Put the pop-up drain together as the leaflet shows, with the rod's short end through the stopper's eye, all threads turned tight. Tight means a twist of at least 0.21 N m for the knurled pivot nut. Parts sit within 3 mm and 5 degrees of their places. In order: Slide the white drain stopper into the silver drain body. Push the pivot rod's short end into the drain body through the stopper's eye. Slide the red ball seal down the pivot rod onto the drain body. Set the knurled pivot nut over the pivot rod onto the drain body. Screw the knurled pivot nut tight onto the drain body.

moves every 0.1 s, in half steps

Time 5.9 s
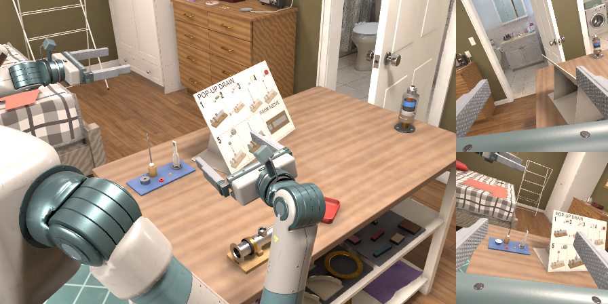C530 R493615453454507588587481547128e505692378 L411598565576507565563517424128e278617521

R499502497 L499500497
R499496497 L499496497
R499484497e509478504 L499484497e503480503
R499468497e507460503 L499468497e503464503
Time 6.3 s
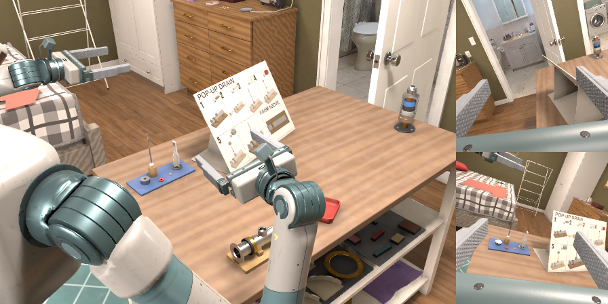C530 R493613453454507588587482547128e505691378 L411596565576507565563517424128e278616521

R499450497e509444504 L499450497e503446503
R499440497e517434505 L500438496e505438504
R501438498e519434506 L499438497e505438504
R501446498e513438505 L501444498e505442504
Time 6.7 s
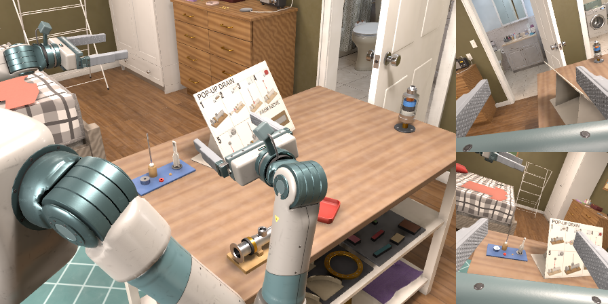C530 R493603453454507588587481547128e506682378 L411585565576507565563517424128e278607522

R501450498e507442503 L501450498e503446503
R499450497e507442503 L499450497e503444503
R499450497e507442503 L499448497e503444503
R499454497e503446503 L499452497e502446501
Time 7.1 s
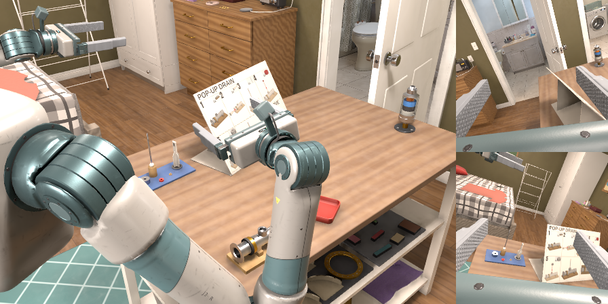C530 R493595453454507588587482547128e506672378 L411577565576507565563517424128e278598522

R499464497e495454502 L499464497e502454501
L499482497e500470500
hold
hold
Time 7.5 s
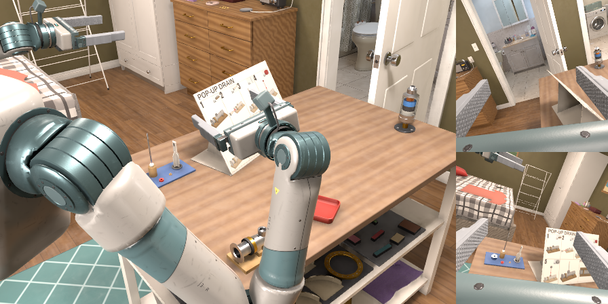C530 R493590453454507588587482547128e504667378 L411573565576507565563517424128e278592521

hold
hold
hold
B499500499
B495496492
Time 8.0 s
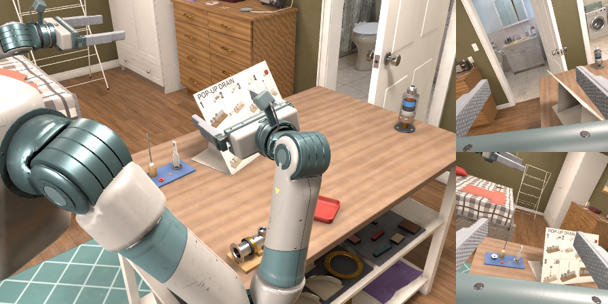C530 R493590453454507588587482547128e505667377 L411573565576507565563517424128e278592521

B487490478
B477482461
B468476447
B461472437
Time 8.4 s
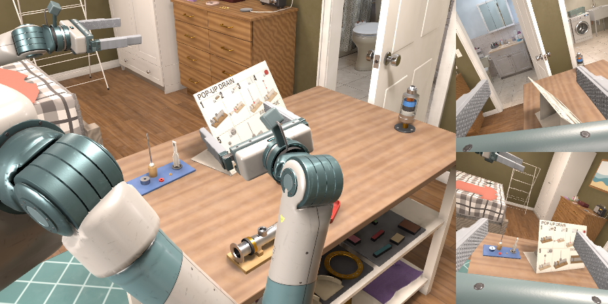C530 R498590436461508592590481539128e504667354 L426573555581507558556516419128e294592521

B457470431
B456469428
B457470429
B461473435
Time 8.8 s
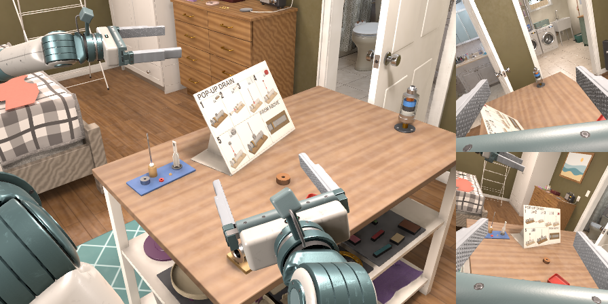C530 R507590388481507598596481520128e496667308 L460572519591507541539517410128e324592514

B467476445
B475481457
B484488473
B493496489
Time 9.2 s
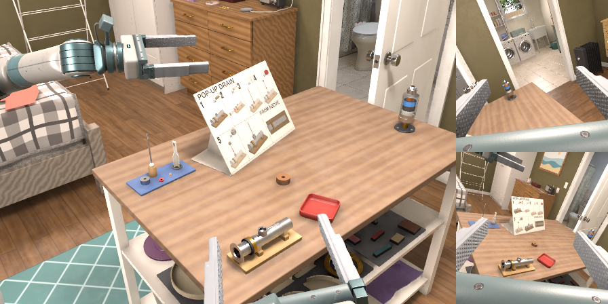C530 R508590352496507600598482505128e486667280 L481572488596507526525517405128e342592507

hold
hold
hold
hold
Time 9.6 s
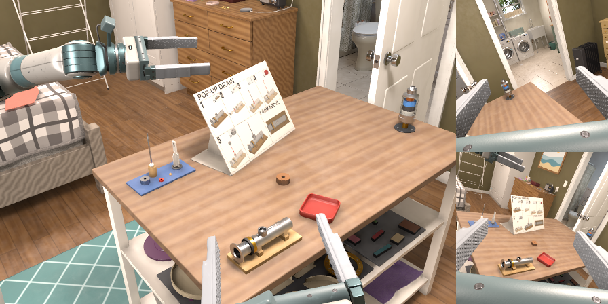C530 R507590353496507600598482505128e485667280 L481573490596507526524517404128e342592507

hold
hold
hold
L497506503500498500500
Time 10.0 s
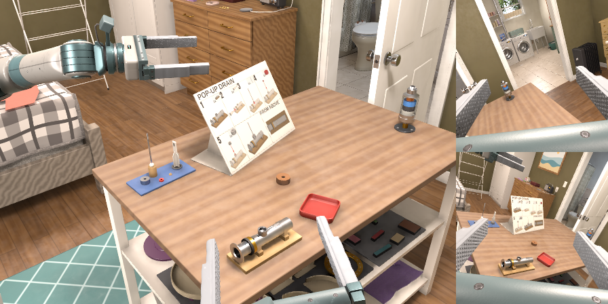C530 R507590352496507600598481505128e485667279 L481572489596507526524517405128e342592507

L490522515494492504500
L478542532488482508500
L466572558480470513500
L457596575474460517500
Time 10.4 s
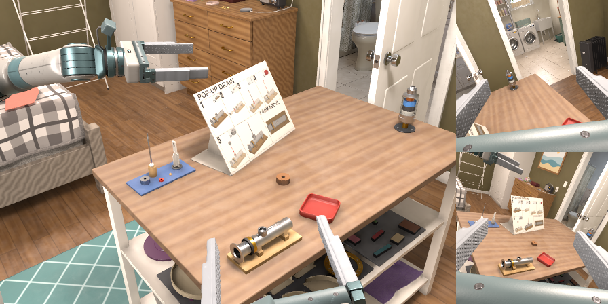C530 R507590352496507600598482505128e485667280 L478579494593513534532512406128e341593506

L449614590468452522500
L444624596465446523500
L439628598464444525500
L437630598464444525500
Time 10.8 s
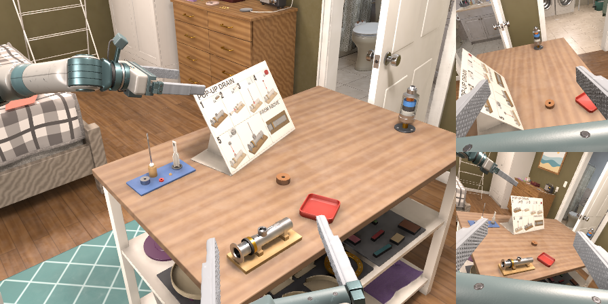C530 R507590352496507600598481505128e485667280 L470596509580530553555501416128e341596506

L435630597464444525500
L434628594464444525500
L433630592464444525500
L435628588464446525500
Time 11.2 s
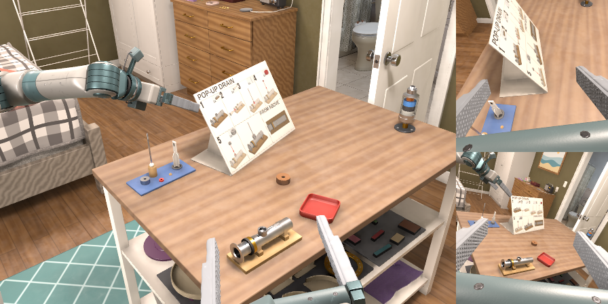C530 R507590352496507600598481505128e485667280 L458622528550556567582495443128e344600506

L440618581467450523500
L443606572470454522500
L454584555475462518500
L465562540482472512500
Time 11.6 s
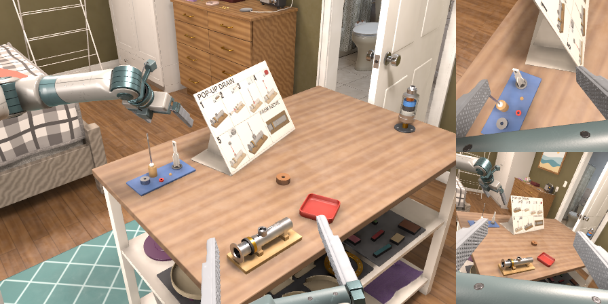C530 R507590352496507600598482505128e485667280 L449639540525572565594498467128e349604506

L480536522491484507500
L490516509497492503500
hold
L499500497
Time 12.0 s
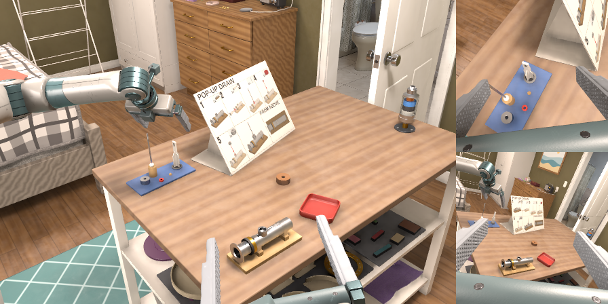C530 R507590352496507600598481505128e485667279 L446646544515577562597500476128e351605505

hold
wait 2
L500514515497512501500
L502530533492526503460
L502548555487542506460
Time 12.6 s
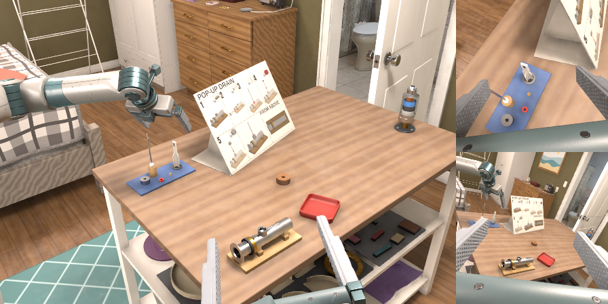C530 R507590352496507600598482505128e485667280 L446648547518578560596501470128e349604505

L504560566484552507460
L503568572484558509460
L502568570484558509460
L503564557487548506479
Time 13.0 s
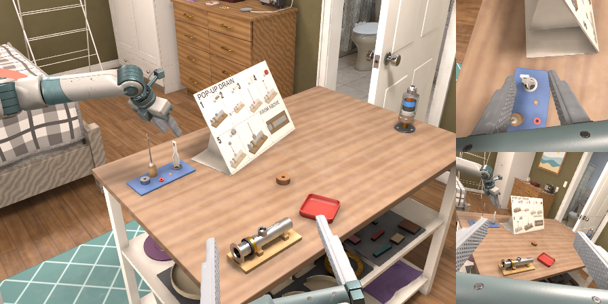C530 R507590352496507600598481505128e485667280 L447659559530585544581501441048e345603505

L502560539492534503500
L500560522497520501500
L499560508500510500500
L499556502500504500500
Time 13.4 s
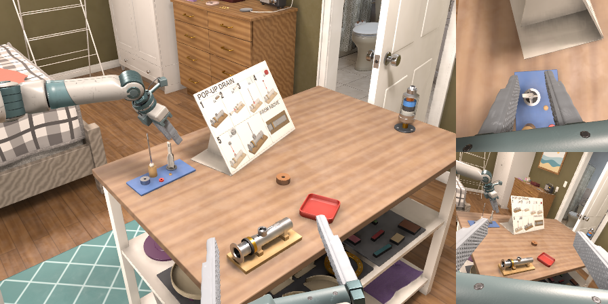C530 R507590353496507600598481505128e485667280 L447669565535587535571500429038e346606505

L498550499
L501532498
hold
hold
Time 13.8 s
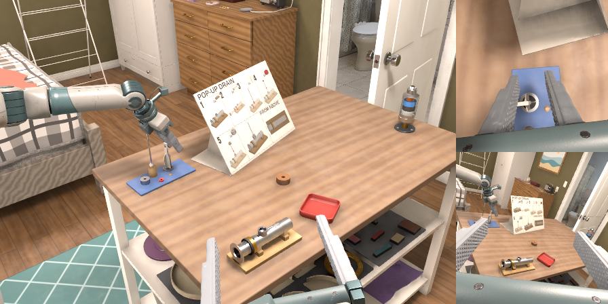C530 R507590353496507600598481505128e485667280 L447676565535587535570500429038e347609504

L499500497
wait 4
L499500497
hold
hold
L499474497
L497450497501500498500
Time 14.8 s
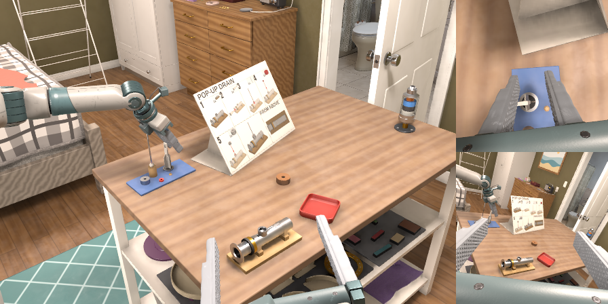C530 R507590353496507600598481505128e485667280 L447676565535587535570500429038e347608504

L491430496505502493500
L477434493511502489500
L462460491517502483500
L457494489519504480500
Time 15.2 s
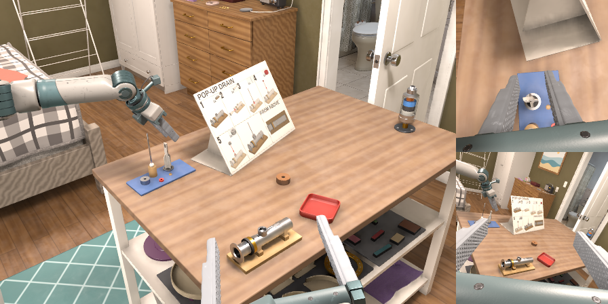C530 R507590352496507600598482505128e485667280 L445665564539584538570500428038e339604504

L466530489515504484500
L483550493
L498558495
L501556496501500498500
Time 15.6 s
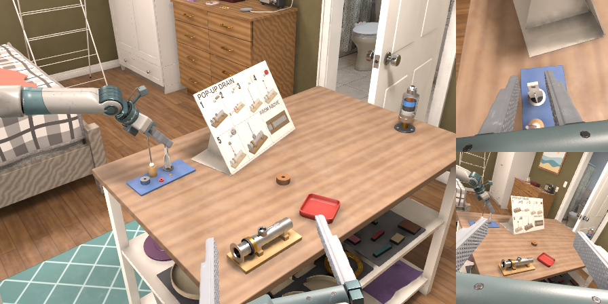C530 R507590352496507600598481505128e485667280 L440671563547577544568500427038e331605502

L499538497
hold
hold
hold
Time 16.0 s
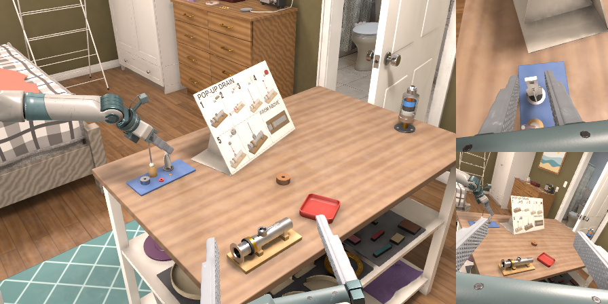C530 R507590353496507600598481505128e485667280 L440676563547576544568500427038e331607501

hold
hold
R498500499
R495496502503498499500
R493490508506494496500e510494502
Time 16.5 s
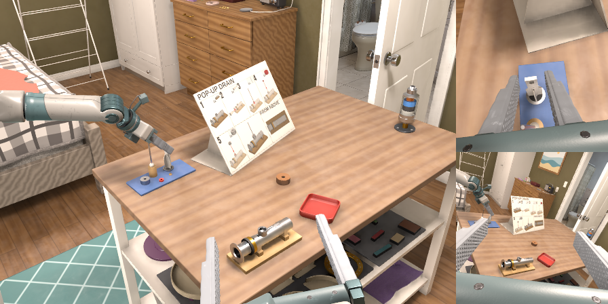C530 R507590353496507600598482505128e486667280 L440676563547576544569500427038e332607501

R488484513509492495500e510494502
R486478520514488493500e512494503
R481472525516486491500e512494507
R479464530521484491500e513494510
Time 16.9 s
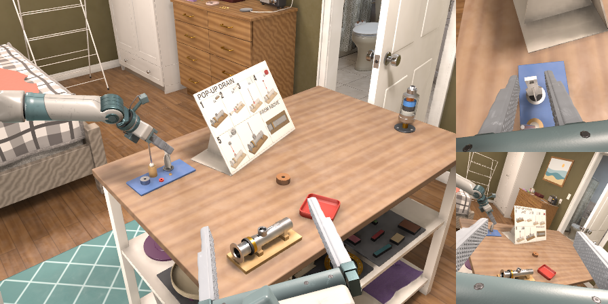C530 R505586356490500599597477510128e486667280 L440676563547577544568500427038e332607501

R476456533523484490500e514494512
R473452535528482490500e514494514
R473448536532482491500e516496515
R474444539535482493500e515496517
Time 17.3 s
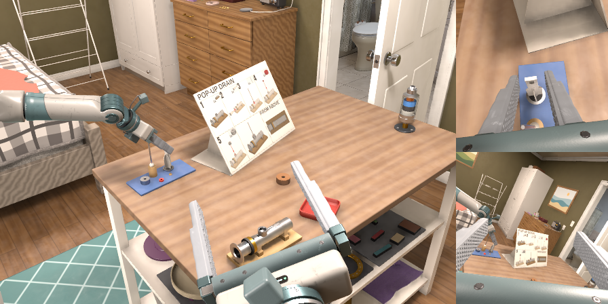C530 R500577363479486597594469516128e487667282 L440676563547576544569500427038e332607501

R475440542539482494500e516494519
R479436541540484497500e515494521
R486438542541488499500e514494523
R492440542542490504500e514494523
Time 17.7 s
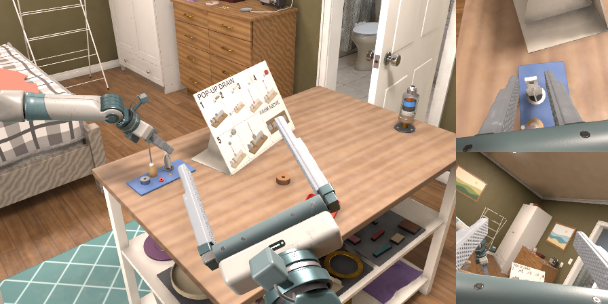C530 R497566371469465588591462518128e489666286 L440676563547576544569500427038e331607501

R499444545542494508500e514496525
R510450551540498514500e514496525
R518458557536504517500e514496525
R529470563532510522500e512494524
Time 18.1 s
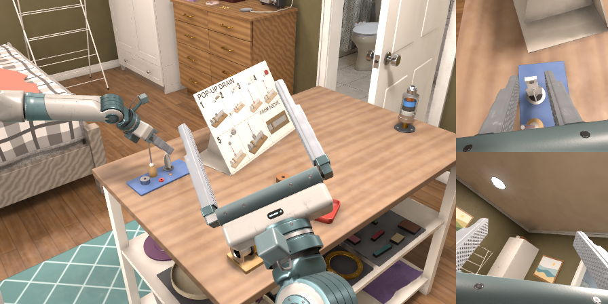C530 R498557381469443576593464511128e491666290 L440676563547577544569500427038e331607501

R537486569527514524500e513494522
R546504579521520528500e513494522
R551524589512524529500e513494520
R552546601503528529500e513492520
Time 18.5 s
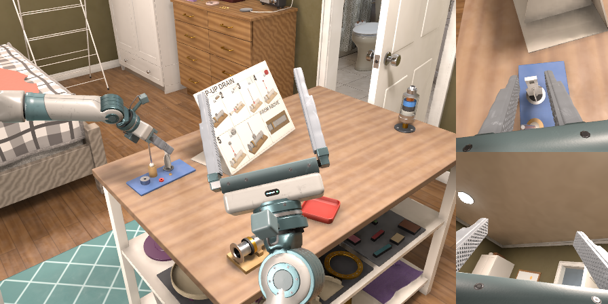C530 R505555395487429569598478497128e491667294 L440676563547577544569500427038e331607501

R550568606494530530500e516490519
R546590611486532531500
R539606613477532530500
R526614612471530529500e525484525
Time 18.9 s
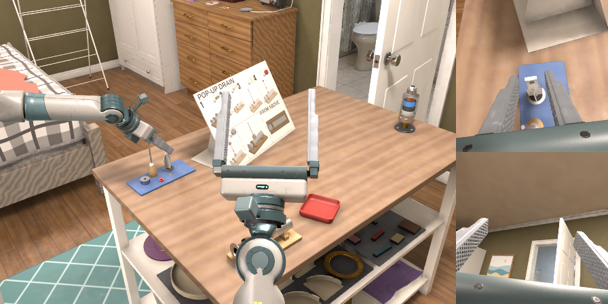C530 R512567412509432572598494481128e491667299 L440676563547577544569500427038e331607501

R512616606469526529500e526482532
R499618601467522528500e526480538
R486620594464520525500e529478542
R477622584463518524500e528478543
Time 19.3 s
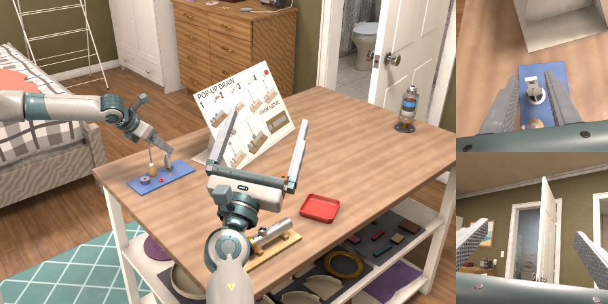C530 R514586431532449580594505466128e493666306 L440676563547576544569500427038e331607501

R471626572460516520500e527478545
R465628561459514516500e525478545
R462628552457514511500e523478544
R458626539456514508500e521480545
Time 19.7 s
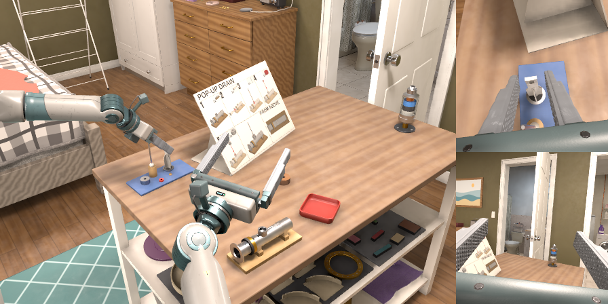C530 R509608445545473585589507455128e495664313 L440676563547577544568500427038e331607501

R459622527457514506500e520480542
R459618516457512504500e517482539
R463608507459510501500e516482536
R466600499461510500500e512484535
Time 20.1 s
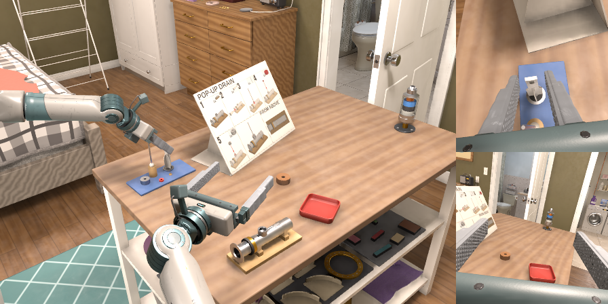C530 R501632450553499585584495447128e497662319 L440676563547577544569500427038e331607501

R471590493465508497500e511484532
R472582489467508497500e510484530
R475572486469506496500e509486527
R478560485474506496500e507488525
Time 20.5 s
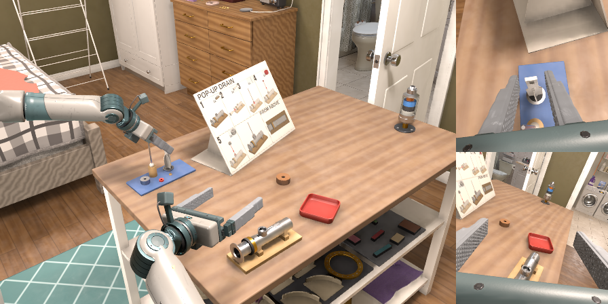C530 R497647449558514580581482445128e498660323 L440676563547576544569500427038e331607501

R485550483478506496500e507490520
R489540485484504498500e506490517
R492528488488504497500e505492515
R495518491492502499500
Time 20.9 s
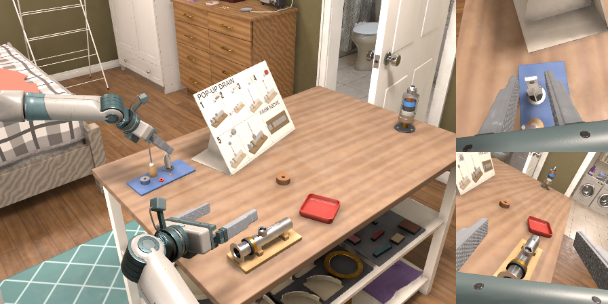C530 R494654447560522577579474445128e498659325 L440676563547576544569500427038e331607501

R496510494
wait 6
R500502496
hold
hold
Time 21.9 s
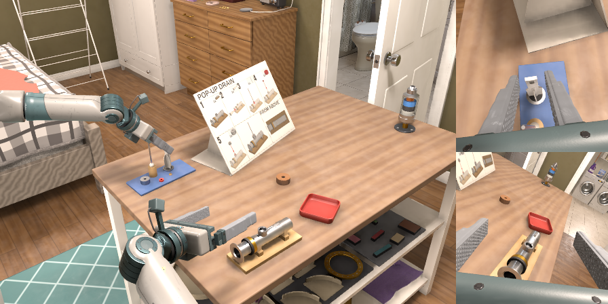C530 R494655446561523576579472445128e498659325 L440676563547576544568500427038e331607501

R500500496
hold
hold
L499500497500500500462
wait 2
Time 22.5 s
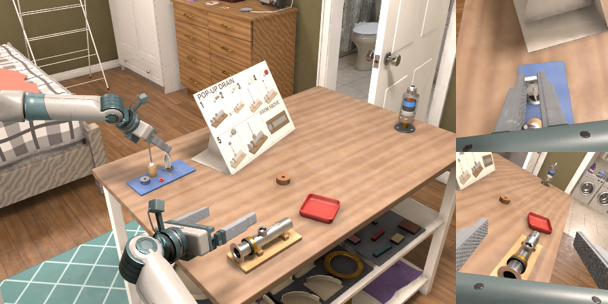C530 R494655446561523576579472445128e498659325 L440676563547577544568500427015e331607501

hold
L501492498
L501470498
L501442496
L506416490
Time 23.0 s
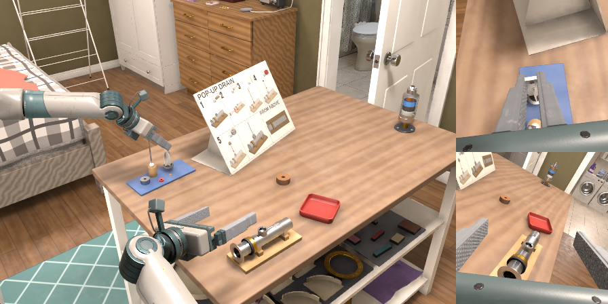C530 R494655446561523576579472445128e498659325 L440674563547577544569500427015e331605502

R499500497500500500460 L520406478497500501500
R499502497500500500460 L548416450490502503500
R501502498500500500460 L576434423485502505500e562488518
R501502498500500500472 L598452401483504506500e585502519
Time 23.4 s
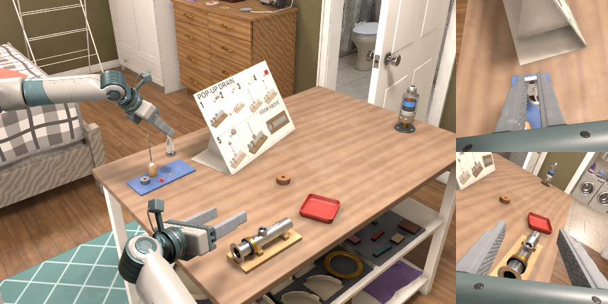C530 R494655446561523576579472445077e498659325 L447657556546579540568497427015e335602503

L606462391482504508500e601506517
L607468388480504507500
L608468386480502507500
L608470386477502508500
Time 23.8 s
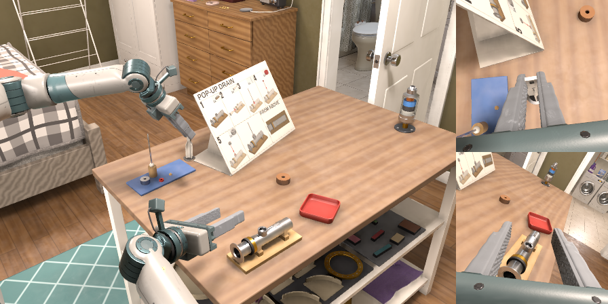C530 R494655446561523576579472445060e498659325 L466651537543585530567492426015e352603506

L607474383475504509500
L606478381472504510500
L603484377468506511500
L599492371460506514500
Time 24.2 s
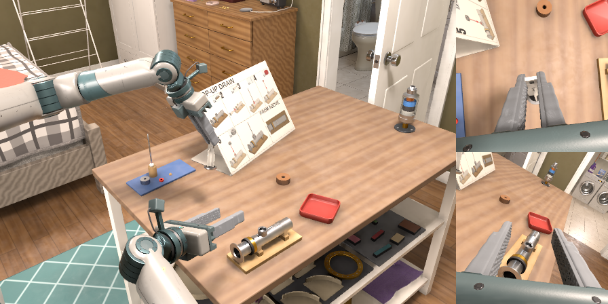C530 R494655446561523576579472445060e498659325 L482647520539591516566485427015e375604505

L593498365453508516500
L582504354445508519500
L573504350442508520500
L560500354445508519500
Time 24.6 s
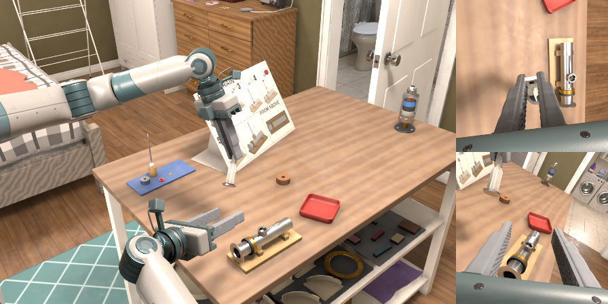C530 R494655446561523576579472445060e498659325 L500647493528594483566468432015e398605498

L552492370454508514500
L539488397466506510500
L528492425475504507500
L514496458
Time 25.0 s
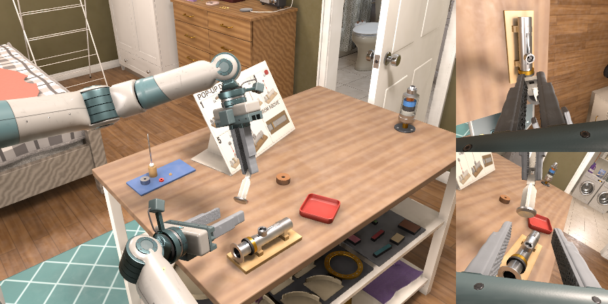C530 R494655446561523576579472445060e498659325 L508646473519589459566458438015e412606491

L506498481
hold
hold
hold
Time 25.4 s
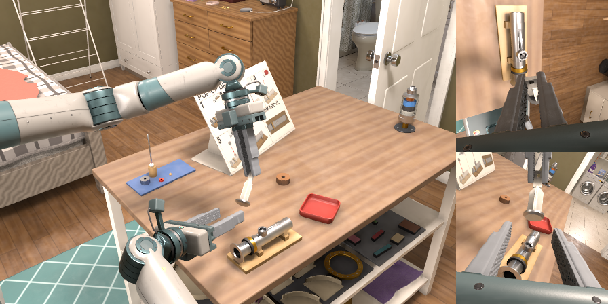C530 R494655446561523576579472445060e498659325 L509646471519588457566457439015e414607490

R511506511
R523510524
R531512536
R532512539
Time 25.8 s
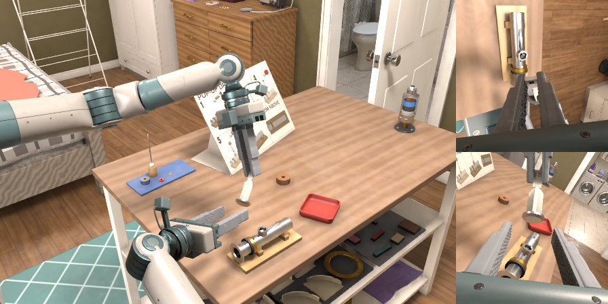C530 R497657449561523576579472445060e499658327 L509646471519589457566457439015e414607490

R531512536
R528510533
R518508520
L499500497499500502500
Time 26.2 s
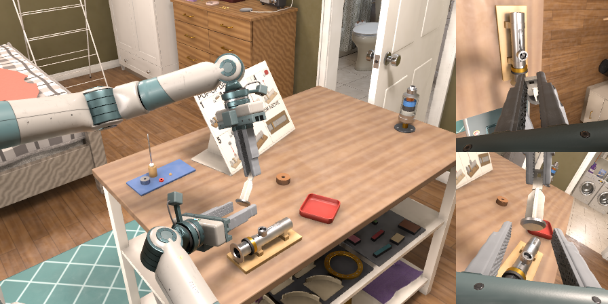C530 R502658456561523576579472445060e500656330 L509646471519588457566457439015e413607490

hold
hold
R501500498500500500460
R501500498500500500460
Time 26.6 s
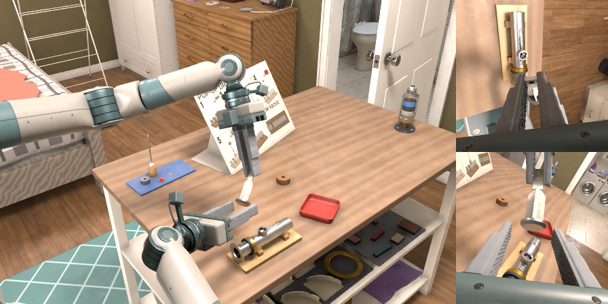C530 R502659456561523576579472445058e500656330 L509646471518588457566457439015e414606490

R501500498500500500460
R499500497500500500490
R499500497500500500490
R499502497500500500490
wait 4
R499500497 L499500497500500500520
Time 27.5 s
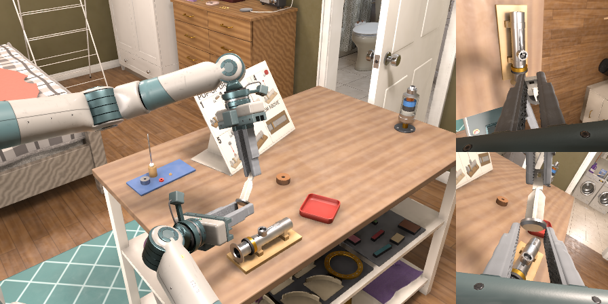C530 R502659456561523576579472445036e500656330 L509646471518588457566457439015e414606490

hold
hold
hold
L497490503
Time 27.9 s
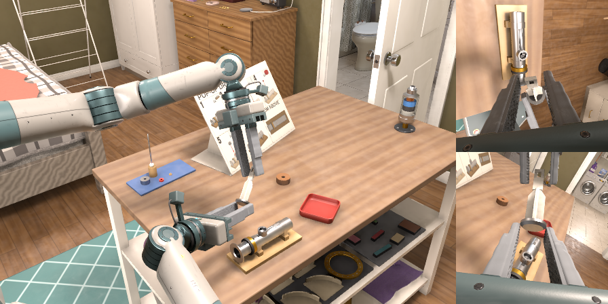C530 R502659456561524576579472445036e500656330 L509646471518588457566457439035e414606490

L492468514e501470507
L484444524505500498500
L475426531515500495500
R494510489501502503500 L478434528530500490527
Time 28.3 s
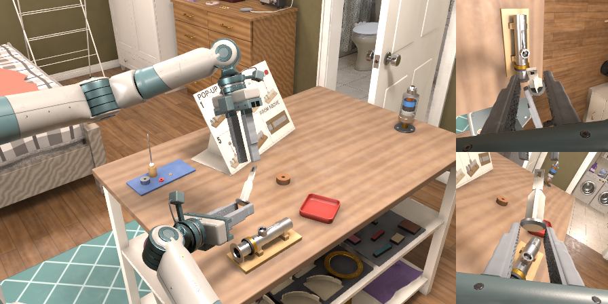C530 R502659456561524576579472445036e500656330 L506636476520590461566459437036e412601492

R485524473500504506500 L492462525546500488500
R474548453499506514500 L523508522555500487500
R462568433496508520500 L563552525557502486500
R455582418496510526500 L582588516553502487500
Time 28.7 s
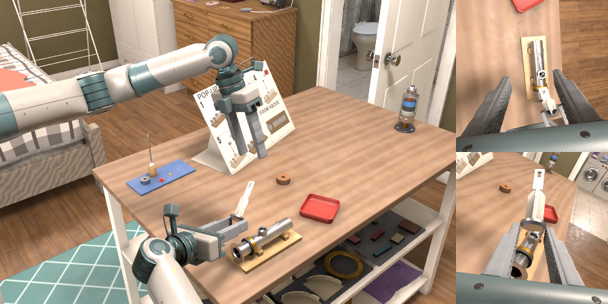C530 R497667448561530573579479443036e497660325 L511638481527596491563475426062e411598494

R447588406496512533500 L578612494546502488500
R443568406494516541500 L560626474541500488500
R437530410491520550500 L547632458537500489500
R428510428488524558500 L540628454534500490500
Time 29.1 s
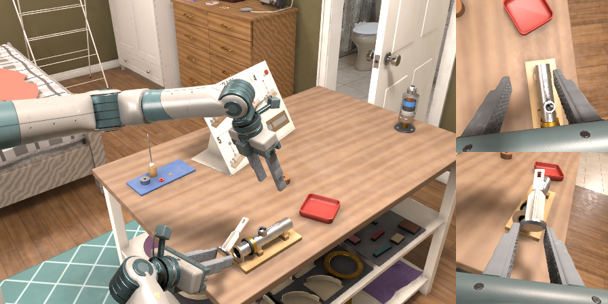C530 R487677432558548566576497436036e489668316 L522659477533593514561491422062e417606488

R419520448488526562500 L537622457530500490500
R413542470489524560500 L532606468525500493500
R414554483491522555500 L525588480517500494500
R430556491492516542500 L522572494510500496500
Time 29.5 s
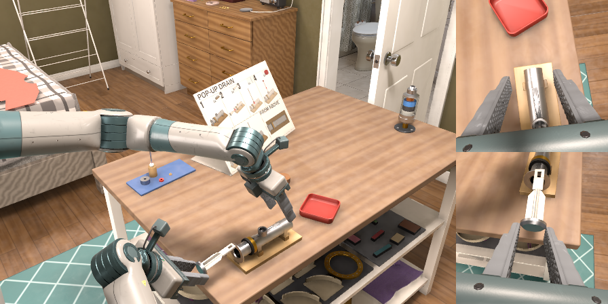C530 R473684426545571555564518425036e477674320 L528677472536589527561499421062e422616480

R460552499494510526500 L520564504
R487540501497506512500 L520560510503500499500
R497524501 L519556512
L513542510
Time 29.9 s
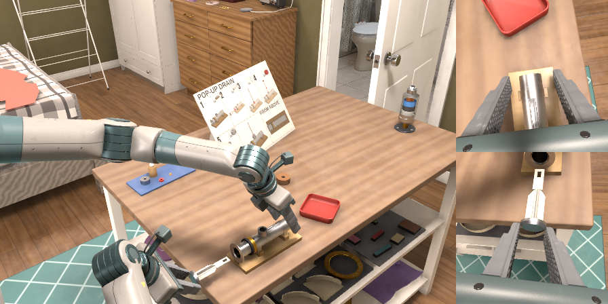C530 R470690426541575552559521422036e472676321 L532688474536589528561500421062e425621476

hold
L499508502
hold
hold
hold
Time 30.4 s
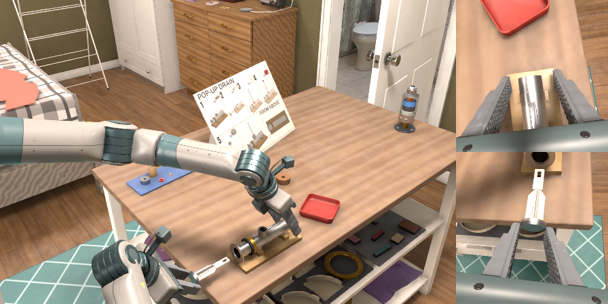C530 R470690426541575552559521422036e472676320 L532689474537589528561500421062e425622475

hold
L499500502
L500498504501498498460
L500498504501498498460
L499498502501500498460
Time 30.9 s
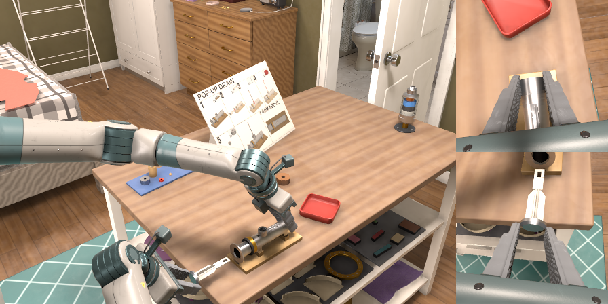C530 R470690426541575552559521422036e472676320 L532689475537588529562500421032e425622475

L500500500500500500468
R502502501
R513500512500498500500
R526500521
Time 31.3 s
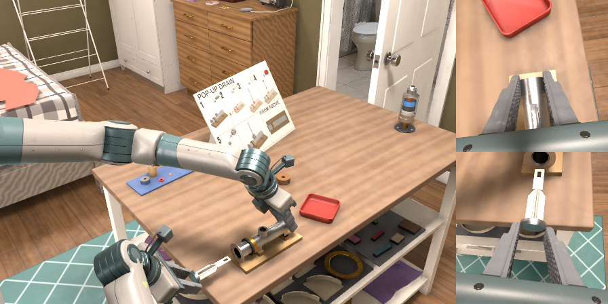C530 R471690427540575552560521423036e472676321 L532689475537588529562500421033e425622475

R538500530
R542500534
R546500536
R544500535
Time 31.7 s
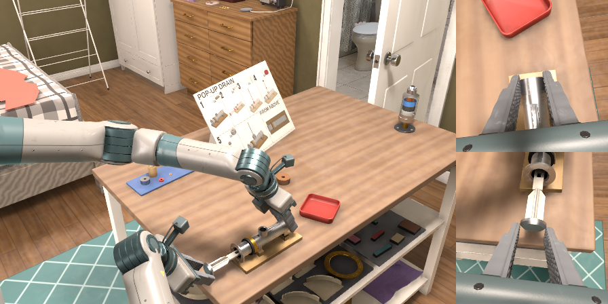C530 R478690433540575552560521423036e477673324 L532689475537588529562500421033e425622475

R541500532e519486518
R538500528e516488519 L499500497
R536500527
R538500528
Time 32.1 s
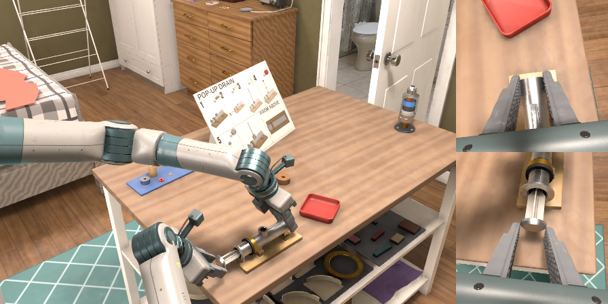C530 R486690439540575552560521423036e479671327 L533689475537588529562500421033e425622475

R539500531
R539500531
R531500525
R525500519
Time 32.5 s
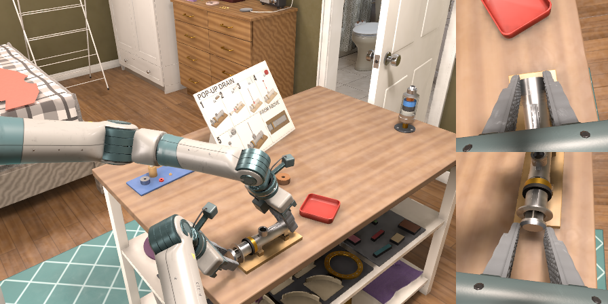C530 R492690444540575552560521423036e483669331 L533689475537588529562500421033e425622475

R516500513
R513500510
R508500507
R503500503
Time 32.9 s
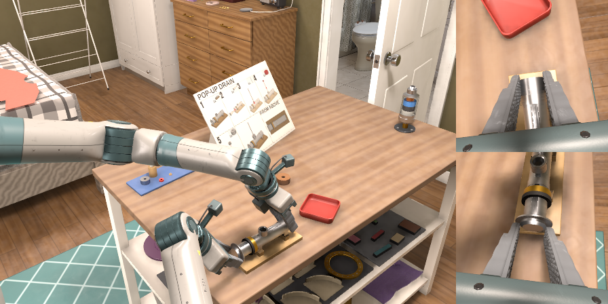C530 R495690446540575552560521423036e484668332 L533689475537588529562500421033e425622475

hold
hold
R502500501501498498514 L497500497500500500517
hold
hold
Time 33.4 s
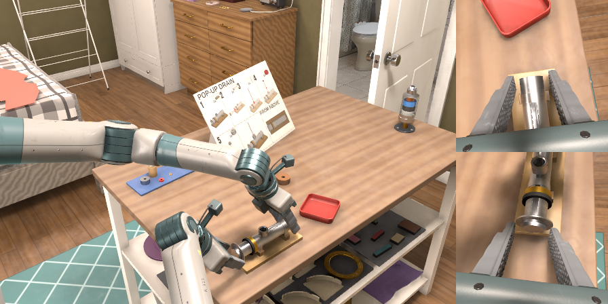C530 R495690446540575553561521423050e484667332 L532689475537588528561500421050e425622475

R499502497
R493492491 L495488496
R480476475 L488468491
R471462465504502500518 L477444488
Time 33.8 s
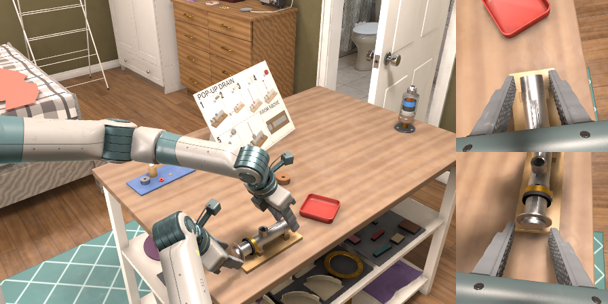C530 R493687444540575553561521423050e484667331 L531686474537588529562500421050e425621476

R470454462512504496500e491512475 L461428489
R486464475525508493500e483520461 L443430507503498499500
R508482497538510487500e476526447 L420446539503496499500
R524504516538510487500 L397466569503492499500
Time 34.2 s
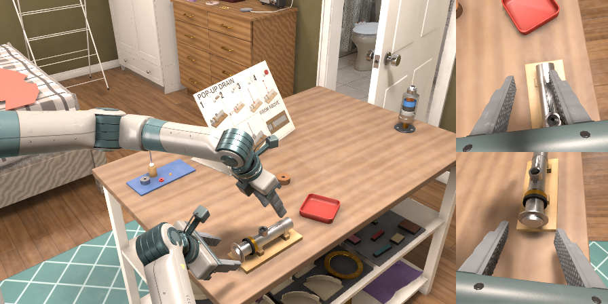C530 R492682441546564562558531425068e481671325 L521675477538588530563500422050e418617483

R529524531 L386476586503492499500
R531534536510502496500 L379480592503492499500
R528538537 L377480593503492497500
R521532528 L374480590503490497500
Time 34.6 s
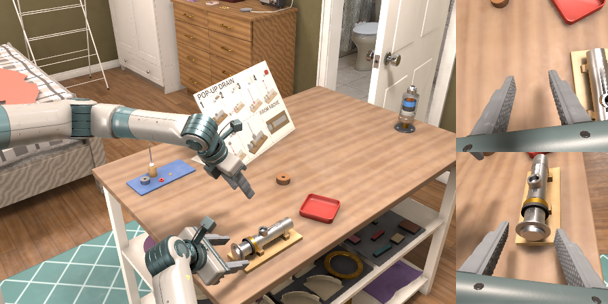C530 R497687447549558565558534426068e480672323 L500671493538586534566500425050e397615495

R512518513 L370480584505488498500
L367478570506482496485
L360478548511472494500
L361474541513468490500
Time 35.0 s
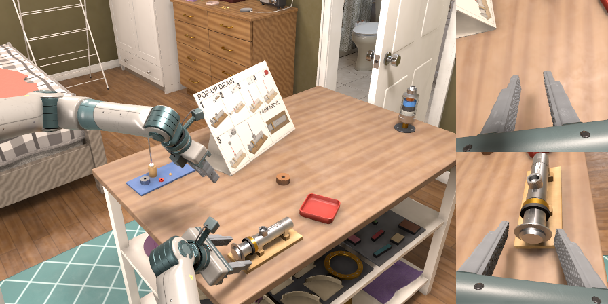C530 R498689449549558565558534426068e480672323 L476667505536583542575501434035e374612503

L366472554512470492500
R501502498500500500460 L376468580509476493500
R500502500500500500460 L385468594506482496500
R500502500500500500460 L388470602505488498500
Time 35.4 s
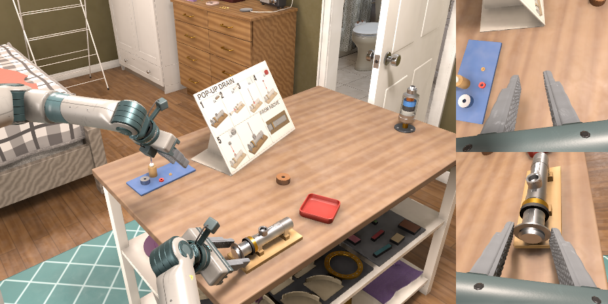C530 R498689449549558565558534426053e480672323 L455661519533579551584500445035e353607505

R499502497500500500490 L392470603503490497500
R499502497500500500490 L394470604503492497500
R499502497500500500490 L396470605503492497500
L402476599503492499500
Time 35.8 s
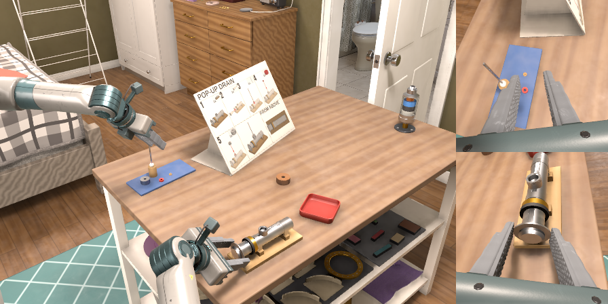C530 R498689449549558565558534426053e480672323 L436656537532578554586500449035e332598504

L417484590503494499500
L442502574503496499500
L473528558
L496546543503498499500
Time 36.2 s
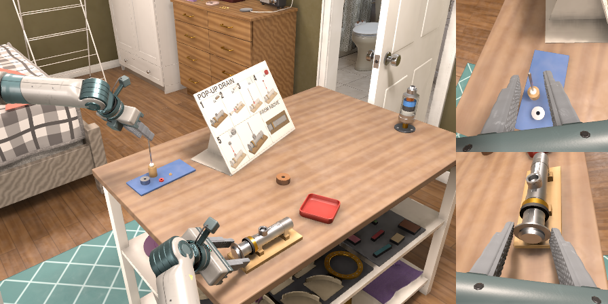C530 R498689449549558565558534426053e480672323 L427657551531577556587500451035e323594501

L506554533e519512506
L509542521
hold
L502508501
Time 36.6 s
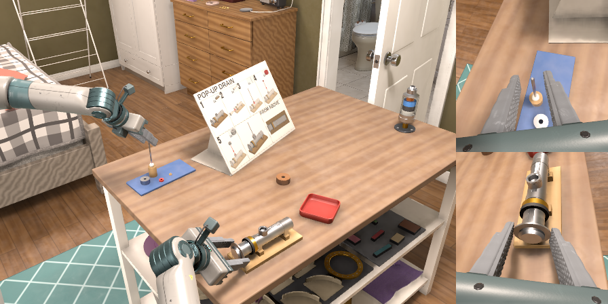C530 R498689449549558565558534426053e480672323 L428664555531577556588500452035e325596502

hold
hold
L501500496
L504500495500500500465
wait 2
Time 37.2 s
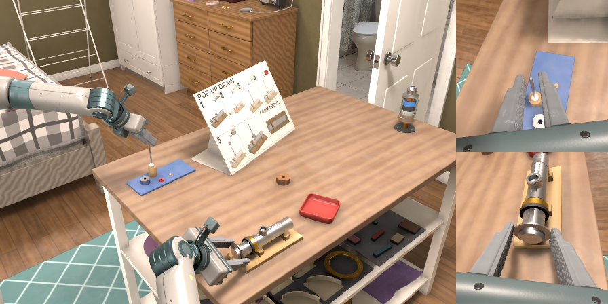C530 R498689449549558565558534426053e480672323 L429664554531577556588500452005e326596502

hold
L500496496
L500480496
L500462496
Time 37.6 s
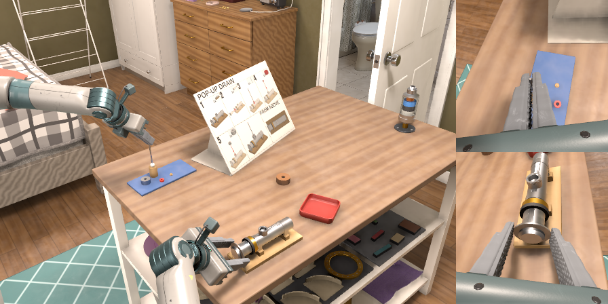C530 R498689449549558565558534426053e480672323 L429663554531577556588500452003e326596502

L501444498
L501436496
L511430483500504500500
L526430463500512500500
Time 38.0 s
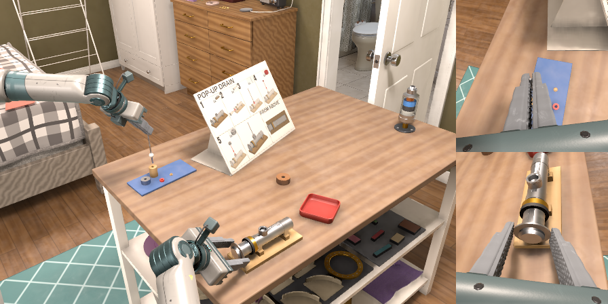C530 R498689449549558565558534426053e480672323 L429653554532577556587500451003e325593502

L549448431500522500500
L570470401500532500500
L586488381500538500500
L591492375500540500500
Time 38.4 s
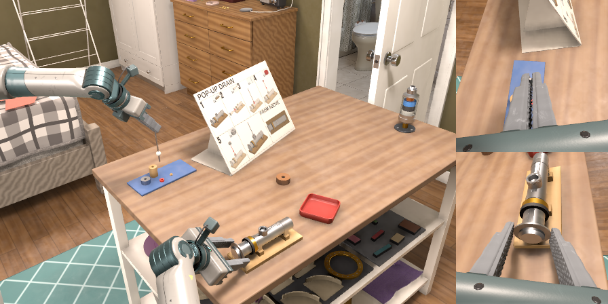C530 R498689449549558565558534426053e480672324 L440646539540577550578500438003e328593503

L592494373500540500500
L590494372500540500500
L589494370500540500500
L588494371498540499500
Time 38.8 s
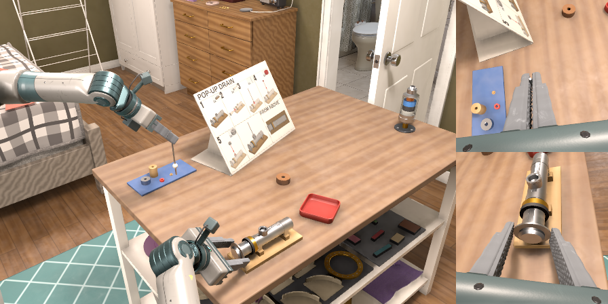C530 R498689449549558565558534426053e480672324 L456644517551577539561500421003e338596505

L588494371498542499500e578510510
L588494371498542499500
L589492370500542500500
L587494369500540500500
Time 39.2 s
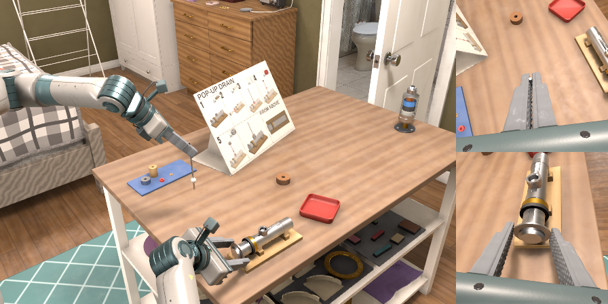C530 R498689449549558565558534426053e480672323 L472643495559577525539500408003e353599507

L587492369500540500500
L585494373498540499500
L578496380498538499500
L571494393501534498500
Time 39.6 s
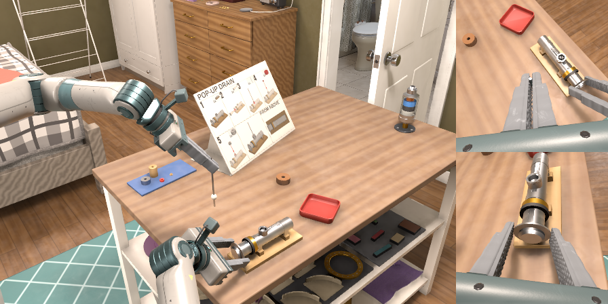C530 R498689449549558565558534426053e480672324 L487642473563577510516499401003e370602506

L554496414501526498500
L540496436501520498500
L522498461
hold
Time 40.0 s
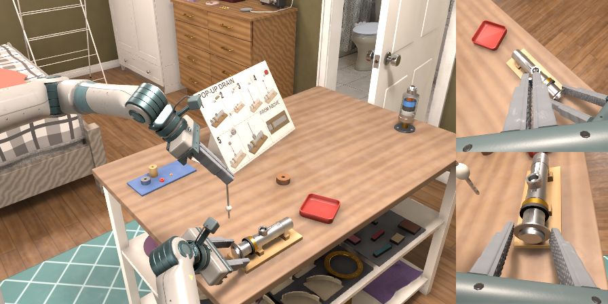C530 R498689449549558565558534426053e480672324 L495641461564577502503500400003e380603504

hold
hold
L524504499
L552504499
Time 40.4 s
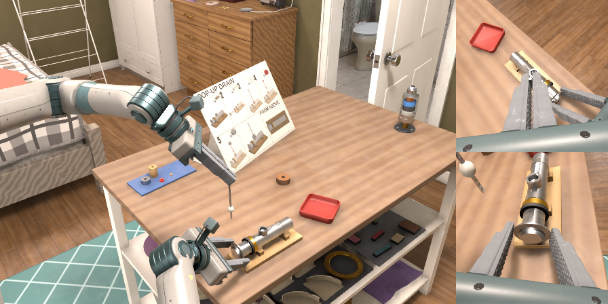C530 R498689449549558565558534426053e480672324 L497642460565576501502500400003e381603504

L580506500
L590506501500500500500
L584512501
L568520501
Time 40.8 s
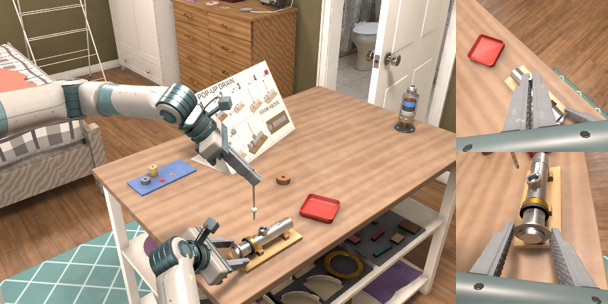C530 R498689449549558565558534426053e480672324 L510643461564577501502499400003e394603500

L546530499
L524540499
L510548497
L503550499
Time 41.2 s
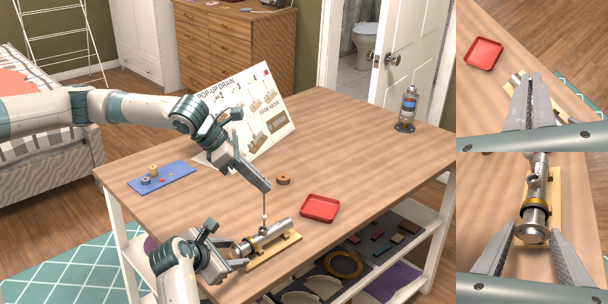C530 R498689449549558565558534426053e480672324 L517650461564576501502499400003e398607498

L499548497
L497544497
L499534497
L501532498
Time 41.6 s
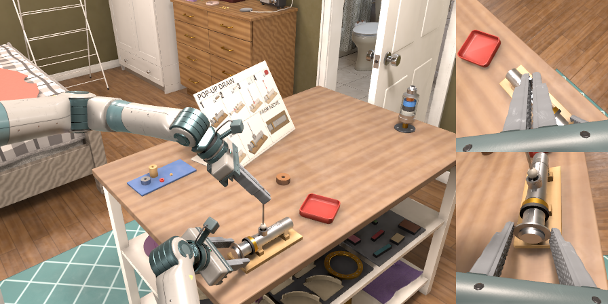C530 R498689449549558565558534426053e480672324 L517657461564577501502500400003e397611497

L501524498
L501522498
hold
L501508496
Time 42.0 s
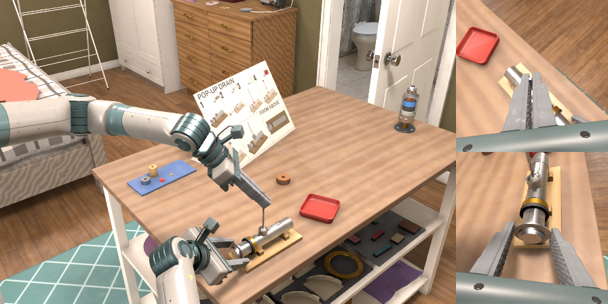C530 R498689449549558565558534426053e480672324 L517660461564577501502500400003e397613496

hold
hold
L501506496500500500525
hold
L499502497
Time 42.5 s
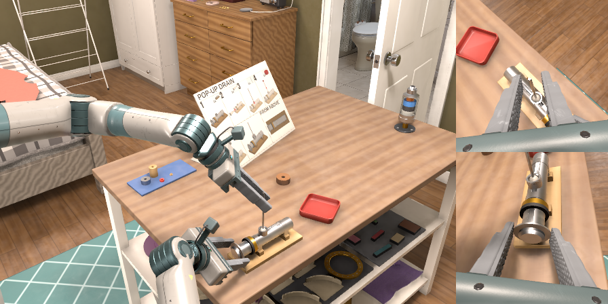C530 R498689449549558565558534426053e480672324 L517661461564577501502500400029e397613496

hold
L493488497
L488468497
L479442498
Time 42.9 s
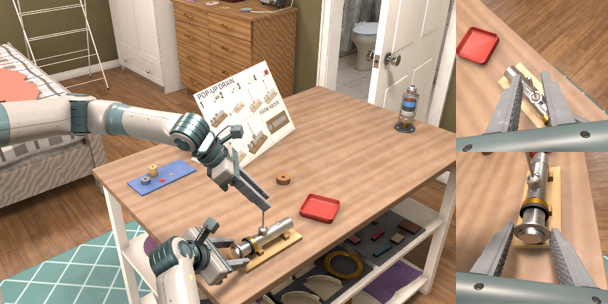C530 R498689449549558565558534426053e480672324 L516659461564577501502500400028e397612497

L473422498
L462410504500498500500
L450406517500494500500
L435432543500486500500
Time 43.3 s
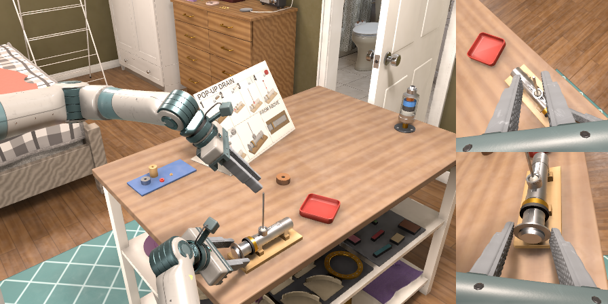C530 R498689449549558565558534426053e480672324 L510644462564576502504500400028e393604501

L422480572500474500500
L413526594499466502500
L408548606499462502500
L408554607500462500500
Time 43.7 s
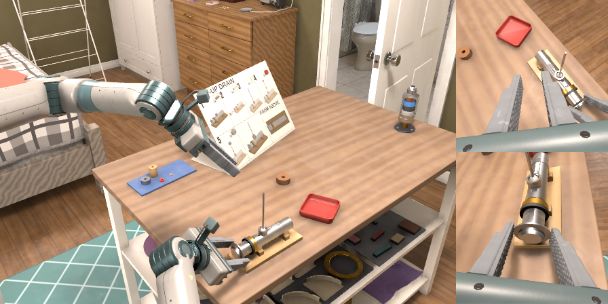C530 R498689449549558565558534426053e480672324 L496644477563577513522499402028e378603505

L408554607502462501500
L408556607502460501494
L408554607502460501500
L408556607500460500500
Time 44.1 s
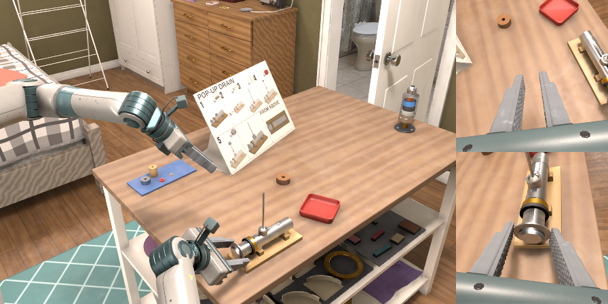C530 R498689449549558565558534426053e480672323 L479654496558577528544500410022e360605506

L406554607500462500500
L406554607502462501500
L405554608502460501500
L406554607502460501500
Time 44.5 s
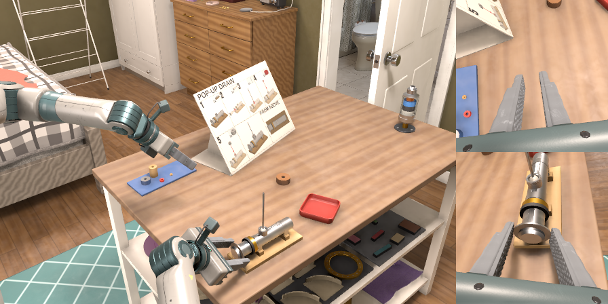C530 R498689449549558565558534426053e480672323 L463663516550577541564500423022e346606505

L404554606500460500500
L405552604499462502500
L405552604501462503500
L414554593502466501500
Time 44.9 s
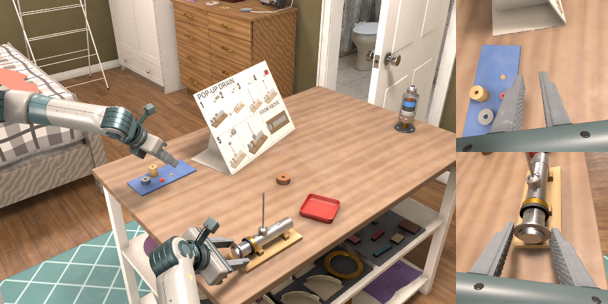C530 R498689449549558565558534426053e480672323 L448671532540577550578499438022e337605503

L429556575502472501500
L450556551502480501500
L475554525
L491544507
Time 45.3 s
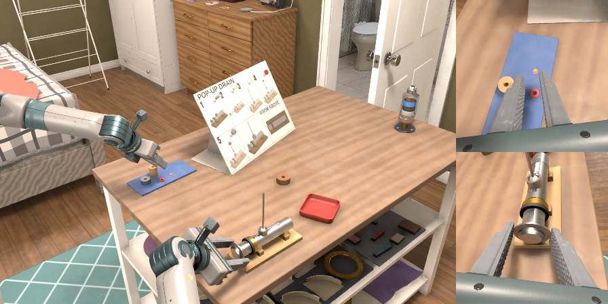C530 R498689449549558565558534426053e480672323 L436682546531577556587500451022e334608502

hold
L499510497
hold
hold
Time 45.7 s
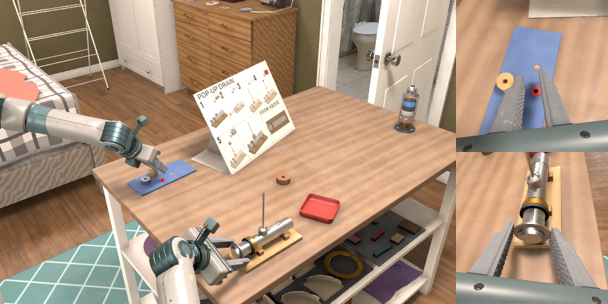C530 R498689449549558565558534426053e480672323 L436686546531577556588500452022e335609502

hold
L501514496
L503528497
L504536495
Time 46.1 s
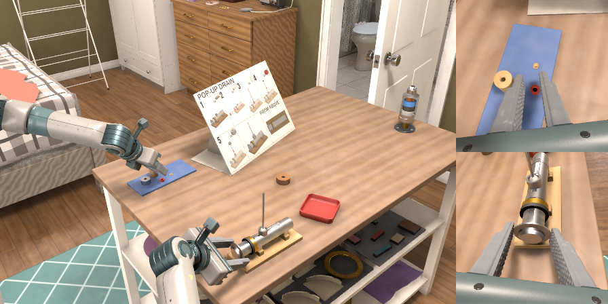C530 R498689449549558565558534426053e480672323 L436689546531577556588500452022e335610501

L503534497
L501528496
L501526498
hold
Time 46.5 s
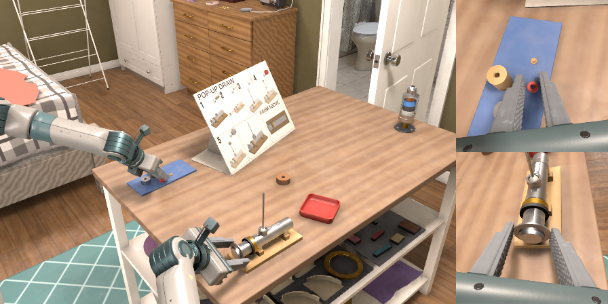C530 R498689449549558565558534426053e480672323 L437694546531577556588500452022e337613501

L499508497
L499502497
hold
hold
L499502497500500500477
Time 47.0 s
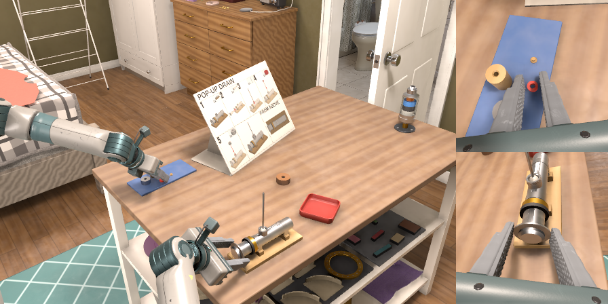C530 R498689449549558565558534426053e480672323 L437694546531577556588500452022e337613501

hold
hold
hold
L501488498
L501466498
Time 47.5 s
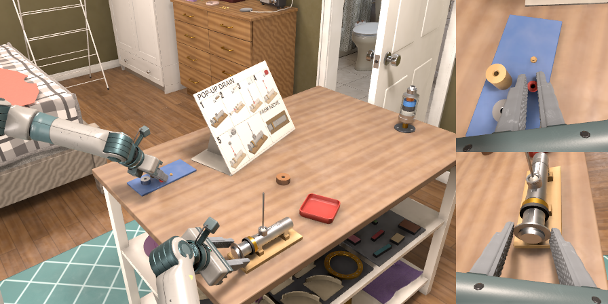C530 R498689449549558565558534426053e480672323 L437693546531577556588500452015e337613501

L504436495500502500500
L509416488500506500500
L524412471500520500500
L546422445500540500500
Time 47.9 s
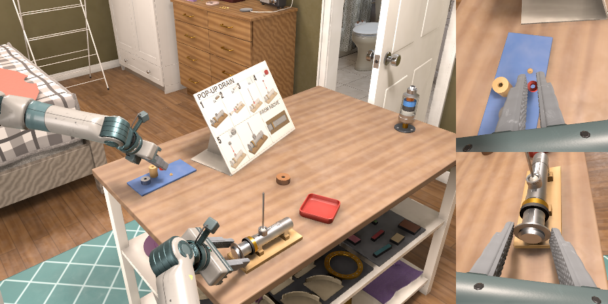C530 R498689449549558565558534426053e480672323 L438681544533577555585500448015e334608502

L566434416500556500500
L576446395500562500500
L583452383500556500500
L587456380498546499500
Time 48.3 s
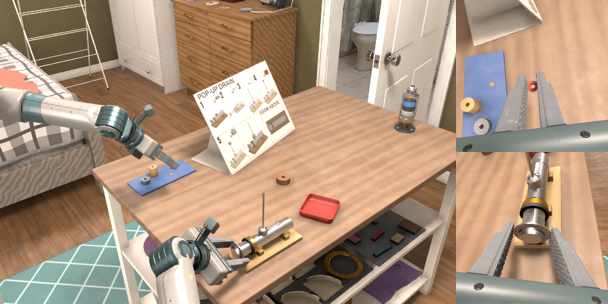C530 R498689449549558565558534426053e480672323 L451671528549577541563501423015e334604503

L591460381498538499500
L592460384500530500500e575504513
L594460384500526500500
L593458386500522500500
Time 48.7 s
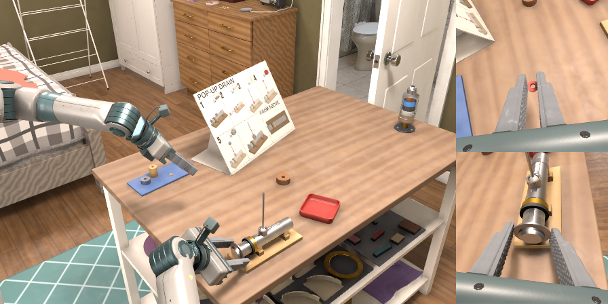C530 R498689449549558565558534426053e480672323 L469662505557577529545501411015e346605505

L595458387500520500500
L595458387500518500500
L596456390501516498500
L596456390501516498500
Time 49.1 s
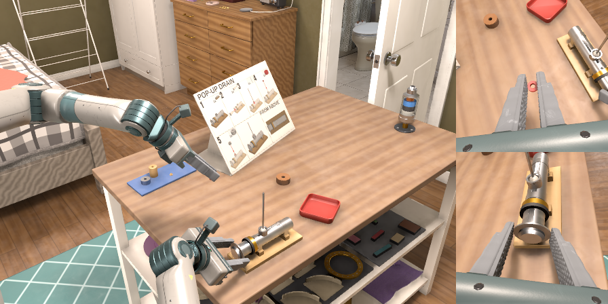C530 R498689449549558565558534426053e480672323 L484656488560577523536500407015e365607505

L595456392499516497500
L595458392498516499500
L590460398500514500500
L583462406500512500500
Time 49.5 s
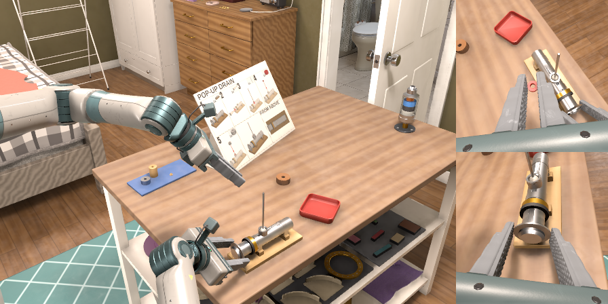C530 R498689449549558565558534426053e480672324 L502648468562577517526500404015e387607501

L566478427500508500500
L546502454500506500500
L524518477
L510518491
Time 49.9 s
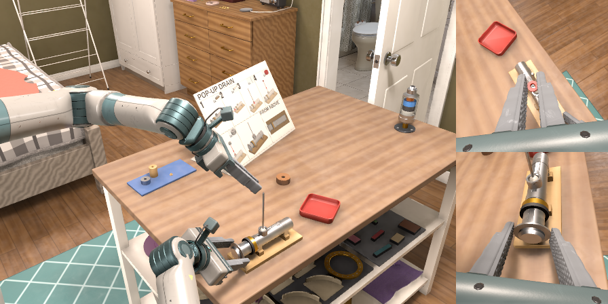C530 R498689449549558565558534426053e480672324 L510647460562577515523500403015e399607497

hold
hold
hold
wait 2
L513500501
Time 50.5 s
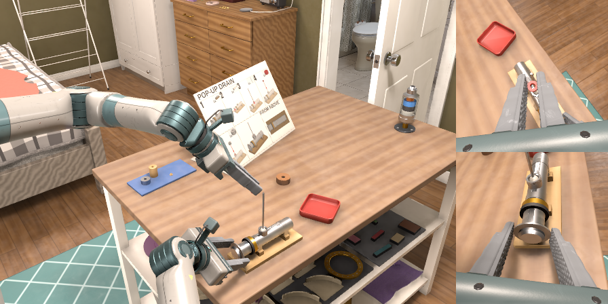C530 R498689449549558565558534426053e480672324 L510648460562577515523500403015e399608497

L526502504
L532502506
L528502505
L516504502
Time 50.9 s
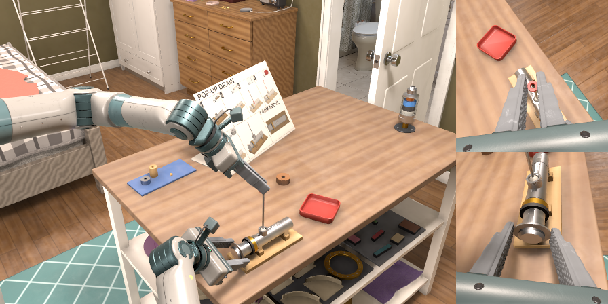C530 R498689449549558565558534426053e480672324 L516648461562577515523500403015e402608496

L507508499
L501514498
L501522498
L499530497
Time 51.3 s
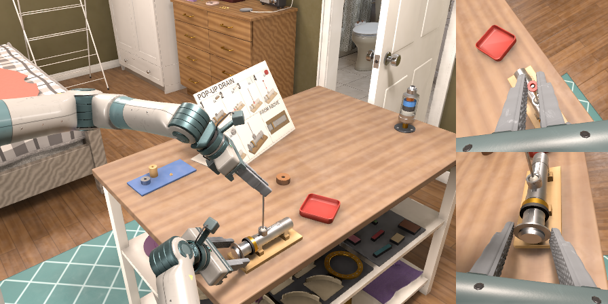C530 R498689449549558565558534426053e480672324 L516651461562577515523500403015e402609495

L499538497
L499544497
L501548498
L499558497
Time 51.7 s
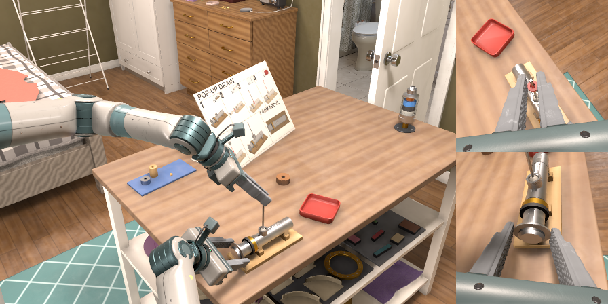C530 R498689449549558565558534426053e480672324 L516659461562577515523500403015e401612494

L499568497
L498574499
L499574497
L499560497
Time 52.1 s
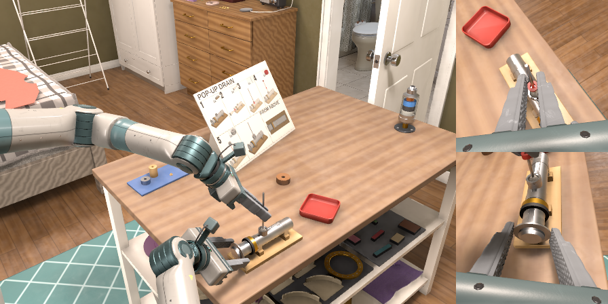C530 R498689449549558565558534426053e480672324 L516671461562577515523500403015e400619493

L499548497
L499534497
L498528499
hold
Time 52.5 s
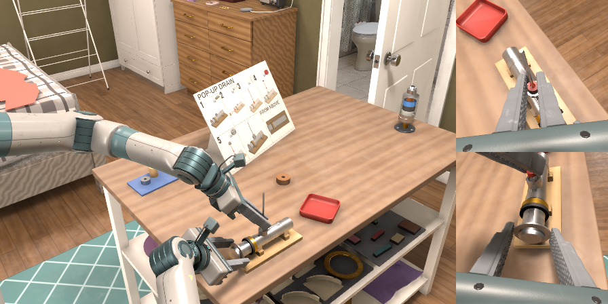C530 R498689449549558565558534426053e480672324 L516677461562577515523500403015e399622491

L498510499
hold
L499502497
hold
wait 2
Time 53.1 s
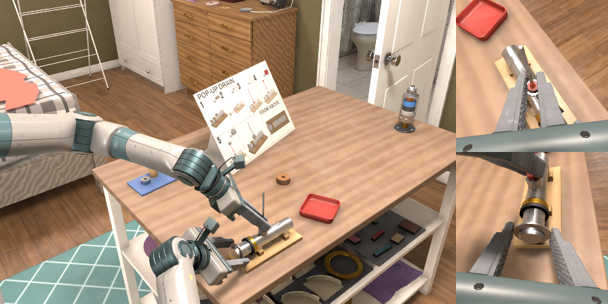C530 R498689449549558565558534426053e480672324 L516678461562577515523500403015e399623491

L501500498500500500513
hold
hold
hold
L489492496
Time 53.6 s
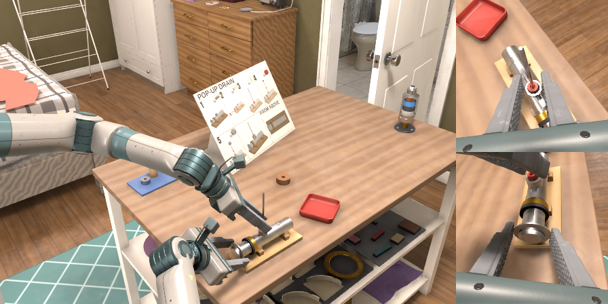C530 R498689449549558565558534426053e480672324 L516678461562577515523500403028e399623491

L471478491
L455460489
L445442487
L435428491499498502500
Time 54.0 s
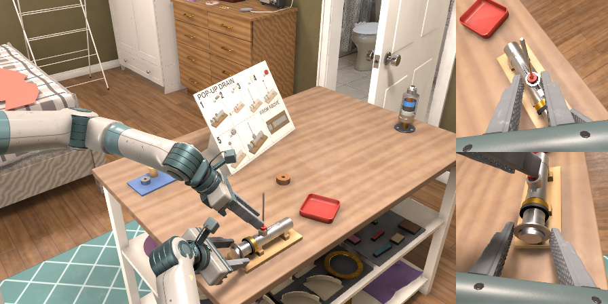C530 R498689449549558565558534426053e480672324 L510672460563577515523500403028e395620494

L422418501497492503500
L408434530493482508500
L399470565487470512500
L395506596483462517500
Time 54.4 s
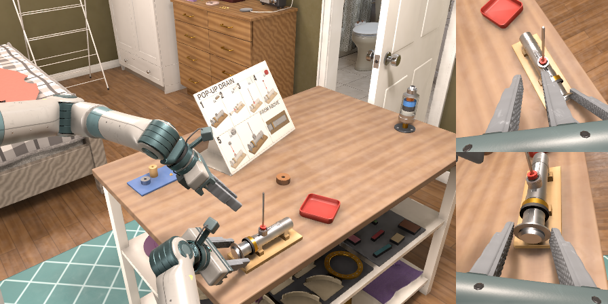C530 R498689449549558565558534426053e480672324 L495660464559579517532497405028e385613500

L394528609479456520500
L396532614477454519500
L397532612477454519500
L395530611479454520516
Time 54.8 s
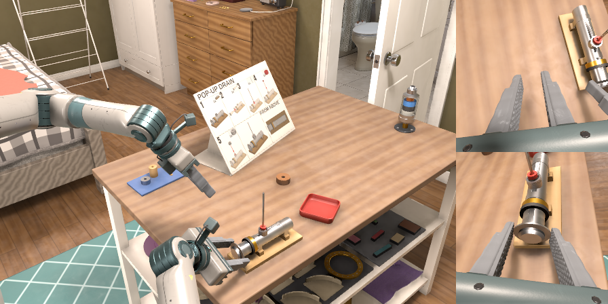C530 R498689449549558565558534426053e480672323 L477665484545587520557490418028e369610504

L394532609479454520500
L394530609479454520500
L396530609479454520500
L397528607479454520500
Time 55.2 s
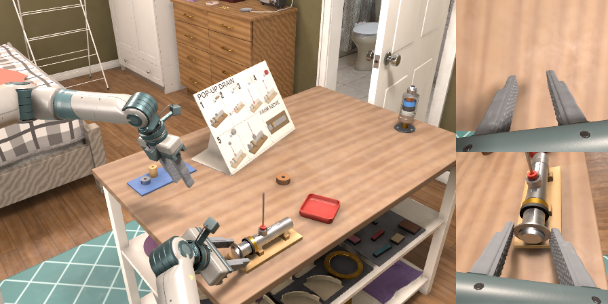C530 R498689449549558565558534426053e480672323 L458670504528594518578488439044e355606505

L397528607479454520500
L395528607480454518500
L396530605480454518500
L398528604480456518500
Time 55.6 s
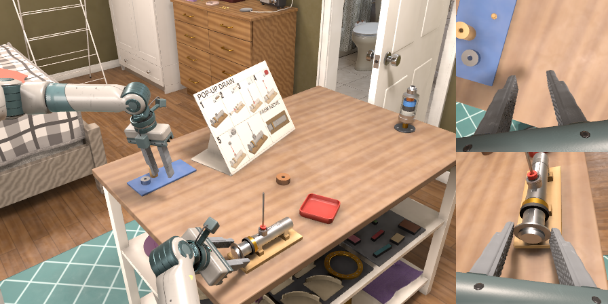C530 R498689449549558565558534426053e480672323 L442675521515598512592491461044e347603505

L402526601482456519500
L414532586484462517500
L433544566488470513500
L458554541493482508500
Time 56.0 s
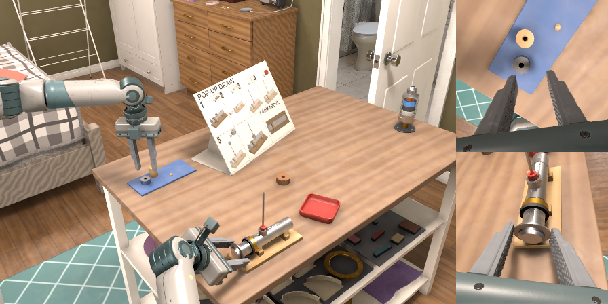C530 R498689449549558565558534426053e480672323 L425681539502600501599498488044e346604505

L479558520
L492546503
L498526499
L499510497502500501500
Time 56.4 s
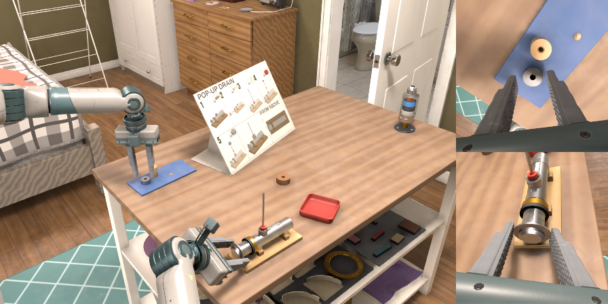C530 R498689449549558565558534426053e480672323 L422689542500600500600500492044e347607504

hold
hold
L501500498
L501506498
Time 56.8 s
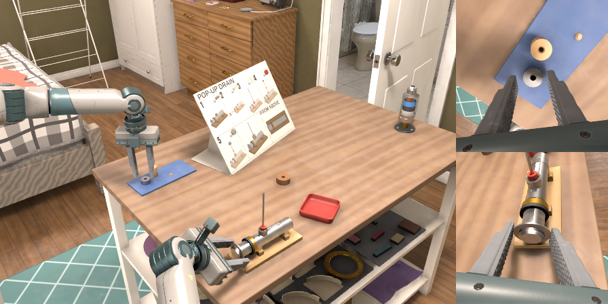C530 R498689449549558565558534426053e480672323 L422690542500600500600500492044e347607504

L501516498
L501526496
L503530497
L503524497
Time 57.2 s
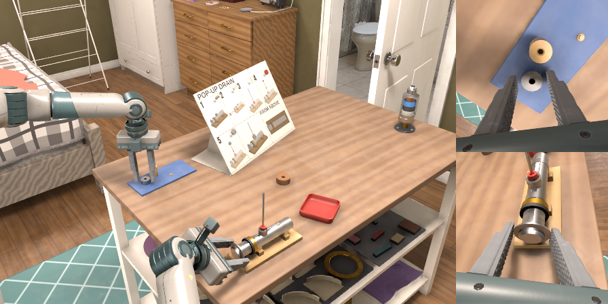C530 R498689449549558565558534426053e480672323 L423694542500600500600500492044e348609504

L501514498
L499506497500500500460
L499502497500500500460
L499500497500500500470
hold
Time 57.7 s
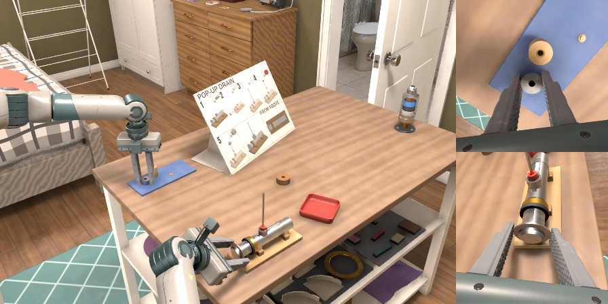C530 R498689449549558565558534426053e480672323 L423695542500600500600500492030e349610504

L499486497
L499464497
L506440491
L516422481500498500500
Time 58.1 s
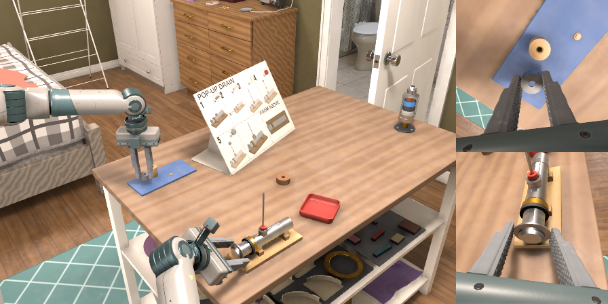C530 R498689449549558565558534426053e480672323 L423689541500600500600500492030e348607504

L541426456500494500500
L568444428500492500500e538484509
L591462407500490500500
L603464399499488502500
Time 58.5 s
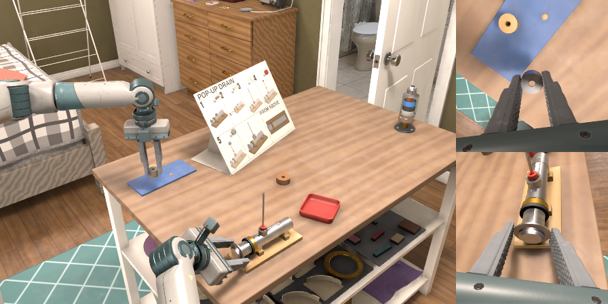C530 R498689449549558565558534426053e480672323 L435679529500600501600500497030e352605505

L606456402499488502500
L607444409498488499500
L606434417498488499500
L606424424500488500500
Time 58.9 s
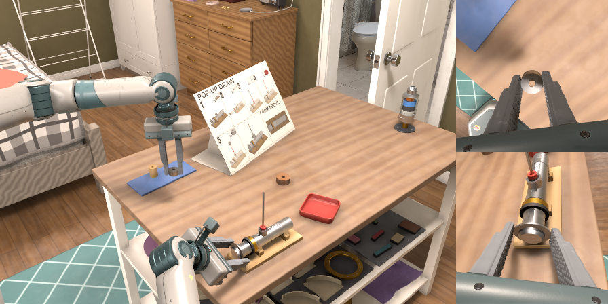C530 R498689449549558565558534426053e480672323 L454669514500600500600500505030e367605505

L604416429500488500500
L602410433500490500500
L601406437500490500500
L600406439500490500500
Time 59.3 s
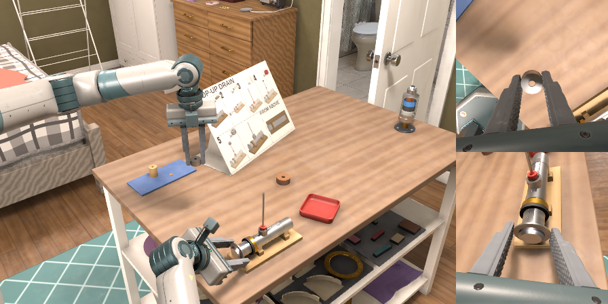C530 R498689449549558565558534426053e480672323 L472653503500600500599500511030e386601503

L601408437500490500500e614434474
L602412433500490500500e611422469
L602420427501488498500e612420463
L604432417501488498500e607424454
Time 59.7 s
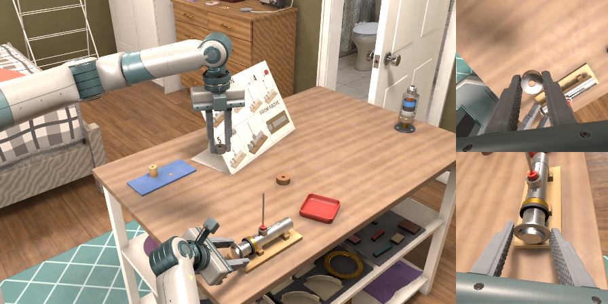C530 R498689449549558565558534426053e480672323 L490638491500600500598500518030e405590498

L602454405501486498500e606442445
L597480392501486498500
L588512382501486498500
L578536380501486498500
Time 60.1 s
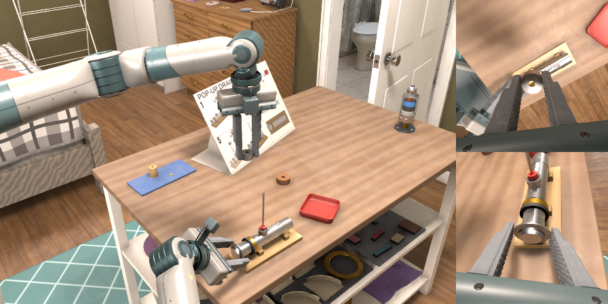C530 R498689449549558565558534426053e480672324 L507635473500600500597500526030e423584488

L563552385500488500500
L552556398500488500500
L535558423
L518554455501494498500
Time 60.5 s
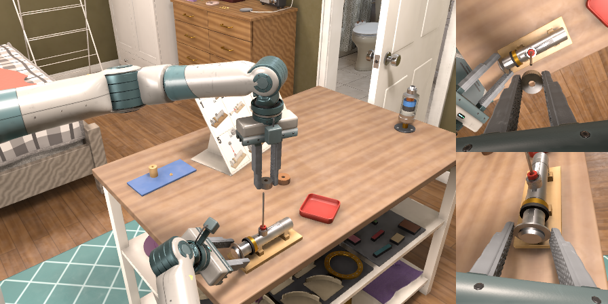C530 R498689449549558565558534426053e480672324 L516645456499600500595500532030e434589478

L505542483
L500524496
hold
L498504499
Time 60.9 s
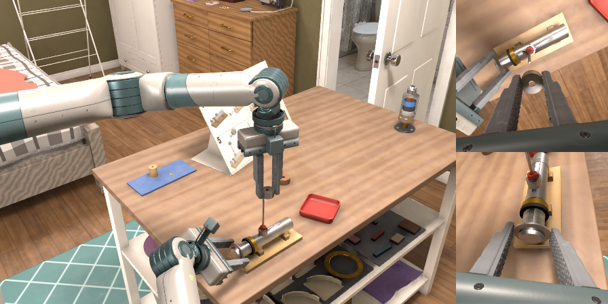C530 R498689448549558565558534426053e480672323 L516649455500600500594500533030e435592477

hold
hold
L498500499
L497500501
L493500512e498486506
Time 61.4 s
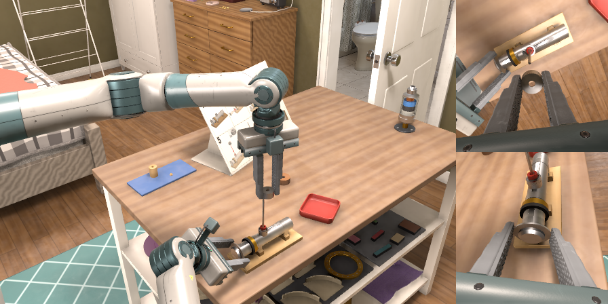C530 R498689448549558565558534426053e480672323 L516649455500600500594500533030e434592477

L488502523
L488502530
L488502525
L491504516
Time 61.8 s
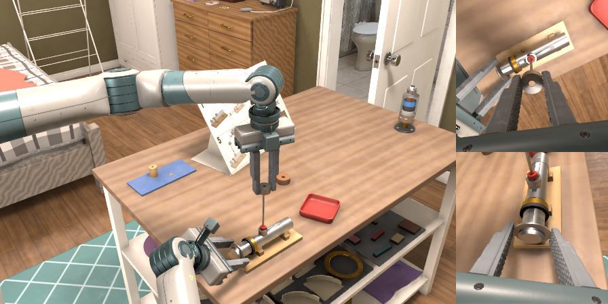C530 R498689448549558565558534426053e480672323 L514649460500600500594500533030e432591479

L495508507
L497516501
L498522499
L499528497
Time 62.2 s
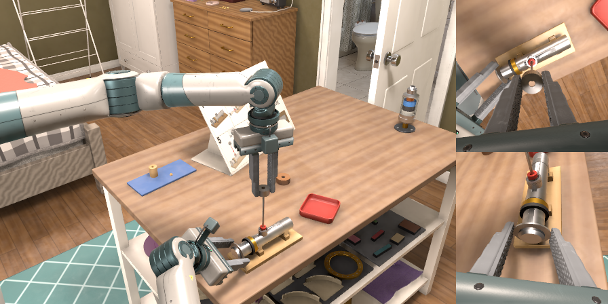C530 R498689448549558565558534426053e480672323 L514652461500600500594500533030e431593480

L499530497500494500500
L499536497500466500500
L499544497500434500500
L499554497500412500500
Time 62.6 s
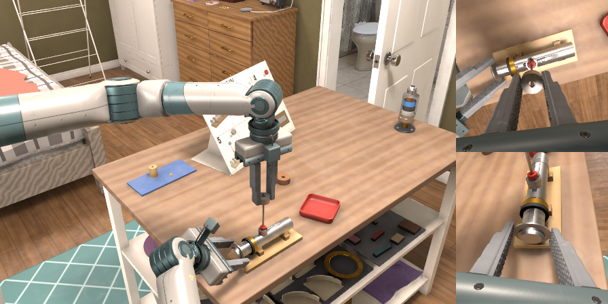C530 R498689448549558565558534426053e480672323 L514659461500600500583500555030e431597479

L497564497500402500500
L498572499500400500500
L498578499500400500500e499544487
L499572497501402498500e501538487
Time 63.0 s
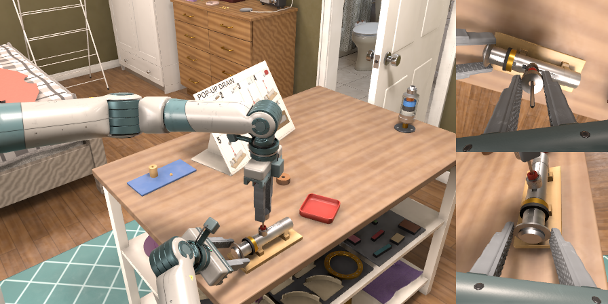C530 R498689448549558565558534426053e480672323 L514671461500600500537500593030e431605477

L499558497501406498500
L497544497500434500500
L498532499
L499520497
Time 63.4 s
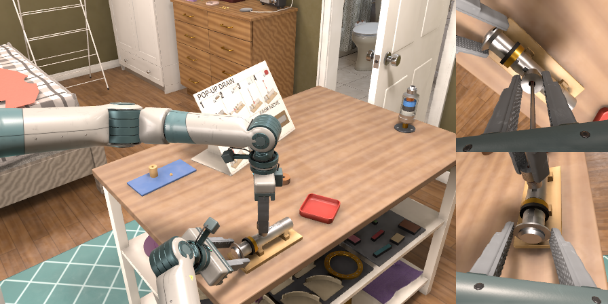C530 R498689448549558565558534426053e480672323 L514679461500600500502500600030e430611476

hold
L498502499
hold
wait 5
L496500499501544498504
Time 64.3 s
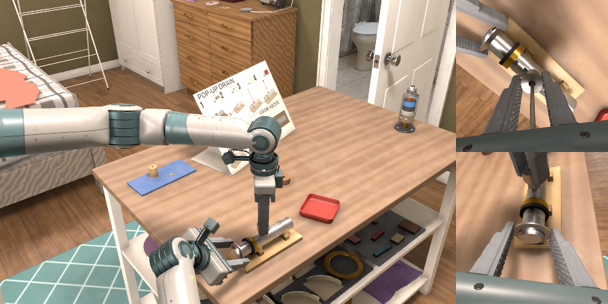C530 R498689448549558565558534426053e480672323 L514679461500600500503500600030e430611475

L496500499501590498500
L496500499500624500500
L498500499502632501500
L498500499502634501500e507472503
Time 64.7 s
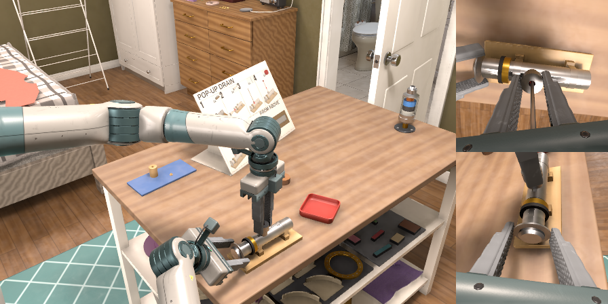C530 R498689448549558565558534426053e480672323 L514679461500600500559500580030e430610476

L498500499500634500500
L498500499500634500500
L498500499500634500500
L498500499500634500500
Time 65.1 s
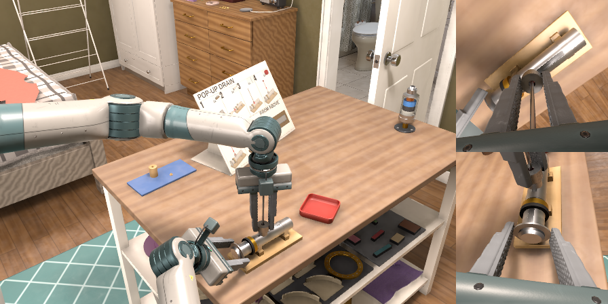C530 R498689448549558565558534426053e480672323 L514680461500600500600500502030e431606477

L498500499500634500500
L498500499500634500500e504480501
L498500499500634500500
L498500499500634500500
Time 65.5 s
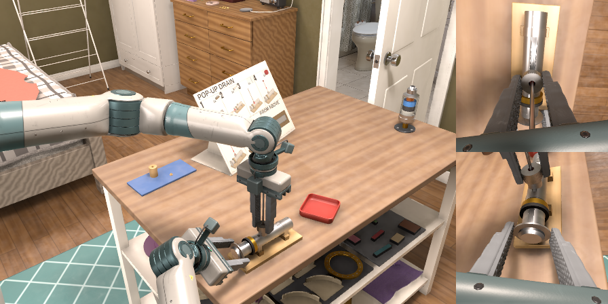C530 R498689448549558565558534426053e480672323 L514680461500600500570500428030e431604477

L498500499500634500500
L498500499500634500500e506480500
L498500499500618500500
L498500499500540500500
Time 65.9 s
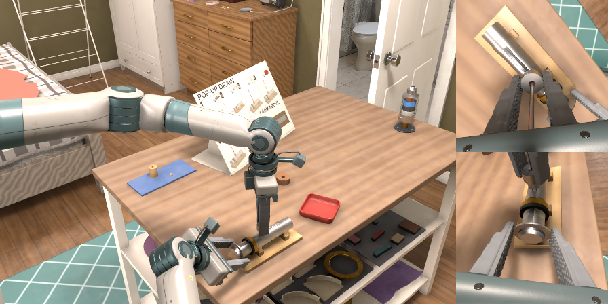C530 R498689448549558565558534426053e480672323 L514680461500600500501500400030e431602478

L498500499500452500510
L498500499500388500509
L498500499500366500500
L498500499500360500500e501506496
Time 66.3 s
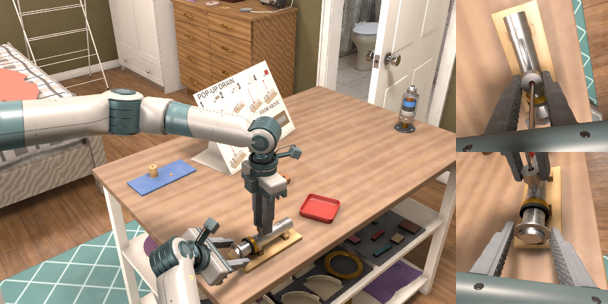C530 R498689448549558565558534426053e480672323 L514680461500600500559500419031e431604478

L498500499500360500500
L498500499500360500500
L499502497500360500500
L499502497502360501500e502506494
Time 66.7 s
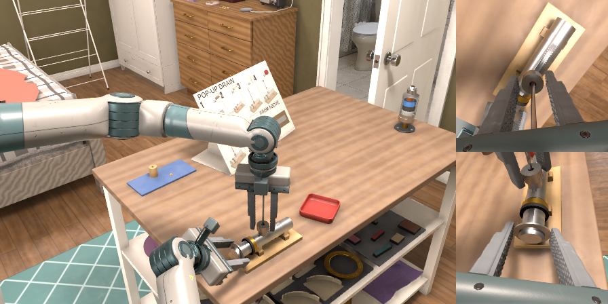C530 R498689448549558565558534426053e480672323 L514679461500600500600500491039e431606477

L499502497500360500500
L498502499502360501500
L498502499500360500500
L499500497500360500500
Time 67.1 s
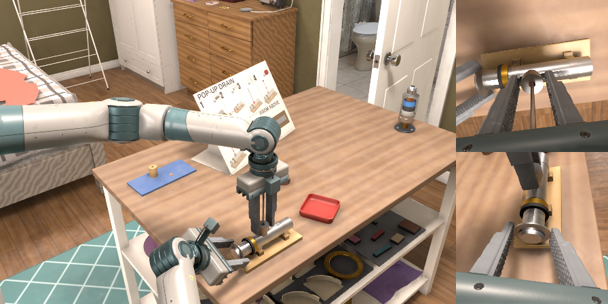C530 R498689448549558565558534426053e480672323 L514680461500600500572500569039e430608477

L499500497500360500500e503512493
L497500497500360500500
L499502497500360500500
L499500497500360500500
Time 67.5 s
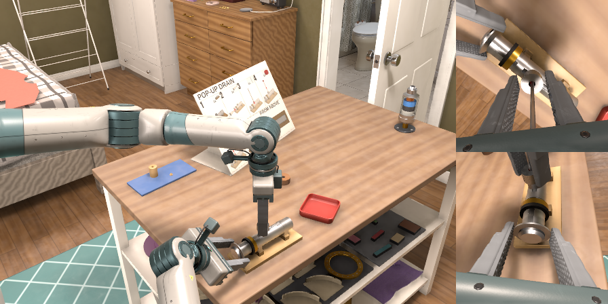C530 R498689448549558565558534426053e480672323 L514680461500600500495500600039e430612476

L499500497500360500500e504512491
L498502499500360500500
L498502499500360500500
L498502499500358500500
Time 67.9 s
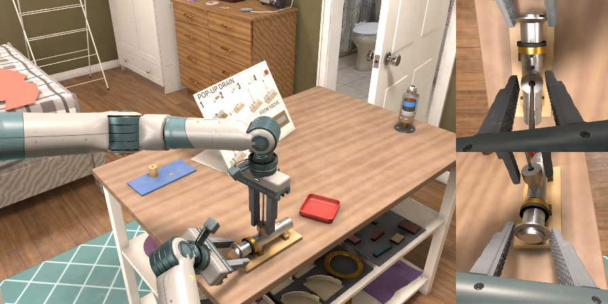C530 R498689448549558565558534426053e480672323 L514680461500600500421500562039e430615474

L498502499500358500500
L498500499500360500500e505516487
L499500497500358500500
L499500497500356500500
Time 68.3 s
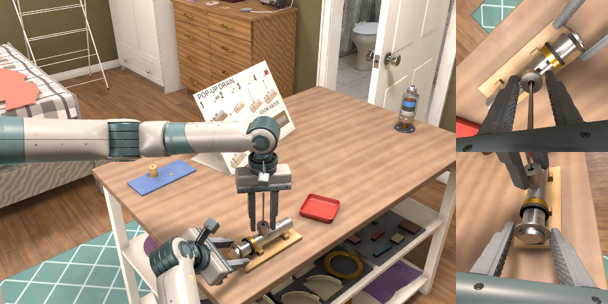C530 R498689448549558565558534426053e480672323 L514679461500600500402500480039e430619472

L499502497500354500500
L498502499500364500500e504518484
L500502500500442500500
L498500499502538501485
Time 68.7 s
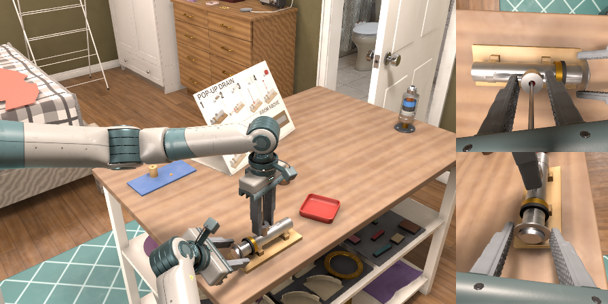C530 R498689448549558565558534426053e480672323 L514680461500600500431500427039e430623469

L499500497502612501500
L498500499501640498500
L498500499500646500500e501466518
L498500499500644500493
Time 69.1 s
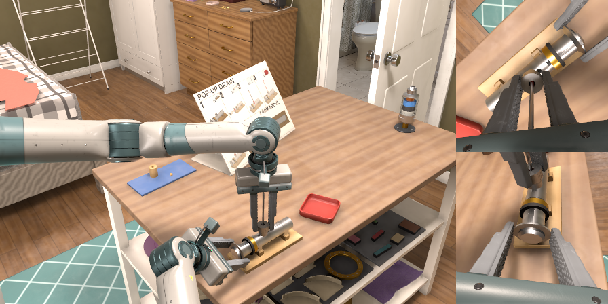C530 R498689448549558565558534426053e480672323 L514680461500600500400500501030e430620472

L498500499500642500500
L498500499500640500500
L498500499500640500500e504470510
L498500499500640500500
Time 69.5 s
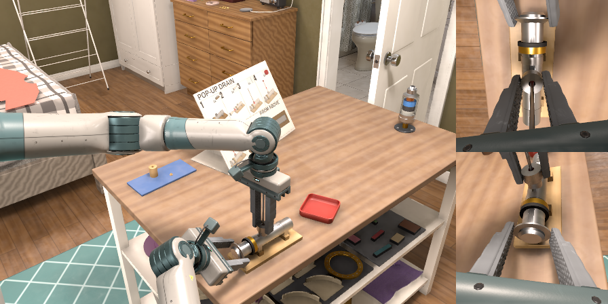C530 R498689448549558565558534426053e480672323 L514680461500600500435500576030e430615474

L498500499500640500500
L498500499500640500500
L498500499500640500500e506470507
L498500499500640500500
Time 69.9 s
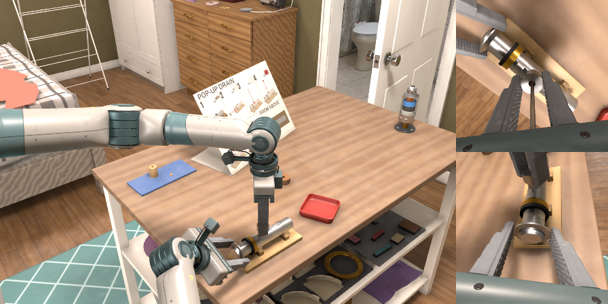C530 R498689448549558565558534426053e480672323 L514680461500600500515500599030e430612476

L498500499500640500500
L498500499500640500500
L498500499500640500500
L498500499500640500500
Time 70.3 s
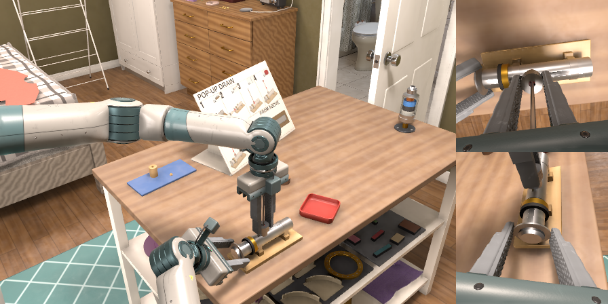C530 R498689448549558565558534426053e480672323 L514680461500600500578500563030e430608476

L498500499500642500500e507474503
L498500499500642500500
L498500499500640500500
L498500499500640500500
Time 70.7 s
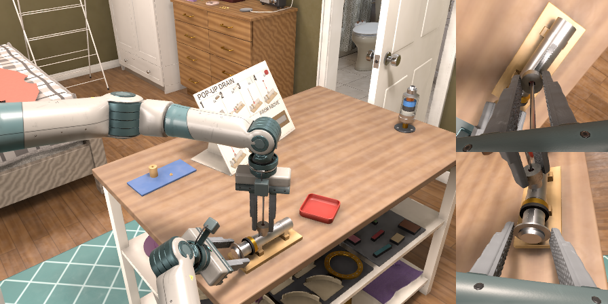C530 R498689448549558565558534426053e480672323 L514680461500600500596500472030e431605477

L498500499500640500500
L498500499500640500500
L498500499500640500500e506480500
L498500499500640500500
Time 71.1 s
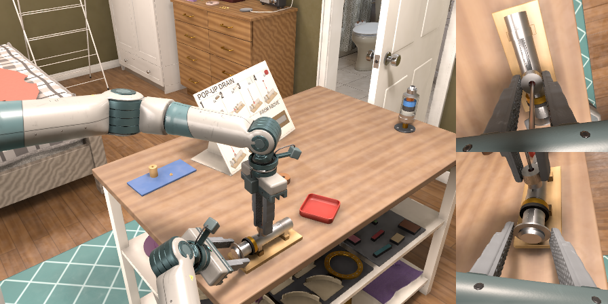C530 R498689448549558565558534426053e480672323 L514680461500600500551500414030e431604478

L498500499500638500500
L498500499500602500500
L498500499500556500500
hold
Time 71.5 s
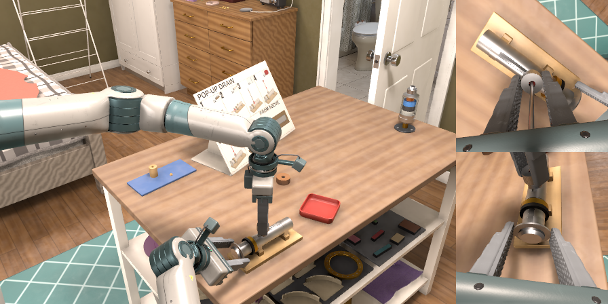C530 R498689448549558565558534426053e480672323 L514680461500600500488500401030e431602478

hold
hold
L498500499500452500500
L498500499500406500510e503500497
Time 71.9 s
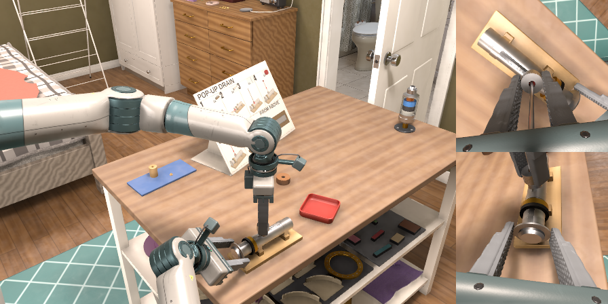C530 R498689448549558565558534426053e480672323 L514680461500600500501500400031e431602478

L498500499500370500509
L498500499500362500500
L498502499502360501500
L499502497502360501500e502506494
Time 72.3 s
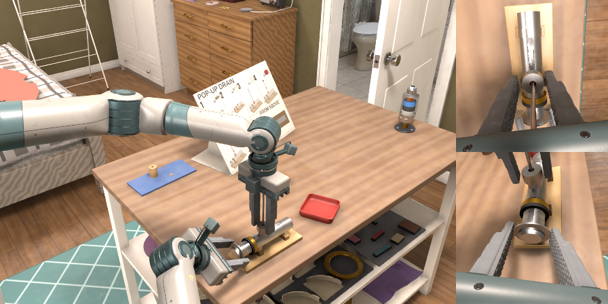C530 R498689448549558565558534426053e480672323 L514680461500600500575500434039e431604478

L499502497500360500500
L499500497500360500500
L498500499500360500500
L498500499500360500500e501506496
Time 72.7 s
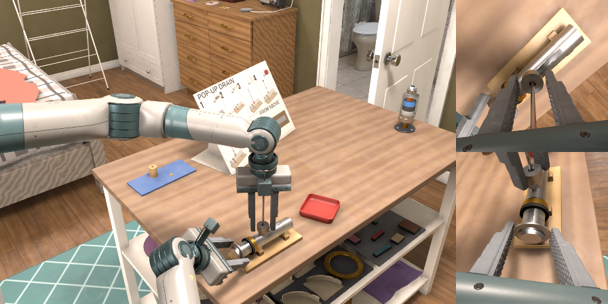C530 R498689448549558565558534426053e480672323 L514680461500600500599500513039e431606477

L499502497500360500500
L498502499502360501500
L497502497500360500500
L499500497500360500500
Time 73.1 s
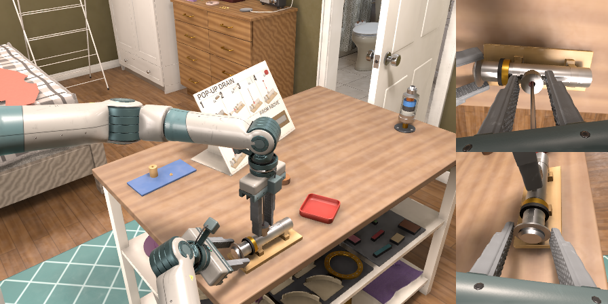C530 R498689448549558565558534426053e480672323 L514680461500600500556500583039e430609476

L499500497500360500500
L498502499500360500500e506512491
L499500497500360500500
L498500499500360500500
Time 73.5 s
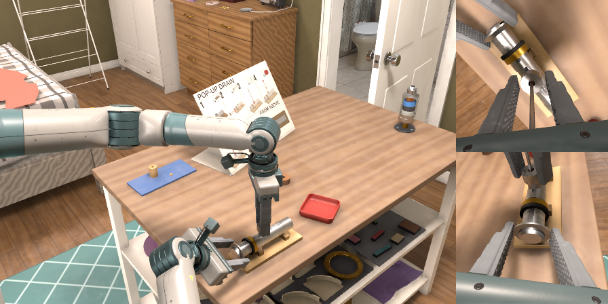C530 R498689448549558565558534426053e480672323 L514680461500600500474500597039e430612475

L499502497500360500500
L498502499500360500500e504514489
L498500499500360500500
L498500499500360500500
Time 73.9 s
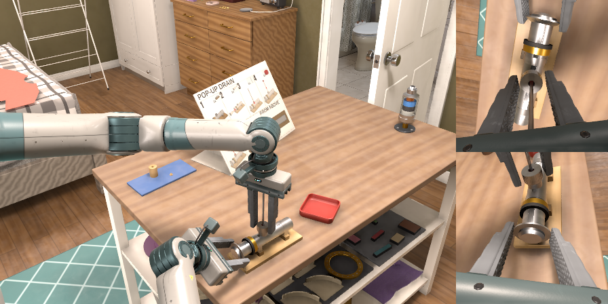C530 R498689448549558565558534426053e480672323 L514680461500600500415500553039e430616474

L499502497500360500500
L499502497500358500500e506520485
L499502497500354500500
L498500499500354500500
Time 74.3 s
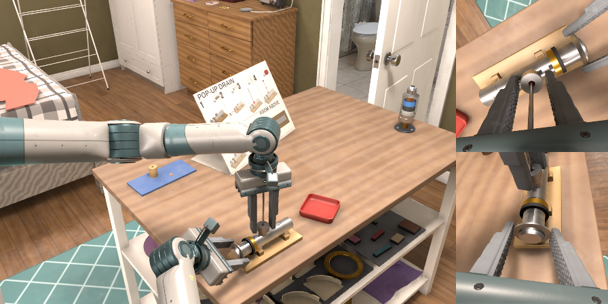C530 R498689448549558565558534426053e480672323 L514680461500600500409500459039e430620471

L498500499500364500500
L498502499502442501500e505502493
L499502497503538499485
L498502499501612498500
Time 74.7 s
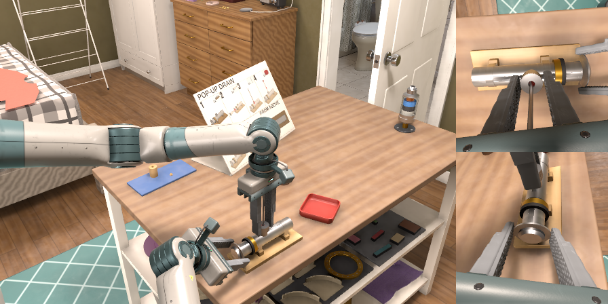C530 R498689448549558565558534426053e480672323 L514680461500600501420500439030e430623470

L498500499500640500500
L498500499500646500500e505464515
L498500499500644500500
L498500499500642500493
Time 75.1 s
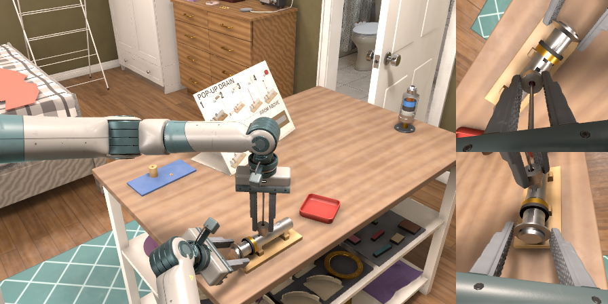C530 R498689448549558565558534426053e480672323 L514680461500600500402500522030e430618473

L498500499500640500504
L498500499500640500500
L498500499500640500500e507470509
L498500499500640500500
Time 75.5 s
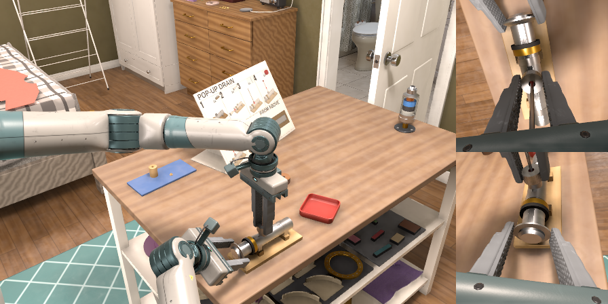C530 R498689448549558565558534426053e480672323 L514680461500600500444500583030e430614474

L498500499500640500500
L498500499500640500500
L498500499500640500500e507472505
L498500499500640500500
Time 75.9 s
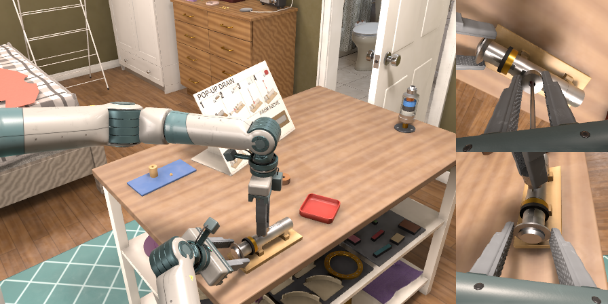C530 R498689448549558565558534426053e480672323 L514680461500600500535500594030e430611476

L498500499500640500500
L498500499500640500500
L498500499500640500500
L498500499500642500500e506478502
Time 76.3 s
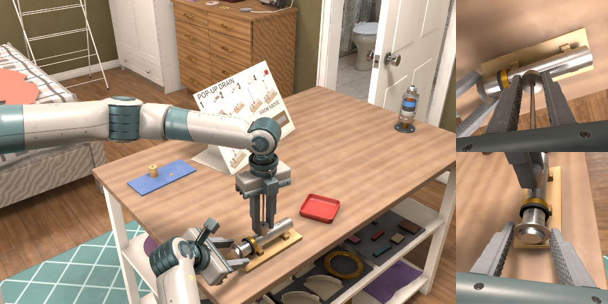C530 R498689448549558565558534426053e480672323 L514680461500600500594500535030e431608477

L498500499500642500500
L498500499500640500500
L498500499500640500500
L498500499500640500500e504480501
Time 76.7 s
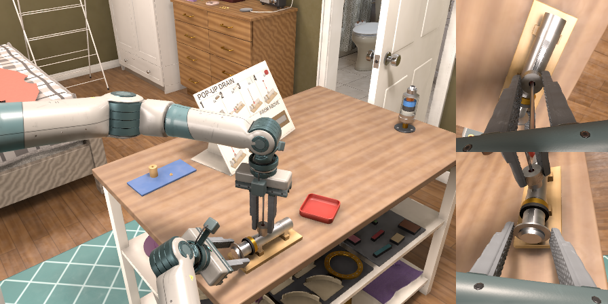C530 R498689448549558565558534426053e480672323 L514680461500600500588500452030e431605477

L498500499500640500500
L498500499500640500500
L498500499500640500500
L498500499500634500500
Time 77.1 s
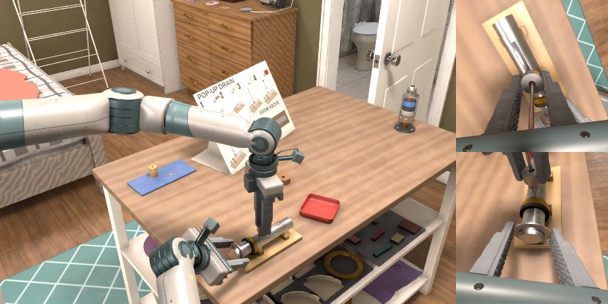C530 R498689448549558565558534426053e480672323 L514680461500600500522500402030e431603478

L498500499500564500500e504486500
L498500499500472500510
L498500499500398500500
L499500497500368500500
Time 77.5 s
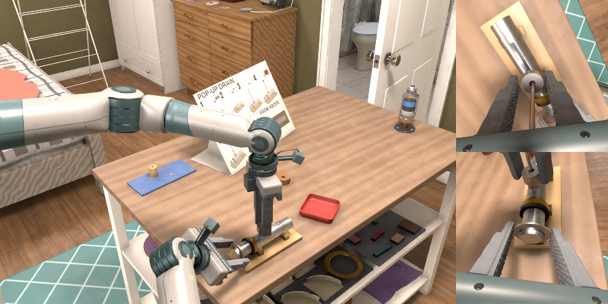C530 R498689448549558565558534426053e480672323 L514680461500600500537500407040e431602478

L499502497500360500500
L498502499500360500500e501506496
L498502499500360500500
L498502499502360501500
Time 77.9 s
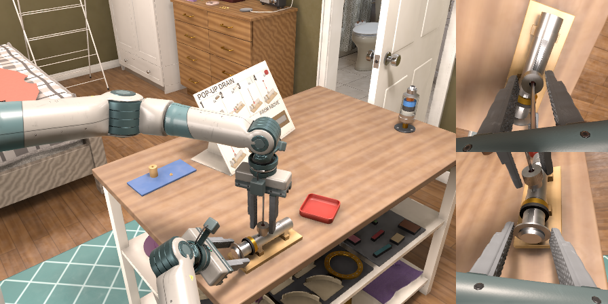C530 R498689448549558565558534426053e480672323 L514680461500600500594500467040e431604477

L499502497502360501500
L499500497502360501500
L499500497500360500500e500510496
L498500499500360500500
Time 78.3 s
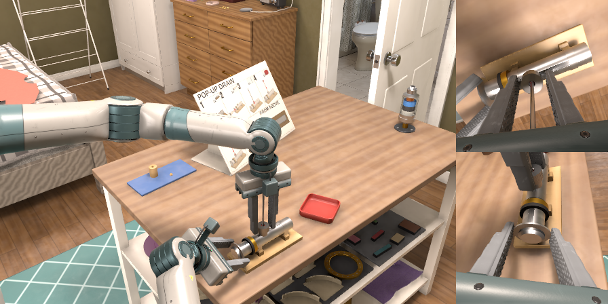C530 R498689448549558565558534426053e480672323 L514680461500600500587500549040e431607477

L498500499500360500500
L498500499500360500500
L499502497500360500500e502508494
L497502497500360500500
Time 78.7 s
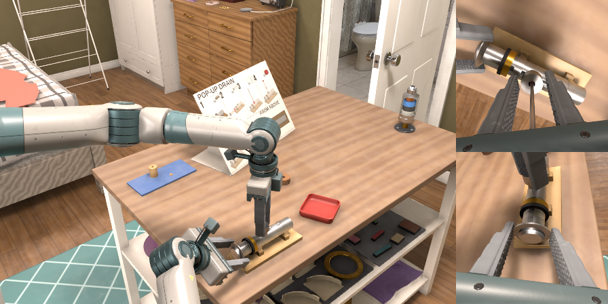C530 R498689448549558565558534426053e480672323 L514680461500600500520500598040e430610476

L499500497500360500500
L499500497500360500500
L499502497500360500500
L498502499500360500500
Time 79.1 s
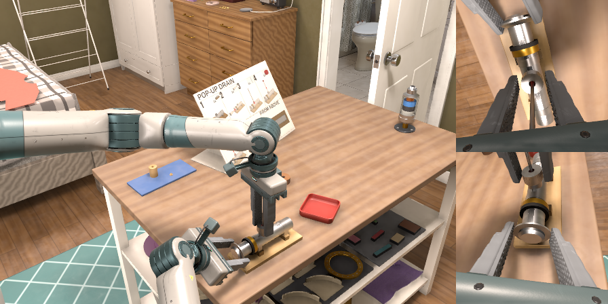C530 R498689448549558565558534426053e480672323 L514680461500600500440500580040e430614475

L498502499500360500500e504516489
L498500499500360500500
L498500499500360500500
L498500499500358500500e505516487
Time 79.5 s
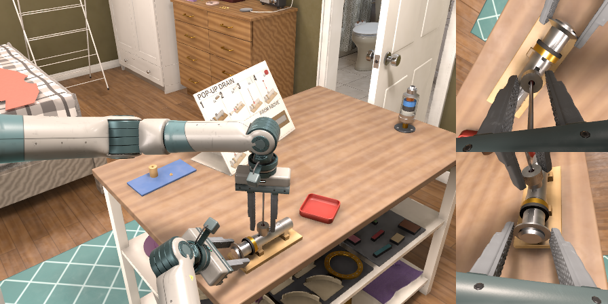C530 R498689448549558565558534426053e480672323 L514680461500600500400500507040e430618473

L499502497500356500500
L501502498500354500500
L499502497500354500500
L498502499500388500500
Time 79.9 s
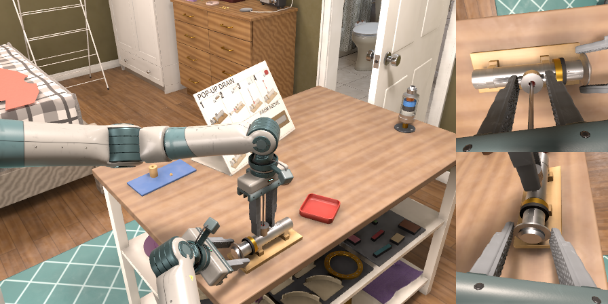C530 R498689448549558565558534426053e480672323 L514680461500600500431500427040e430622470

L498500499500436500500
hold
hold
hold
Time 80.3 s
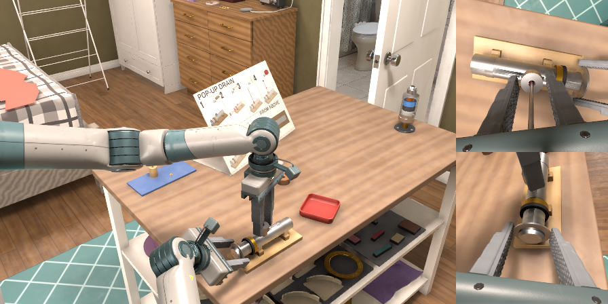C530 R498689448549558565558534426053e480672323 L514680461500600499445500416040e430624469

L499500497502552501500e505478509
L499500497502600501485
L498500499500636500500
L498502499500644500500
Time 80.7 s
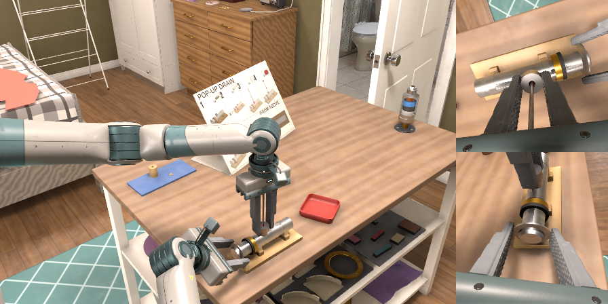C530 R498689448549558565558534426053e480672323 L514680461500600500408500460030e430621471

L498502499500646500500e502466516
L498502499500644500493
L498502499500642500504
L498502499500640500500
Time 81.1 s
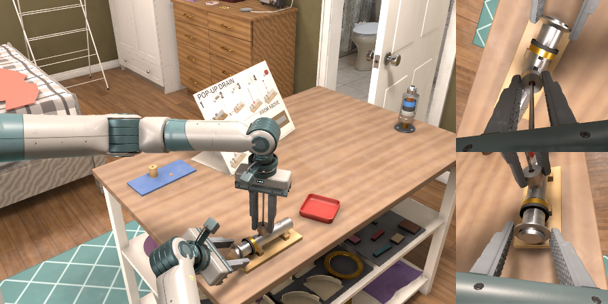C530 R498689448549558565558534426053e480672323 L514680461500600500410500545030e430616473

L498502499500640500500
L498502499500640500500e505470509
L498502499500640500500
L498502499500640500500
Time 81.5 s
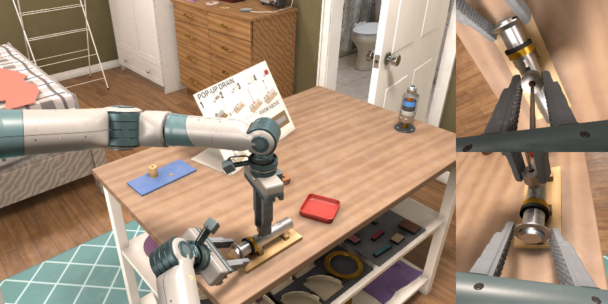C530 R498689448549558565558534426053e480672323 L514680461500600500475500597030e430612475

L498502499500640500500
L498502499500640500500
L498502499500640500500e507476505
L498502499500640500500
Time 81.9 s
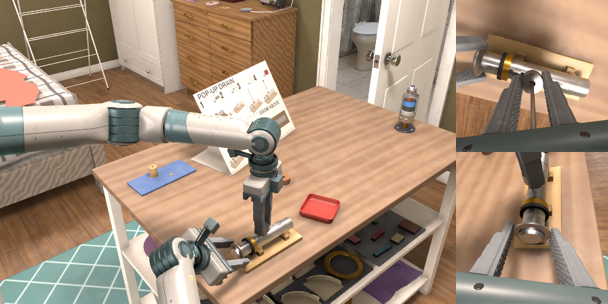C530 R498689448549558565558534426053e480672323 L514680461500600500556500583030e430610476

L498502499500640500500
L498502499500640500500
L498502499500640500500e506478502
L498502499500640500500
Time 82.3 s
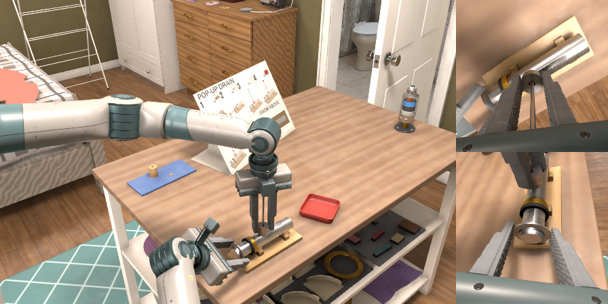C530 R498689448549558565558534426053e480672323 L514680461500600500597500523030e431607477

L498502499500640500500
L498502499500640500500
L498502499500640500500
L498502499500642500500e504484500
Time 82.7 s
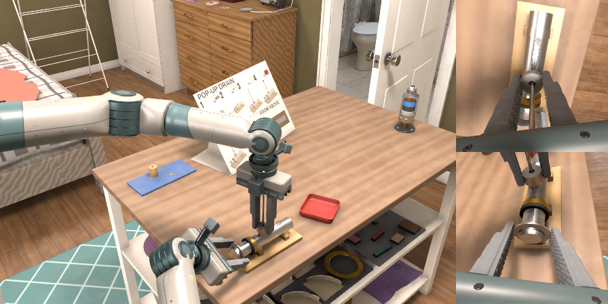C530 R498689448549558565558534426053e480672323 L514680461500600500575500433030e431604477

L498502499500642500500
L498502499500640500500
L498502499500630500500e502484501
L498502499500554500500
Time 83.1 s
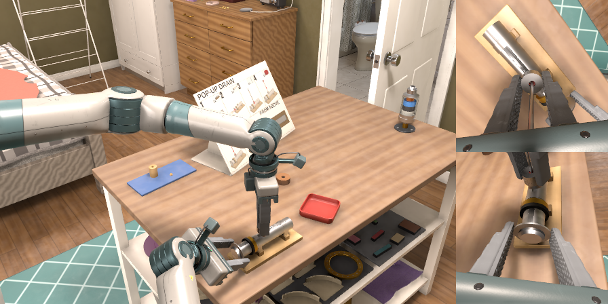C530 R498689448549558565558534426053e480672323 L514680461500600500503500400030e432602477

L498502499500464500510
L498502499500392500509
L498502499500366500500e501506496
L498500499501360498500
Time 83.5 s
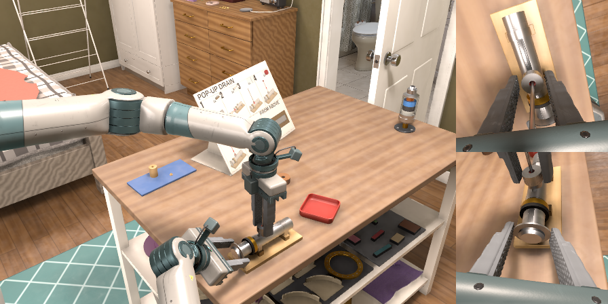C530 R498689448549558565558534426053e480672323 L514681461500600500548500412039e431603477

L498500499501360498500
L498500499500360500500
L499500497500360500500e502508494
L499500497500360500500
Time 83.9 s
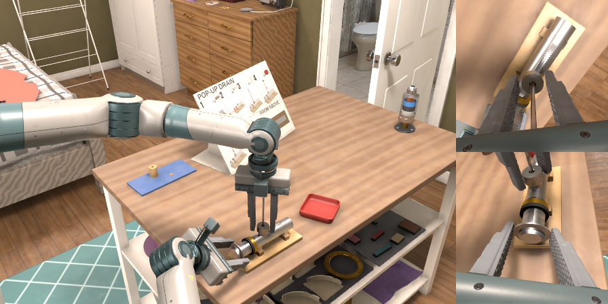C530 R498689448549558565558534426053e480672323 L514680461500600500599500489039e431606477

L499500497500360500500
L498502499500360500500
L498502499500360500500e505510493
L499502497500360500500
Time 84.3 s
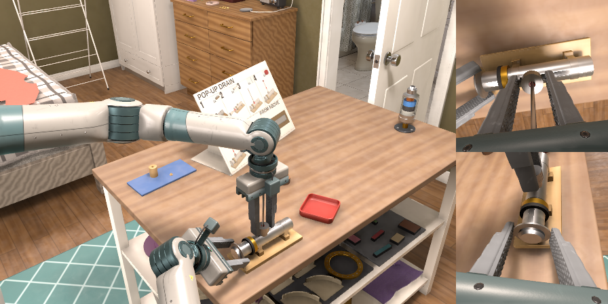C530 R498689448549558565558534426053e480672323 L514681461500600500573500568039e430608477

L499500497500360500500
L499500497500360500500
L499502497500360500500e503510493
L498502499500360500500
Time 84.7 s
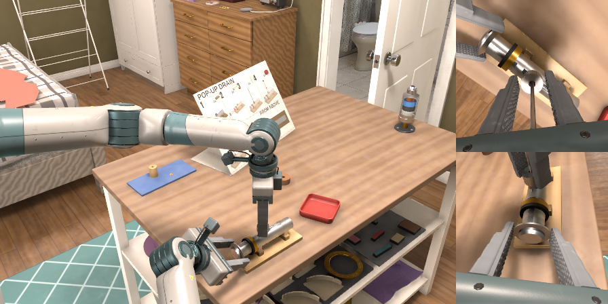C530 R498689448549558565558534426053e480672323 L514681461500600500497500600039e430611476

L498500499500360500500
L498500499500360500500
L499502497500360500500
L499502497500360500500e504514489
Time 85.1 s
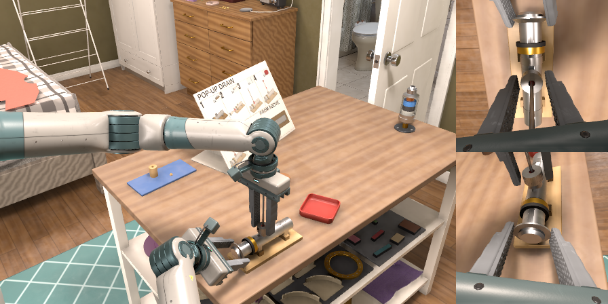C530 R498689448549558565558534426053e480672323 L514680461500600500423500564039e430615474

L498502499500360500500
L498500499500360500500
L498500499500360500500
L499502497500360500500e501520486
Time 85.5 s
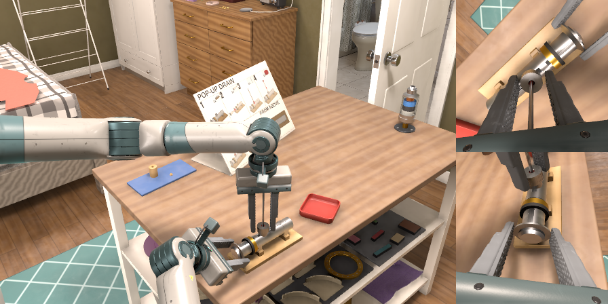C530 R498689448549558565558534426053e480672323 L514680461500600500400500494039e430618472

L499502497500358500500
L499500497500358500500
L498502499500424500500
L498502499503520499485e503490503
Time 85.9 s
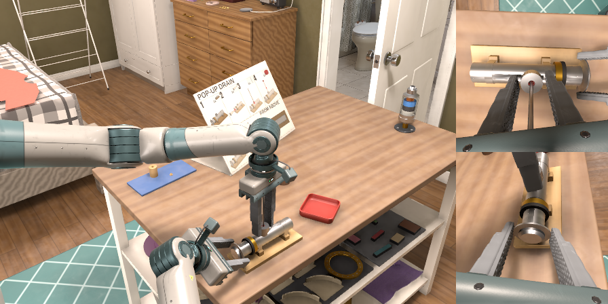C530 R498689448549558565558534426053e480672323 L514681461500600499432499426038e430623470

L498502499503602499500
L498500499500638500500
L498500499500646500500
L498500499500644500493e505466515
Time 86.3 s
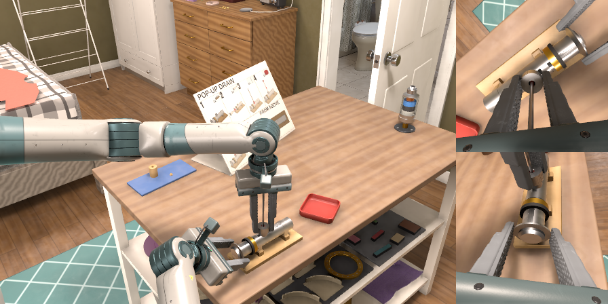C530 R498689448549558565558534426053e480672323 L514681461500600500400500497030e430619472

L498500499500642500500
L498500499500640500500
L496500499500640500500
L496500499500640500500
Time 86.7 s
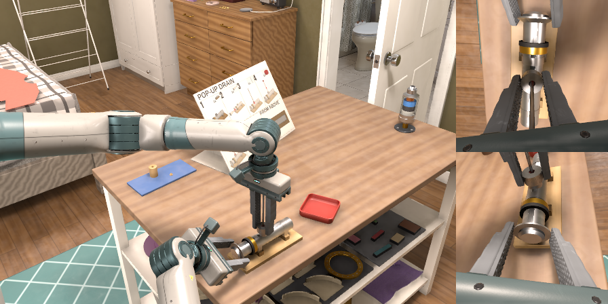C530 R498689448549558565558534426053e480672323 L514681461500600500424500566030e430615474

L496500499500640500500e508470507
L496500499500640500500
L496500499500640500500
L496500499500640500500
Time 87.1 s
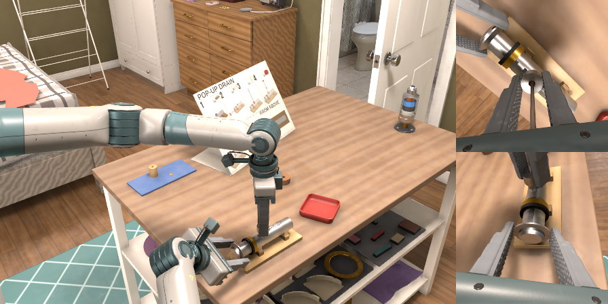C530 R498689448549558565558534426053e480672323 L514681461500600500510500599030e430611476

L498500499500640500500
L498500499500640500500e505474504
L498500499500640500500
L498500499500640500500
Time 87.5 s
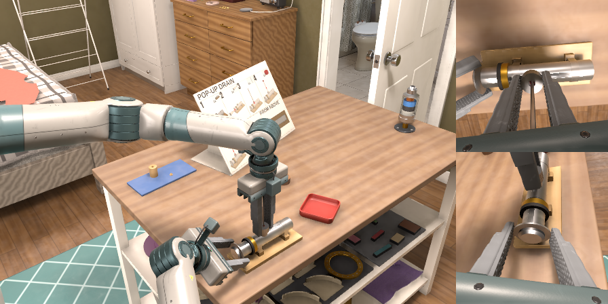C530 R498689448549558565558534426053e480672323 L514681461500600500575500566030e431608477

L497500501500640500500
L497500501500640500500
L497500501500640500500e506478502
L498500499501640498500
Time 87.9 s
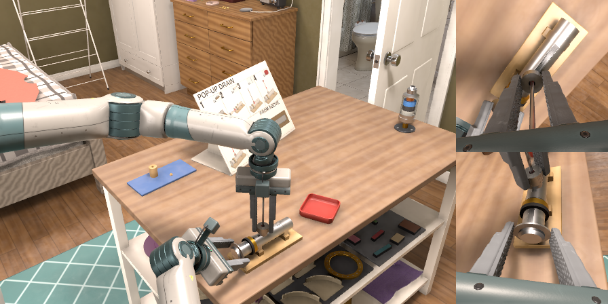C530 R498689448548558566558534426053e480672323 L514681461500600500597500476030e431606477

L498500499501642498500
L498500499501642498500
L498500499500640500500
L498500499500640500500e504484500
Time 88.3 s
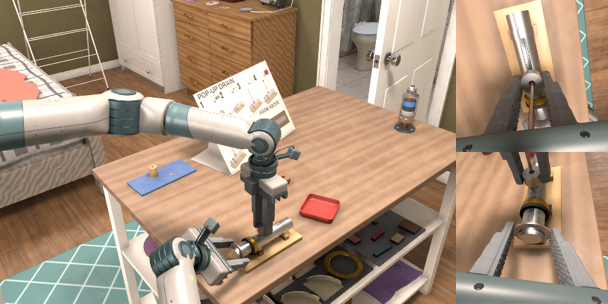C530 R498689448548558566558534426053e480672323 L514681461500600500546500411030e431604478

L498500499500640500500
L498500499500610500500
L498500499500564500500
hold
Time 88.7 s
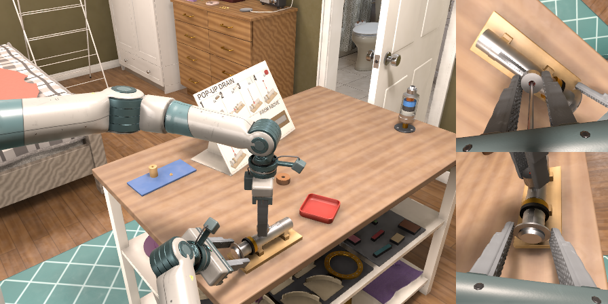C530 R498689448548558566558534426053e480672323 L514681461500600500490500401030e431602478

L498500499500506500500
hold
hold
L498500499500472500500
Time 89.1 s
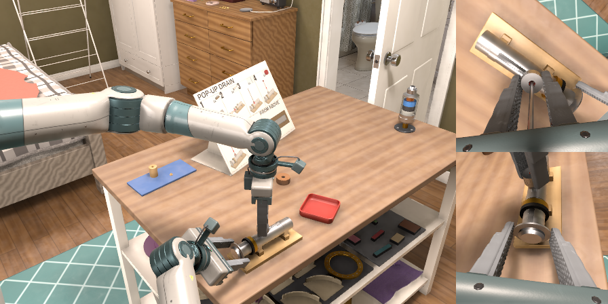C530 R498689448548558566558534426053e480672323 L514681461500600500488500401030e431602478

L498500499500426500510e505494498
L498500499500386500509
L498500499500368500500
L499502497500364500500
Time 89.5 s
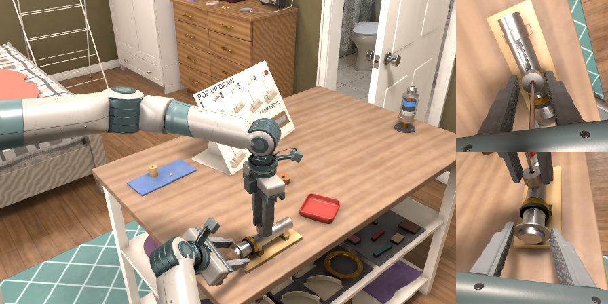C530 R498689448548558566558534426053e480672323 L514681461500600500551500414039e431602478

L499502497500364500500
L499500497500364500500
L498500499500364500500e501506496
L498502499502362501500
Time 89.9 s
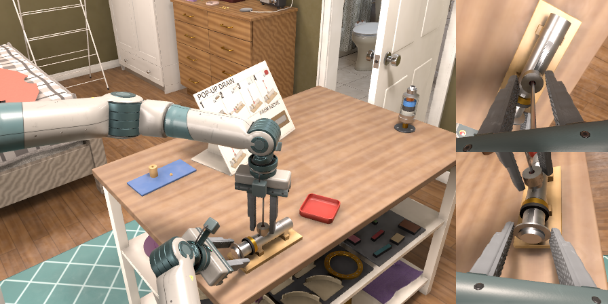C530 R498689448548558566558534426053e480672323 L514681461500600500598500479039e431605477

L498500499502362501500
L499502497500364500500
L499500497500364500500e502510494
L498502499500364500500
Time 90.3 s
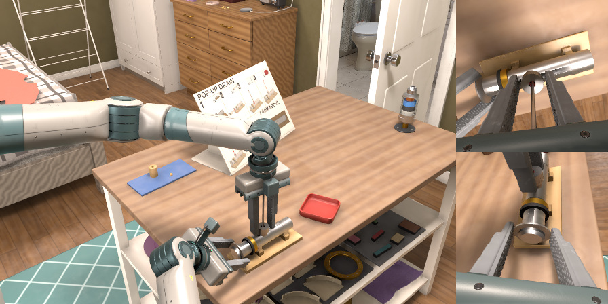C530 R498689448548558566558534426053e480672323 L514681461500600500581500559039e430608477

L498500499500364500500
L499500497500420500500
L499502497500506500477e504488500
L499502497500584500500
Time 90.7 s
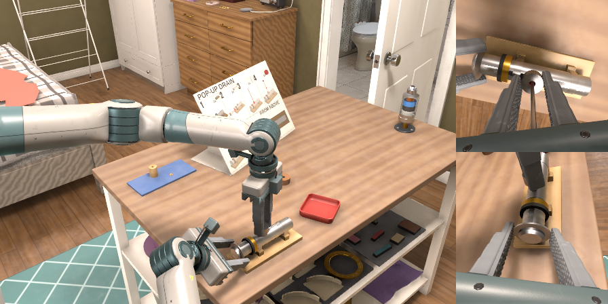C530 R498689448548558566558534426053e480672323 L514681461500600500551500586031e430609476

L498500499500620500500
L498500499502630501500
L498500499500632500500
L498500499500632500500
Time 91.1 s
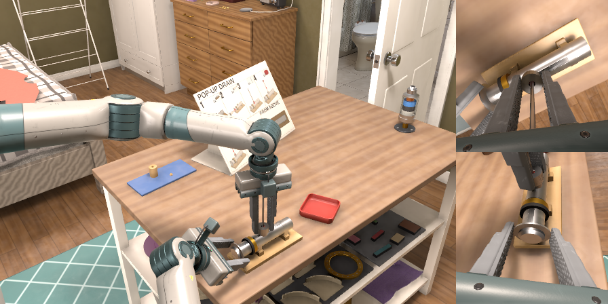C530 R498689448548558566558534426053e480672323 L514681461500600500598500519030e431607477

L498500499500632500500e506482500
L498500499500630500500
L498500499500632500500
L498502499500632500500
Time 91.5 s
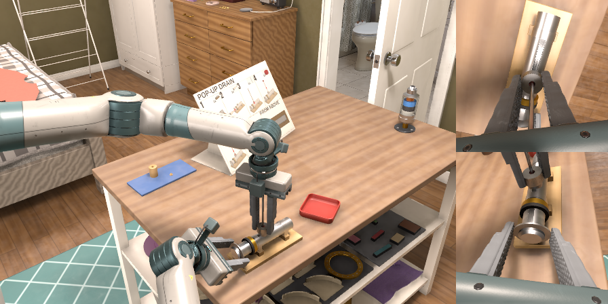C530 R498689448549558565558534426053e480672323 L514681461500600500582500443030e431605477

L498502499500632500500e504484500
L496502499500606500500
L496500499500564500500
hold
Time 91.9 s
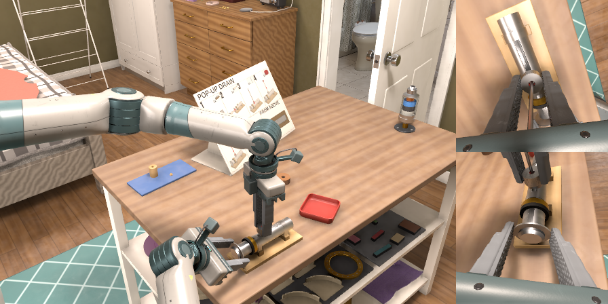C530 R498689449549558565558534426053e480672324 L514681461500600500540500408030e431603477

hold
hold
R501500498 L498500499500502500500
L498500499500514500500
L498500499500526500500
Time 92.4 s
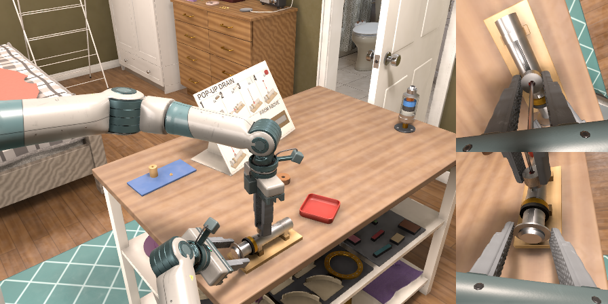C530 R498689449548558565558534426053e480672323 L514681461500600500536500407030e431603477

L498500499501524498500
hold
L496500499500508500500
hold
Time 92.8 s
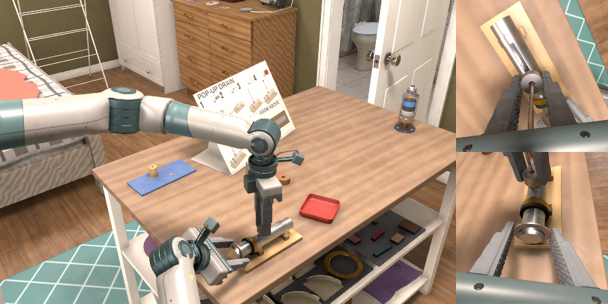C530 R498689449549558565558534426053e480672324 L514681461501600500528500404029e431603478

hold
R501500498501500498517 L496500499502504501521
hold
L498500499
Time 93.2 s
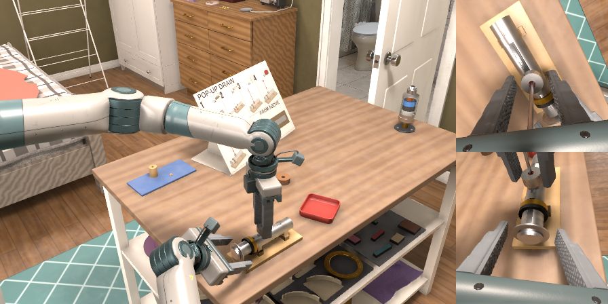C530 R498689448549558565558534426070e480672323 L514681461500600500526500404050e431603478

hold
R497498497 L498498499
R488484487 L499478497
R479466472 L499454497
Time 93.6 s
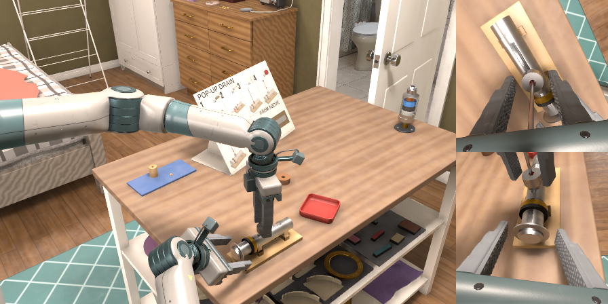C530 R497687447549558565558534426070e480672323 L514679461500600500526500403050e431602478

R466446456 L499428497
R461436448 L496414499e504444510
R464438451 L498406499
R471450460 L498402499
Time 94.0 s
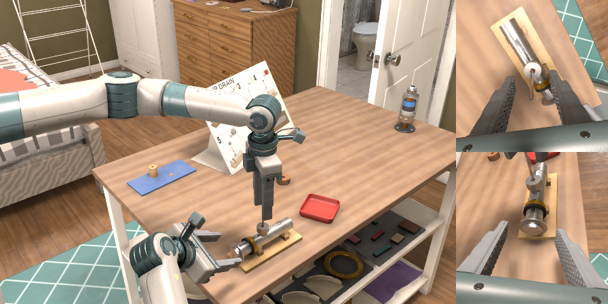C530 R491676439549558566558534426070e480673320 L514664461500600501526500403050e431594480

R482470475 L499404497
L498406499
L498420499
R498500499 L498438499
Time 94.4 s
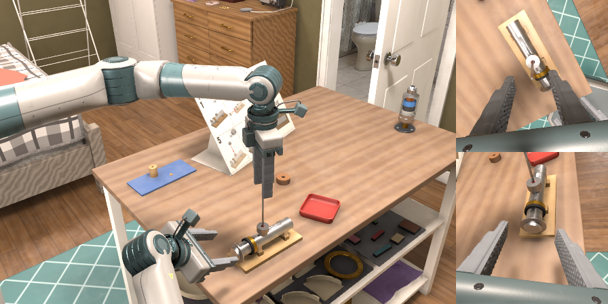C530 R489674437549558565558534426070e480673320 L514648461500600500526500403050e431585481

L499462497
hold
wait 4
R498500499
R497500501
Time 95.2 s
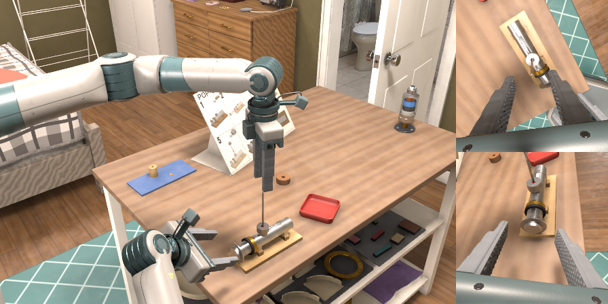C530 R489674437549558565558534426070e480673320 L514645461500600500526500403050e431583481

hold
hold
hold
hold
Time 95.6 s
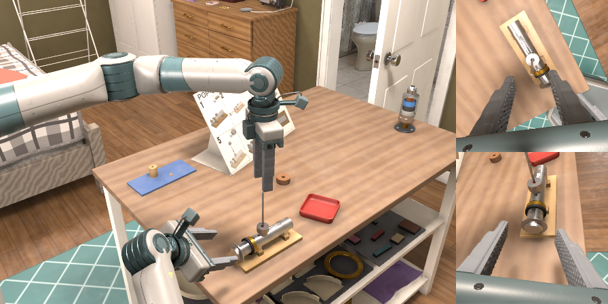C530 R489673437549558565558534426070e480673321 L514645461500600500526500403050e431583481

hold
hold
hold
hold
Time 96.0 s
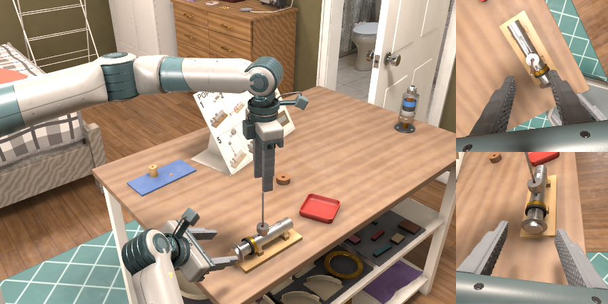C530 R489673437549558565558534426070e480673321 L514645461500600500526500403050e431583481

hold
hold
hold
hold
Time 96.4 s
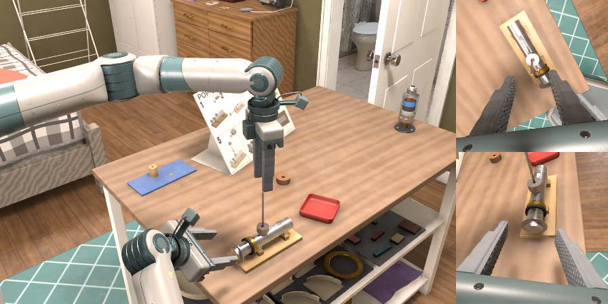C530 R489673437549558565558534426070e480673321 L514645461500600500526500403050e431583481

done
